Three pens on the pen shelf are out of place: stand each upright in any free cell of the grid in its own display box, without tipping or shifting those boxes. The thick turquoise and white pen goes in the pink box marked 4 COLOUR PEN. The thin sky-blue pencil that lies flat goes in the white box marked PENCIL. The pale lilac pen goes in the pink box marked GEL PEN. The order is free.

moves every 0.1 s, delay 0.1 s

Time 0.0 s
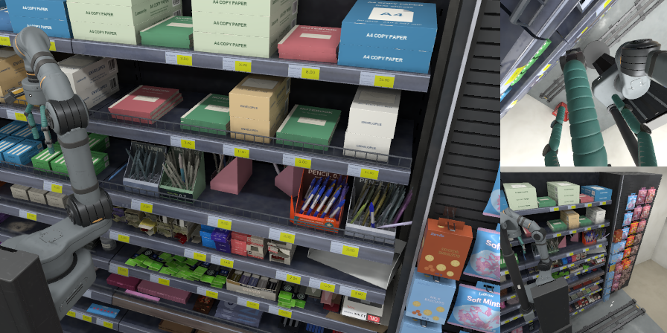C531 R356655551499600500595501468128e385616514

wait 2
R501500500 B500501500
R502500499 B500502500
R503500499 B500503500
R503500499 B500504500
R504500499 B500505500
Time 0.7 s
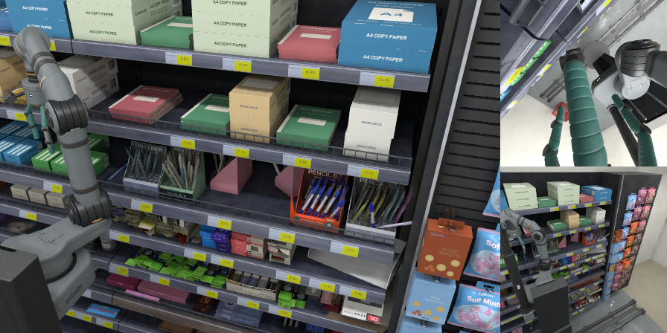C531 R356655551499600500595501468128e385616514

R505500498 B500505500
R506500498 B500506500
R507500497 B500507500
R508500497 B500508500
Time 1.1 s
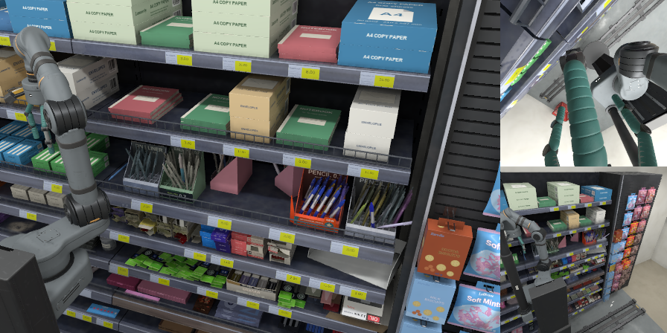C531 R356655551499600500595501468128e384616513

R508500497 B500509500
R509500497 B500510500
R509500497 B500510500
R510501497 B500511500
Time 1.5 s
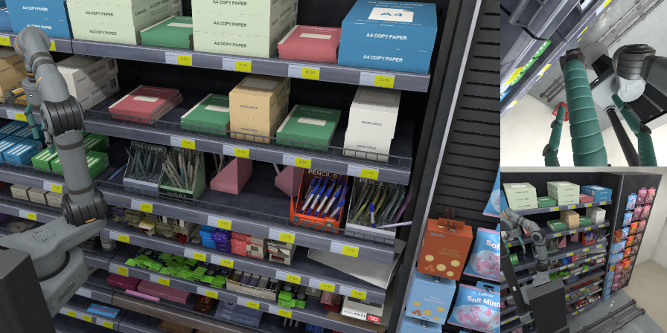C531 R356655551499600500595501468128e382616511

R512501497 B500512500
R512500496 B500513500
R512500496 B500513500
R512500496 B500513501
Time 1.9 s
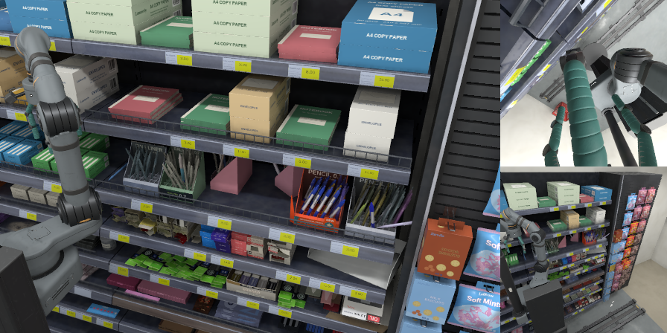C531 R356655551499600500595501468128e380616510

R514500495 B500514501
R514500495 B500515500
R514500496 B500515500
R514500496 B501516500
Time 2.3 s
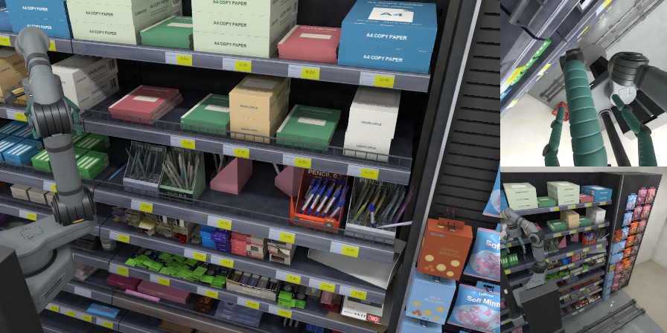C531 R356655551499600500595501468128e377616509

R515500495 B501516500
R516501495 B500516500
R516501494 B499516500
R516500494 B500517500
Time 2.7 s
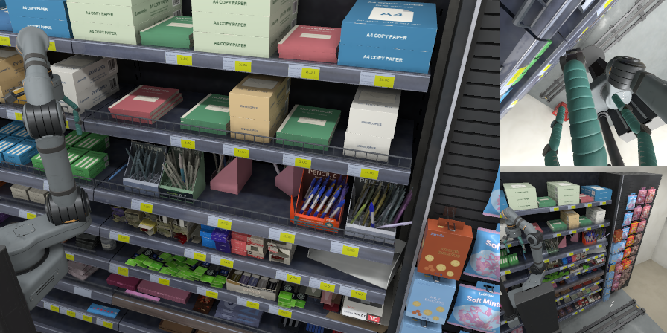C531 R356655552499600500595501468128e372616507

R516500494 B501518500
R516500496 B500518500
R516500496 B500517500
R516500494 B500517500
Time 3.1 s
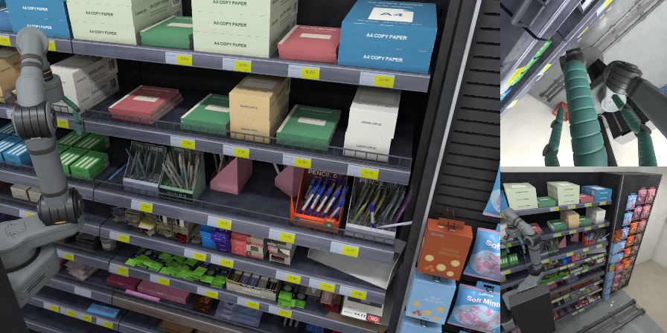C531 R355655552499600500595501468128e365616505

R517500494 B500517500
R516500494 B500517500
R516500495 B500517501
R516500494 B500518501
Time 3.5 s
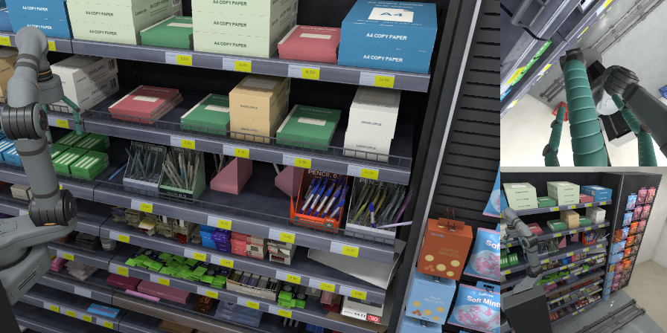C531 R356655551499600501595501468128e361616504

R516500495 B500517500
R515500495 B500517500
R516501495 B500516500
R516500495 B501516500
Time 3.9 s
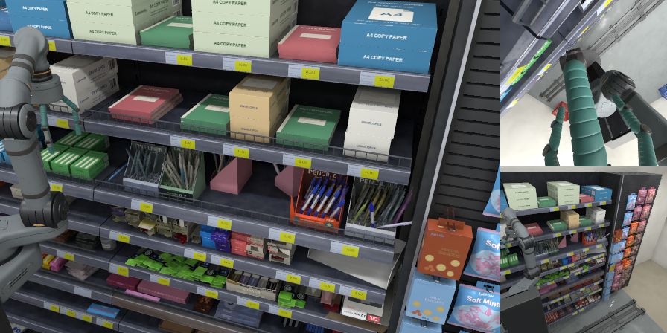C531 R355655551499600501595501468128e354616504

R515500495 B500516500
R515500496 B500516500
R513500494 B501515500
R514500496 B500514500
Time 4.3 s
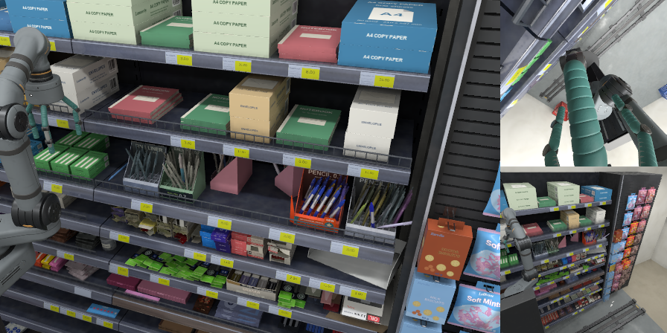C531 R355655551499600501595501468128e348616505

R514500496 B499513500
R513500495 B500513500
R511500495500500500500 B501513500
R511500498 B500512500
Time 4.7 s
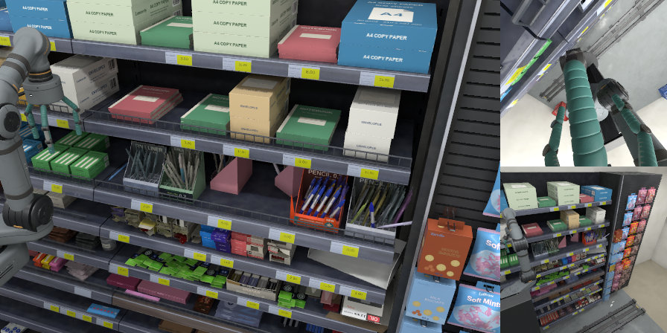C531 R355655551499600501595501468128e343616506

R510500498 B500511500
R510500496 B500510501
R510500496 B500510501
R509500497 B500509500
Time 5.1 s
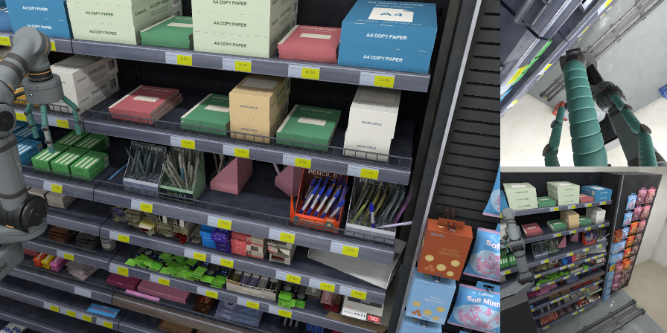C531 R355655552499600500595501468128e339616507

R507500498 B500508499
R506500498 B500507500
R507500498 B500507500
R506500498 B500506500
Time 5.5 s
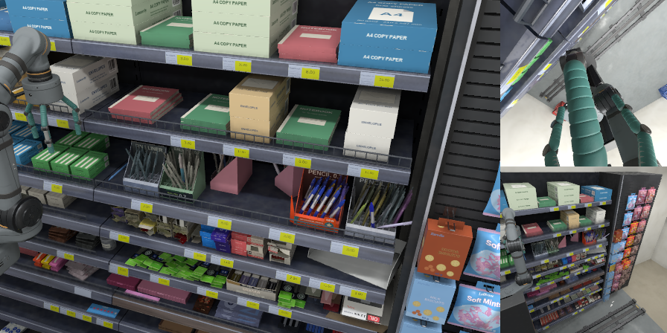C531 R355655552499600501595501468128e336616508

R504500498 B500505500
R503500499 B500504500
R503500499
R503500499 B500502500
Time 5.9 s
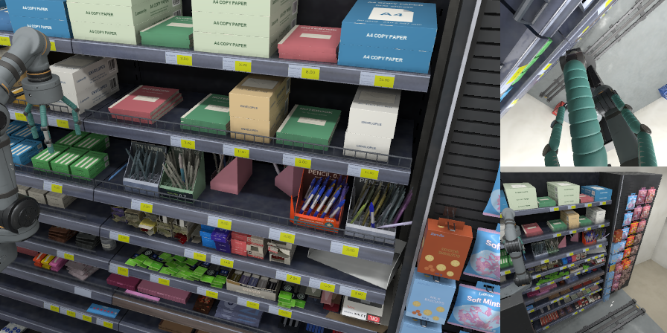C531 R355655552499600500595501468128e335616509

hold
hold
hold
hold
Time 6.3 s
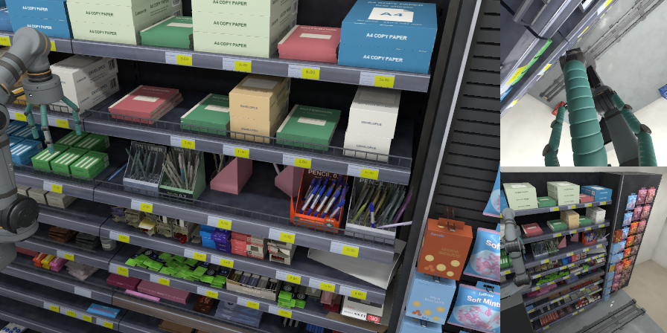C531 R355655551499600500595501468128e334616509

R507505496501510500460
R513509493502520500460
R516511492502523500460
R517511492502523500460
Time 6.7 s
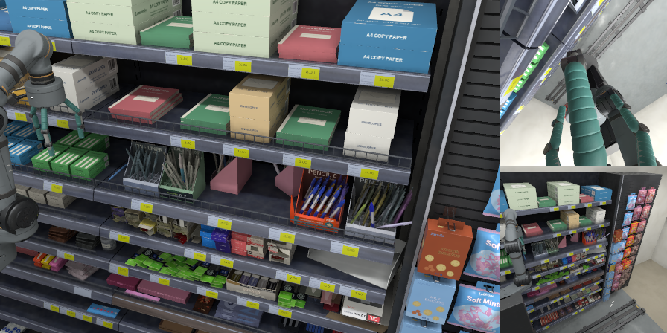C531 R358657550500600502589501454121e334616507

R517511492503524500460
R518511491503525500460
R519511490503525500460
R521510490503524499460
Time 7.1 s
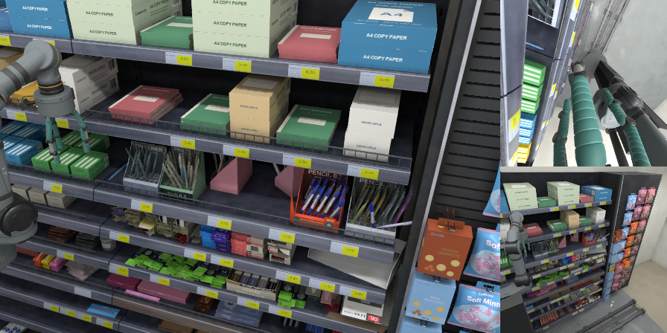C531 R365662546500600505567504426086e332616503

R524509489503522499460
R525507489504518499462
R527506489505515499500
R528504488505513499500
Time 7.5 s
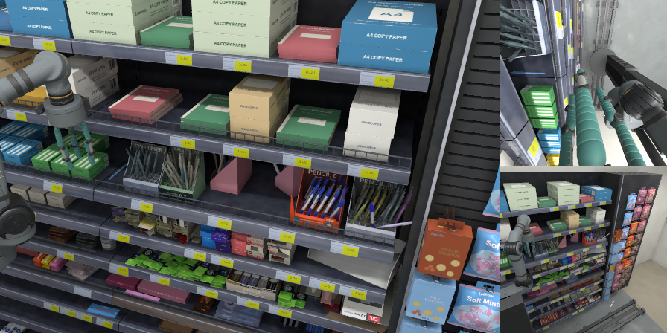C531 R375666542503599510540508409050e332616501

R530503488505510498500
R532501488506507498500
R536500486507506498500
R539500485508506497500
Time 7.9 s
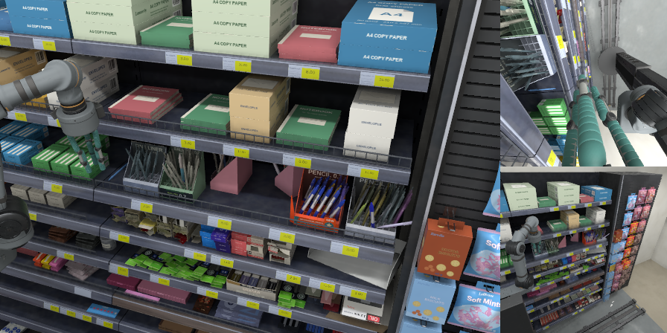C531 R388667537506598517525515404030e335616500

R539500485509507497500
R537501487510508497500
R535502488512509498500
R535502488515510498500
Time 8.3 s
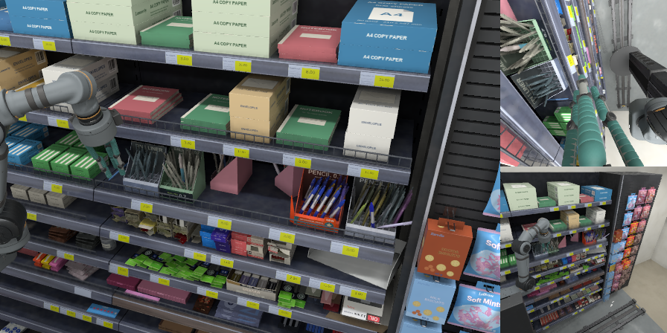C531 R405667530511595529515527405030e343616497

R535502487518512498500
R533502487519513498500
R530502489518513498500e506503480
R526503493517512500500e507503485
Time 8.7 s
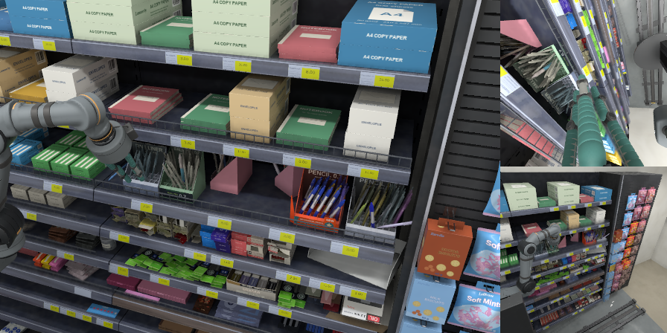C531 R420668525519585549501550413030e348618490

R523503496516511502500e510503491
R523504498516510503500
R522505500517510506500
R522506500518510508500
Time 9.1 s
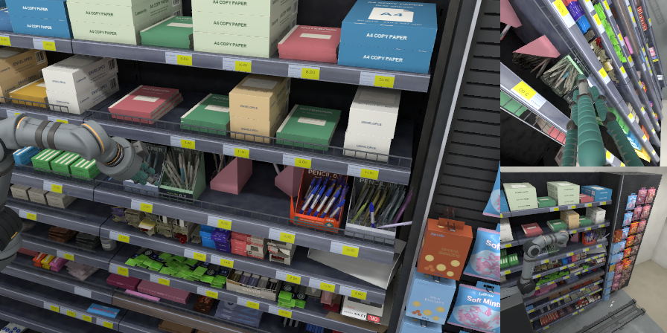C531 R431670522526572564486569429030e354620484

R522506502519510510500
R522507504520510512500
R522507506520510514500
R520507508519509515500
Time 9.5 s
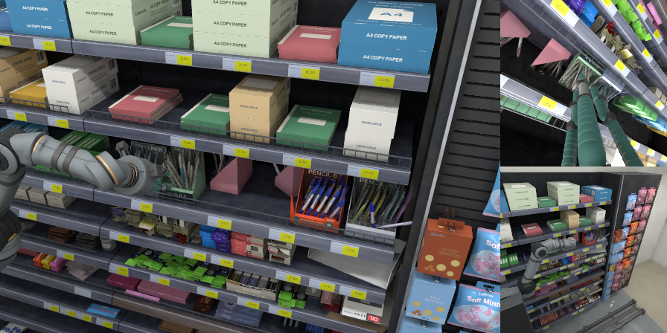C531 R442673523527553580462583458030e367627478

R519507508518508514500
R518507507518508514500
R518507506518508514500
R517507507517507513500
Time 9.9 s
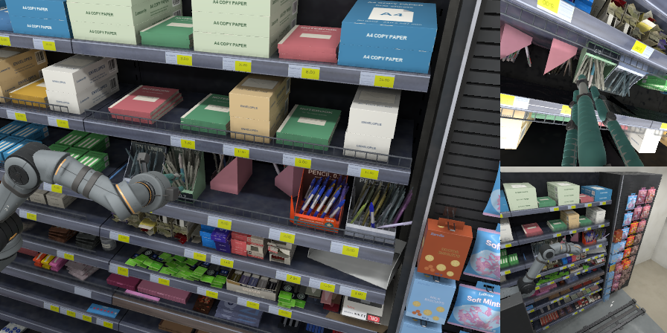C531 R449676526527537589443580483030e375632476

R518507507517507513500
R517506506516507513500
R510504503510505508500
R503501501
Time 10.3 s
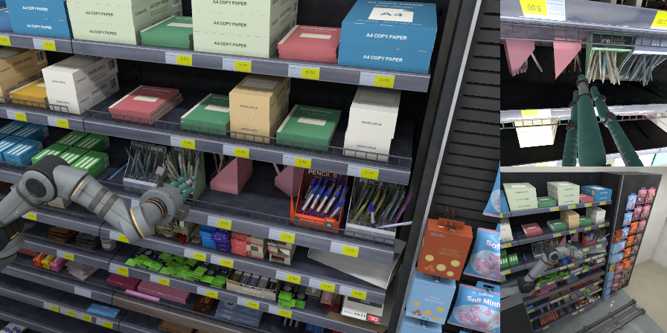C531 R457679528530519593427568509030e383640475

hold
hold
R486492506494501492489
R472484513488503484500
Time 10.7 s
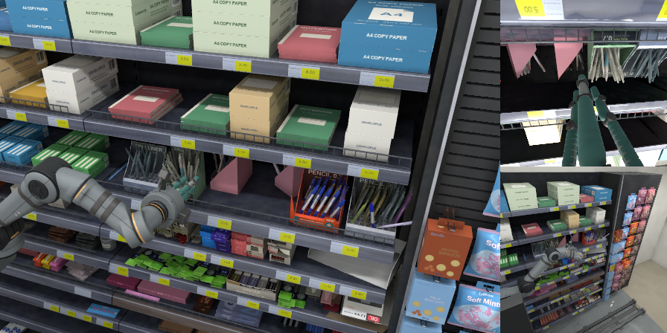C531 R457679529532518593427567512030e381637476

R463480517485503480500
R462480516485503480500
R466481515485503481500
R470483515485502482500
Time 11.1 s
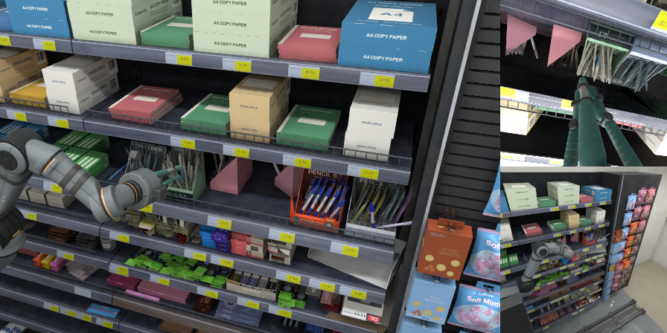C531 R442670535544526586450587499019e357620486

R477488521486502483500
R486493527487502484500e463492521
R499501534488502487500
R509508536489502489500
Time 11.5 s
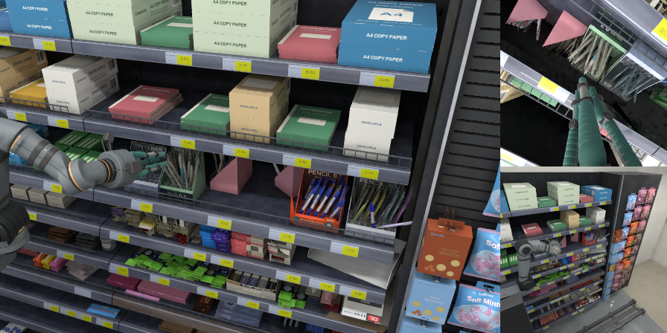C531 R434665544554530579471594484019e342616494

R509507524
R503503509498501498500
hold
hold
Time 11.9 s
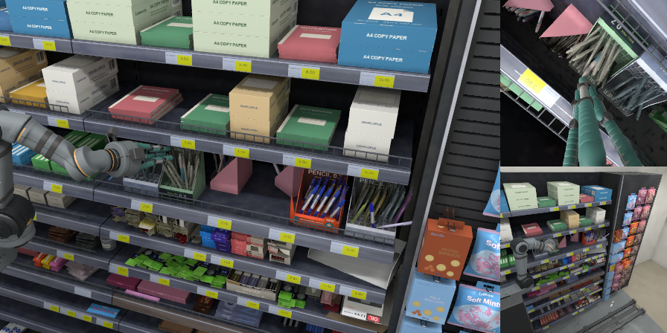C531 R436668554559532574480595475019e341616500

hold
hold
R502500501
R501500501
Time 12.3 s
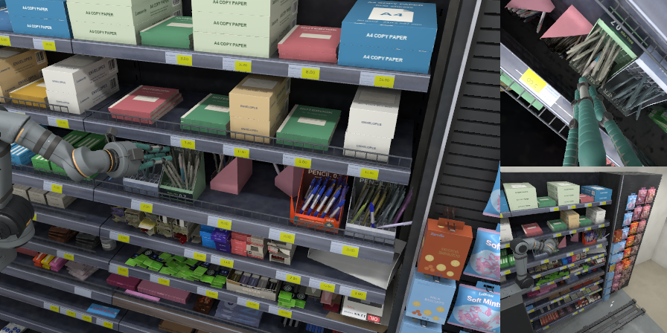C531 R436668554559532574480595475019e340616500

hold
hold
hold
hold
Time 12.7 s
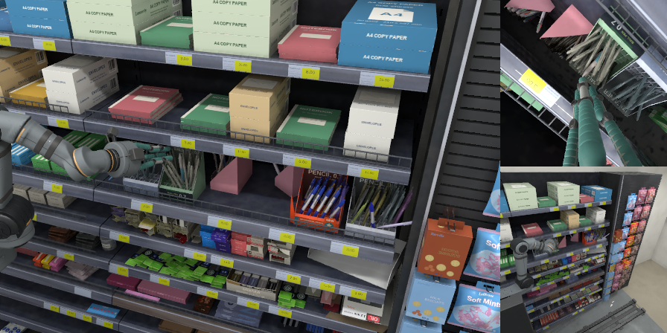C531 R436668554559532574480595475019e341616501

R506503505500500500503
R511507511
R512508514
R511507513
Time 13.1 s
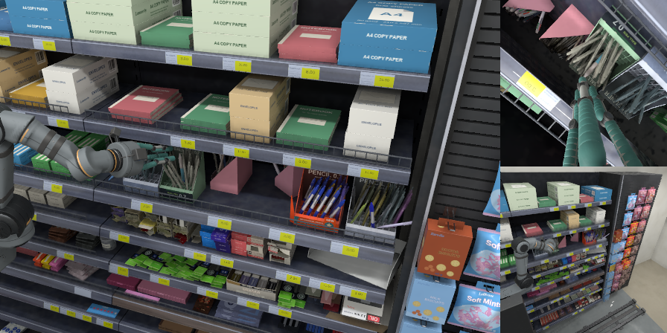C531 R439669556559532574480595475022e344617502

R509506510
R508505509
R507505509
R507504510
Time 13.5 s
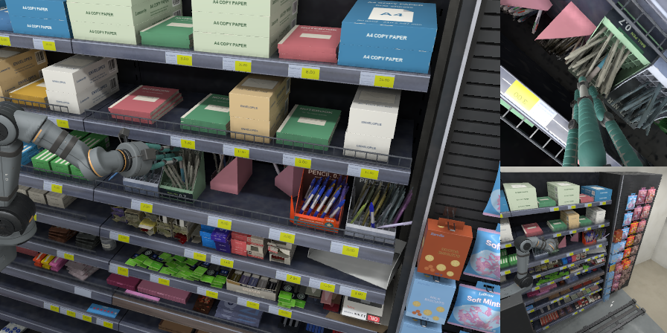C531 R443672561559532574480595475022e349618505

R507504509
R507504508
hold
R502501504
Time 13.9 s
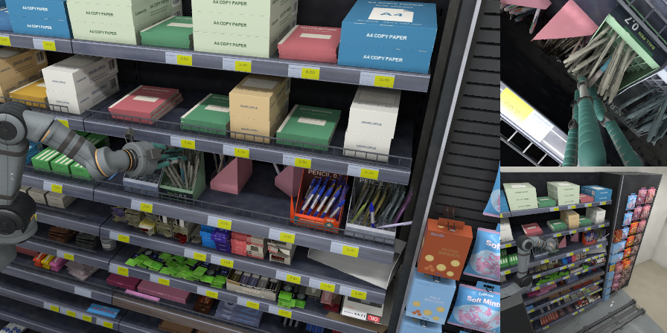C531 R446673564559532574480595475022e353618507

R500500502500500500500
hold
hold
R500500501500500500478
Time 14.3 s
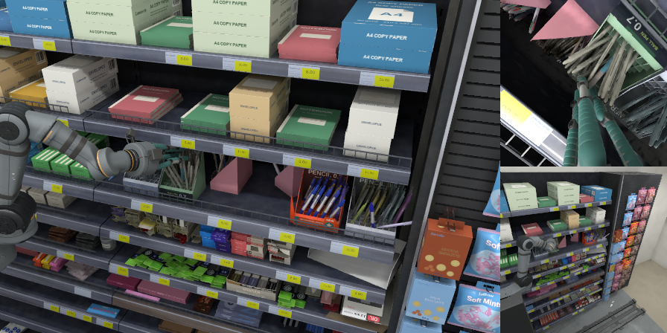C531 R446674565559531574481595476022e353619507

hold
hold
hold
hold
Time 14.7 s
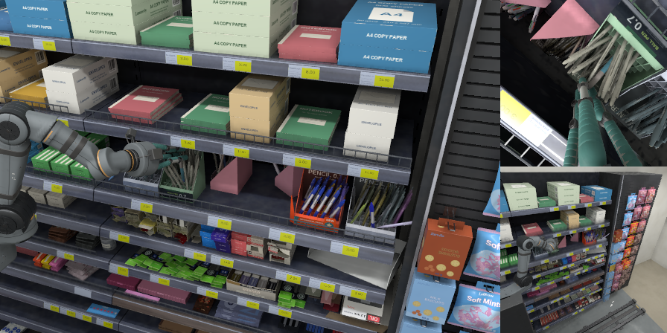C531 R446674565559531574481595476017e354619507

hold
hold
hold
hold
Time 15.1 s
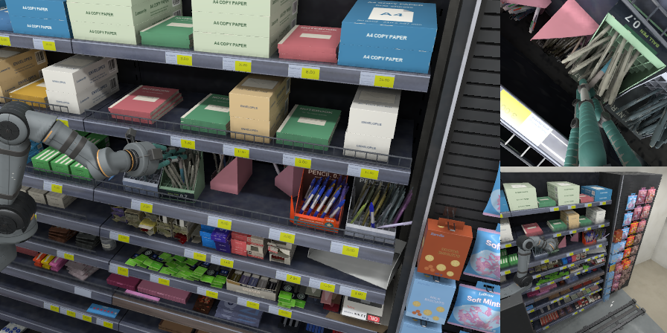C531 R446674565559531574481595476011e353619507

hold
hold
hold
hold
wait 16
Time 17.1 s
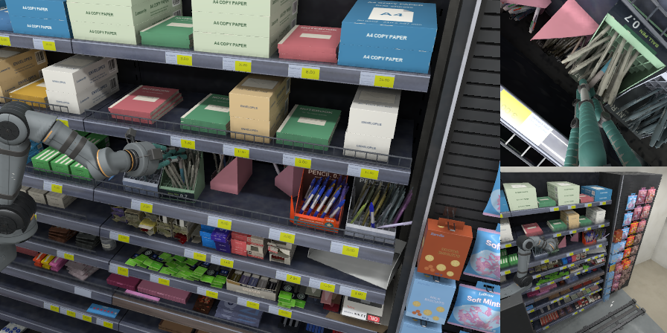C531 R446674565559531574481595476011e353619507

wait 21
R500501501
R500503501
R499505501
R499506501
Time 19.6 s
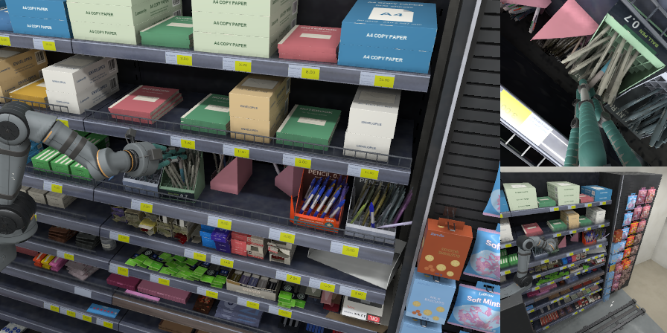C531 R446674565559531574481595476011e354619507

R499507501
R498508500
R498508499
R497508498
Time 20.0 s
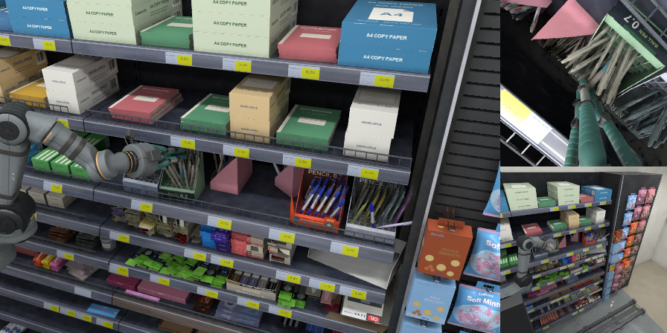C531 R446674565560529575482596477010e354619507

R496508498
R496508498
R496508498
R495508498
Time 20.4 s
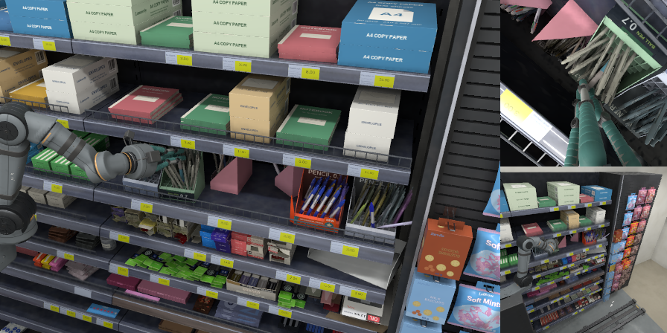C531 R446674564560529574481596477010e353618507

R495508498
hold
R496508499
hold
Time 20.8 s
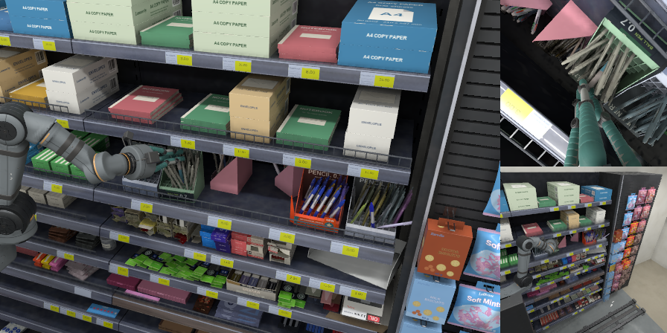C531 R445674563560529574481596477010e353618506

hold
hold
hold
hold
hold
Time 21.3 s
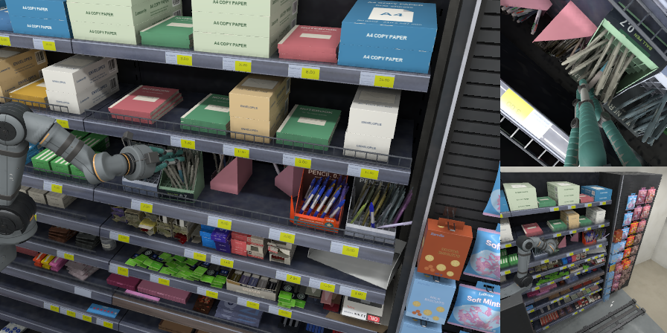C531 R445674563560529574481596477010e353618506

hold
hold
hold
hold
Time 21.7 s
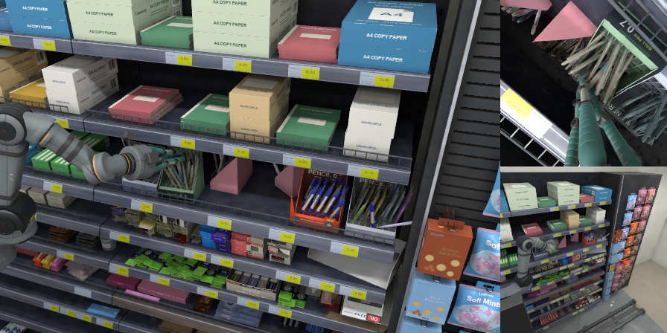C531 R445674562560530574481596477010e353618506

hold
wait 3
R498508502499499500500
hold
R498508502500499500500
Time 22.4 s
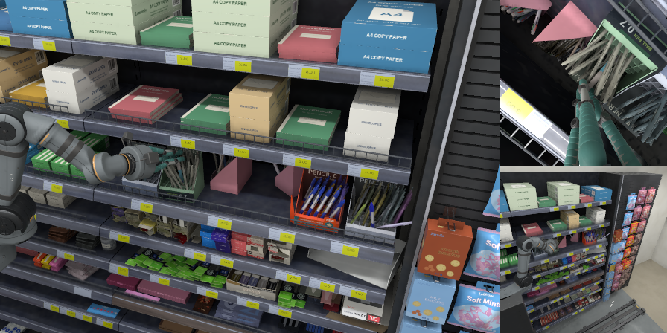C531 R445674562560529575482596477010e353618506

hold
hold
R499508503499500500500
R499508503500500500500
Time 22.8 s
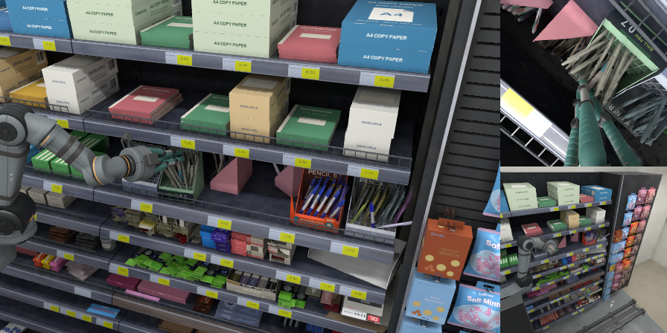C531 R445674562560527575483596479010e354619506

R499508503500499500500
hold
hold
R499508503500499500500
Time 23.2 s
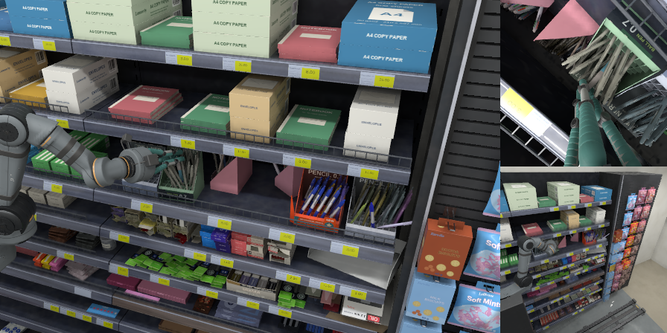C531 R445674562561525575484597480010e354619506

hold
R499508503
hold
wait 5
R499508503500500500500
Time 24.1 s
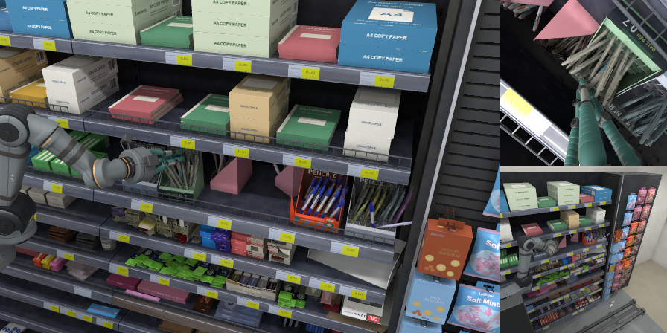C531 R445674563560524576485597481010e355619506

hold
R499508504500499499500
R500508504500499499500
hold
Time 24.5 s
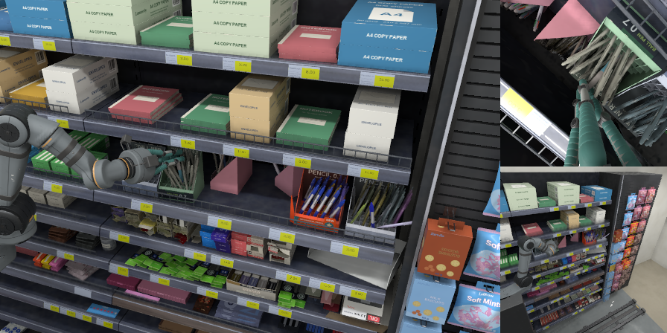C531 R445674563561523576485597482010e355619506

R500509504500500499500
hold
R500509504500499498500
R500509504501499498500
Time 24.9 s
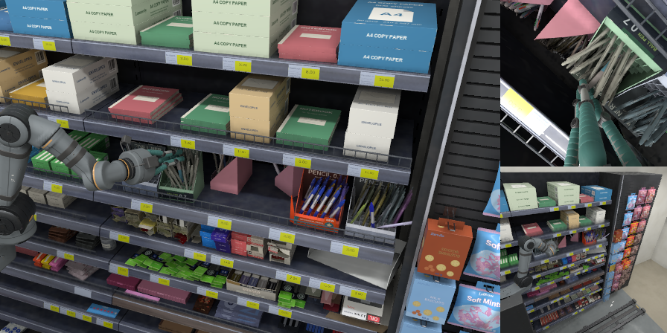C531 R445674563561522576485598483010e356619506

hold
R501509505500500498500
R501509505500500498500
hold
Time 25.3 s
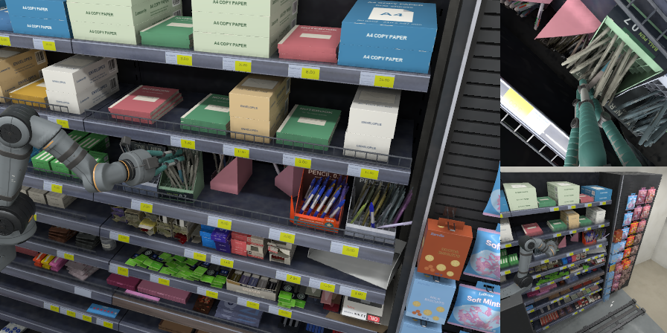C531 R445674563561520577486598485010e357620506

R501509505501499498500
hold
hold
hold
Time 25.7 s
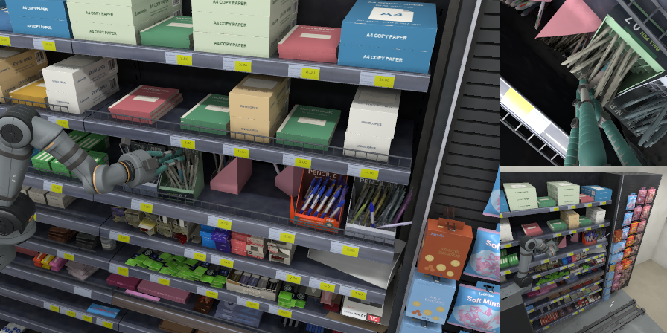C531 R445674563561518577487598487010e358620506

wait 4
R501509505500500498500
hold
R501509505500499498500
R501509505500499497500
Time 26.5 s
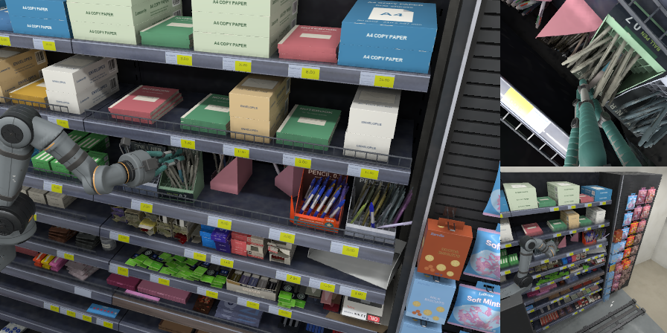C531 R445674563562517577488598487010e358620506

R502510505501499497500
R502510505
R502510505500500498500
R502510506500500498500
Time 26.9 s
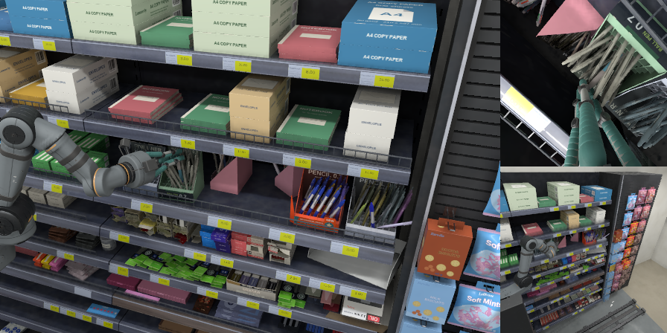C531 R445674563561515577490599489009e359620506

hold
R502510505501499498500
R502510505501499497500
hold
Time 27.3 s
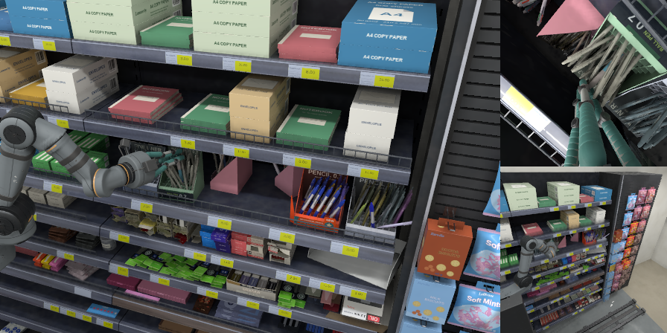C531 R445673563562513577490599490009e360621506

R502510506500499498500
hold
hold
R502511505
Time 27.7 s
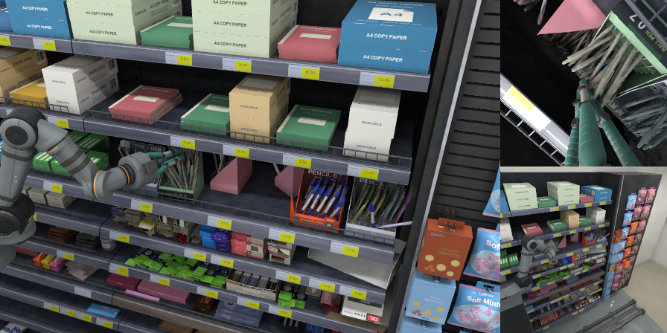C531 R445673563562512578492599492008e360621506

hold
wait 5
R502512505500500498500
hold
hold
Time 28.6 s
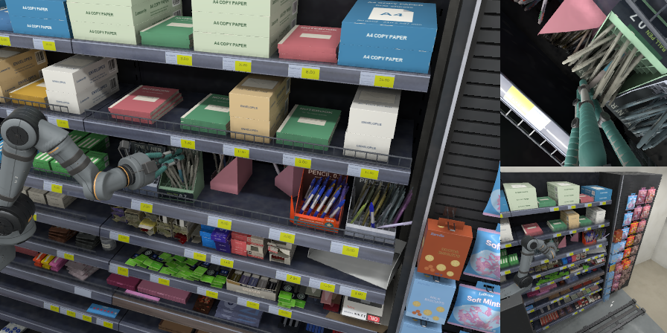C531 R445673563562511578492599493008e361621506

hold
R502513506
hold
hold
R503513506499499498500
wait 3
R503513507500499498500
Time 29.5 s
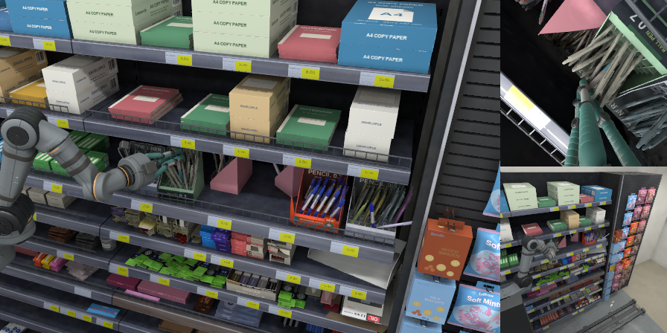C531 R445673563562510578493599493008e361621506

hold
hold
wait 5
R503513507500499498500
hold
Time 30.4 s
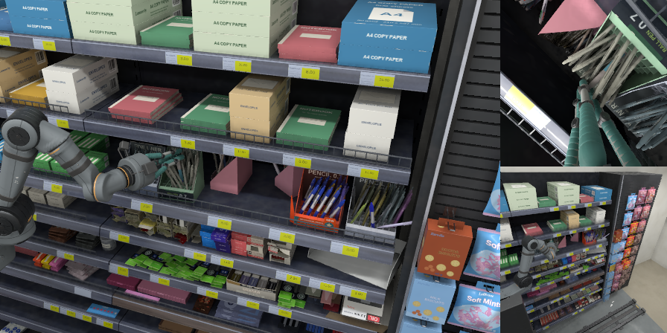C531 R445673563562509578493600494008e362622506

hold
hold
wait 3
R503513507500499498500
hold
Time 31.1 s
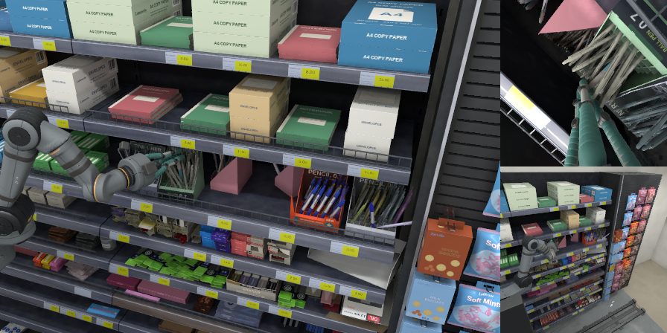C531 R445673563562509578493600494008e362622506

hold
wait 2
R503513507500499497500
hold
hold
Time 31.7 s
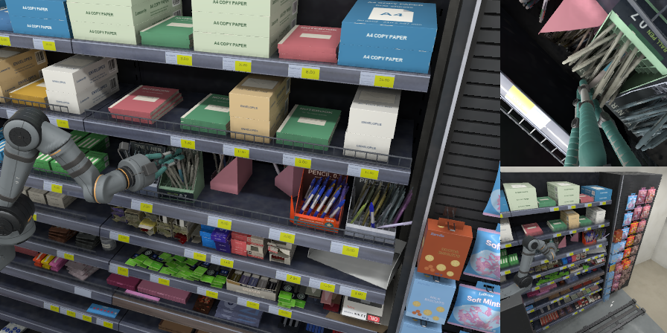C531 R445673563562507578494600495008e363622506

hold
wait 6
R503513507500500497500
hold
hold
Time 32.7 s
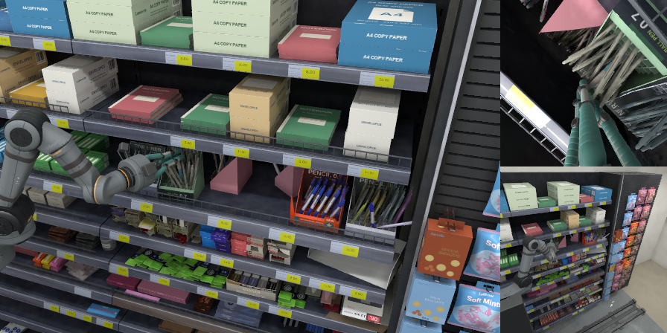C531 R445673563563507578495600496008e363622506

hold
R504513508500499498500
hold
hold
R503513507500499497500
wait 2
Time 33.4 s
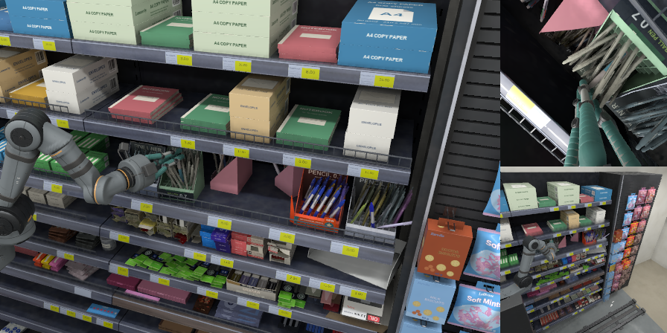C531 R445673563563506578495600497008e364622506

R504514508
hold
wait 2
R504514508500499497500
hold
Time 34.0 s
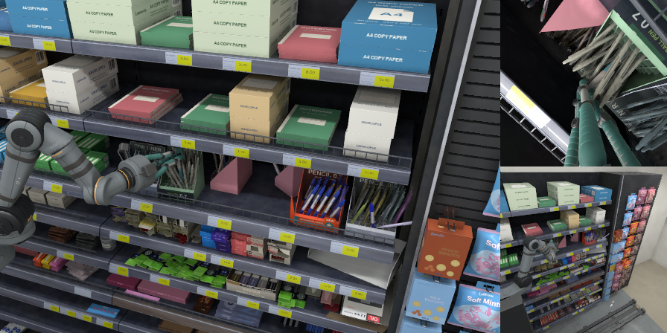C531 R445673563563505578495600497008e364623506

hold
hold
hold
hold
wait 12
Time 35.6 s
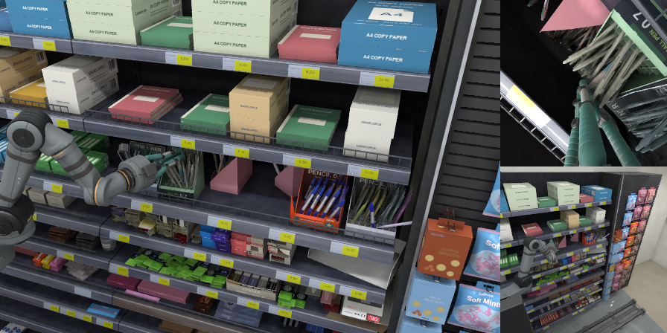C531 R445673563563504578496600498008e365623506

hold
R503515508500499498500
hold
hold
R504515508499499497500
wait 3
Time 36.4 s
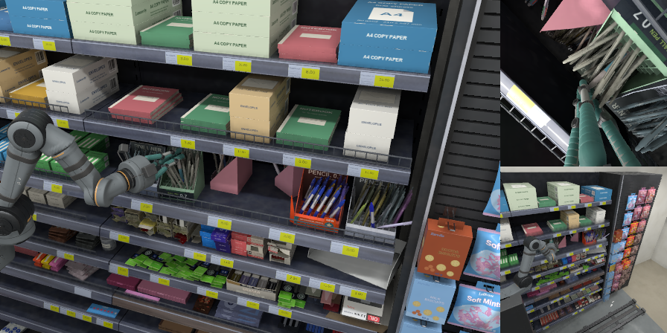C531 R445673563563503578497600499008e365623506

hold
hold
R504515508500499497500
hold
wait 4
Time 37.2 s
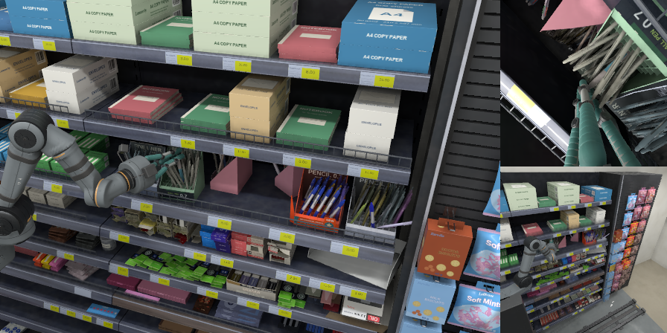C531 R445673563563502578497600499008e366623506

hold
hold
R504515508500499497500
hold
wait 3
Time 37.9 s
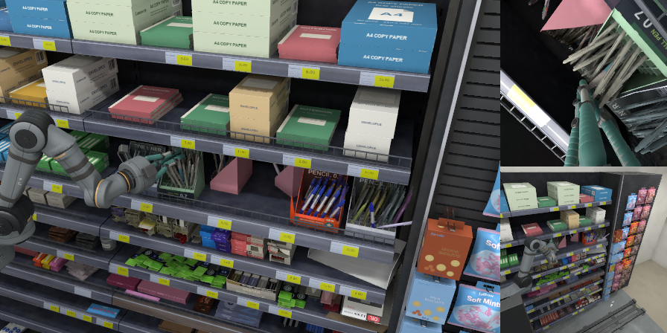C531 R445673563563502578498600500008e366624506

hold
hold
R504515508500499497500
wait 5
R504515508500499497500
hold
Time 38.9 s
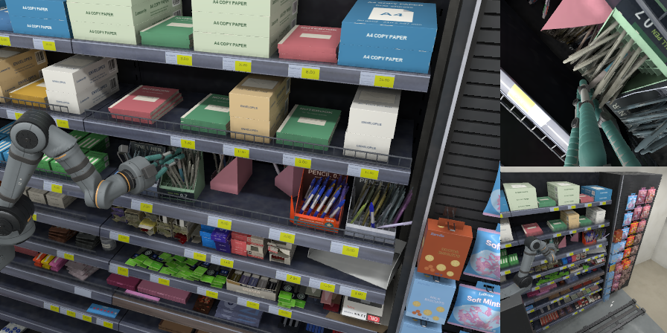C531 R445673563563501578498600500008e367624506

hold
hold
hold
R504515508500499497500
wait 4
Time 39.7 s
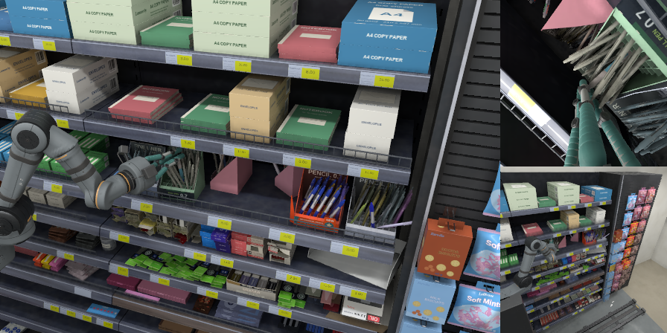C531 R445672563563500578499600501008e367624506

R504515508500499497500
hold
hold
hold
R504516509500499497500
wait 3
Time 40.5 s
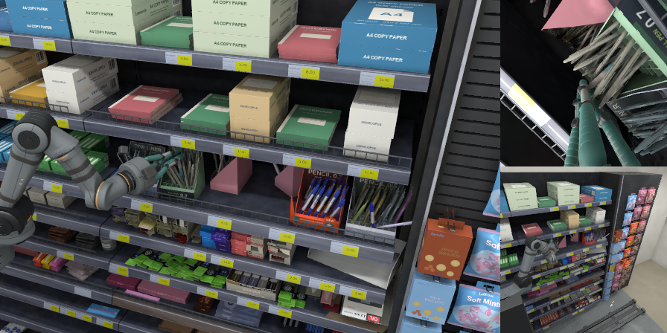C531 R445672563563499578500600502008e368624506

R504516509500499497500
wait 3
R504516509501499497500
hold
hold
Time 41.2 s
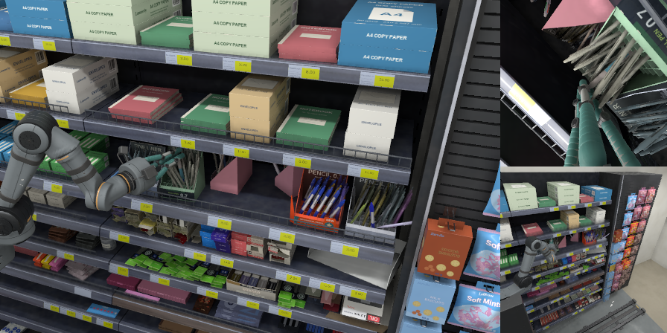C531 R445672563563498578500600503008e368625506

hold
hold
hold
hold
hold
hold
R504516509
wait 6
R504516509500499497500
hold
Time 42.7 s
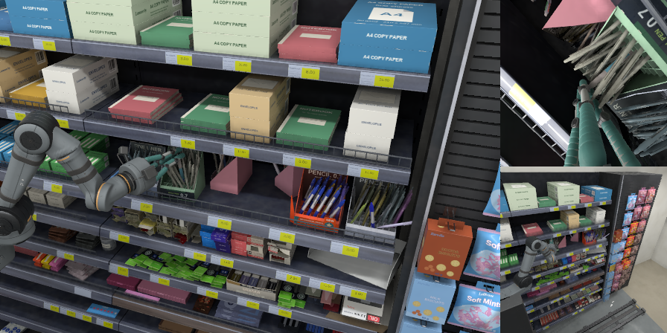C531 R445672563563497578501600503008e369625506

hold
hold
R504516508501499497500
hold
hold
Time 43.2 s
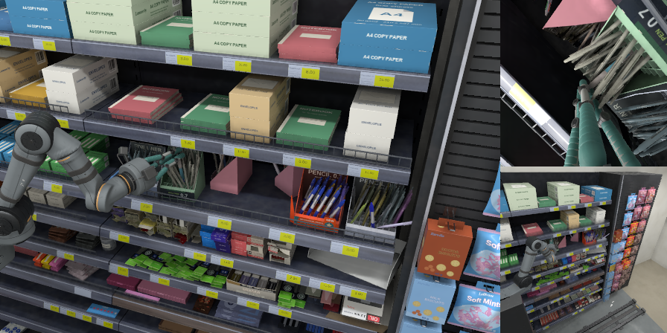C531 R445672563563496577501600504008e369625506

hold
hold
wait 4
R504516508501498497500
hold
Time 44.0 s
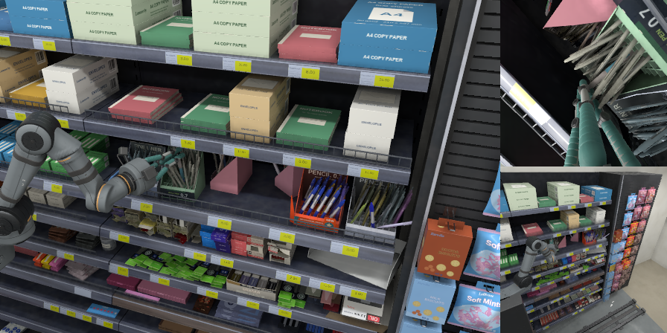C531 R445672563563496577502600504008e369625506

hold
hold
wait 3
R504517508501499497500
hold
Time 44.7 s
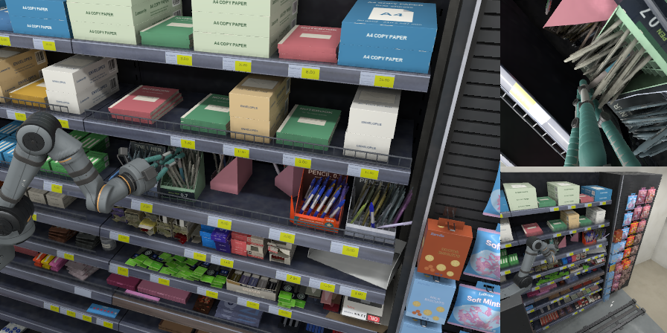C531 R445672563563495578502600505008e370626506

hold
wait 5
R504517508
R504517508501498497500
hold
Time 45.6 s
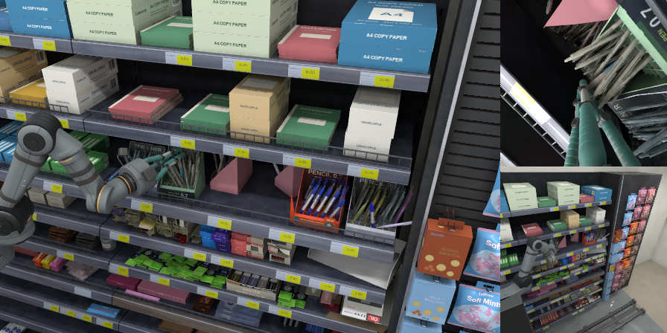C531 R445672563563494577503600505008e370626506

hold
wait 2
R504517508501499498500
hold
R504517508501499497500
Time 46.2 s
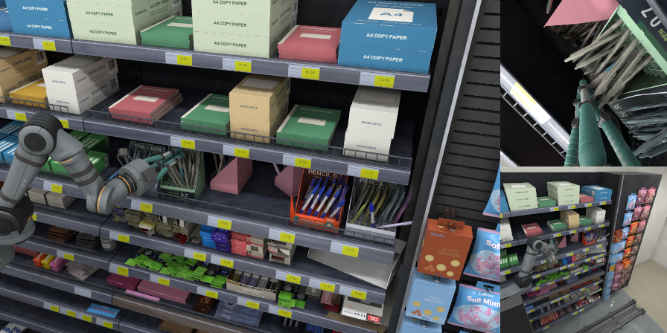C531 R445672563563493577503600506008e371626506

hold
hold
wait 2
R504517508502498497500
hold
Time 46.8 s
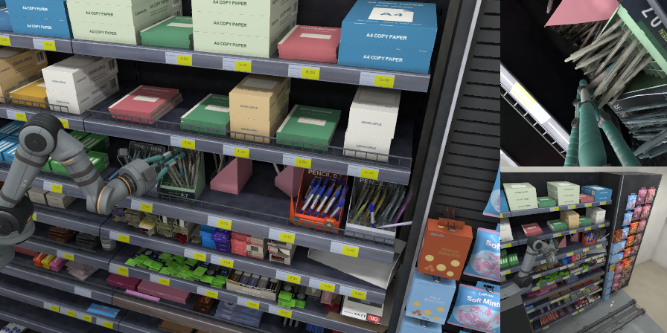C531 R445672563563493577504600506008e371626506

hold
hold
hold
hold
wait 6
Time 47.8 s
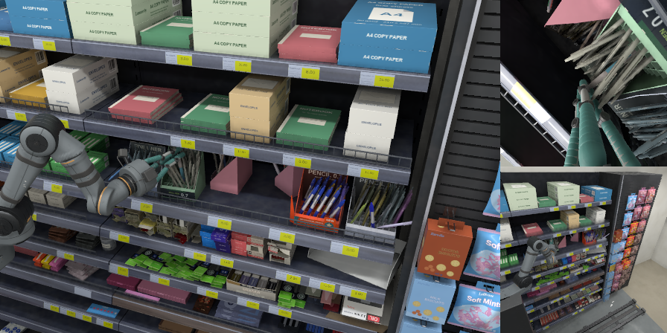C531 R445672563563492577504600507008e372627506

hold
hold
hold
R503517508501499497500
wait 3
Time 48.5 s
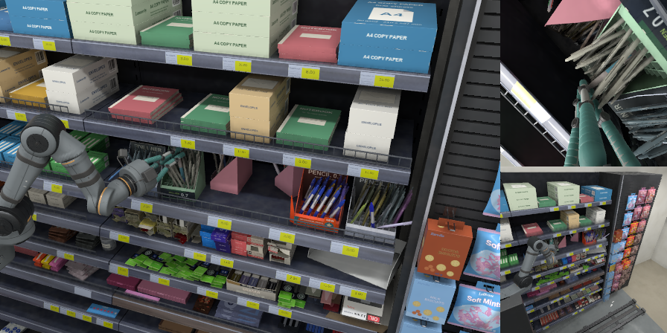C531 R445672563563491577505600507008e372627506

hold
hold
R503517508502498498500
hold
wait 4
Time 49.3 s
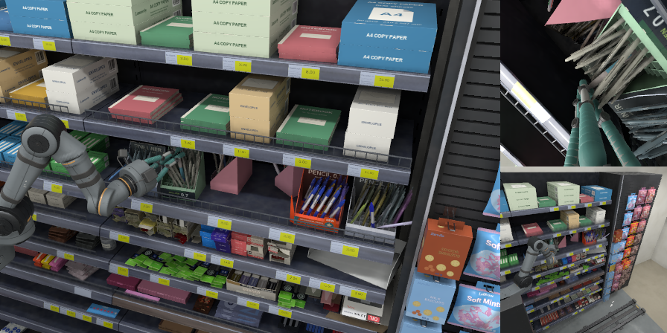C531 R445671563563490577505600508008e372627506

R503517508501499497500
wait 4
R503517508502498498500
hold
hold
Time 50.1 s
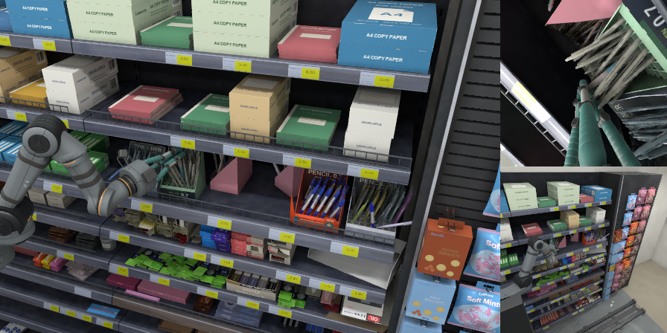C531 R445671563563490577506599509008e373627507

R503516508
hold
R503516508502499497500
hold
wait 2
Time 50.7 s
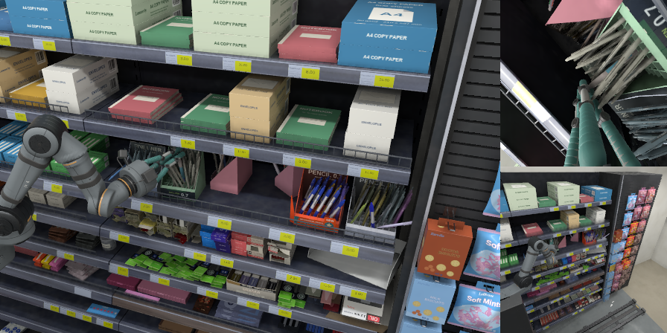C531 R445671563563489577506599509008e373628507

hold
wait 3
R503516508502498497500
hold
hold
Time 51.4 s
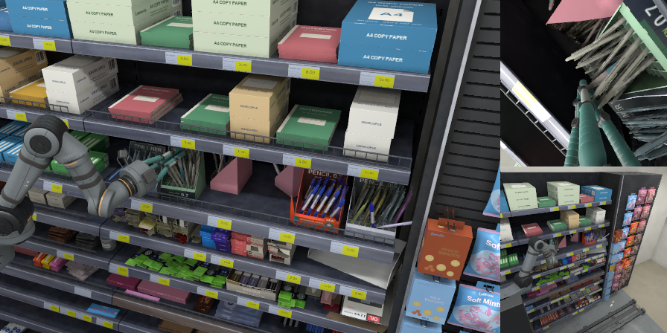C531 R445671563563488577507599510008e373628507

hold
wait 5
R503516507502498497500
hold
hold
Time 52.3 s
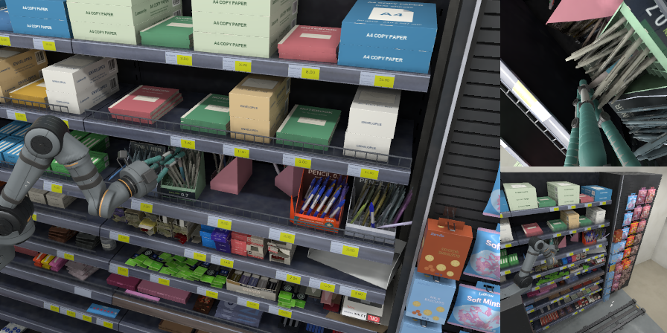C531 R445671563563487577507599510008e374628507

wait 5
R503516508502498497500
hold
hold
hold
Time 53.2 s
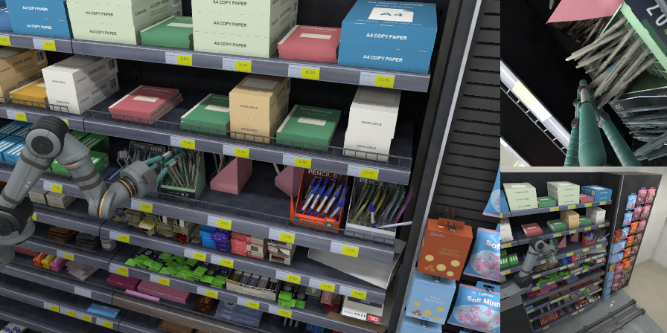C531 R445671563563487577508599511008e374628507

hold
R503516507502499497500
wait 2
R503516508
R503516508502498497500
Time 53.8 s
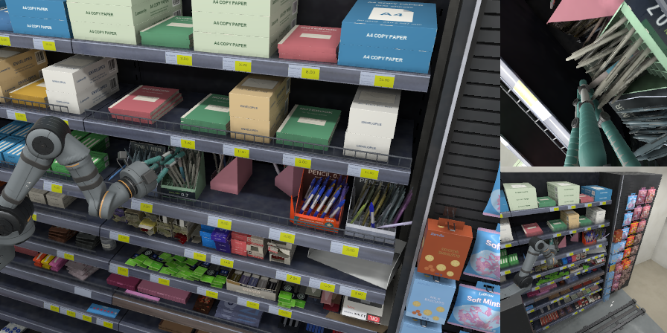C531 R445671563563486576508599511008e375629507

hold
hold
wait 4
R503516508
hold
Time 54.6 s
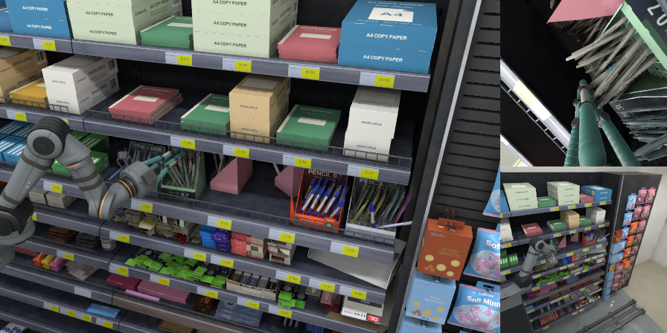C531 R445671563563485576508599512008e375629507

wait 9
R503516507502498497500
hold
hold
hold
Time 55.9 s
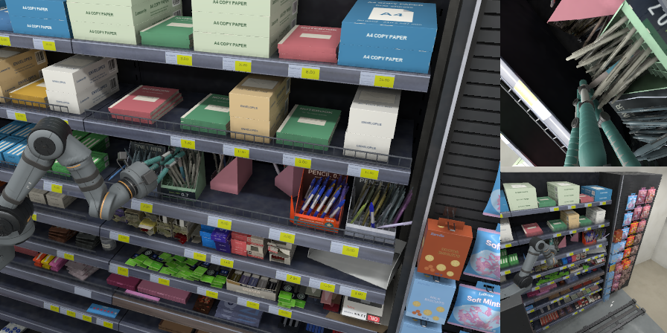C531 R445671563563485576509599513008e376629507

R503516508
hold
hold
hold
R503515508502498497500
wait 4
R503516507502499497500
hold
R503516508
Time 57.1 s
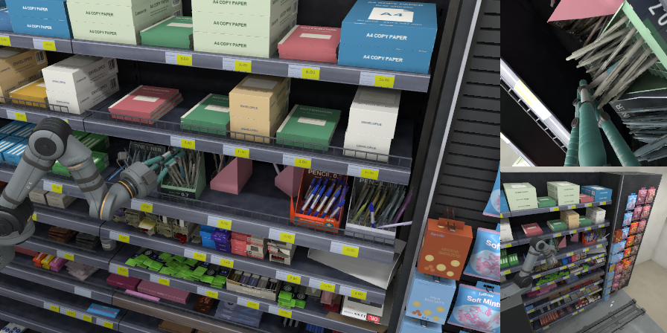C531 R445671563563484576509599513008e376630507

hold
R503516508502498497500
hold
R505503503500500500510
hold
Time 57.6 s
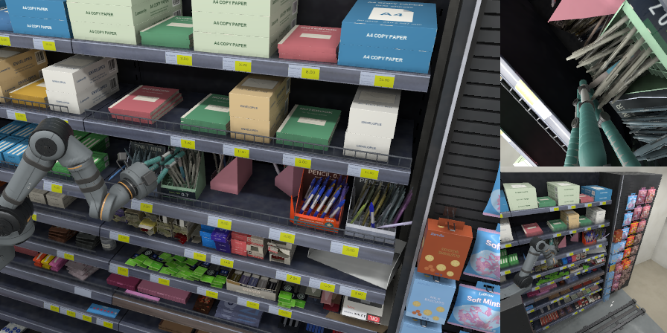C531 R445671563563483576510599514008e376630507

R504503501
hold
R503505502501499499493
R503505503
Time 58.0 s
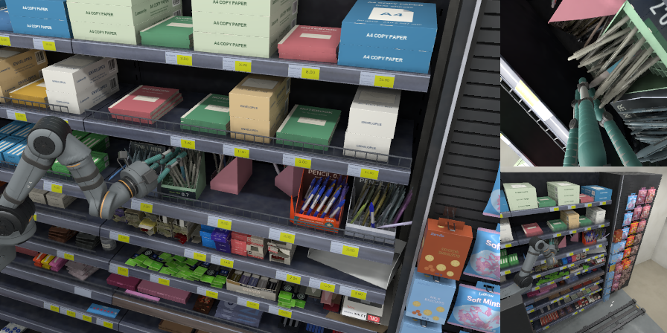C531 R446670563563484576509599513017e375629507

hold
hold
hold
hold
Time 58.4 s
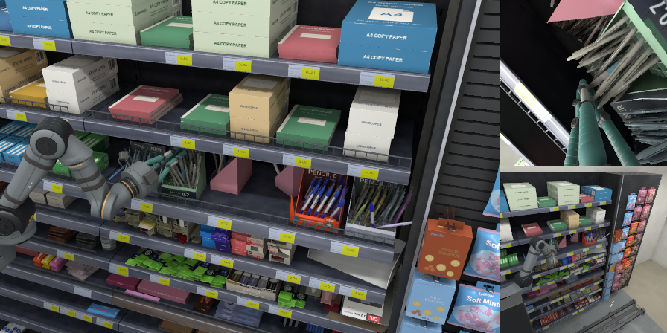C531 R446671564562484576509599514009e375629507

hold
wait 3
R502505501500501499490
R502506501
R502507502501500499500
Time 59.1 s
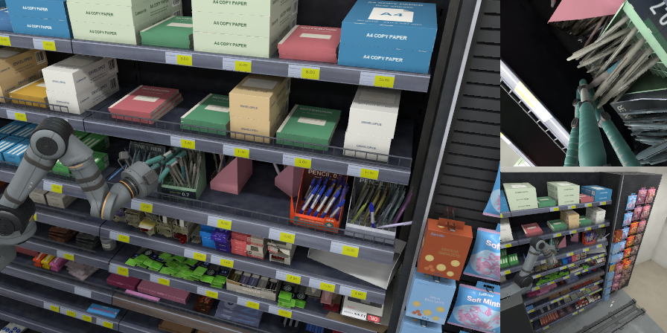C531 R446671564563484576509599514009e376629507

R503508502
R503509503
R503510503501500498500
R503511503
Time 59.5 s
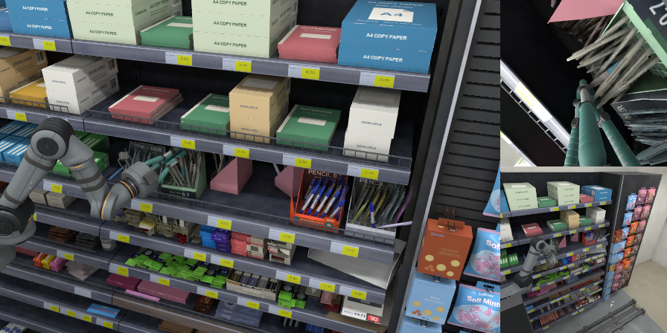C531 R446671563563483576509599514008e376630507

R503511503501500498500
R503512504
hold
hold
hold
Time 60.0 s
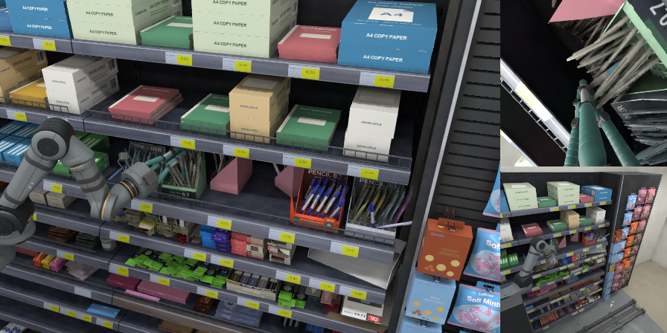C531 R446671563563483576510598515008e377630507

hold
hold
hold
R503512504501499498500
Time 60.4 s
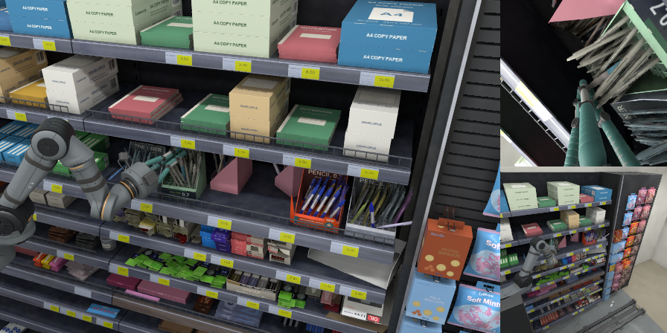C531 R446671563563483576510598515008e377630507

hold
hold
R503513504501500498500
hold
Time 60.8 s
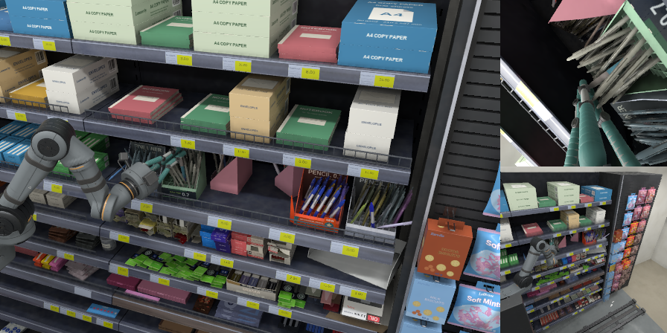C531 R446671563563482576510598515008e377630507

hold
R503513505501499498500
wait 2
R503514505
hold
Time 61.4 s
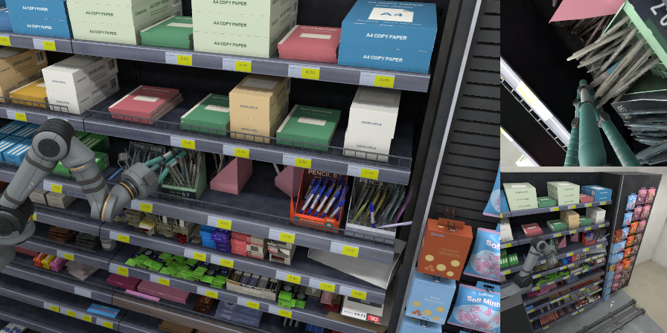C531 R446671563563482576510598515008e377631507

R503514505502499498500
hold
hold
hold
hold
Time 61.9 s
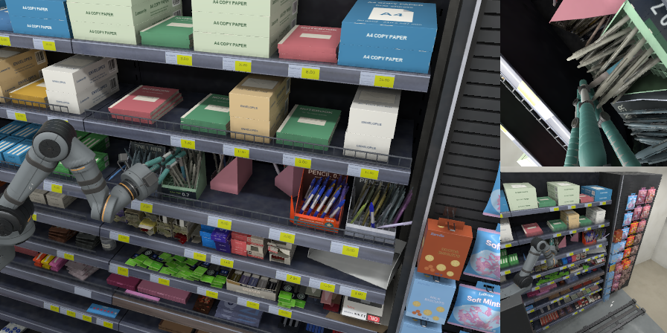C531 R446670563563481575511598516008e378631507

hold
hold
R503514506502500497500
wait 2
R504514507
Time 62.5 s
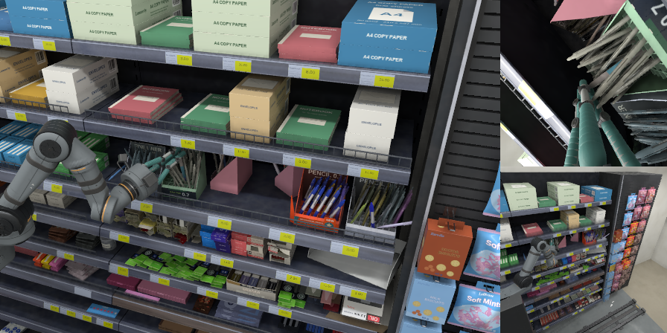C531 R446670563563480575511598517008e378631507

hold
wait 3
R503513506502499497500
hold
hold
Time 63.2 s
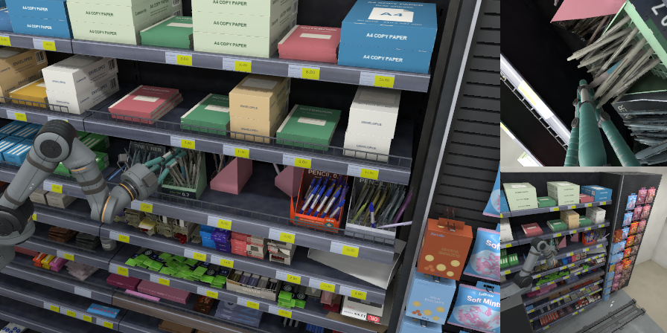C531 R446670563563479575512598517008e379632507

hold
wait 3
R504513507502499497500
hold
hold
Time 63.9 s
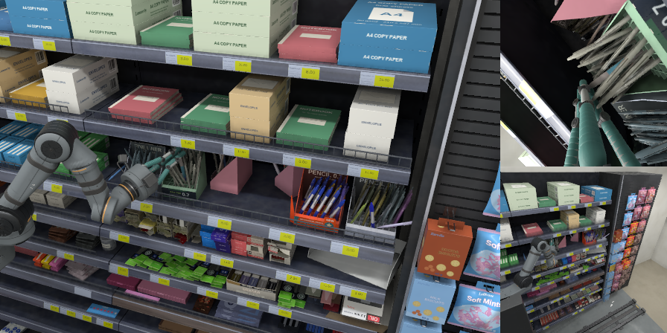C531 R446670562563479575512598518008e379632507

hold
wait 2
R504513507502499497500
hold
hold
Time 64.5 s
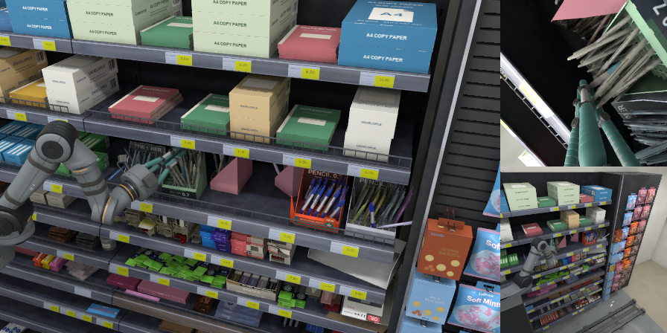C531 R446670562563478575513598518008e379632507

hold
R504513507503499497500
hold
hold
R504513508
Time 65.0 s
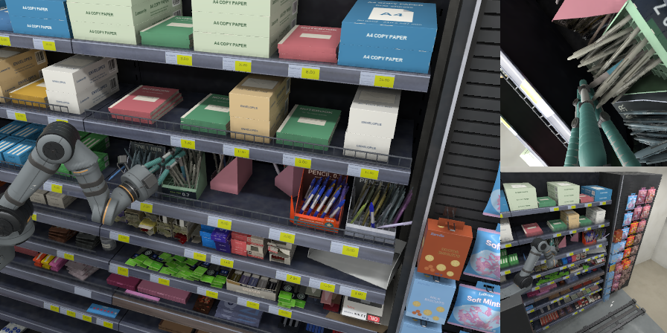C531 R446670562563477574513597519008e380633507

hold
hold
hold
hold
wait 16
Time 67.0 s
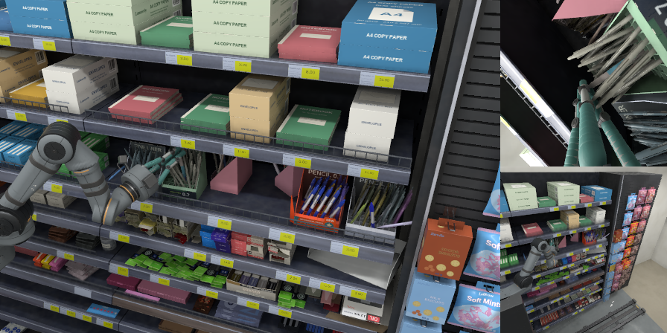C531 R446670563563476574514597519008e380633508

hold
hold
hold
hold
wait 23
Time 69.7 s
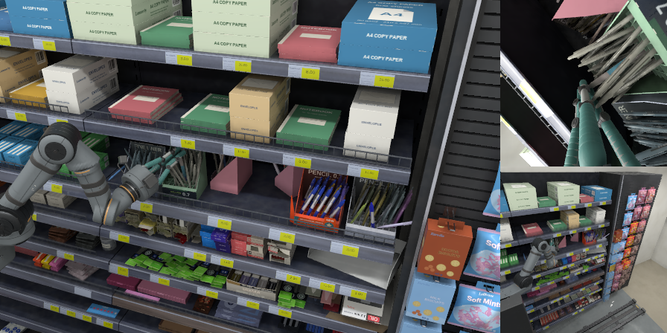C531 R446670563562476574515597519007e381633508

hold
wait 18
R503514506502499499500
hold
hold
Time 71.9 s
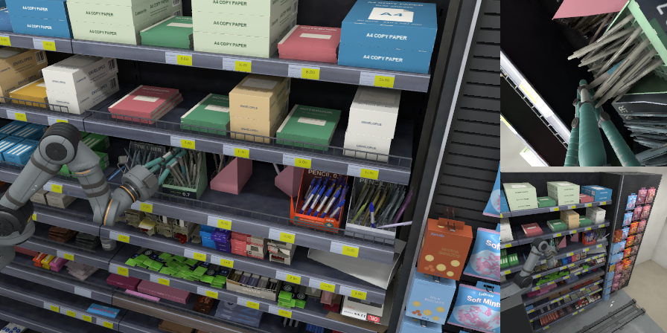C531 R446670563562475574515597520007e381634508

hold
R503514506502499499500
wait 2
R503514507
hold
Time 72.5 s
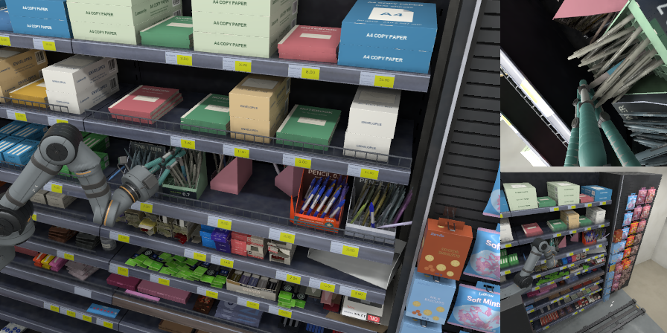C531 R446670562562474574516597520007e381634508

R503514507502499499500
hold
hold
R502514507502499498500
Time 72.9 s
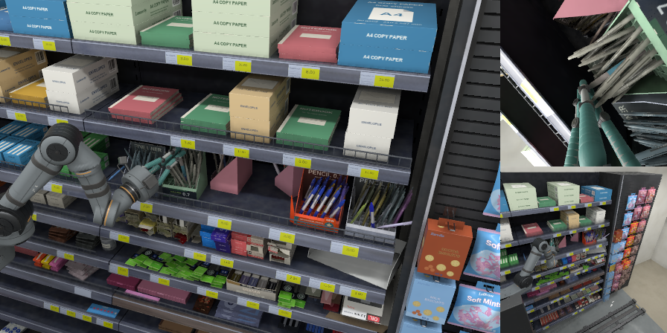C531 R446670562562474574516597521007e381634508

hold
R503514508
hold
hold
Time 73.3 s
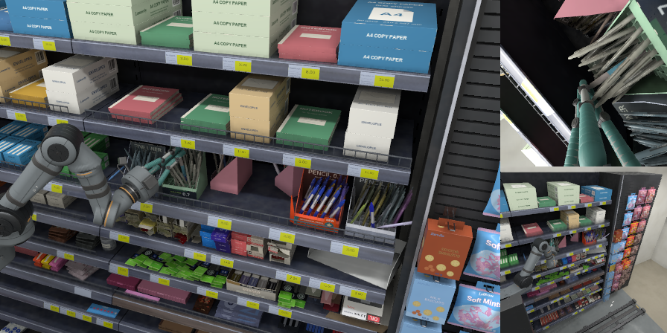C531 R446670562562473574516596521007e382634508

hold
R502514508503498498500
hold
hold
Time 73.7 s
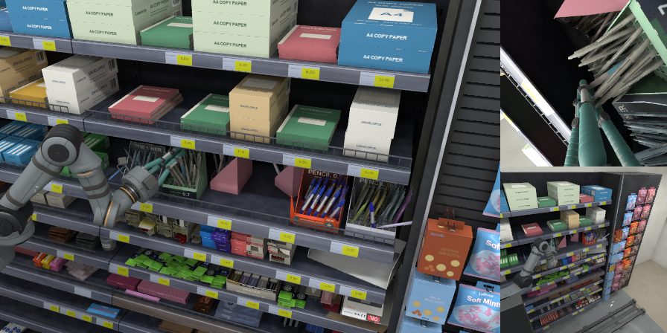C531 R446670562562473574517596522007e382635508

R505503503499500501510
hold
R504503501
R502503499502501498496
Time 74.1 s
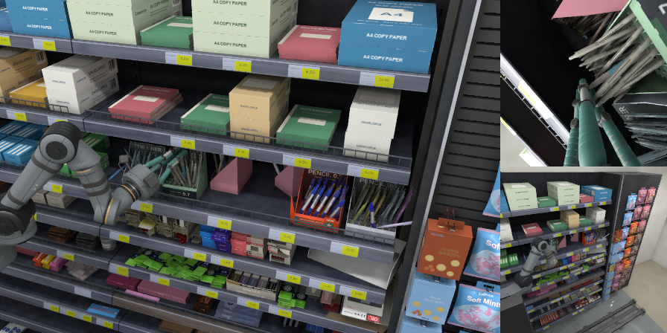C531 R446670563562475574515597520015e380633507

hold
R503504502
hold
hold
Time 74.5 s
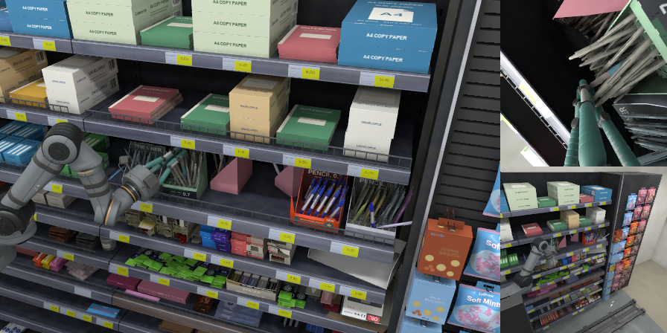C531 R446670563563474574516596521008e381634508

R502503499501500500509
R502502500500500500500
R502503500498499501500
R502504500496499502500
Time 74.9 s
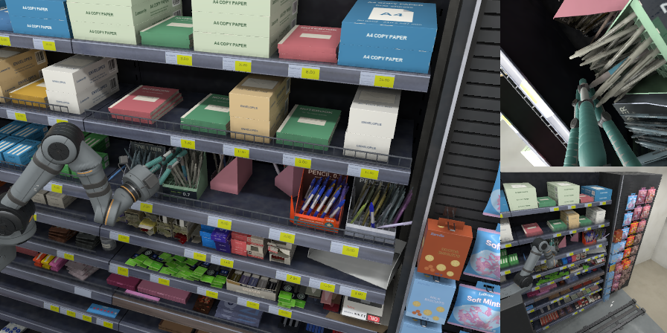C531 R446669563562474574516597521015e381634508

R503505499496500503500
R502505500496500503500
R501505501495500503500
R502505500495500503500
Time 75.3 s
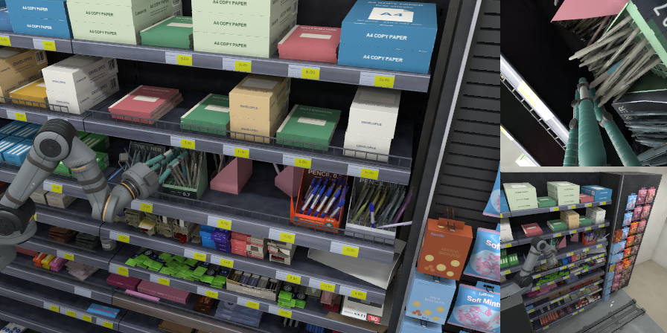C531 R446670563563482576511598515017e377631507

R502505499495499503500
R502505499495499503483
hold
R502504498
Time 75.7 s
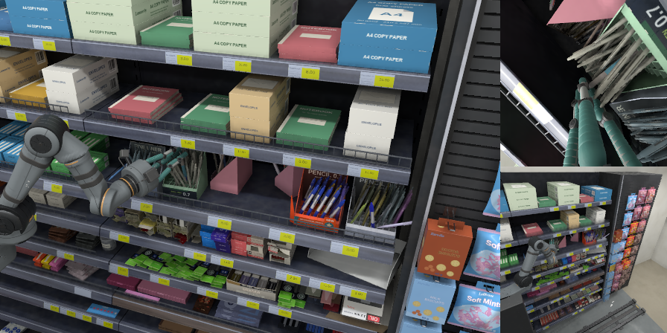C531 R446671563562490577506599508014e373627506

hold
R502503498499501500500
hold
hold
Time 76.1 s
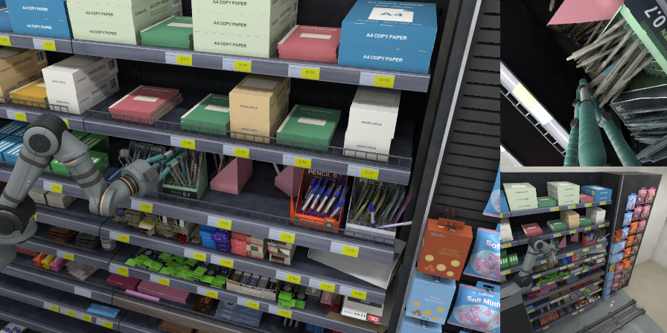C531 R446671563563490577506600508011e372627506

hold
hold
hold
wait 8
R502504499500500500500
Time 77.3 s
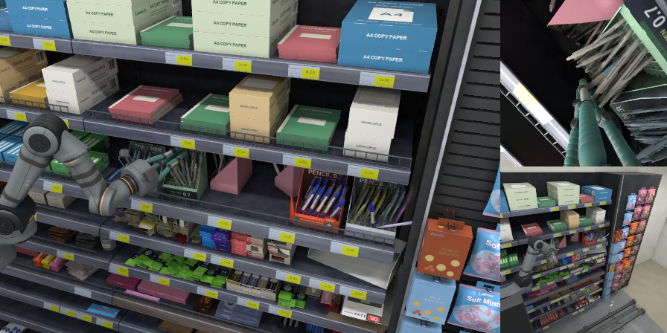C531 R446671563563490577506600508011e372627506

hold
R503505499500500499500
R503506500
R503506500500500499500
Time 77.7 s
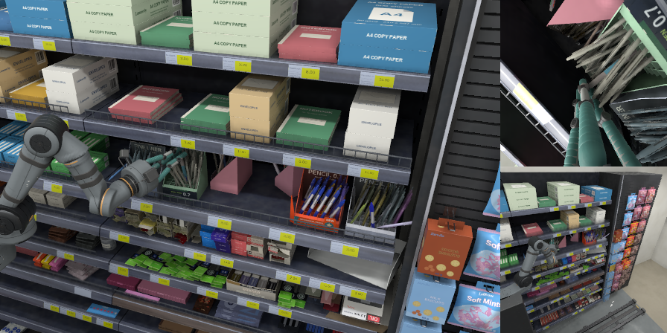C531 R446671563563489577507599508011e373627506

R503507500
R503507500501500499500
R504508500
R504509501
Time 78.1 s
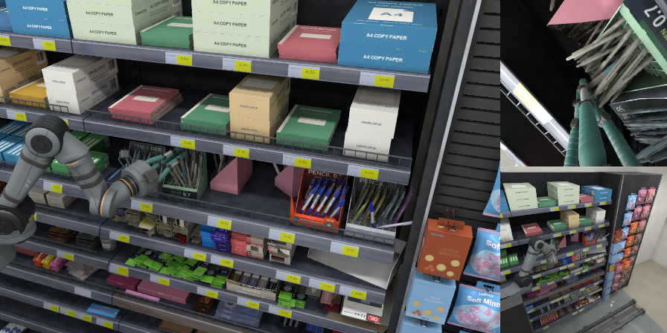C531 R446671563563488577507599510011e374628506

R504509501500500498500
hold
hold
R504509501501500498500
hold
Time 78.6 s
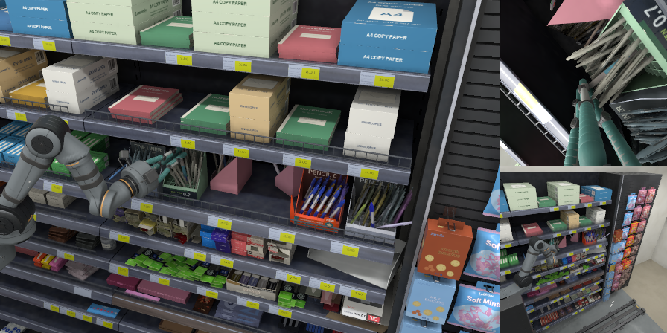C531 R446671563563488577507599510011e374628506

hold
hold
R504508502501500498500
hold
hold
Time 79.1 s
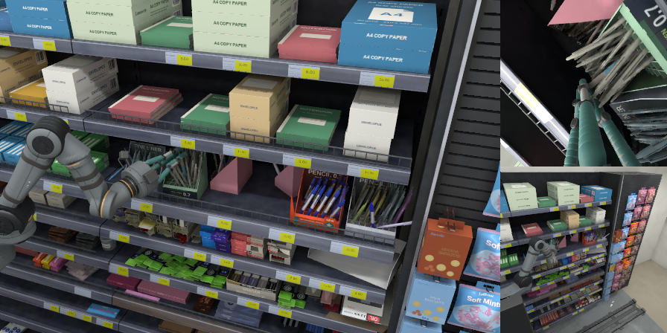C531 R446671563563487577508599511011e374628506

R504508502501500497500
hold
hold
R504508502501500497500
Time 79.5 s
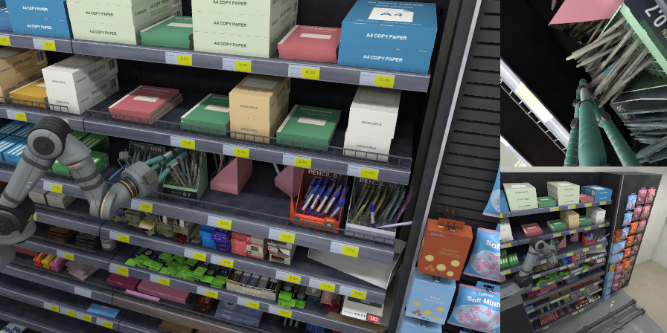C531 R446671563563486576508599511011e375629506

hold
hold
hold
hold
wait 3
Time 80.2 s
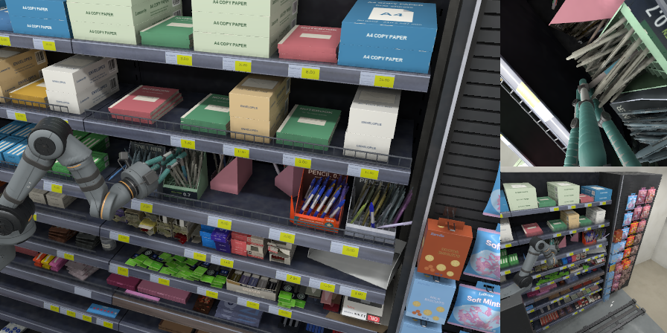C531 R446671563563485576509599512011e375629506

hold
R504509503501499498500
hold
hold
R504510503501500497500
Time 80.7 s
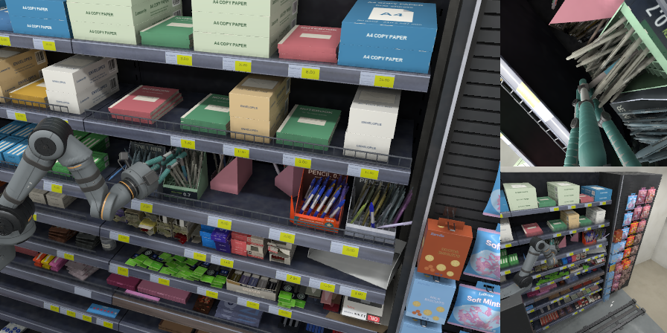C531 R446671563563485576509599512011e376629506

hold
R504510504
hold
R504511504
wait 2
R504511504501499497500
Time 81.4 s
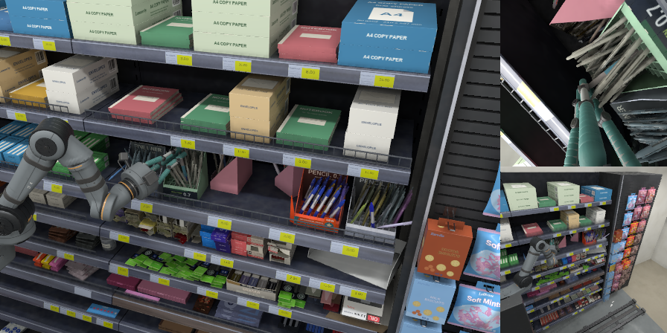C531 R446671562563484576510599513011e376630506

hold
hold
R504511505501500498500
hold
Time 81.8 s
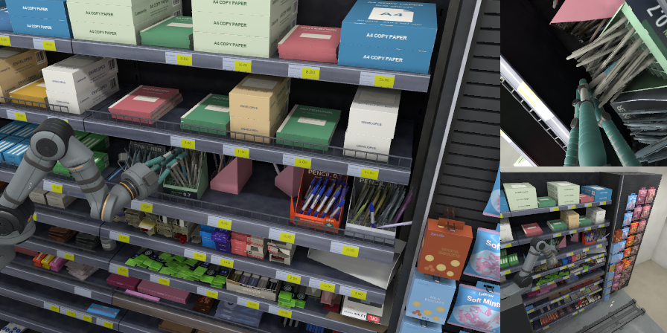C531 R446671562563483576510599513011e377630506

hold
R504511504501499497500
hold
hold
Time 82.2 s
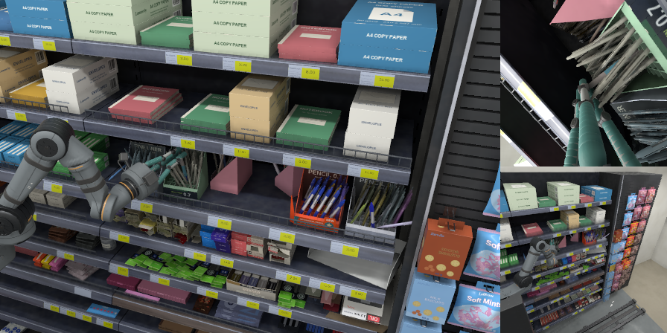C531 R446671562563483576510599514011e377630507

R504511505501500497500
hold
hold
R504511505502499497500
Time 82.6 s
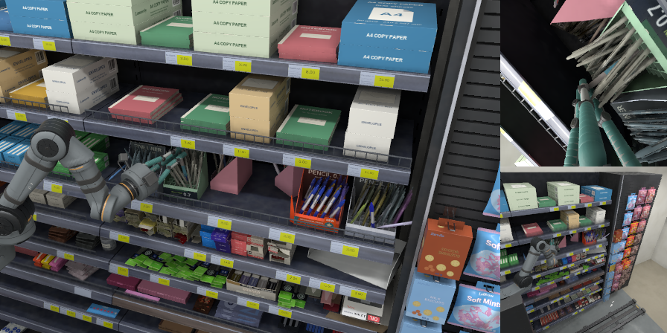C531 R446671562563482576511598514011e377630507

hold
hold
R504511506
hold
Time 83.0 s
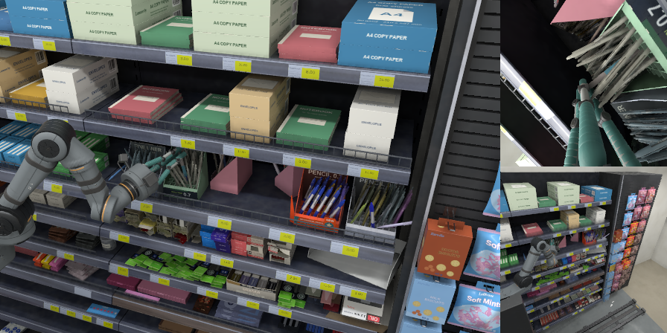C531 R446671562563482576511598515011e378631507

hold
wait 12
R503511505
hold
R503511505501500497500
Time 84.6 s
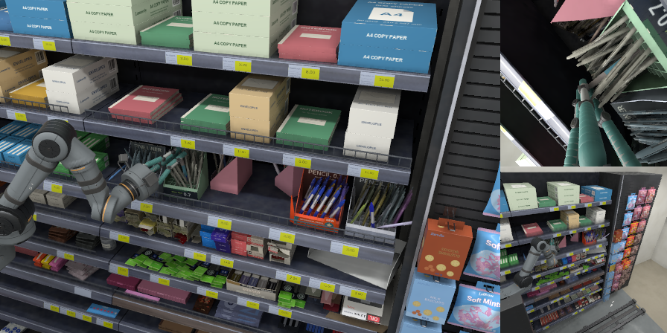C531 R446671562563481576511598515011e378631507

hold
R502511505502499497500
hold
hold
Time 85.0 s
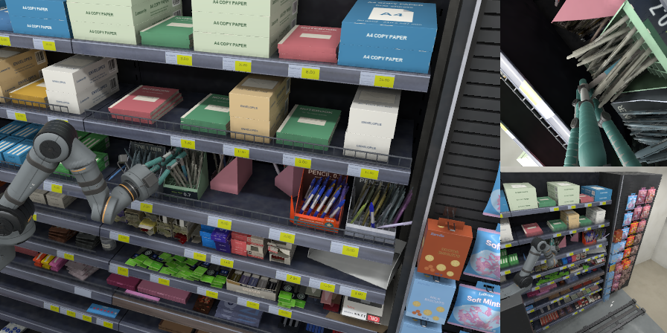C531 R446670562563480575512598516011e379631507

R502512506
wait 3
R502512506501499497500
hold
hold
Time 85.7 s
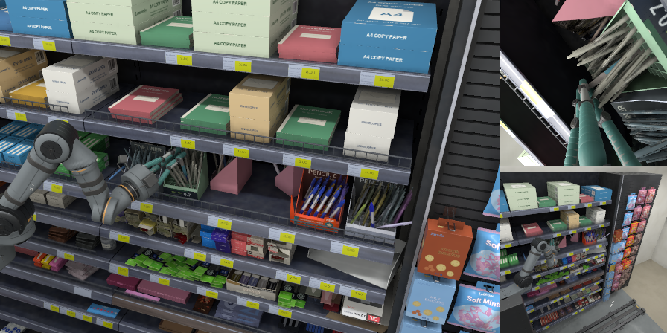C531 R446670562562479575513598517011e379632506

R502512507501500498500
hold
R502512507501499497500
R502512507502499497500
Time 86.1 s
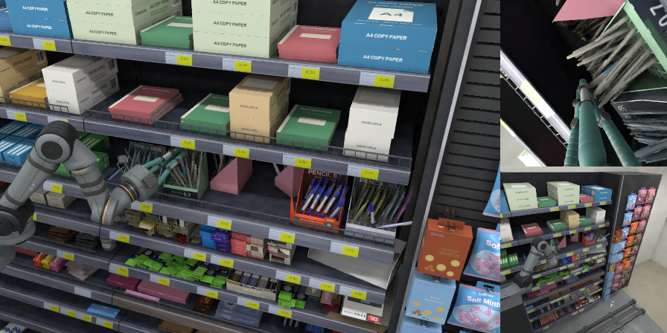C531 R446670562563479575513598517011e379632507

hold
hold
hold
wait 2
R502511508502499497500
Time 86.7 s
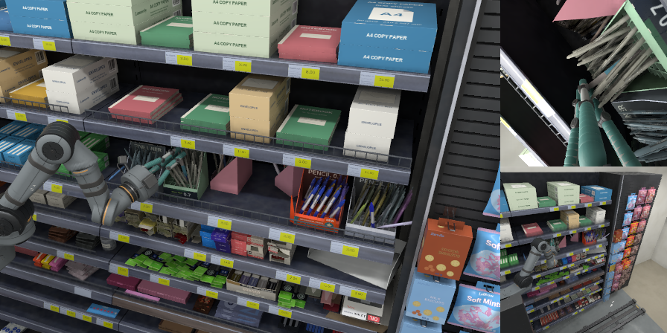C531 R446670562562478575514597518011e380632507

hold
hold
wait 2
R503511508502499497500
hold
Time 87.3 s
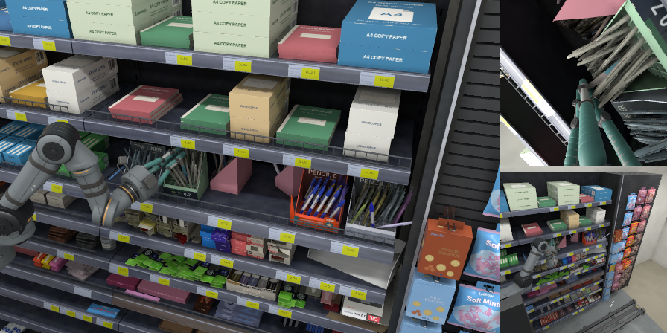C531 R446670561562477575514597518011e380633507

hold
hold
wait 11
R503512507
hold
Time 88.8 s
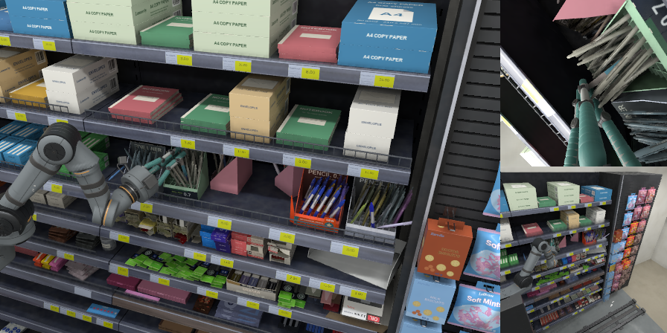C531 R446670562562476575514597519011e380633507

R503512507502499497500
hold
hold
R504512508
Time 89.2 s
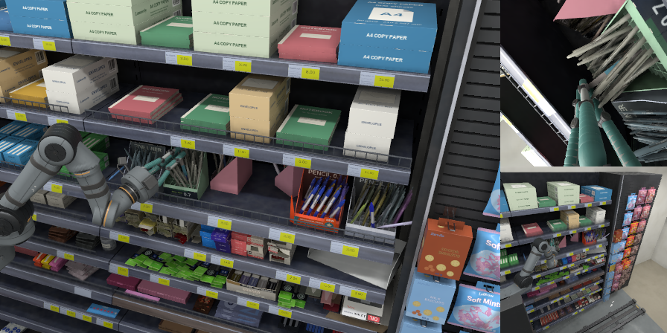C531 R446670561562475574515597520011e381634507

hold
hold
hold
R504512507502499497500
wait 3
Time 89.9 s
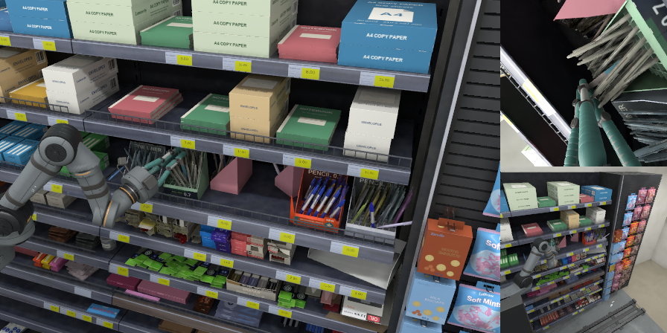C531 R446670561562475574515597520011e381634507

hold
hold
hold
R504512508502499497500
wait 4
R504512508502499496500
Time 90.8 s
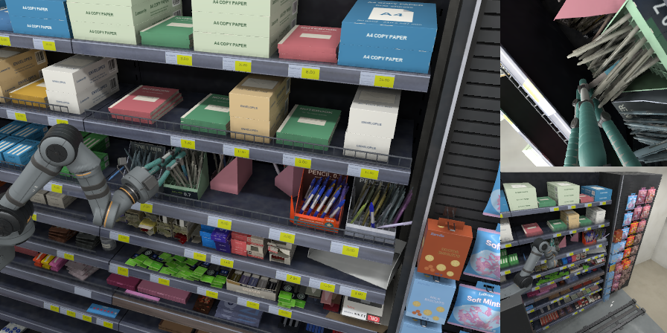C531 R446670561562474574515597521011e382634507

hold
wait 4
R504512508
hold
R504512508502499497500
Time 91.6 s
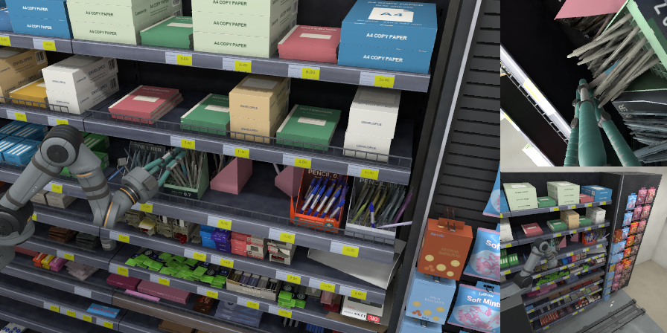C531 R446670561562473574516596521011e382635507

hold
hold
hold
hold
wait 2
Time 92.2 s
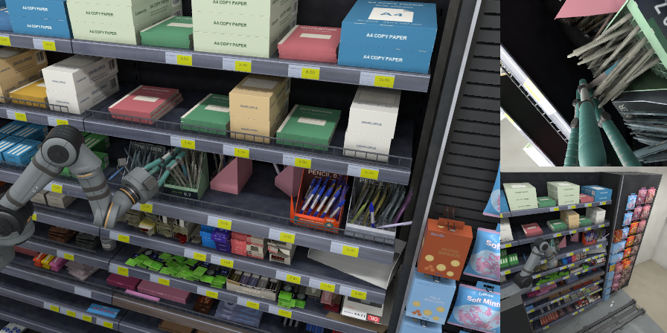C531 R446670561562473574517596522011e382635507

R504512508
hold
hold
R504512508502499497500
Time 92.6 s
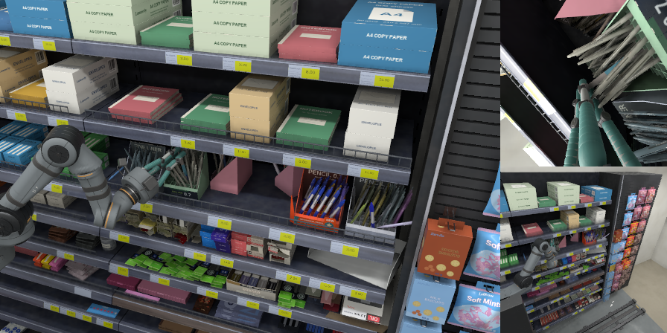C531 R446670561562473574517596522011e383635507

hold
hold
hold
hold
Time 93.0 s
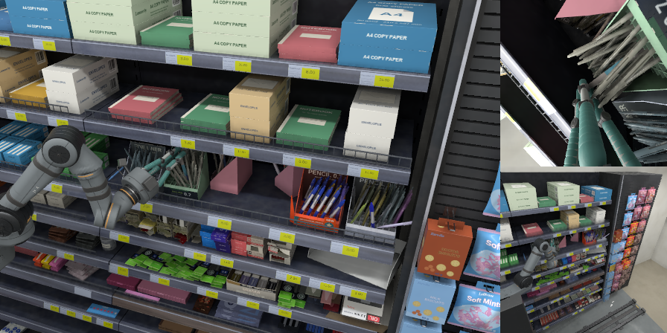C531 R446670561562472574517596522011e383635507

hold
R504512508502499497500
hold
hold
hold
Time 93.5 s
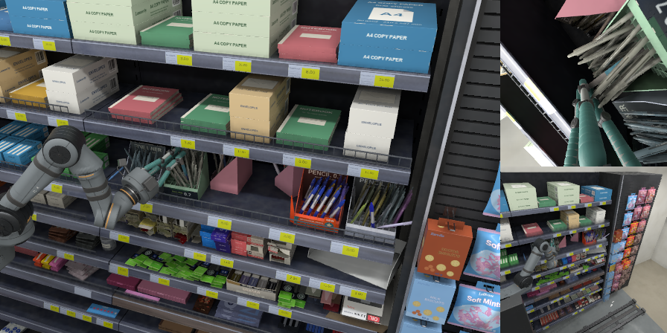C531 R446670561562471573517596523011e383636507

hold
hold
R504512507502499496500
hold
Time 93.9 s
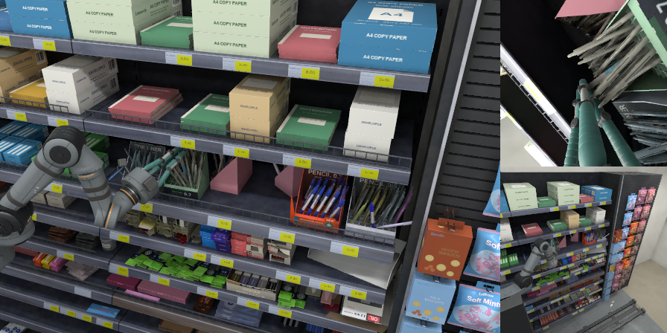C531 R446670561561471573518596523011e383636507

hold
hold
hold
hold
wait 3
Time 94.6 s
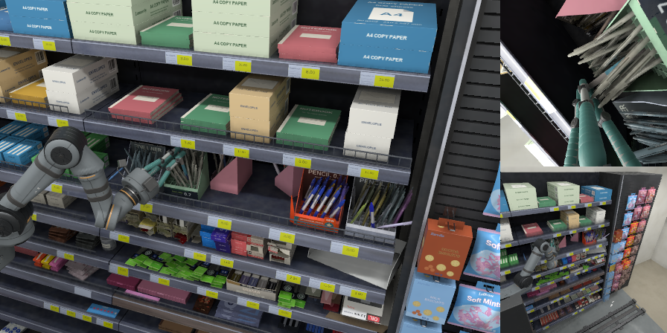C531 R446670561561470573519595524010e384636507

R504512508502499497500
hold
hold
hold
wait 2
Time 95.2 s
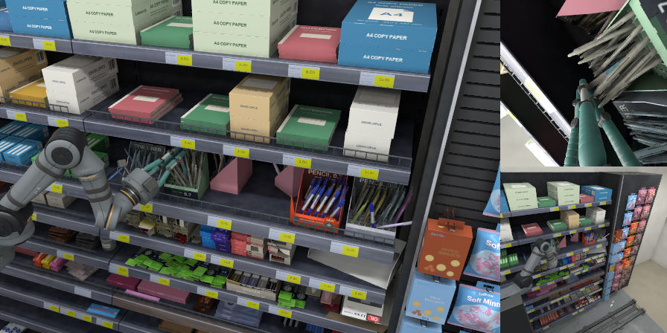C531 R445669561561469573519595524010e384637507

R505512508502499497500
hold
hold
hold
hold
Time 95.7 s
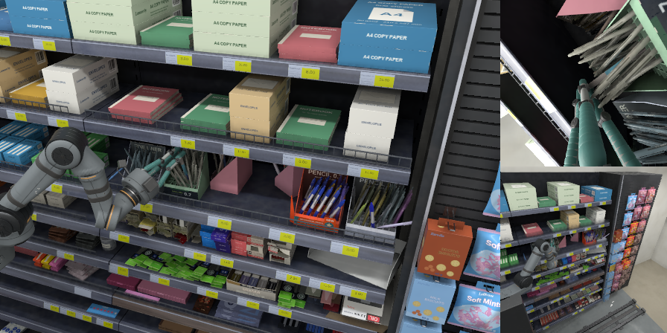C531 R445669561561469573519595525010e384637508

R504512508502499497500
hold
hold
R505512508
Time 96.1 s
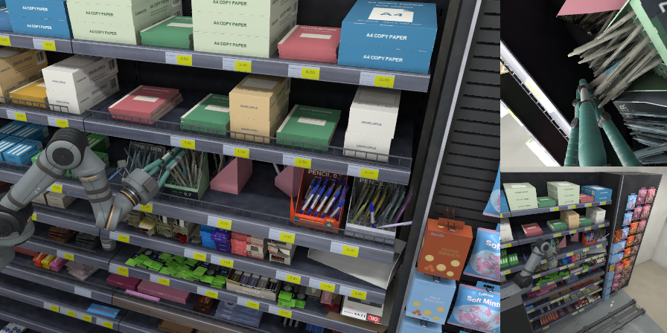C531 R445669561561468573520595525010e385637508

hold
hold
hold
hold
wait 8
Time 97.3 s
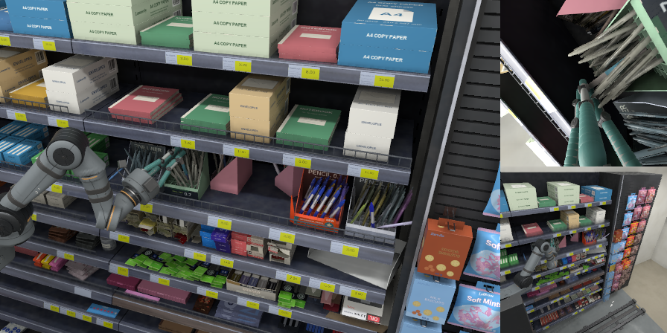C531 R446669561561468573520595525010e385637508

R504512507
R504512507502499497500
hold
hold
hold
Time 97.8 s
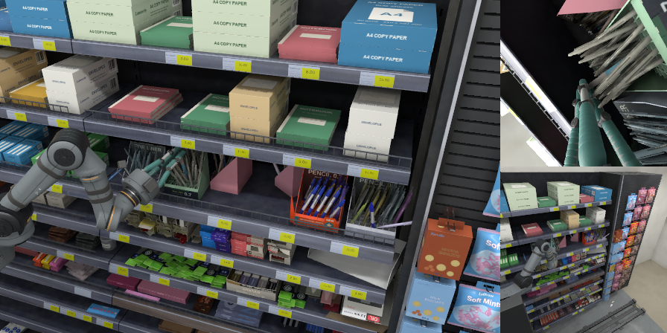C531 R445669561561467572520594526010e385638508

hold
hold
R504512508502499497500
hold
hold
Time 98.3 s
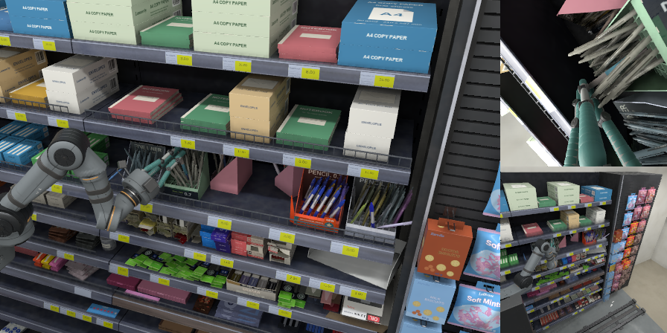C531 R445669561561467572521594526010e385638508

hold
hold
R504512508502499497500
hold
hold
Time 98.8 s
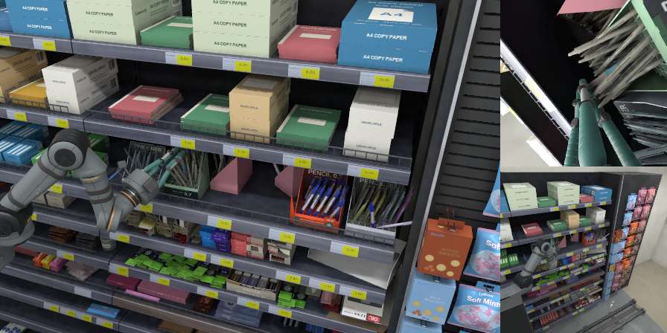C531 R445669561560466572521594526010e386638508

R505512508
R505512508502499497500
hold
hold
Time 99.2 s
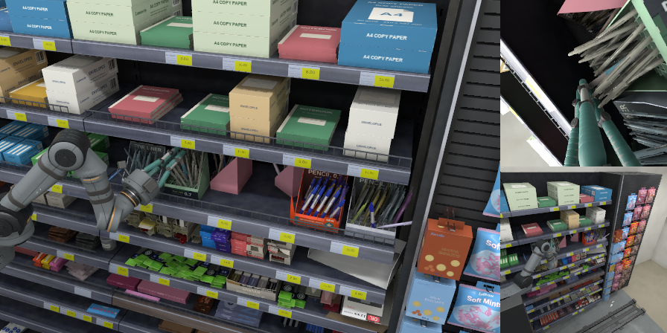C531 R445669561560466572521594526010e386638508

hold
R505511508502499497500
hold
hold
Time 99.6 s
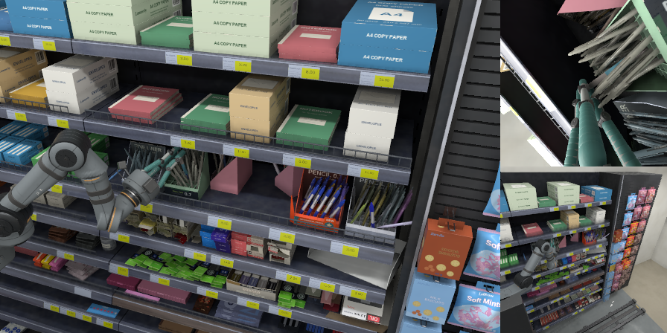C531 R445669561560465572522594527010e386639508

R504511508502499497500
hold
hold
R505512507502499497500
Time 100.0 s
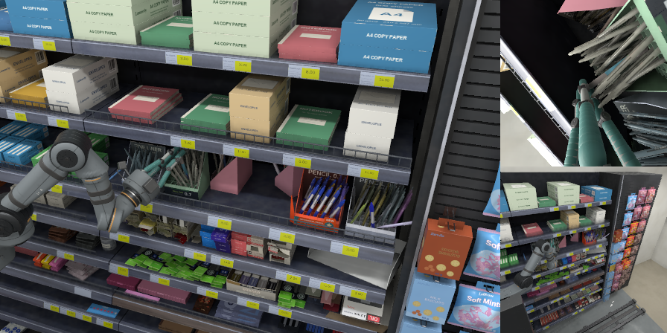C531 R445669561560465572522594527010e386639508

hold
hold
hold
R504512507
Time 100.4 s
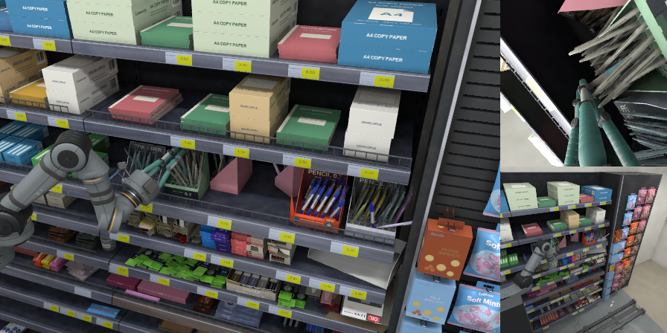C531 R445669561560464572523593528010e387639508

hold
R504512506502499498500
hold
hold
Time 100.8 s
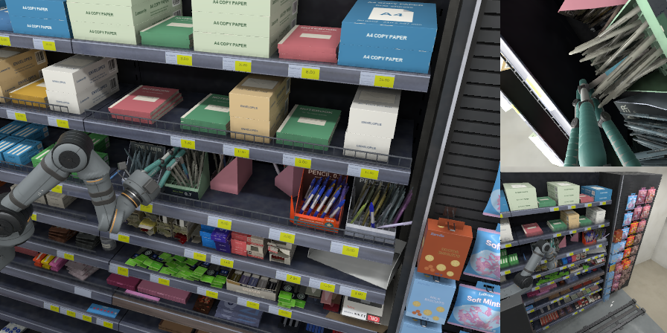C531 R445669561560463571523593529010e387640509

hold
hold
hold
hold
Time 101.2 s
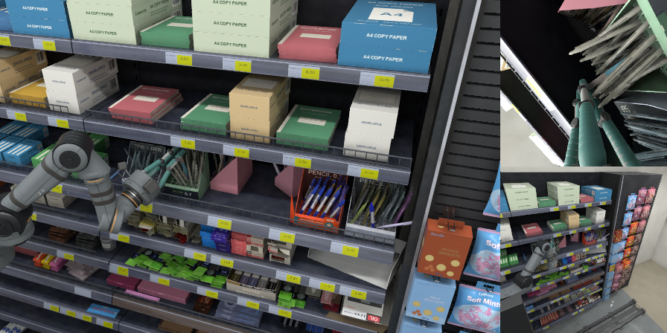C531 R445669562559462571524593529010e387640509

hold
hold
hold
hold
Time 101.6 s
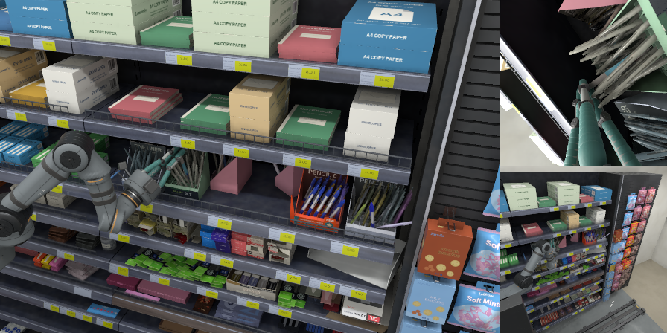C531 R445668562559462571524592530010e387640509

hold
hold
hold
hold
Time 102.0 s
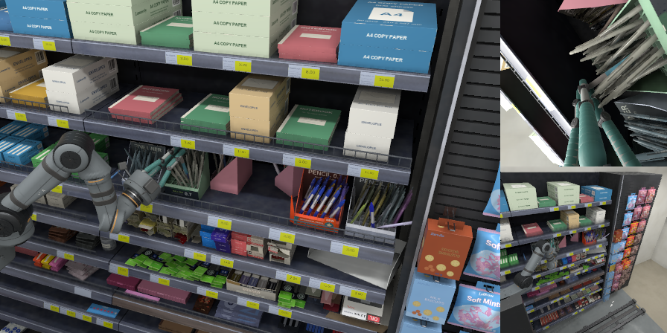C531 R445668562559462571524592530010e388640509

hold
hold
hold
hold
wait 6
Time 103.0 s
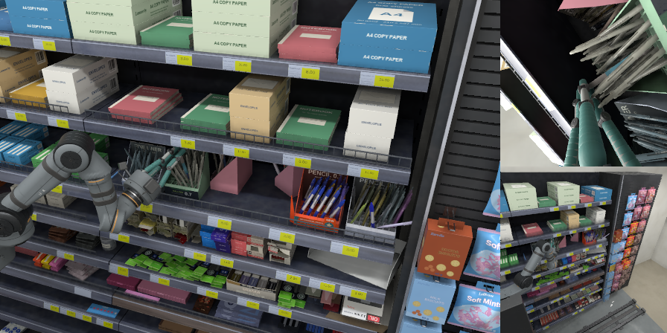C531 R445668562559461571524592530010e388641509

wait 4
R503511502
R503508501500500499500
R503506500
R503504499501500500500
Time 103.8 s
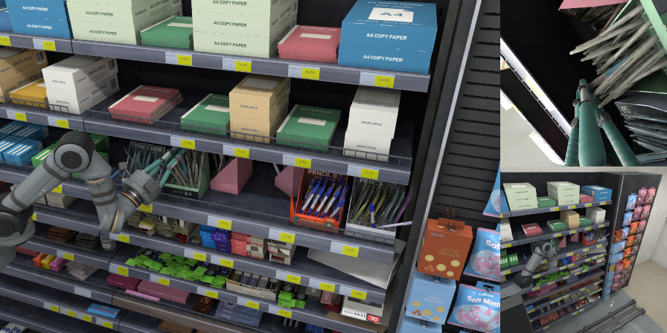C531 R445668562559461571525592530010e388640509

R502502499
R502500499
R501499499500500499500
R501497498
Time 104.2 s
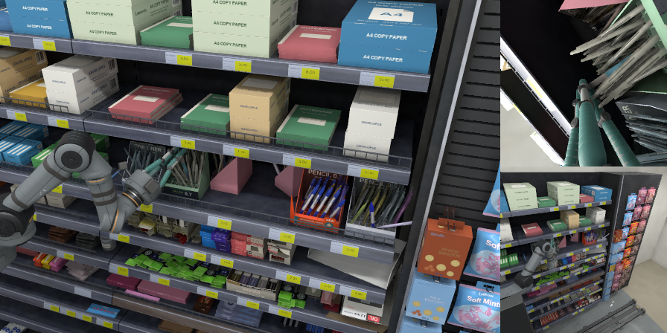C531 R446668562559461571524592531011e387640509

hold
hold
hold
hold
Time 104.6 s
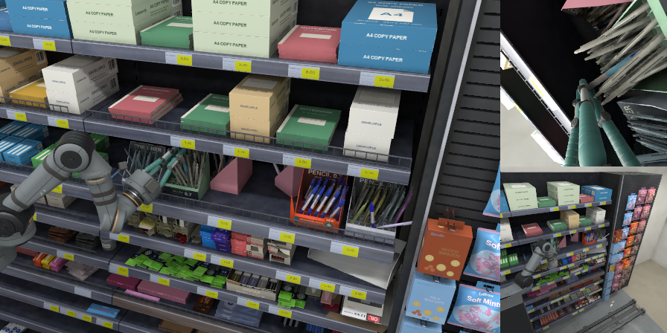C531 R446667561559461570525592531011e387640508

hold
hold
R499500499
hold
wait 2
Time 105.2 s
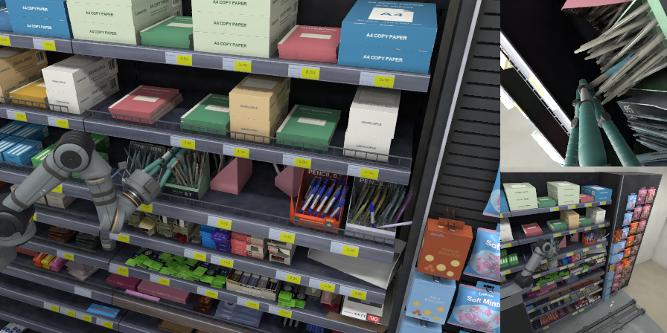C531 R446667561559461570525592531011e387640508

hold
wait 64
Re500499505
hold
Re497500507
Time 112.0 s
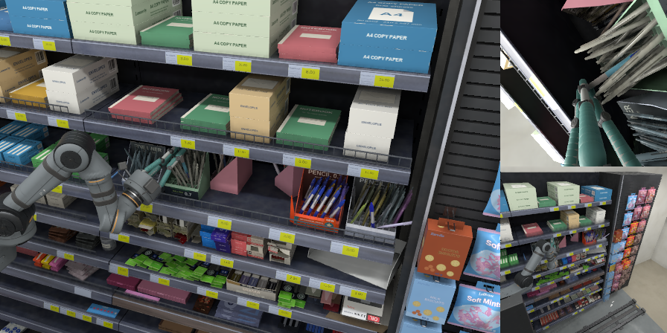C531 R446667560559461571525592531011e387640509

hold
Re495501505
hold
Re493502505
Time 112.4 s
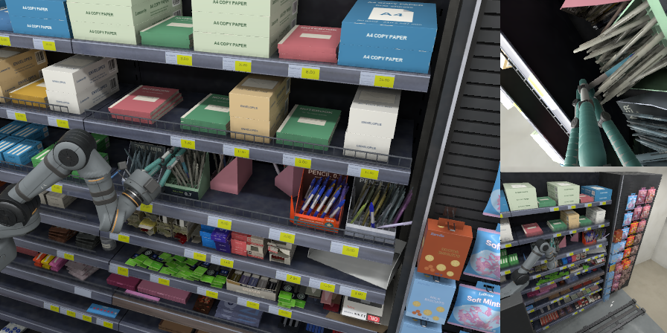C531 R446667561559461571525592531011e386640511

hold
Re490504507
hold
Re489505507
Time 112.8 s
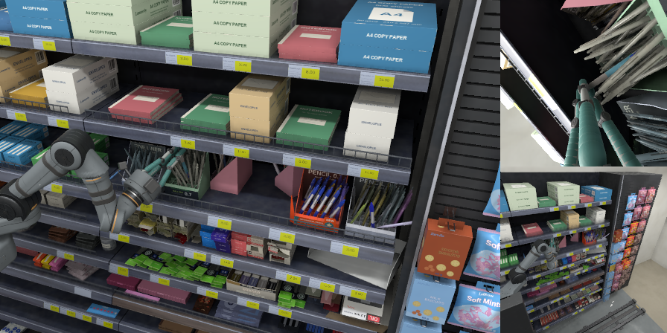C531 R446667561559460571525592531011e383641513

hold
R500500500e488504507
Re487506508
Re488506507
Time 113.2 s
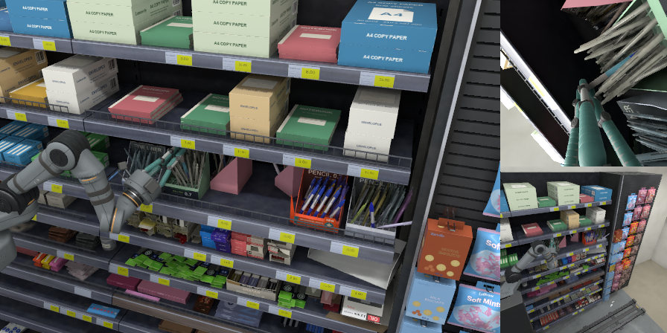C531 R446667561559461571525592531011e379643516

Re488506507
Re489506506
R501500500500501500500e490507506
Re487507507
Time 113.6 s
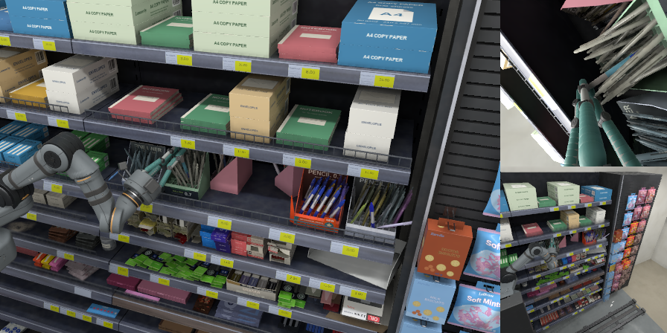C531 R446667561559461571525592531011e374646518

Re486508507
Re487508506
hold
hold
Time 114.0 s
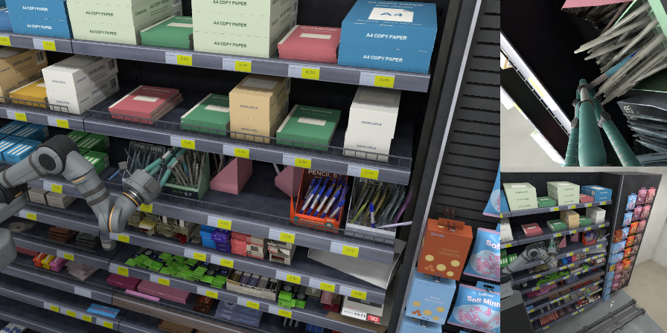C531 R446667561559461571525592530011e369649521

hold
hold
hold
hold
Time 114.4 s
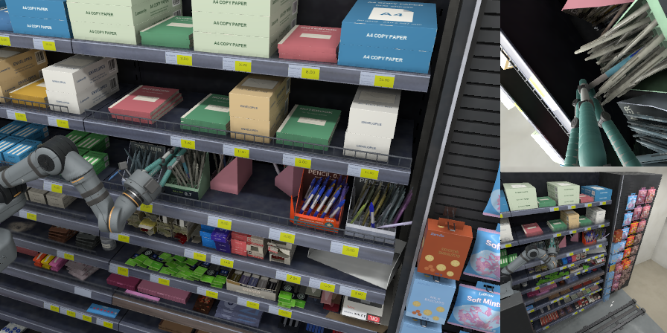C531 R446667561559461570525592530011e368650521

R501498492503498500500
R502495484507496500500
R503496479511495499500
R503499480514494498500
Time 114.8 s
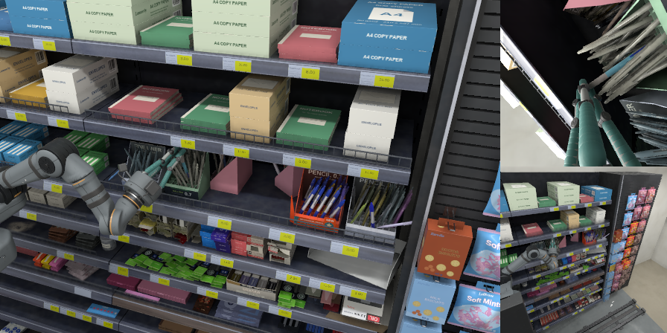C531 R446666557556456570524590538011e371654518

R502501482516493497500
R501500483516493497500
R500498482515494498500
R499496480513494498500
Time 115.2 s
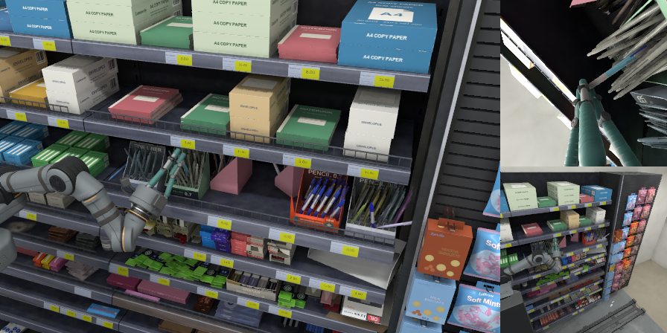C531 R447666550548441564522579557011e375665516

R499493479511495497500
R499492480508497497500
R499493481505499498500
R498494481
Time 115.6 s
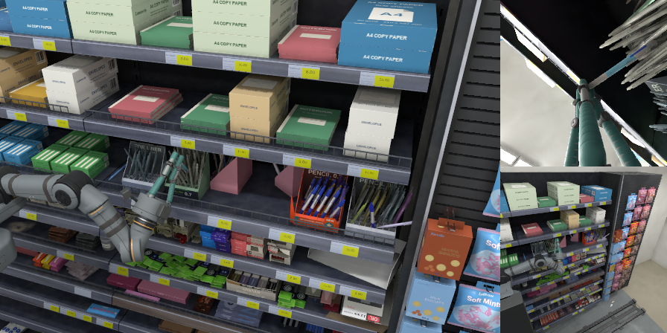C531 R446663541541429557520568570011e377675515

R498495480
R498495479500500499500
R498496481
R498497484498500499500
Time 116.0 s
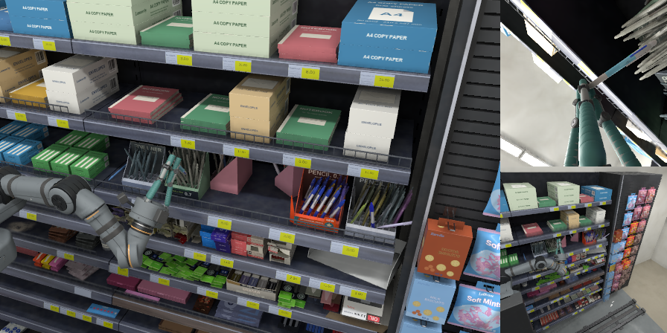C531 R445661531540427556521567571011e375676509

R497497491494500500500
R497498497489499500500
R498499502484498500500
R498500505480498500500
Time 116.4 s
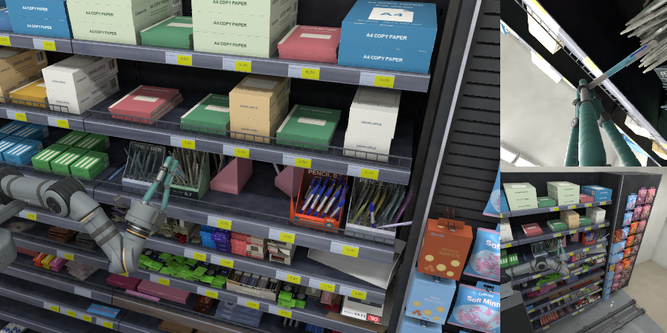C531 R444660528539432562521573565011e375674505

R498500505480498500500
R498500505483498500500
R499500503490499500500
R499500501496500500500
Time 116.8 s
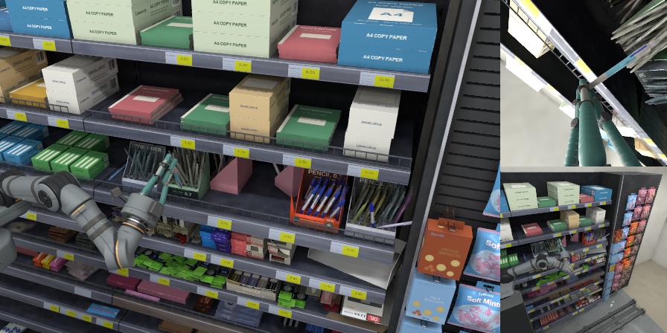C531 R443660530537453580519588543011e374664499

R500500500
hold
hold
hold
R500499500
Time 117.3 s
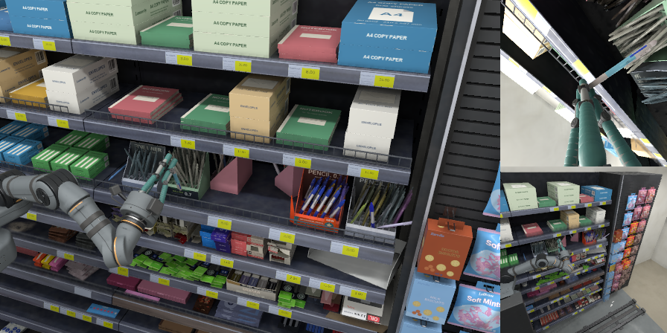C531 R443660530537455581519590540011e374663499

hold
hold
hold
R500500499
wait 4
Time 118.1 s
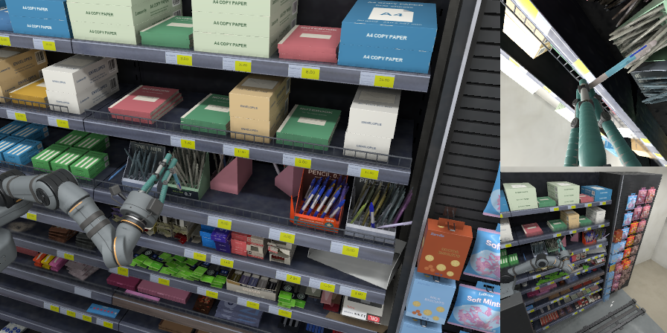C531 R443660530537455581519589540011e374663499

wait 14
B500497500
B500488500
B500475500
B500461500
B500450500
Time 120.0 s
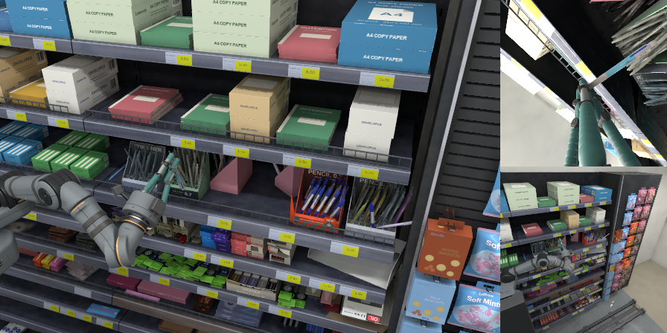C531 R447659529537455581520589540011e378663497

B499443499
B499439499
B500439500
B500443500
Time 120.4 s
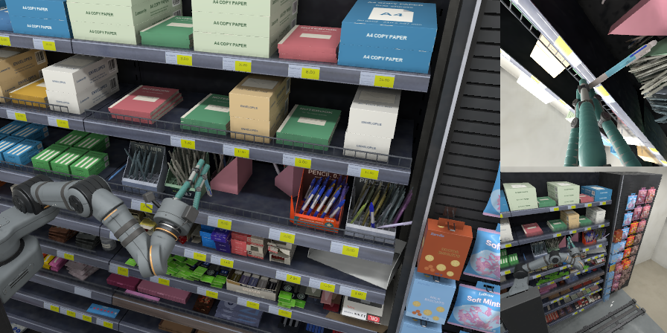C531 R474659519537455581519589540011e407663487

B499449500
B499459500
B500472500
B500486500
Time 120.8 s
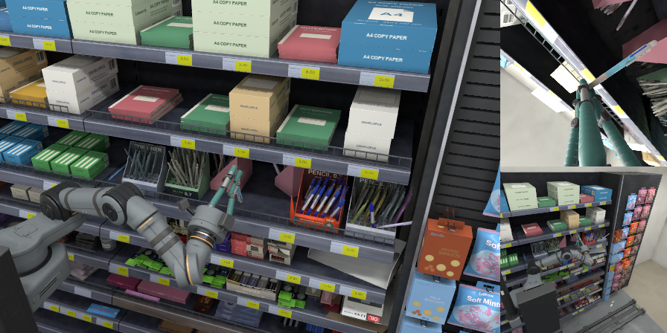C531 R493660513537455581519589540011e422663482

hold
R496498502
hold
hold
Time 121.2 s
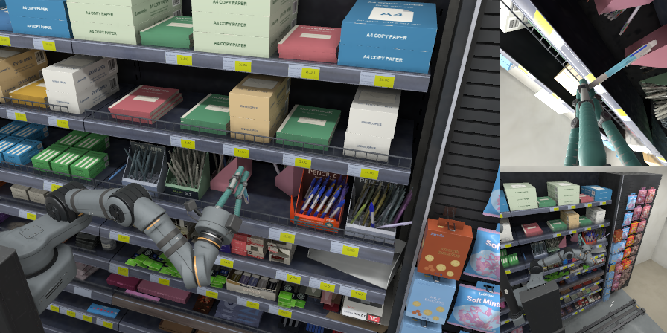C531 R495659512537455581519589540011e426663481

hold
hold
hold
hold
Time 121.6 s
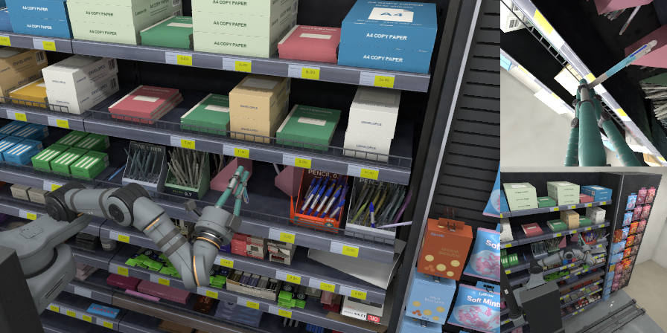C531 R495660512537455581519589540011e426663481

hold
hold
hold
hold
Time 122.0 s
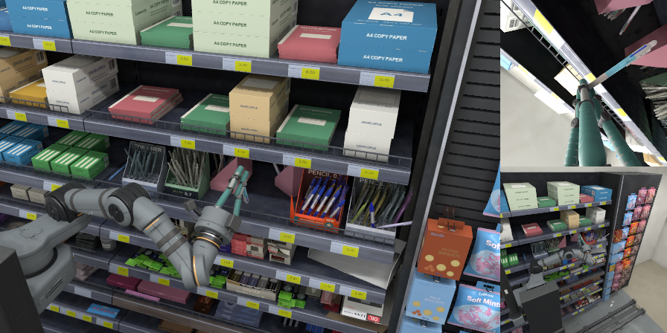C531 R495659512537455581519589540011e426663481

hold
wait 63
R505506512500501498500
R510512524500502496500
R513514532501501496500
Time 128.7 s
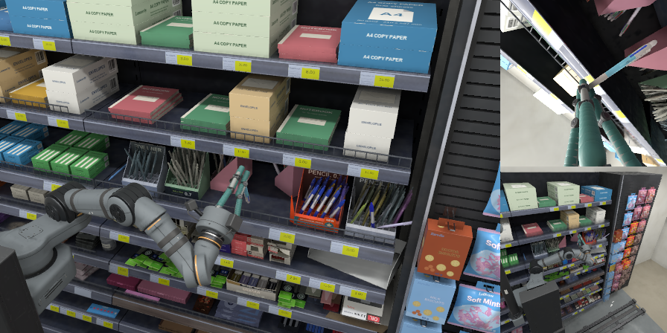C531 R496661515537455581521589540011e426664482

R513512532501500496500
R511508530501500495500
R510505530501499495500
R510502532501499495500
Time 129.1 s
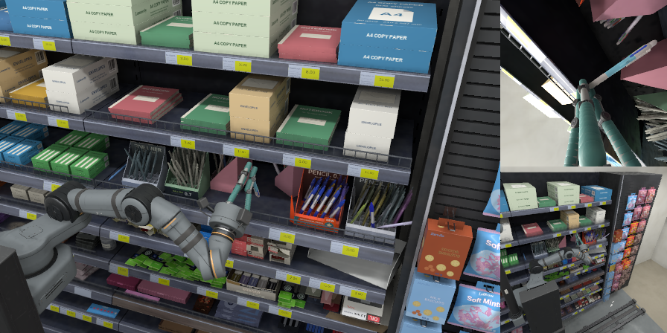C531 R502665529533451580528586542011e432669489

R511499532501500495500
R510498532502502495500
R508496532502503494500
R507495533502505494500
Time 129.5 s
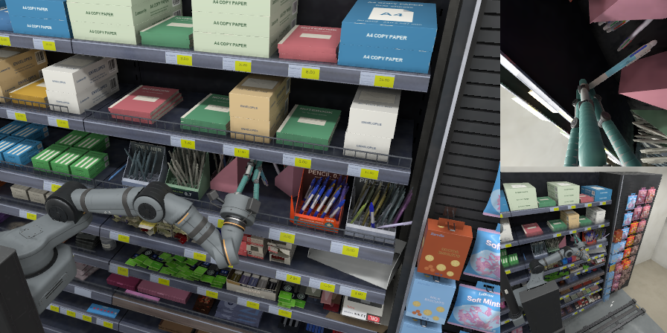C531 R506665543529446579535583544011e437673498

R507496530502506495500
R504498519501504497500
R502499506
hold
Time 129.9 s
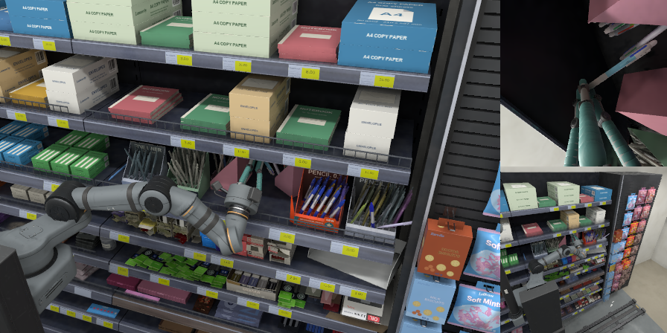C531 R509664553530442576543579543011e439674506

hold
hold
hold
hold
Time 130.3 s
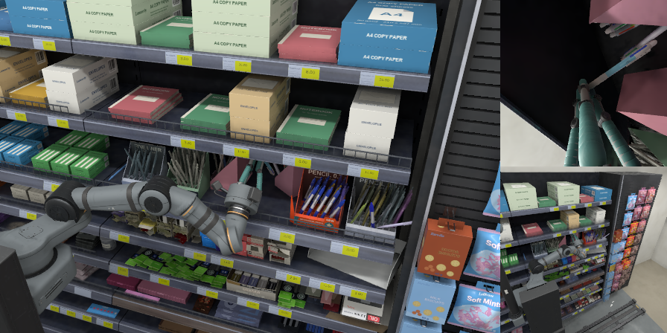C531 R509663553530443576543579543011e439674506

hold
hold
hold
hold
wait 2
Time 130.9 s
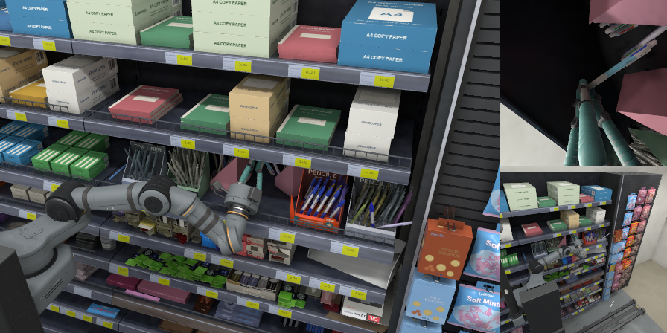C531 R509663553530443576543579543011e439674506

hold
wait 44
R501500506500502499500
R502500513499504498500
R502499518499505498500
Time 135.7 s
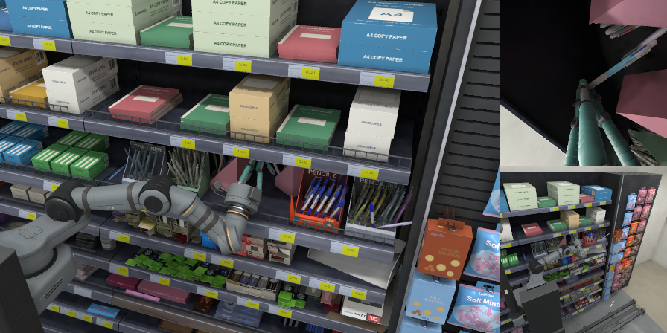C531 R509663554530442576545579542011e439673507

R502499517498506498500
R503499515497506498500
R504499514496506498500
R504500515494507499500
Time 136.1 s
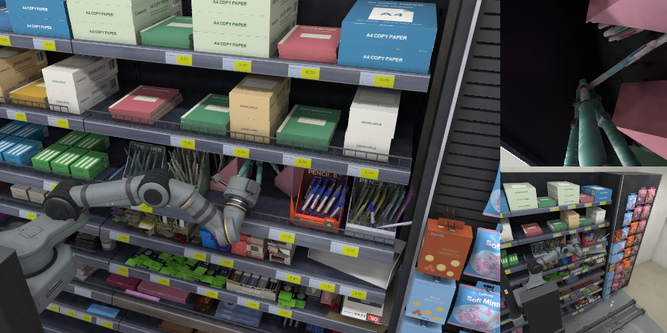C531 R510663562535444575551579535011e437671512

R504501516493507500500
R504501516492507501500
R505502514491507502500
R506503513490506504500
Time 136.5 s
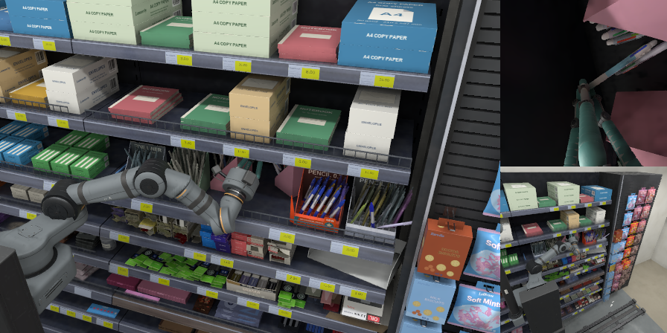C531 R513663568543452577553582521011e434665516

R506504512491505504500
R505504510493504503500
R505504508494503503500
R505504506494503503500
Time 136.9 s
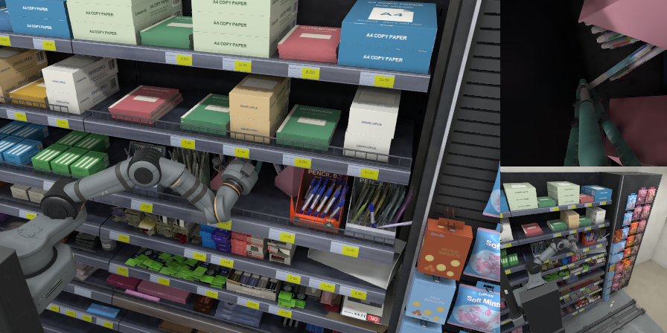C531 R515665574551465579550587507011e430657518

R505504504495503502500
R505504504495502502500
R505504503495502502500
R506504502494503502500
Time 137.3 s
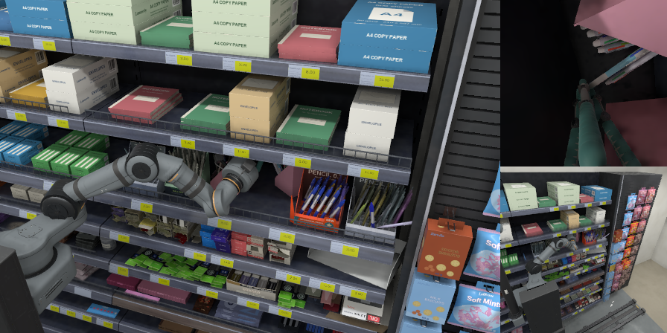C531 R517667575554472579547588499011e429655519

R506504501494503502500
R506503501495501503500
R507504501496500504500
R507504500497500505500
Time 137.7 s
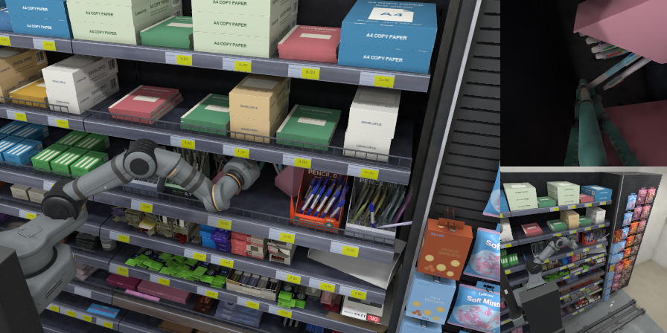C531 R520669576557481580543590490010e428651519

R506504500498500505500
R506504500498500505500
R506505501499499505500
R506505500499499505500
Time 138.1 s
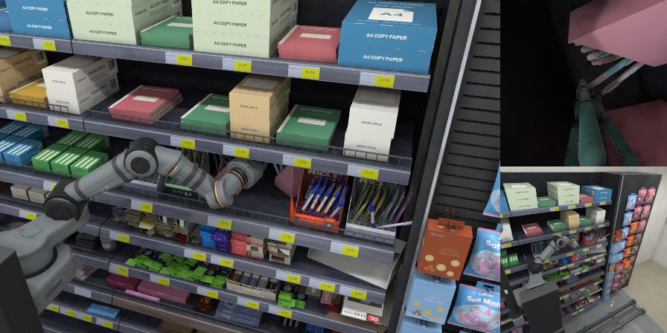C531 R523670576558487580537592488010e429650519

R505506500499498504500
R504505500499498504500
R504505499499497504500
R502504499
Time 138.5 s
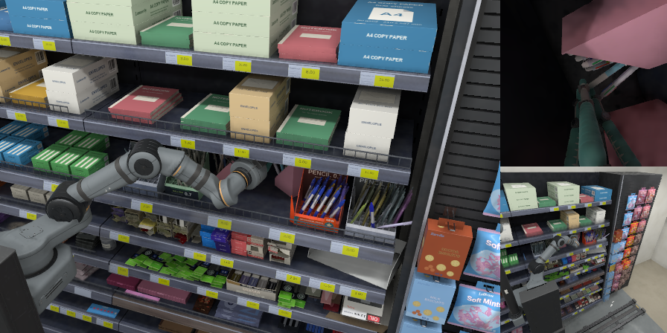C531 R525672576556492582531594488010e431651517

hold
hold
hold
hold
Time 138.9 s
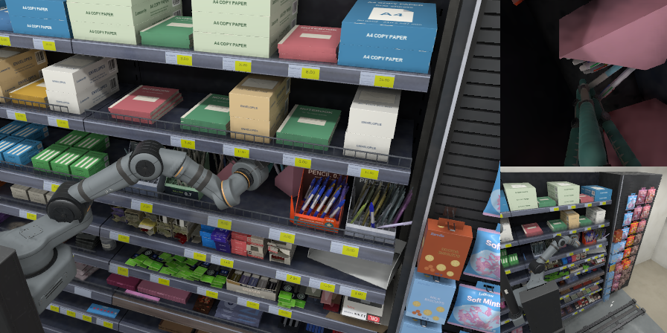C531 R525673576555493583530595488010e432651517

hold
hold
hold
hold
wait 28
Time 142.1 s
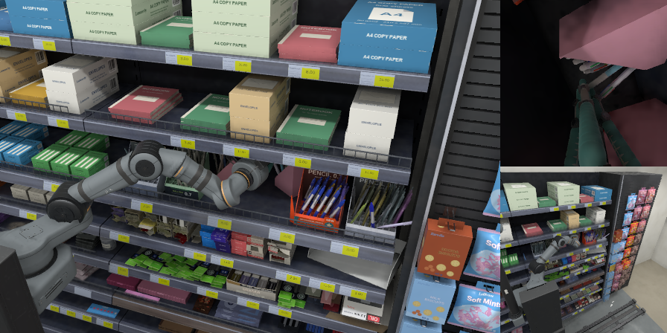C531 R525673576555493583530595488010e432651517

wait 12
R501499500500500500510
R502499500500500500507
R502499500
R500499499
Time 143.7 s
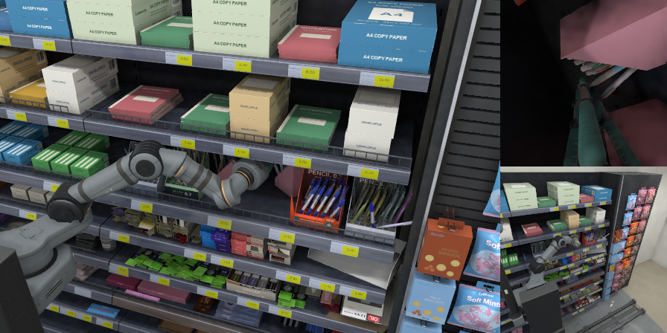C531 R526673576555493583530595488019e432651516

R497497493504498502500
R493496486509496504500
R492497480510495506500
R490499479510495508500
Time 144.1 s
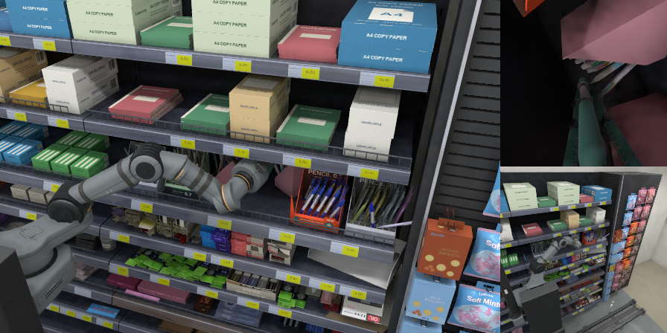C531 R524672572553488584526596497017e433652514

R485502473509493511500
R479505466509491515512
R477505460507491519500
R477505458504492522500
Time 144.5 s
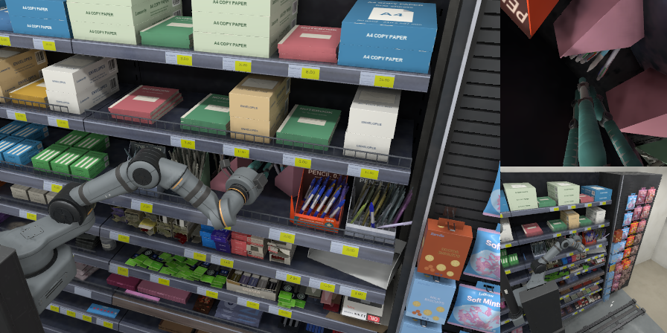C531 R517673559547486587507599512019e434651506

R476505460501492524500
R476504461500492525500
R477505461499494526500
R478505460498495526500
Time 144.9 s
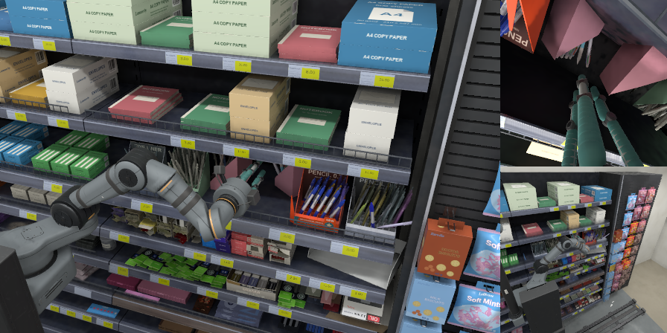C531 R506675542541500591471595513029e430645494

R478505460498496526500
R478506460497497525500
R477506461496499525500
R479505464496500524500
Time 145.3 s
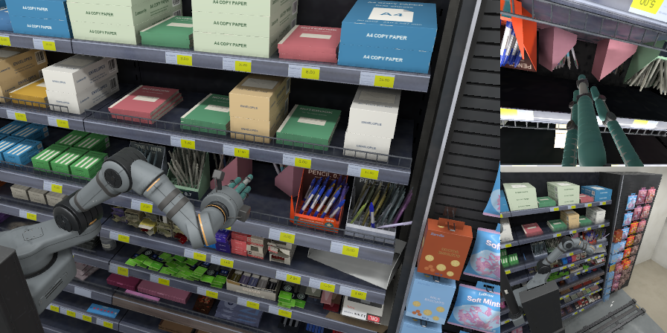C531 R497677525534517592437577509029e426639483

R487503477498500516500
hold
R500502500499499501500
R500501502
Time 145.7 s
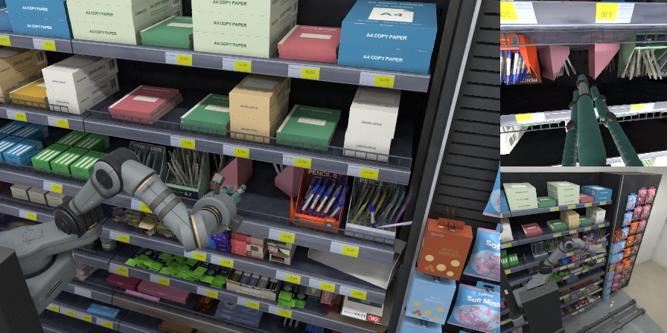C531 R492678517531525592424564508030e424636478

hold
B500494500
B500484500
B500471500
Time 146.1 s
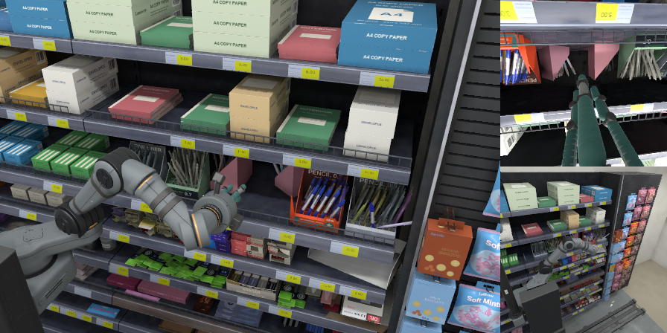C531 R494678516531526592424565507029e427636477

B500460500
B500451500
B500444500
B499438500
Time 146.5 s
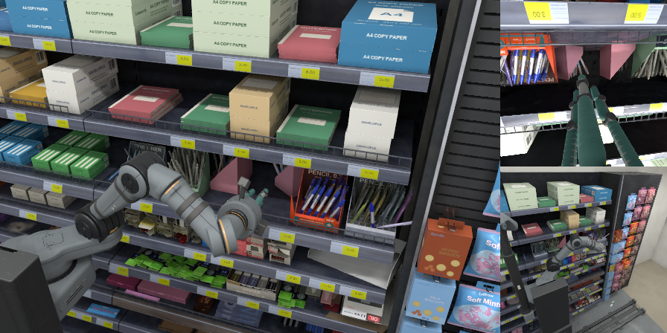C531 R511678511531526592424564507029e440636473

B499435500
B500434499
B500436499
B500440500
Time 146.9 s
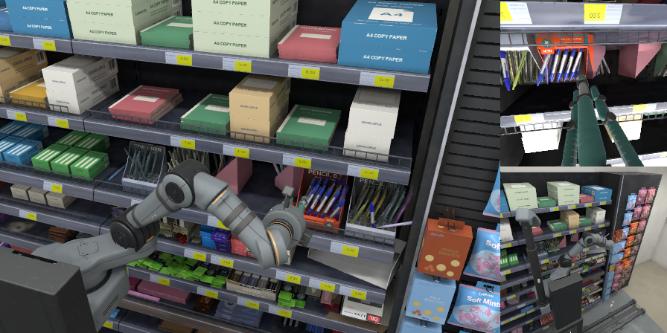C531 R538679501531526592424564507029e466636464

B499445500
B499453500
B500462500
B500473500
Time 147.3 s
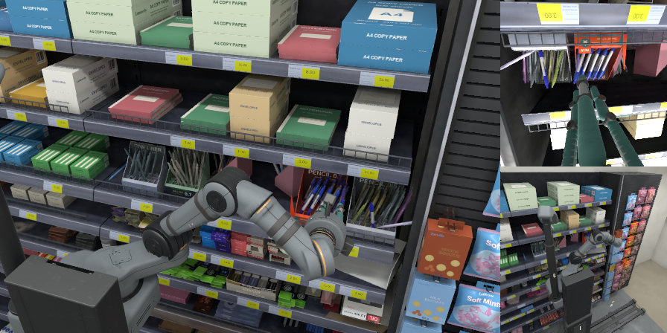C531 R560679493530526592424564507029e489636456

B500484500
hold
hold
R498499500
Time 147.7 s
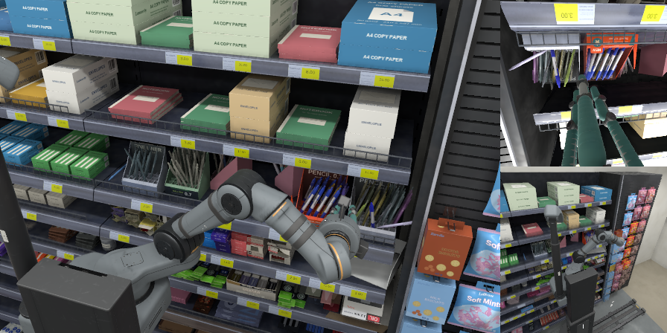C531 R565679492530526592424564507029e497636453

hold
hold
hold
hold
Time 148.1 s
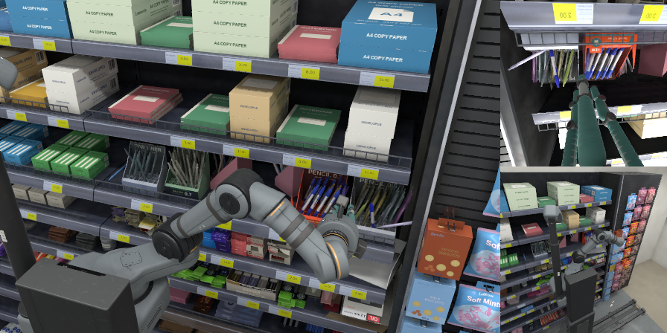C531 R565679492531526592424564507030e496636453

hold
R508502499501507509496
R517504498502513517500
R520504498503516520500
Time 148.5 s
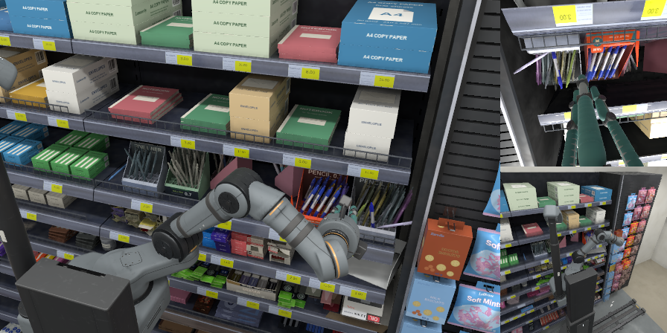C531 R567679492534527590419557513029e496636454

R520504497503517520500
R519504497504517520500
R519504498505518520500
R520504498505518519500
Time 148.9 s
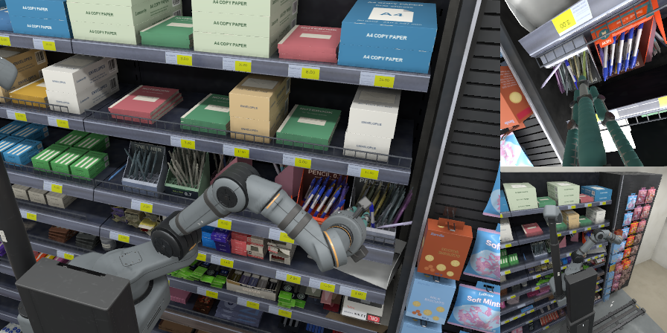C531 R575681490545534582412530536025e495635457

R519503499505518518500
R519503500506518518500
R519503501507519518500
R520503502508519517500
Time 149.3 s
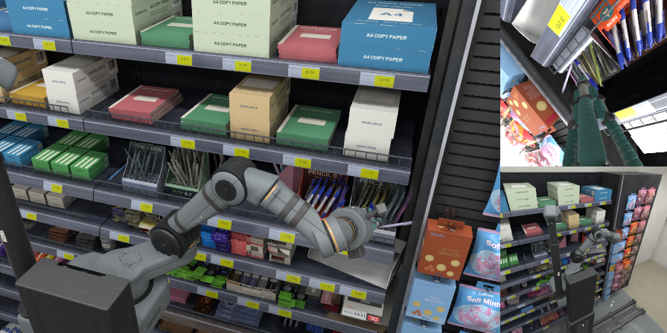C531 R584682490555541573420501560026e493633462

R520503502508519516500
R519502503508519516500
R519501504508519516500
R519502504509520515500
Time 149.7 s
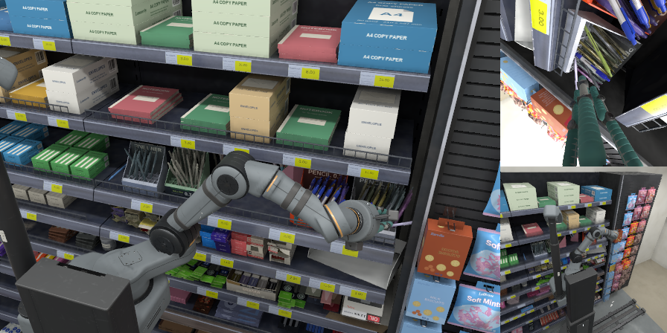C531 R592683491563547562442475578025e493632467

R519502504510520514500
R520501504510520514500
R520502505510520514500
R519502505510521513500
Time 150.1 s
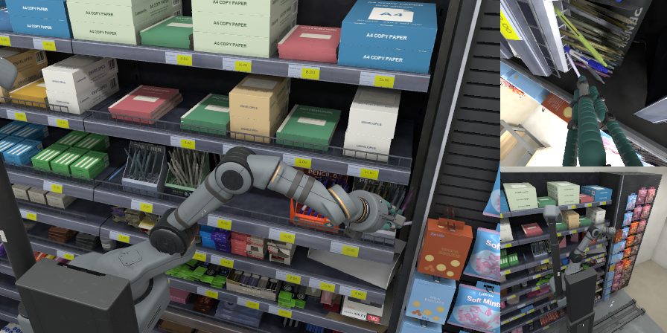C531 R601684493568553550474453584025e495632472

R517501504510520511500
R511500503507512507500
hold
hold
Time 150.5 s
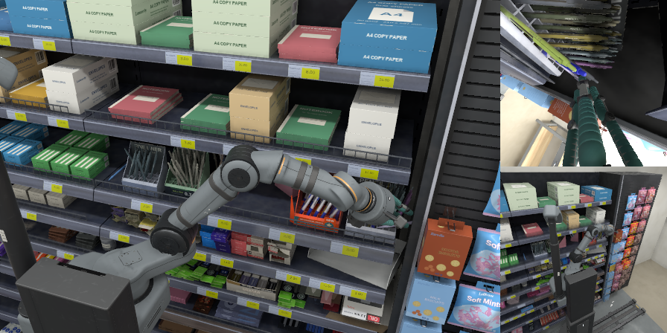C531 R607685495570557542500441581026e497633475

hold
hold
hold
R500501501
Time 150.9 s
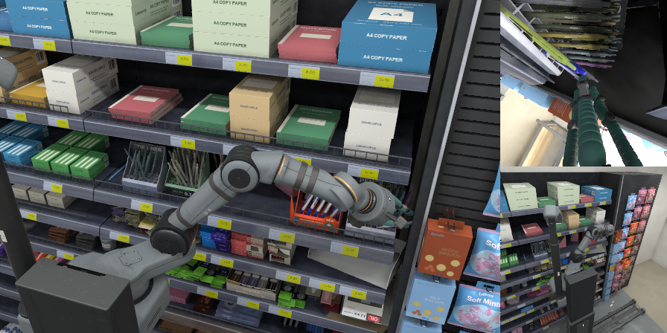C531 R607685495571557542500441581025e497633475

R499501501
hold
hold
hold
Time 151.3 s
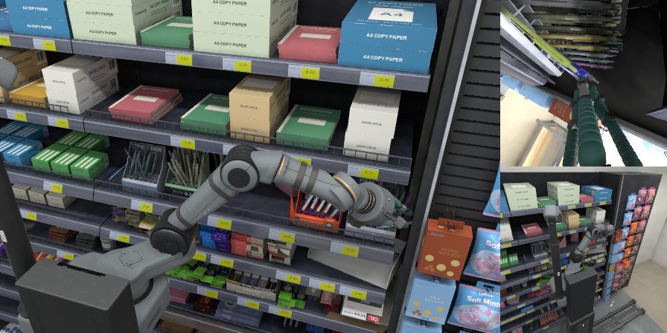C531 R606685495571557542500441581025e497633476

hold
R505504502
R510508505
R512510506
R512509506500501500500
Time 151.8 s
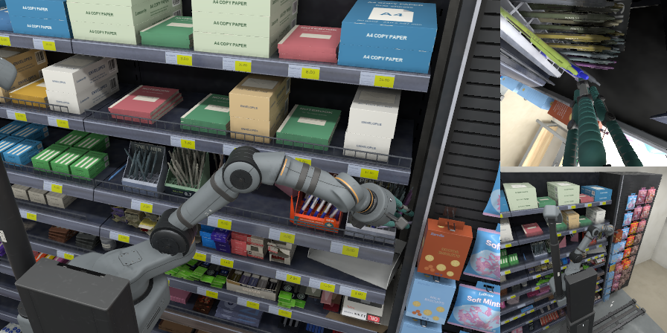C531 R608686496571557542500441581026e499635476

R511508506
R510507505500500500485
R506505503500500500500
hold
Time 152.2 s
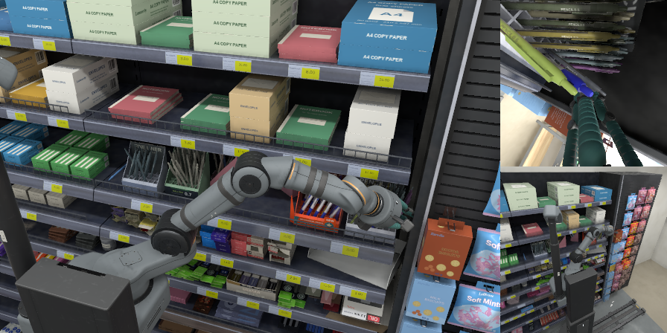C531 R613690498570558541500441581025e504639476

R500500500
hold
hold
hold
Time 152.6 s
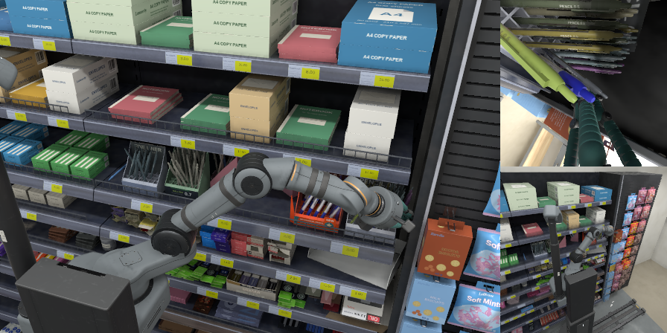C531 R614691499571557541500441581016e504639477

hold
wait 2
R501499499
hold
hold
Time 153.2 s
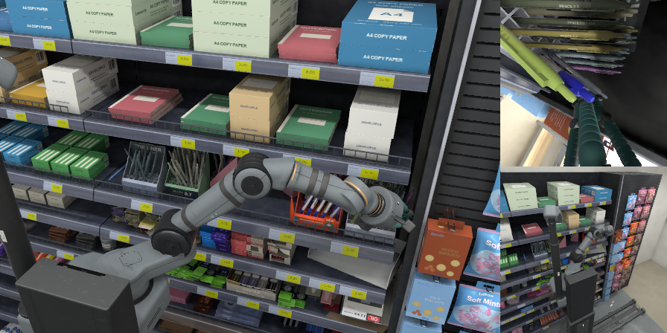C531 R614691499570558541500441581015e504639477

hold
R500494499500500499500
R498489498501499497500
R497487497503498492500
R496488498505496487500
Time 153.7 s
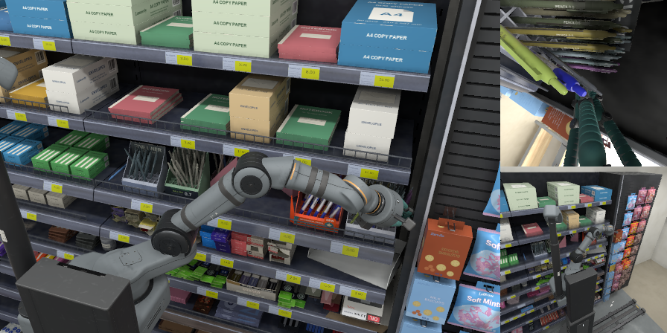C531 R614688498572556542499441581015e503638476

R496489499506495484500
R497490499506495483500
R496489498506495481500
R495489498506494480500
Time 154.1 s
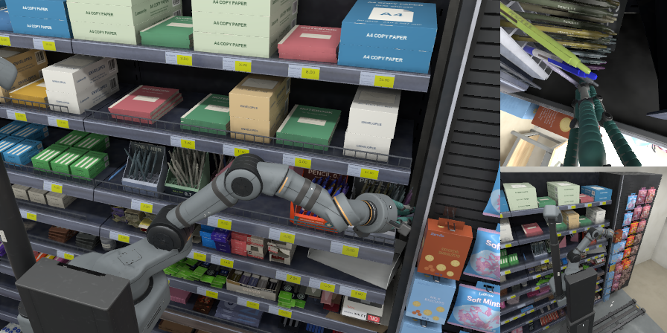C531 R612683497579536550480437575015e499640475

R495490498505494480500
R495492499504495480500
R495494499503495481500
R495494500503495482500
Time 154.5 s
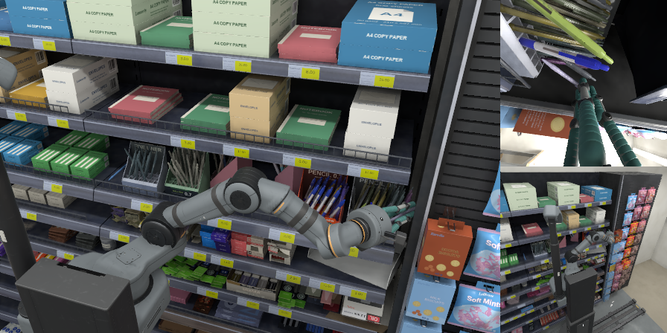C531 R610679496581508558457441568015e500648472

R494494500503496481500
R494496499502496482500
R496498500501497489500
hold
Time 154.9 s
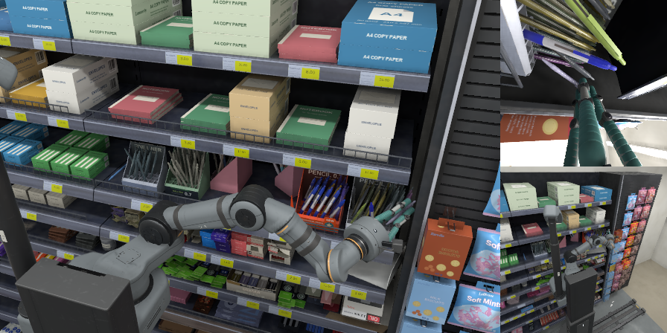C531 R607677496576484563438453563015e504659469

R499500501
R499500501500500500500
hold
R500502501
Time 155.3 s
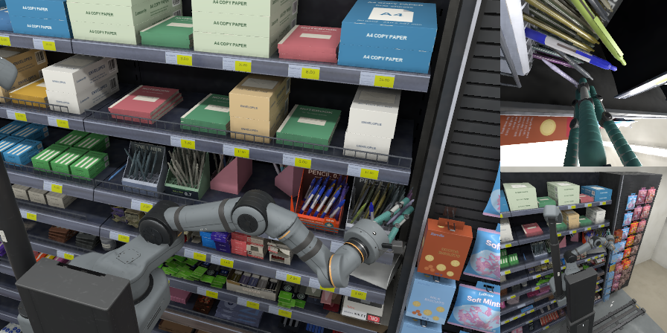C531 R606676496575482564436455562015e504661469

R498506501499500497500
R496510502499501495500
R495510502499501494500
R495510502499501494500
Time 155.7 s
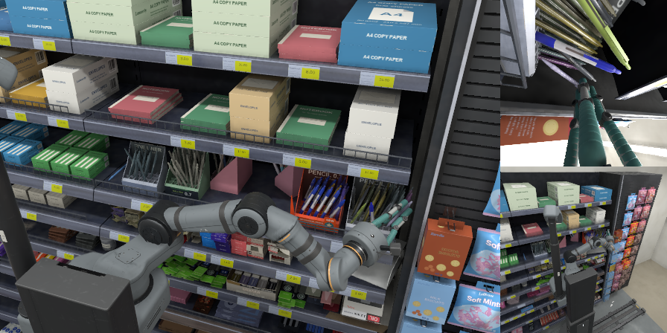C531 R606679496574479563435458563015e504663469

R495509501500501495500
R495508501500501495500
R495508502500500494500
R496508502500500495500
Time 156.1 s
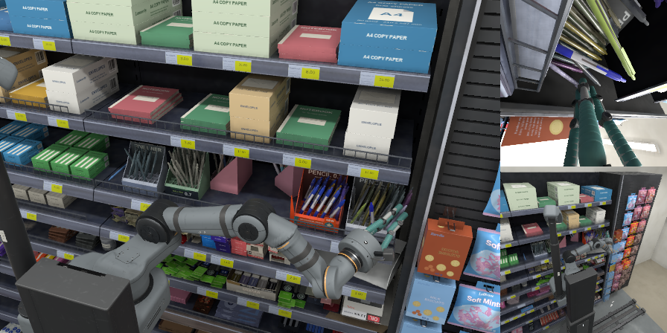C531 R603683497574474562433464565015e504668470

R498506500500501497500
R499502500
hold
hold
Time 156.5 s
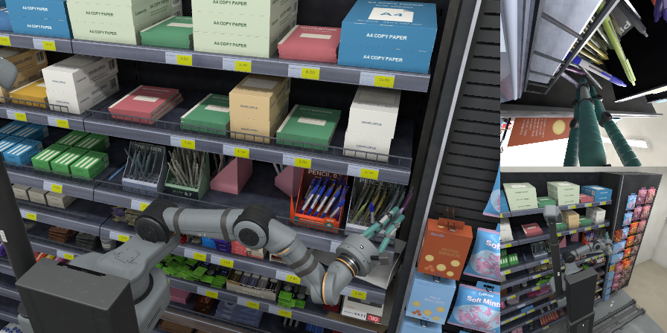C531 R602685497573470562431468565015e505672470

R501500500500500500510
R501500498
R496502493
R490504489
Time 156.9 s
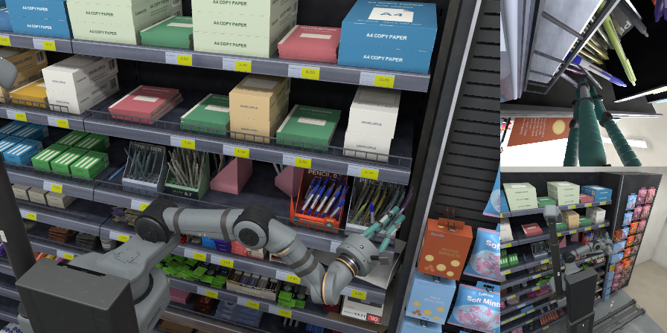C531 R602685497573470562431468565021e505672470

R487505487500499500500
R489504488501498501494
R493504490505496503500
R496503492510494504500
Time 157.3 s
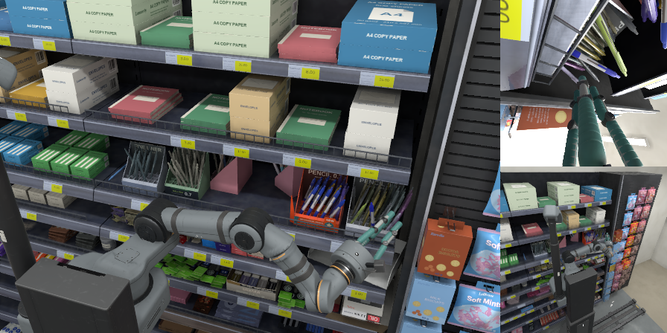C531 R598687492572470562431467564025e503672466

R498502492515491506500e507517492
R499502491519489509500
R499501491520488509500
R500501492519489509500
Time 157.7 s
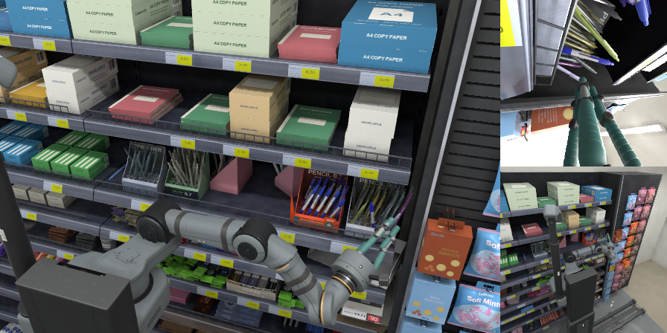C531 R596688488567462564428446543019e507680461

R501501493519489509500
R501500494517490508500
R500501496510494505500
R500500498504498501500
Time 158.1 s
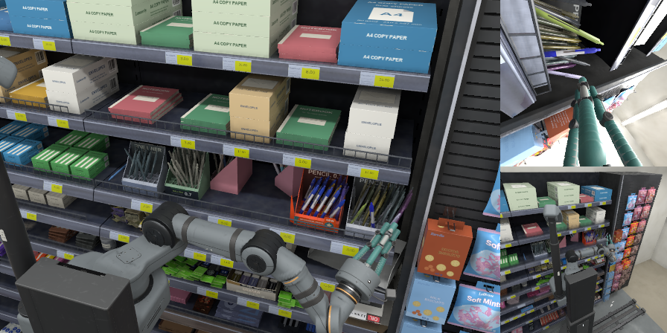C531 R597688485562454563431430518019e510684459

hold
hold
R504496507499501499500
R507492513498502498500
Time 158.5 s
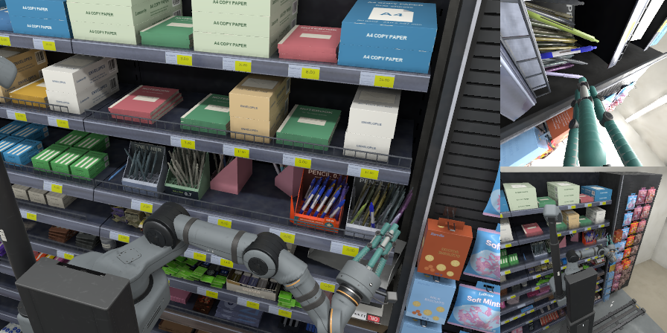C531 R596688485561452563431429514019e511685459

R507491517498502498500
R507492514498502498500
R507493511
R507493507
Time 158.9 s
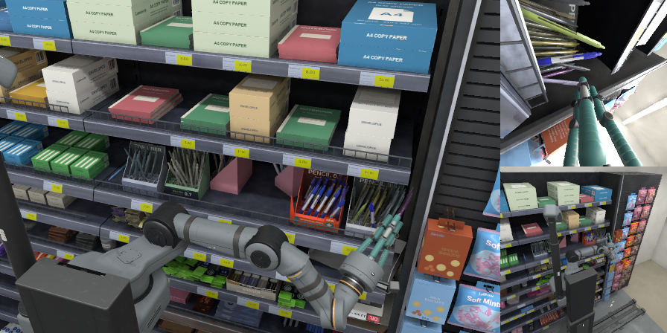C531 R599685491561452563429432517019e512683463

R507494506
R506495507500500500481
R504498505
hold
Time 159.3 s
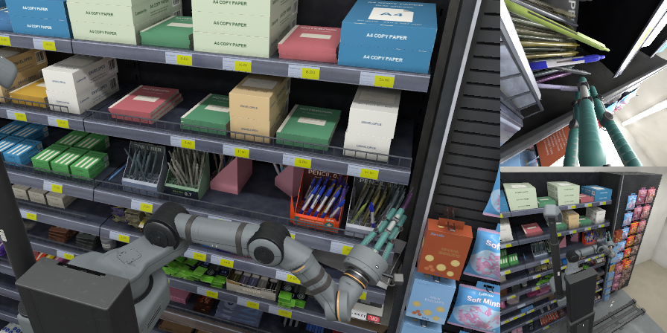C531 R603682494561452563429432518019e514681465

R500500499
hold
hold
hold
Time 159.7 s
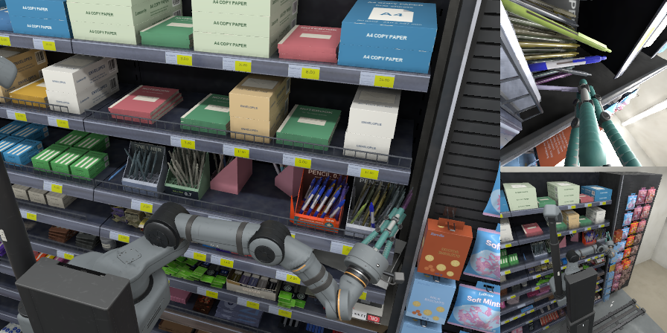C531 R603682494561452563429432518009e514681465

hold
R501493498
R501486497
R501481495
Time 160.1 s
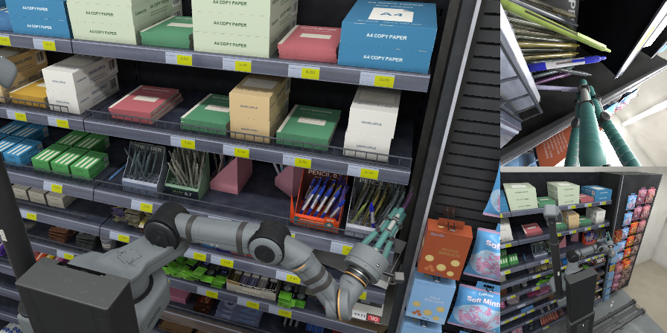C531 R603681494561452562429432518009e514681465

R500480494499500500500
R496481492497498500500
R489484491494496501500
R475490493490490502500
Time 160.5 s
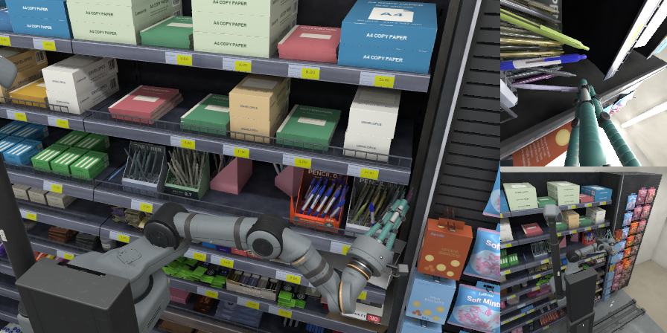C531 R603672492561453564429432518009e513674463

R461496497486485503500
R454499500485482503500e486487482
R453500504485480502500e489491486
R453500507485480501500e492494490
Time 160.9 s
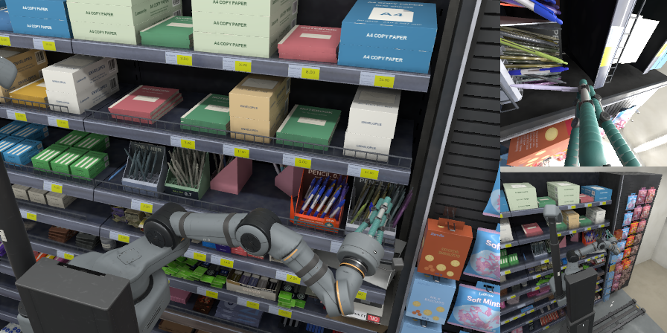C531 R588670490550469581429432518009e506665457

R457500507486481500500
R473500504492487500500
R490500501
R499501501500498500500
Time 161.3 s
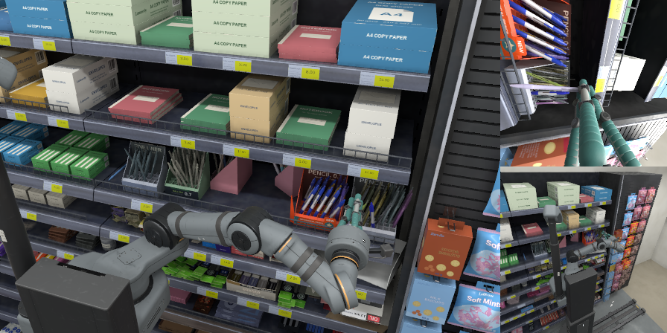C531 R571669492530486594426434514009e503662454

R501501501
B500501500
B500505500
B500513500
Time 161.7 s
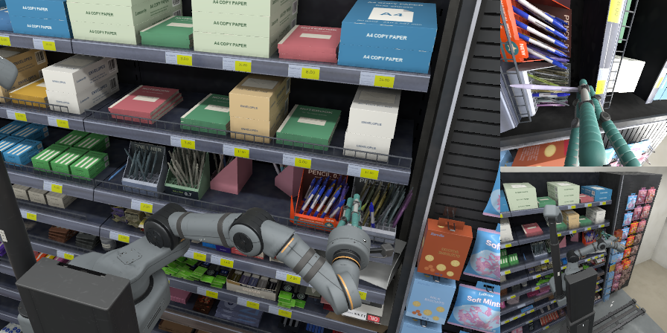C531 R571670492528486595426434512009e503663453

B500522500
B500531500
B501540500
B501547500
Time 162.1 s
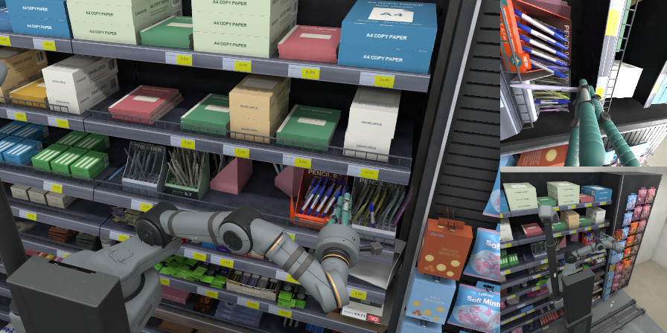C531 R561670496528486595426434512009e491663458

B500554500
B500559500
B500563499
B500566499
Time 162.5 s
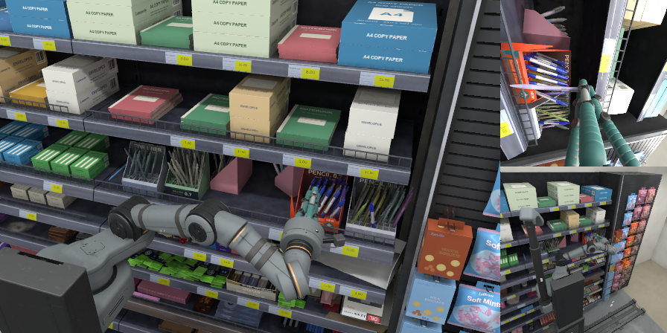C531 R538670503528486595426434512009e467663466

B501568500
B501570500
B500569500
B500567500
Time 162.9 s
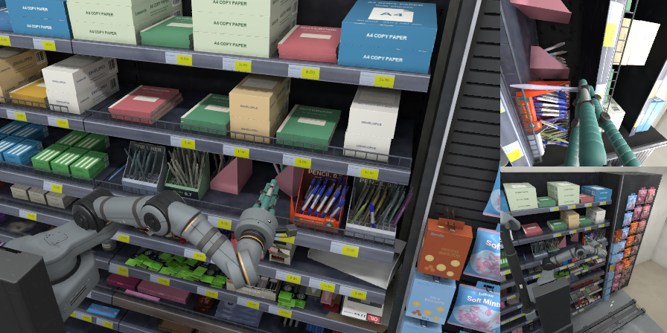C531 R510670513528486595426434513009e438663475

B500564500
B500560500
B501554500
B500548499
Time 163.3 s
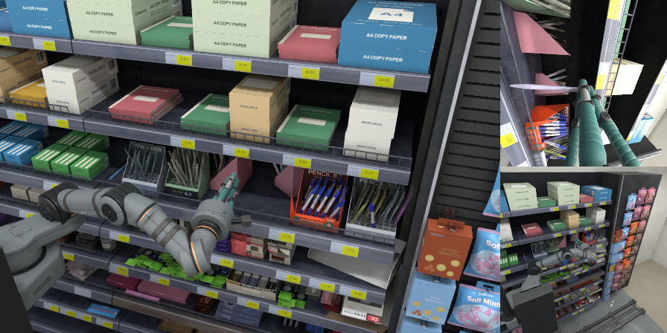C531 R486670521528486595426434513009e419663482

B500542499
B500534500
B500525500
B500515500
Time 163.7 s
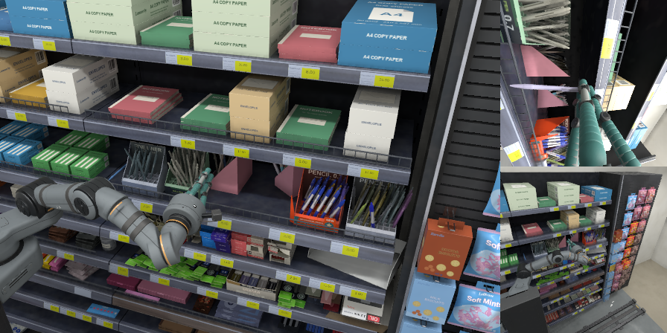C531 R467670527529486595426434513009e399663489

B500506500
hold
hold
hold
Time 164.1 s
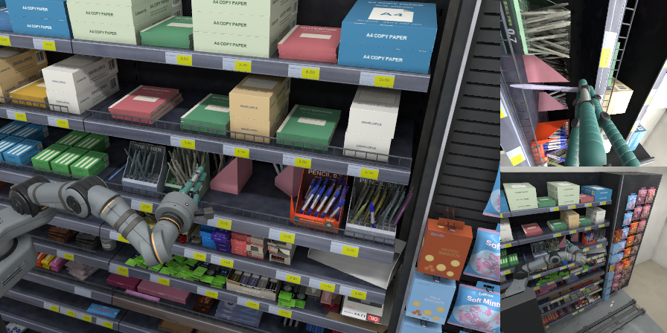C531 R465670528529486595426434513009e397663489

hold
R505498515501500500500
R511496530503500500500
R514496538504500500500
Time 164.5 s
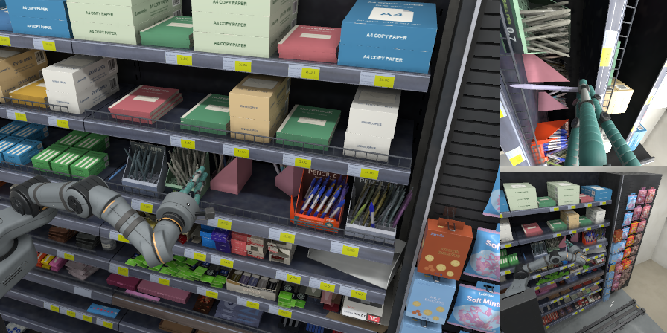C531 R466669529528486595426434512009e398663490

R513496536504501500500
R512495533503501500500
R512494532503501500500
R512494532503501500500
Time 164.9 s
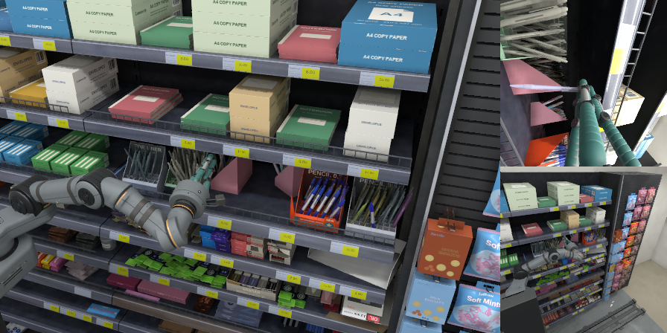C531 R472667545528480594426434508009e401662499

R512495532503501500500
R512495531503501500500
R511494528503501500500
R507496517502501500500
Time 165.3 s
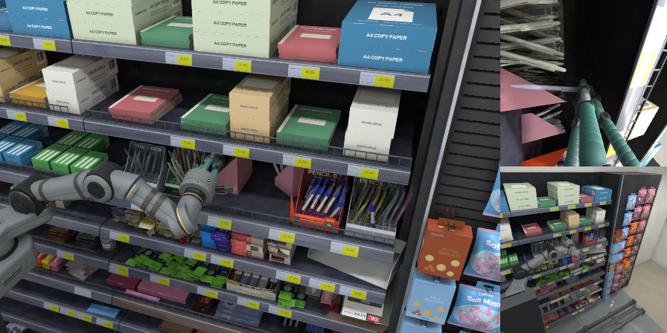C531 R478665560528475593425434505009e405662509

hold
hold
hold
hold
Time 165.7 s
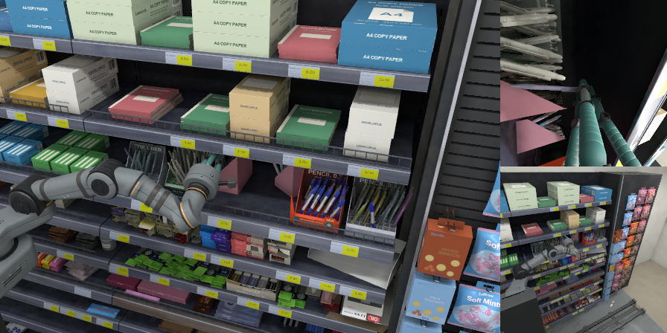C531 R479664563529474592425434505009e405662510

hold
hold
R501501500
hold
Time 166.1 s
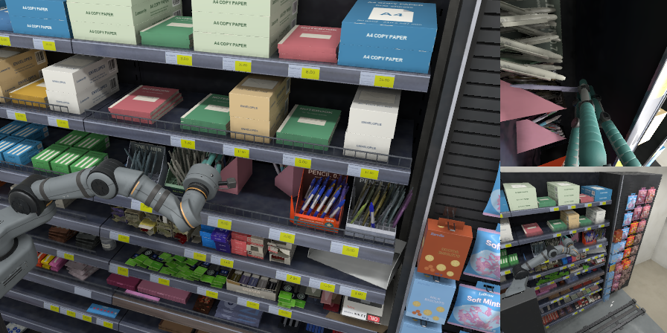C531 R479664563529474592425434505009e405662510

hold
hold
hold
R502498506501500501500
R505497512502500502500
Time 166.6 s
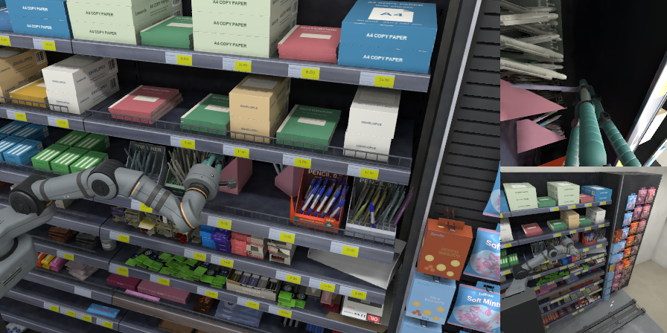C531 R479664563529474592425434505009e405663510

R507498515502500502500
R508499514502501501500
R509499513
R509499512501502499500
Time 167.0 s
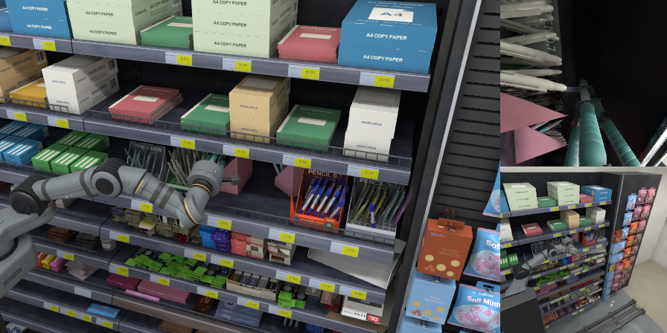C531 R482663569529472592427432503009e406663513

R509499513
R508499514
R508499514500502500500
R507498513
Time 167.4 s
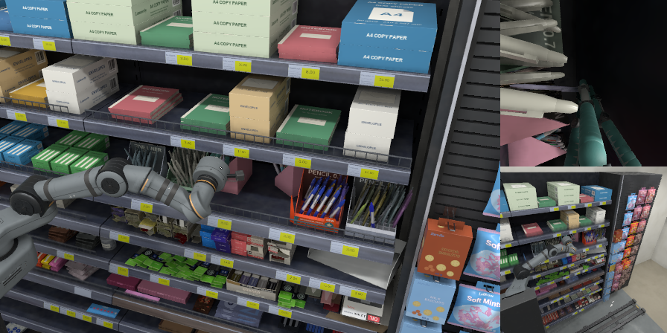C531 R486663575530471591426433503009e409665516

R505498514499501501500
R504498514
R502499515499501500500e497501510
R500500516499502498500
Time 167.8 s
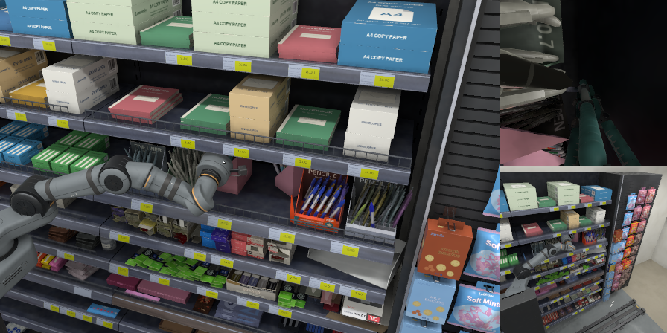C531 R488662581531472591427432505009e409665520

R498502516496501495500
R496503516493499494500
R497505514491498494500
R498507513490499495500
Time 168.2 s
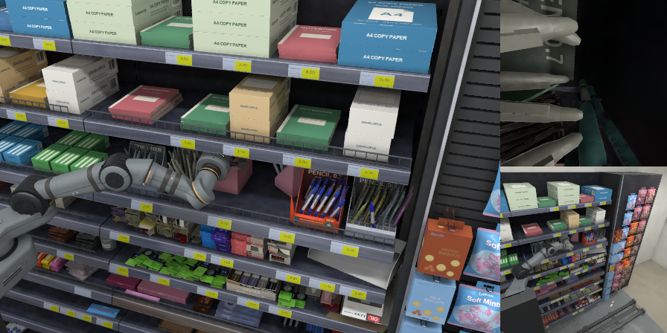C531 R487663588530476592423437509009e408665523

R498510511487499498500
R498512508486500501500
R499508503491500501500
hold
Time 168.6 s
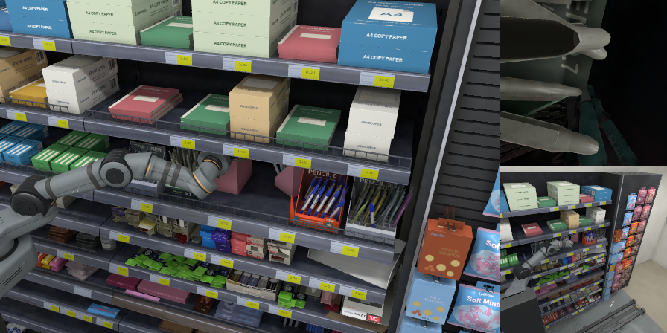C531 R487667593528491595421442518009e408661524

R501501499499500500500
R500500500
hold
hold
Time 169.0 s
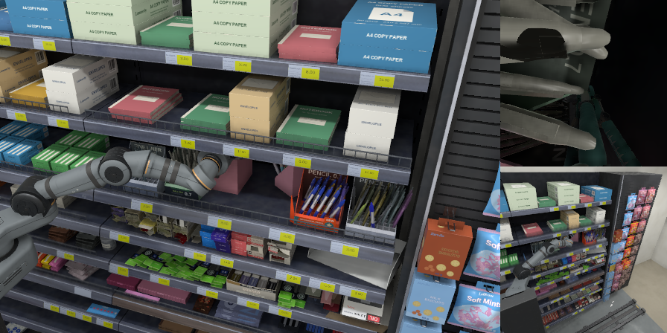C531 R487668593528495596421443520009e408660524

hold
hold
R500500499
hold
hold
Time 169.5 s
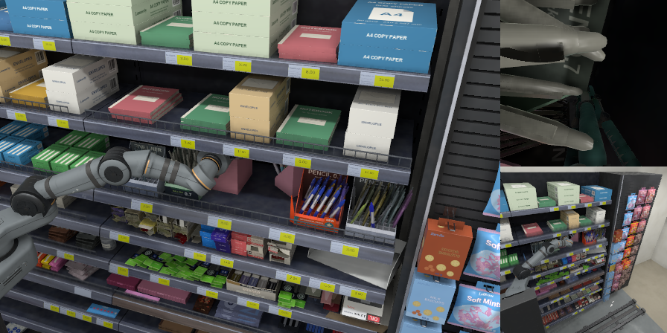C531 R487667592529495596421443520009e408660524

hold
R499503500498500499500
R499506499495500498500
R498507499494500497500
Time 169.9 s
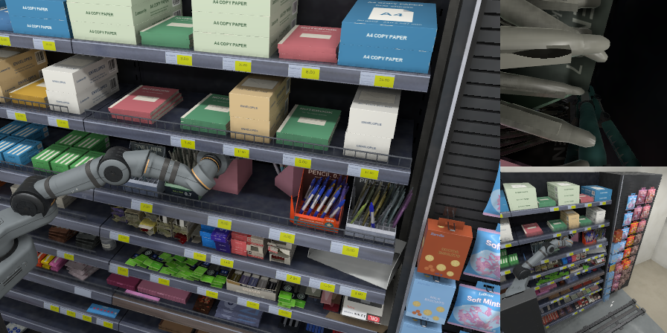C531 R486668592528496596420444522009e407660524

R498506499494500496500
R499504500495500495500
R500503501495500495500
R500502501496500494500
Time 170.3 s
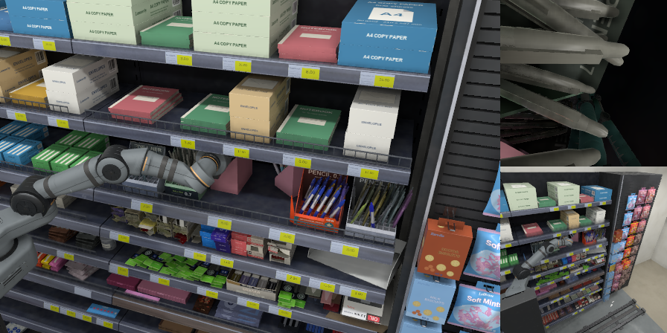C531 R486671592529502596417451526009e407659524

R500502501496501494500
R502503500497501494500
R503503500497502495500
R504504499
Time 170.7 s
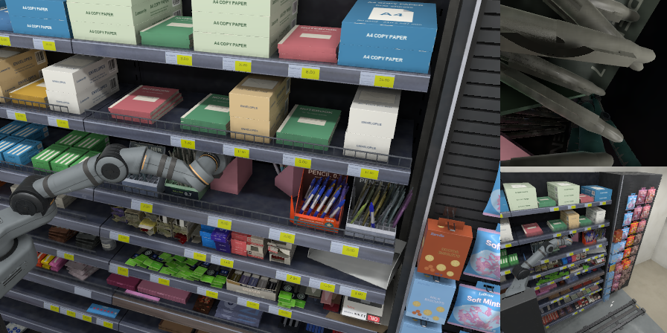C531 R487672592531505595413461530009e406658525

R503504499500501501500
R503504498500501502500
R503503498500502502500
hold
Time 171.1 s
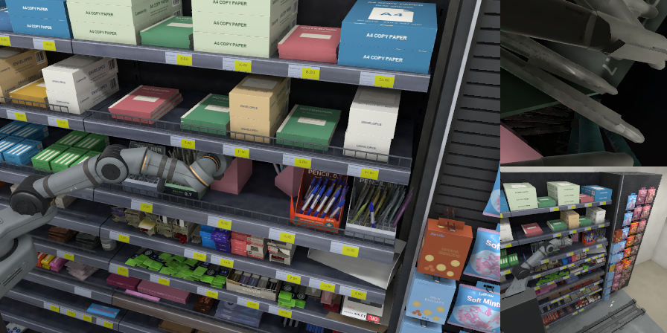C531 R488673592532506595414460532009e406659525

hold
R500500500
hold
R500501500500500500510
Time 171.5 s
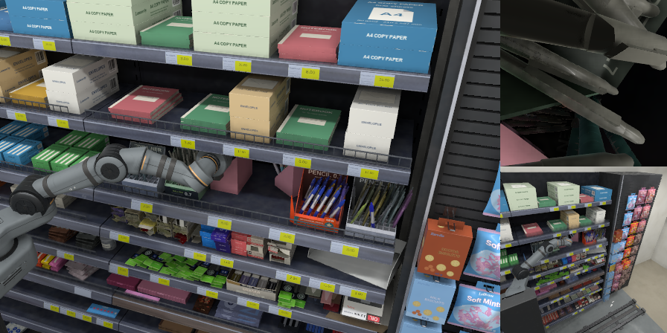C531 R488674591533506594415459533009e406658525

R500500500500500500506
hold
R500500500
R499500500501499500500
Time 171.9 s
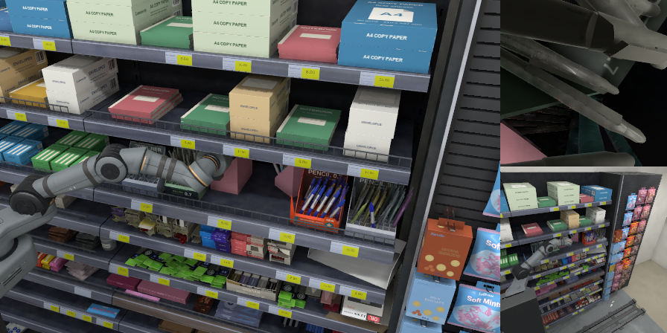C531 R488674591533506594415459533015e406659525

R497496501502497499500
R496492502503495497500
R494491502505494496500
R492492502506493496500
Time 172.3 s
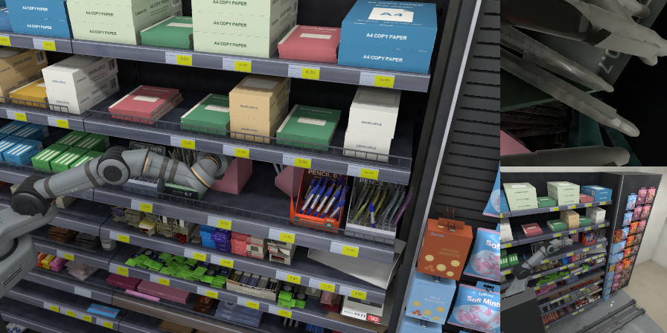C531 R486671592527501596411461525015e408661524

R491494500506493495500
R491495497506493495500
R492498490506495496500
R493501485505497498500
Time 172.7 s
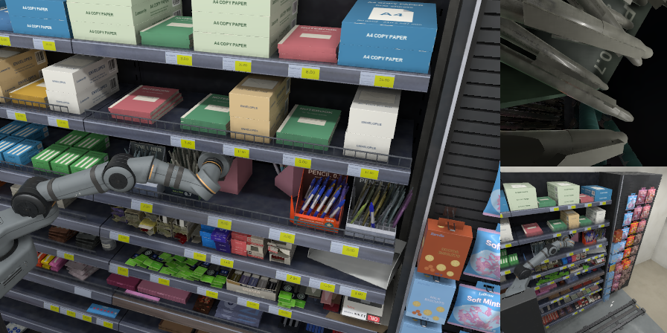C531 R483669591518492598407465515015e411665522

R493502481504498499500
R494502481503498499500
R497502488
R499501495
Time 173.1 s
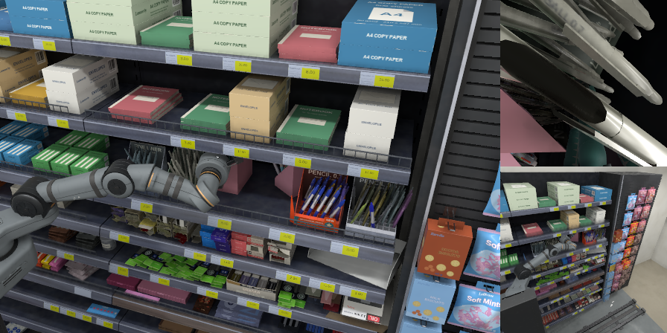C531 R480670583516487598406466510015e411668518

hold
hold
R495503479499502499506e491499492
R491507457498505499500
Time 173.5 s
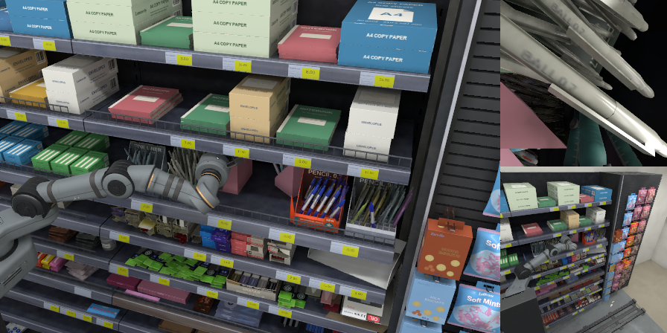C531 R480670583515487598406466510015e411668518

R488506447496506498500
R486505448495505498500
R488506448494505498500
R489508450493504496500
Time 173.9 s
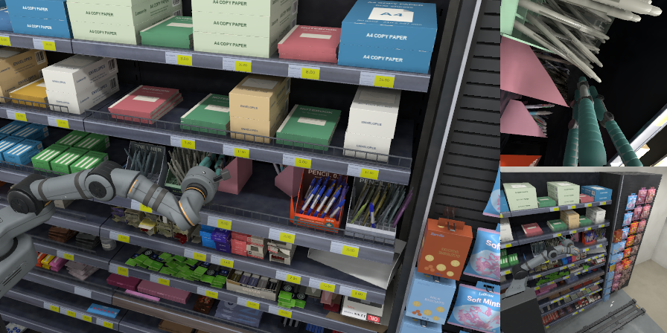C531 R475673560525492597407470521021e404663509

R486507455490503489500
R483507461486503480500
R481506469484502475500e482498488
R480506476484500474500
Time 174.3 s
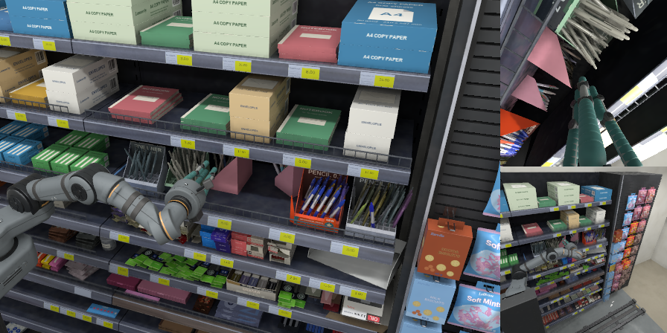C531 R468676542531502595405494531021e397659500

R479506483483498474500
R477505487483496474500
R475505490482495474500
R474505492482494474500
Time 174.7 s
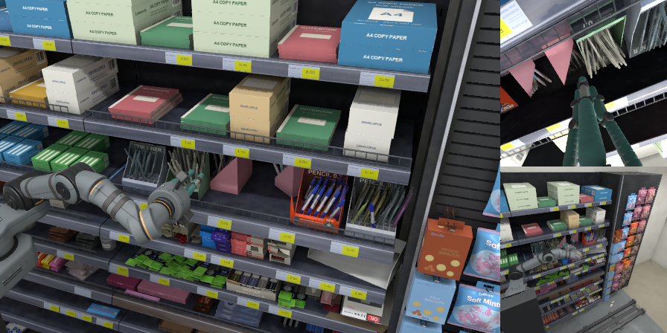C531 R459678535532514594410537525021e388657497

R473504495482493475500
R473505497482492475500
R471505499482491475500
R471504501483491478500
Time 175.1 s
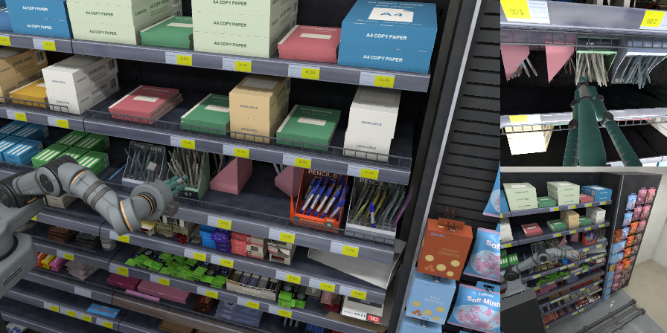C531 R448680533531527591430571502021e379653499

R481502502489494486500
hold
R501501500499498500500
hold
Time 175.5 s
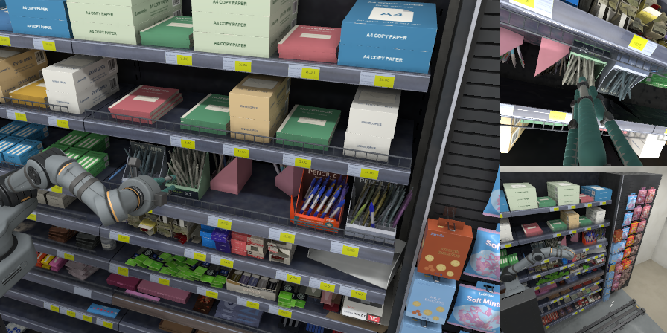C531 R441681533530534589444582488021e371649502

hold
hold
hold
R499500501
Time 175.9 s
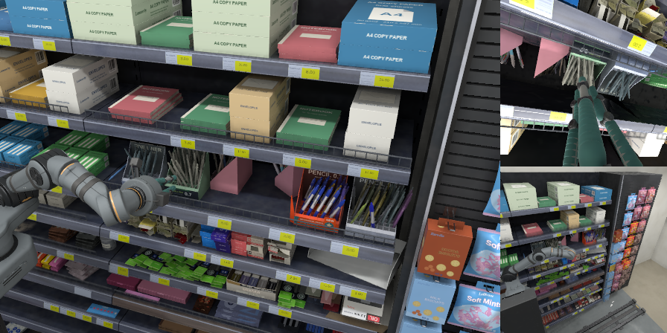C531 R441681533529534589443581487021e372649501

hold
R499500501
hold
hold
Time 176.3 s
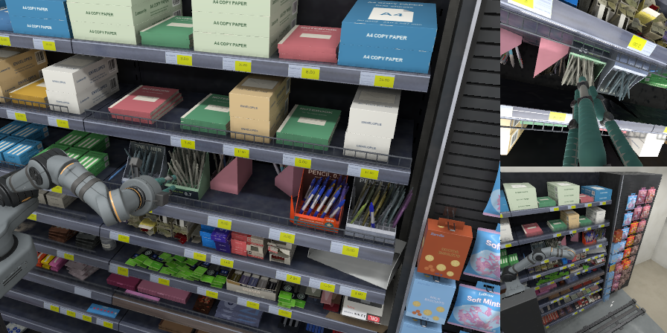C531 R441681533529534589443581487021e372649502

hold
B500502500
B500511500
B500524500
B500537500
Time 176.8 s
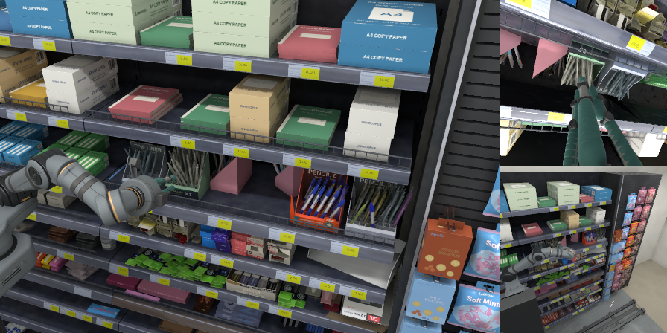C531 R439681534529534589443581488021e370649502

B500548499
B500556499
B500561500
B500563500
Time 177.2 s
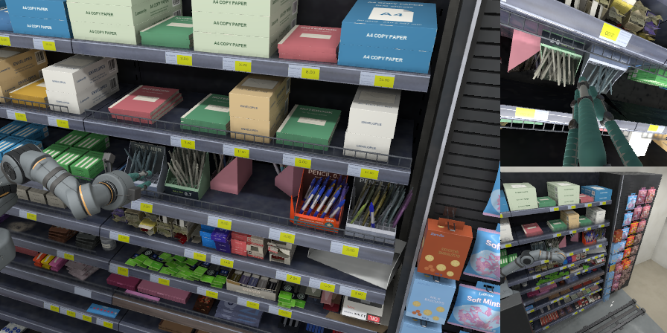C531 R415681542529534589443581487021e345649510

B500563499
B500560499
B500554500
B500546500
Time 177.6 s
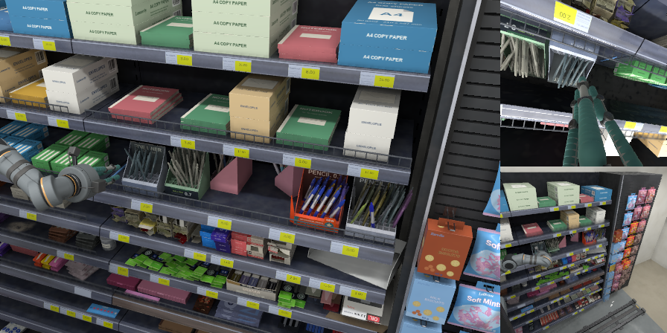C531 R389681550530534589443581488021e320649519

B500536500
B500525500
B500512500
R503501499
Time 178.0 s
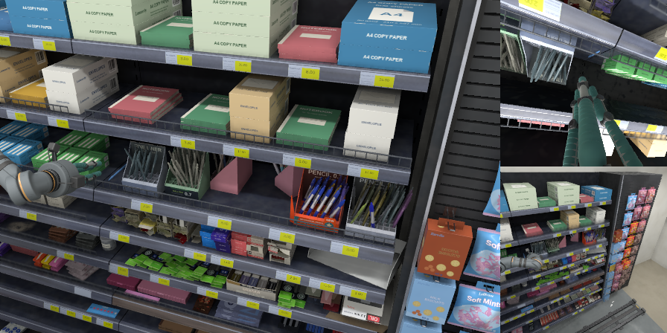C531 R378680554530534589443582488021e310649522

hold
hold
hold
hold
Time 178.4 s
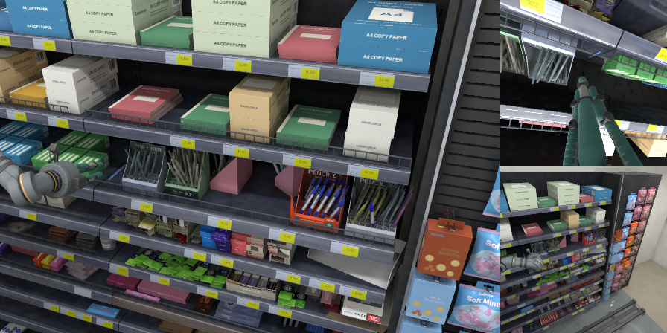C531 R379681554529534589443581488021e310649522

hold
hold
R501509514496498495500
R501518529491495490500
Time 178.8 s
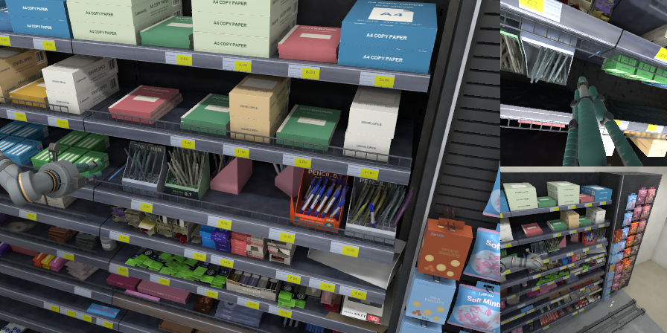C531 R379681554530535589444582487021e310649522

R500522537489494489500
R501522536489494489500
R502521534489494490500
R502520534489494490500
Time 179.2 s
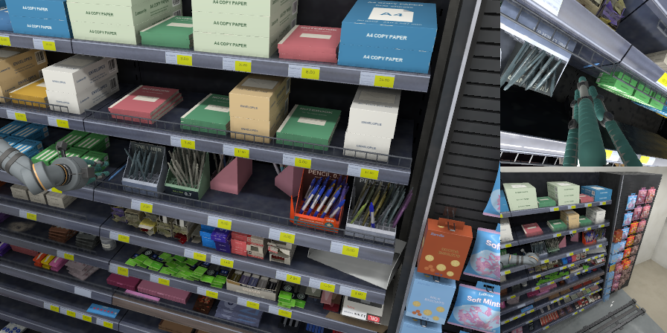C531 R380690570528543586460586469021e307649531

R501519535488494490500
R500519536486494492500
R501517537485495494500
R503514534485496496500
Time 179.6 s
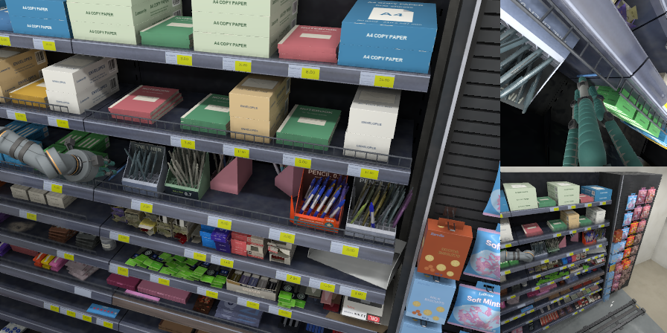C531 R380699585526556579475583450021e306648541

R502508521490497498500
R501502507496499499500
R500500498
hold
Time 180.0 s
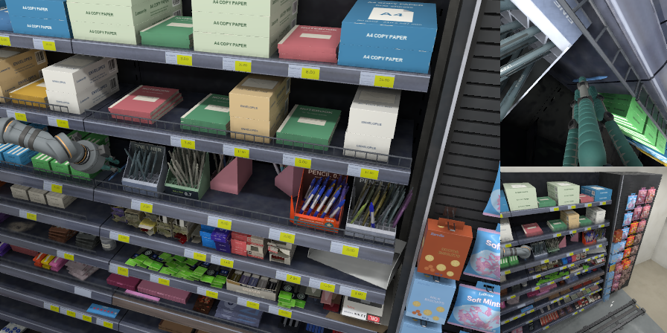C531 R381702593525564572479577439021e305646549

R500500501
R503503511499500500500
R505506519497500501500
R505507520497500501500
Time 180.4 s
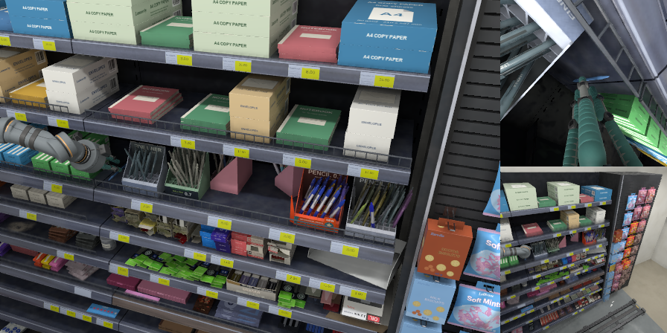C531 R382703595525565572479576439021e305647550

R505507517498501501500e503508510
R504507511498501501500e501506508
R502507507498500500479e501502506
Re500500502
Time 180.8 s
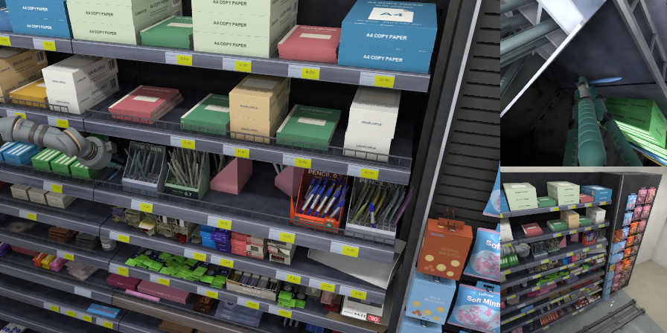C531 R384706602524568569477573436021e307649555

R500503502
hold
hold
hold
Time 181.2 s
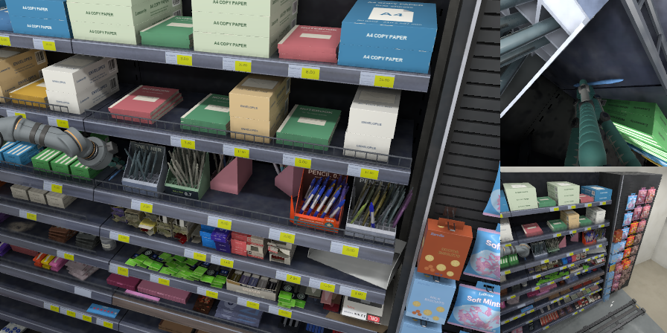C531 R384706602524568569477573436008e307649555

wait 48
R501501500
hold
hold
hold
hold
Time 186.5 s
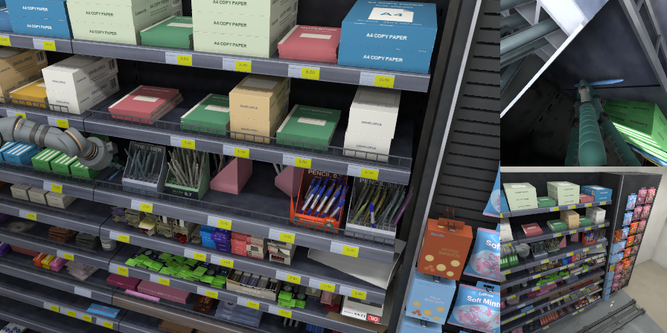C531 R384706602524568569477573436007e308649555

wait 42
R500492499506500498500
R499482497514500496500
R498471494523500493500
R497467490528500490500
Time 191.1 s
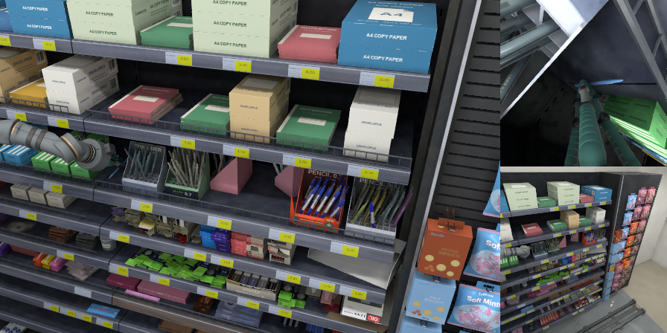C531 R384700601528553580482585451007e305650550

R495469482528500490500e493519472
R492474474525500492500e495519472
R489477465523499493500e500512472
R488479460521499493500e507509472
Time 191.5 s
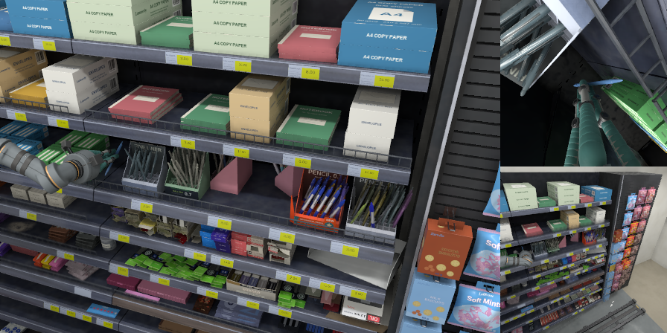C531 R381689592533520592493598481007e303655541

R493483456520499494500e514512472
R498486455519498495500e516523473
R503490453518498496500
R506493452517499496500
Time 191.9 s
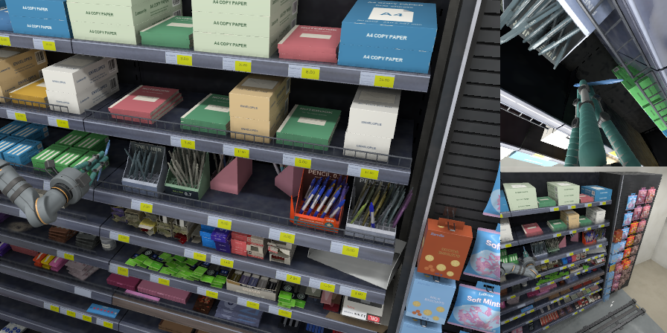C531 R378682573533490594502600510007e306661529

R507494452517499496500
R507495456516499497500
R505497473510500498500
R502499491
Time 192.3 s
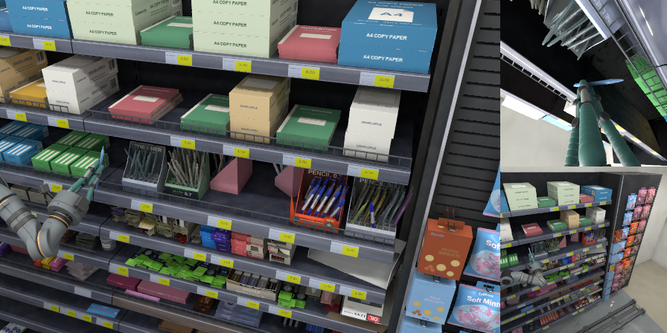C531 R381680554531468590507595532007e313678519

hold
hold
hold
hold
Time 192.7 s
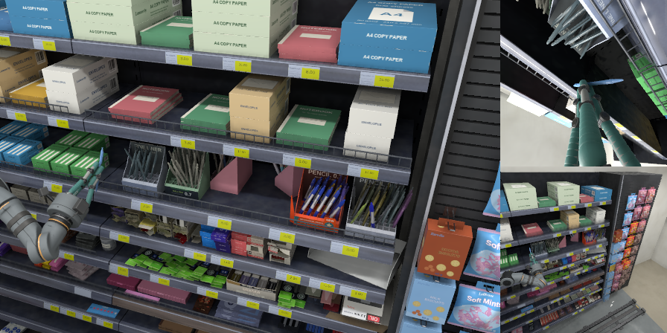C531 R381679553531466589507594533007e314681518

hold
R500500500
hold
hold
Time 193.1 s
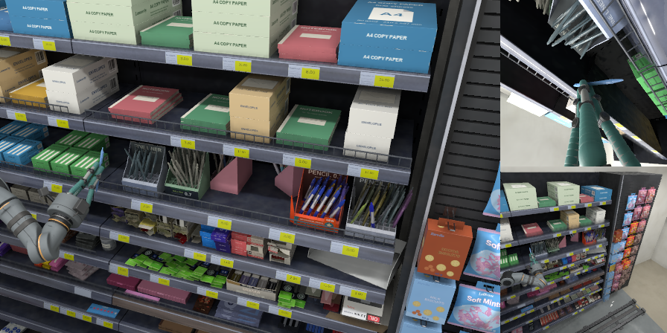C531 R381679553531466589507594533007e314681518

hold
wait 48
B500498500
B500494500
R501500500 B500489500
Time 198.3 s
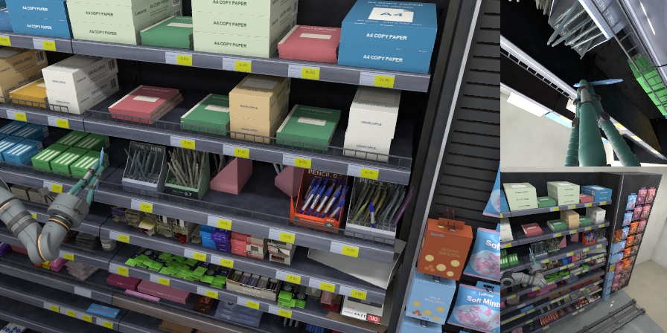C531 R381679553531466589507594533007e314681518

B500483500
B500476500
B500471500
B500465501
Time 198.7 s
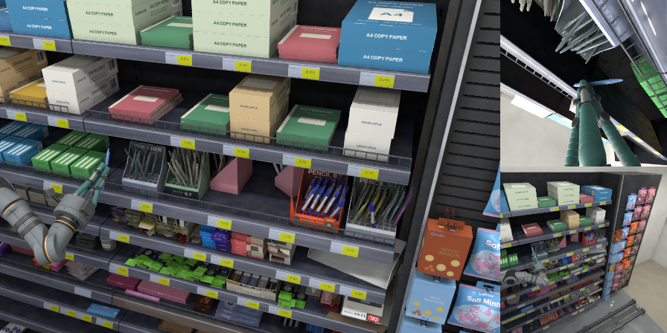C531 R387679551531466589507594533007e321681516

B500460501
B500455500
B500451500
B500446501
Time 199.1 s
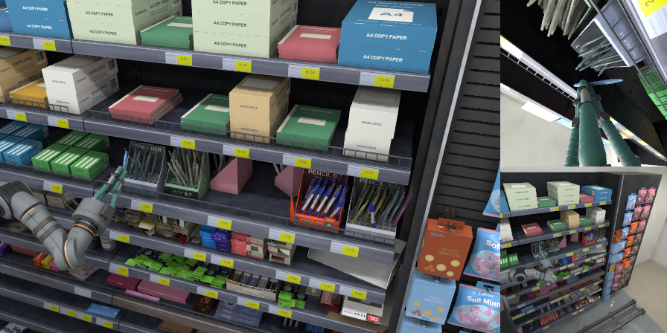C531 R403679545531466589507594533007e337681510

B500442501
B500439500
B500436500
B500433501
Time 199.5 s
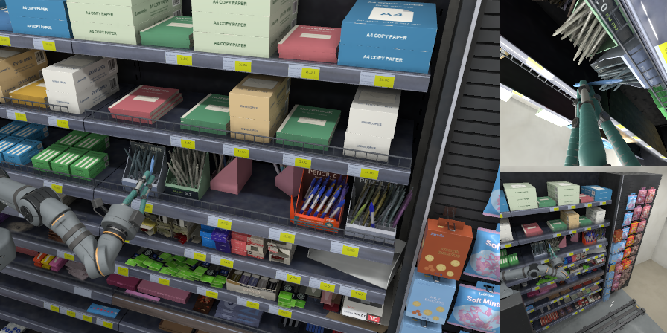C531 R430679537530467589507594533007e367681500

B500430501
B500429501
B499428501
B499426501
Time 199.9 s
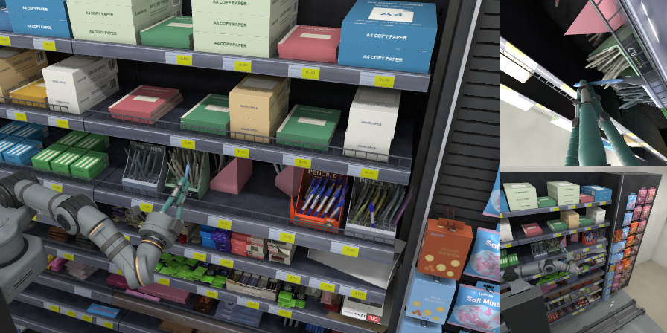C531 R455679528530467589507594533007e389681493

B500426500
B500426500
B500427501
B499428501
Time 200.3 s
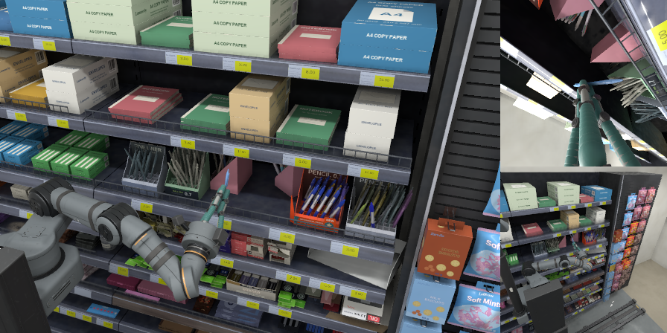C531 R486679518530467589507594533007e419681483

B499430501
B500432500
B499435500
B499437501
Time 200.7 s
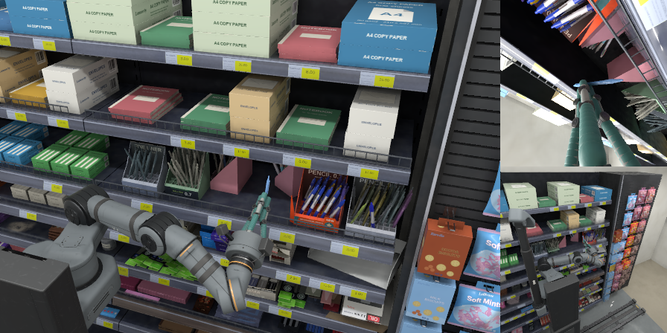C531 R515679508530466589507594533007e448681473

B500441501
B500445500
B499449500
B499453501
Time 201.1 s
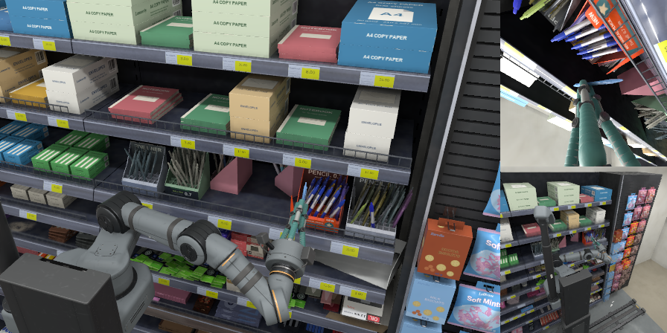C531 R540680500530466589507594533007e473681465

B500458501
B500464500
B499469500
B499475500
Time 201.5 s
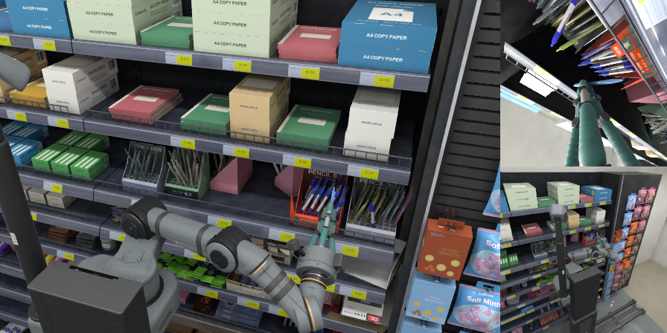C531 R557680494529467590507594533007e491681459

B500480500
B500486500
B500492500
hold
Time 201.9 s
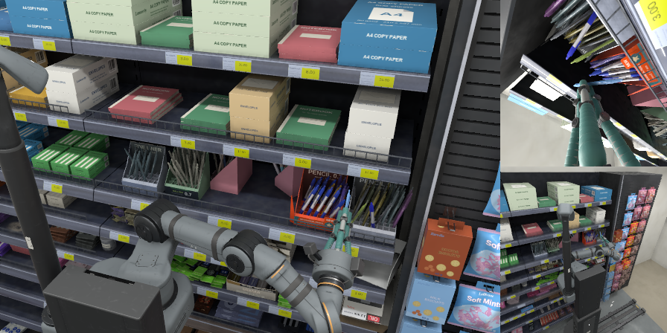C531 R566680491529467590507594533007e500681456

hold
hold
hold
hold
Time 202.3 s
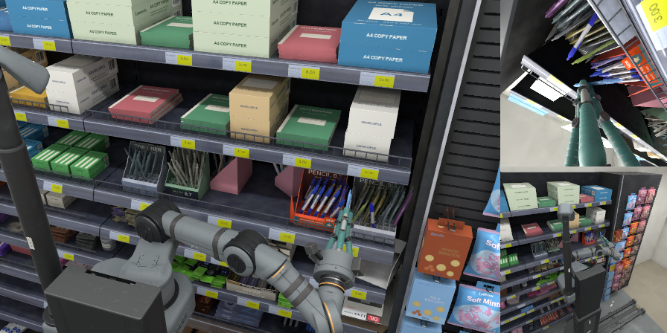C531 R566679491530466589507594533007e500681456

hold
hold
hold
hold
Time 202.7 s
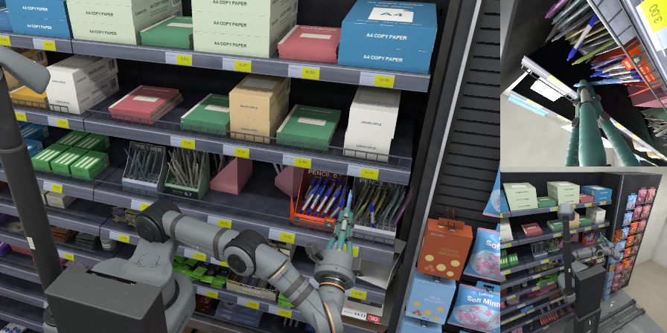C531 R566679491529466589507594533007e500681456

hold
hold
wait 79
R519499497504505499500
R539498495509510499500
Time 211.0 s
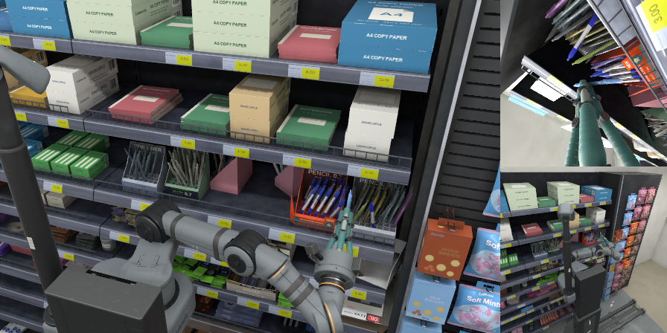C531 R567679491530466589508594534007e500681456

R550499494511512499500
R550500494512512499500
R544499495511510499500
R539499498511507499500
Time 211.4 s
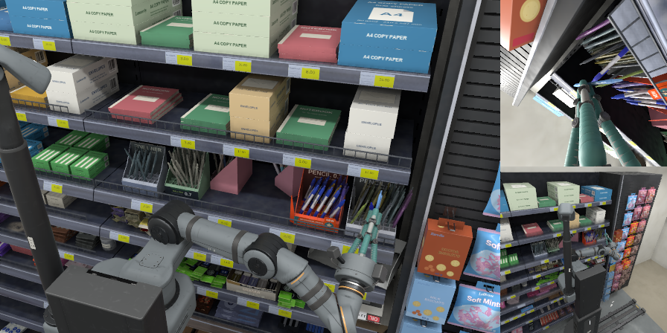C531 R587679489541451577516587547007e511685457

R535499503511503498500
R531500508510500498500
R524501512509497498500
R516501516507496499500
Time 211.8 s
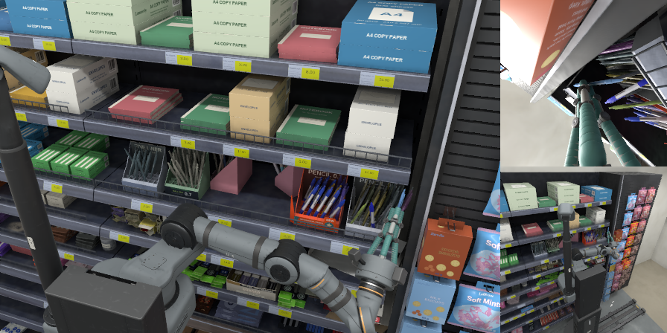C531 R601678491539439568520578559007e524692461

R510502518506497500500
R506502518504499500500
R503502511502500501500
hold
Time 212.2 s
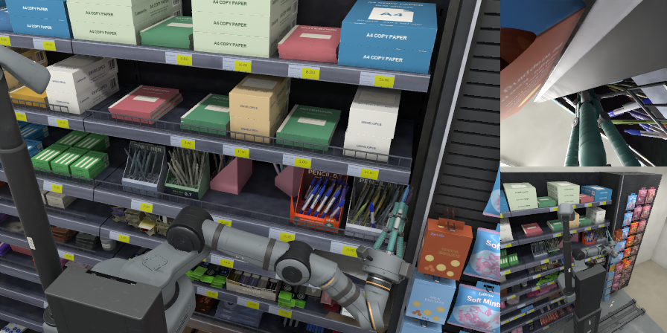C531 R605679498536433565518573566007e530698465

hold
hold
hold
R500500501
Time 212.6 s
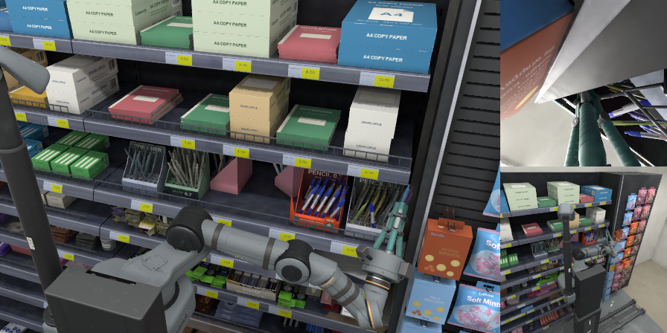C531 R605679498537433565517573566007e530697466

R499500501
R498499501
hold
hold
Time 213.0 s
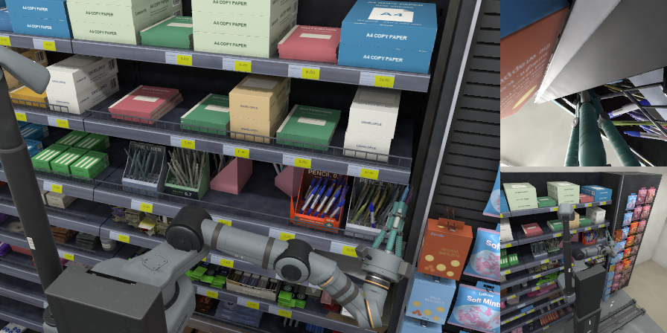C531 R605679499537433565517573566007e530697466

hold
hold
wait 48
R501505501499499499500
R501509501498499499500
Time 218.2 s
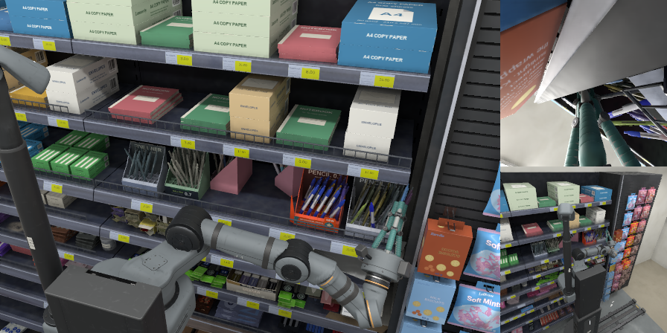C531 R605679499536433565517573566007e530697466

R501511501497500500500
R500510502496501500500
R499509502496501500500
R499510502495501500500
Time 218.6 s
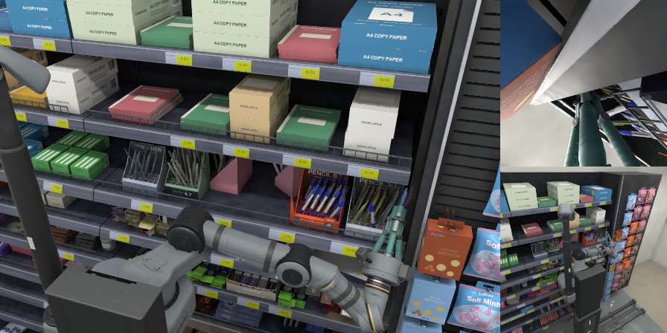C531 R605683500536436568518576562007e531700465

R500511503495501500500
R500511503495501500500
R500507501
hold
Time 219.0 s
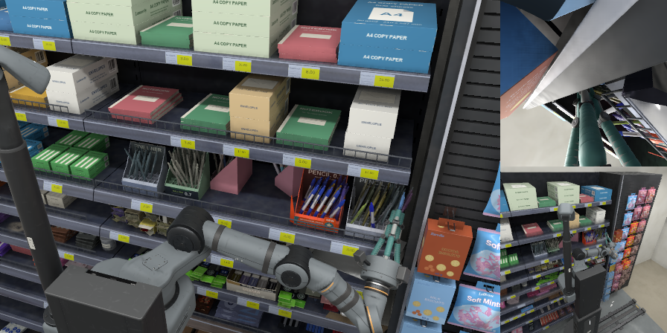C531 R605688501537441572519580556007e530700464

R500500500
hold
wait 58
R500500500500500500510
hold
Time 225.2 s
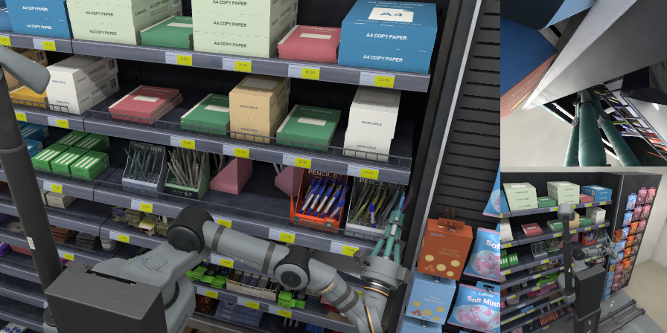C531 R605688501537441572519581556007e530700464

hold
hold
R499500497
R495500489
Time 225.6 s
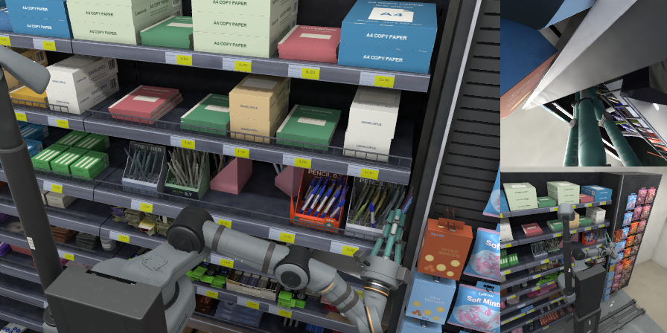C531 R605688500537441572519581556017e530700464

R491500481499500502506
R489499480498498505500
R489497482496495508500
R489496486493491514500
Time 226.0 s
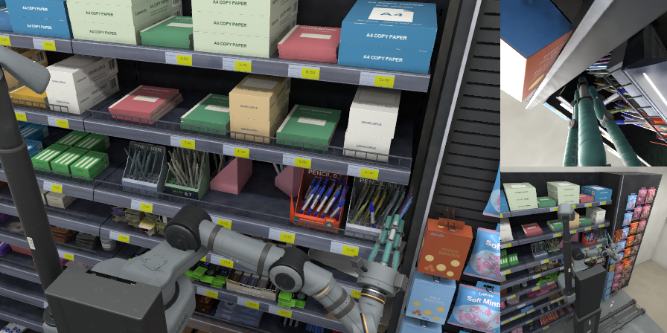C531 R601688493539445574513583555023e527699460

R488495488491489519500
R487494489491489520500
R486494490491490520506
R486495490490491521500
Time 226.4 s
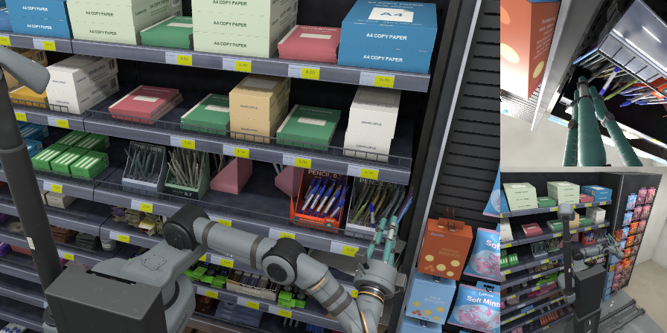C531 R596686488540466585482588544023e522685453

R486494490490492522500
R485493490490493522500
R484493490490494522500
R484493490490494522500
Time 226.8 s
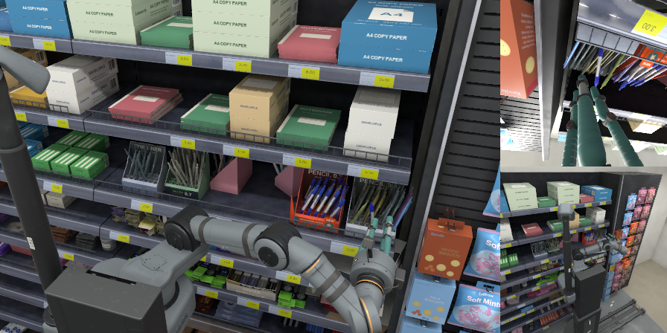C531 R589683484537492592449582528029e518669448

R486494491491495520500
R493496495494497512500
hold
hold
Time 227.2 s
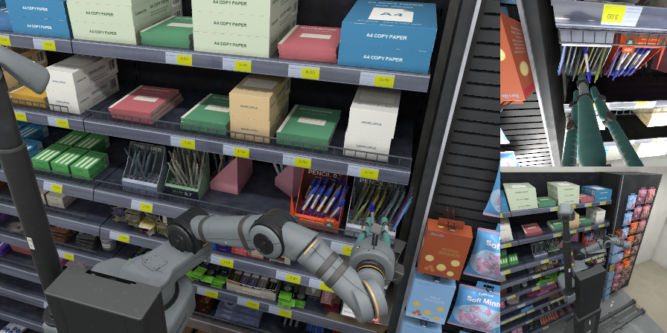C531 R584681481532510594430570517029e515658446

hold
hold
hold
hold
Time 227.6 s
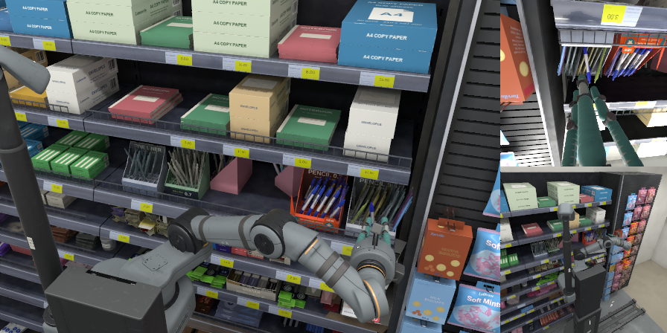C531 R585681481532510594430570517029e516658446

hold
hold
hold
hold
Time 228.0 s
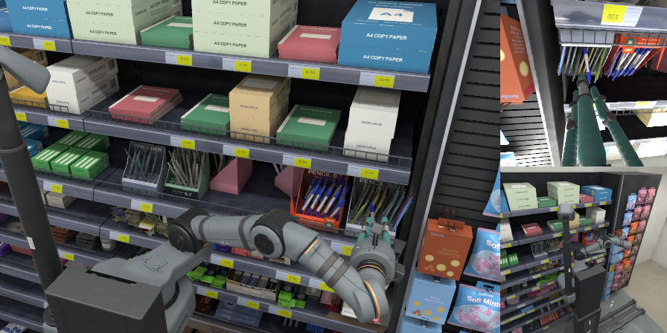C531 R585681481532510594431570517029e516658446

hold
hold
hold
hold
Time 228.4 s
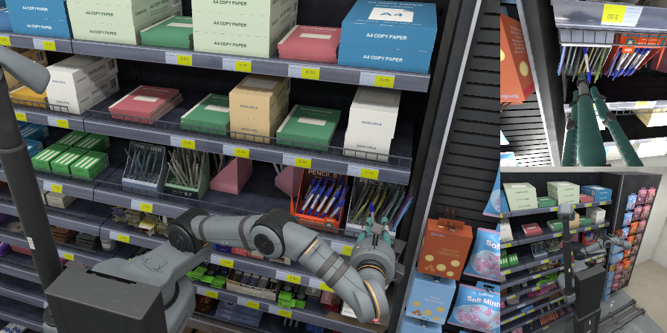C531 R585681481532510594431570517029e516658446

done
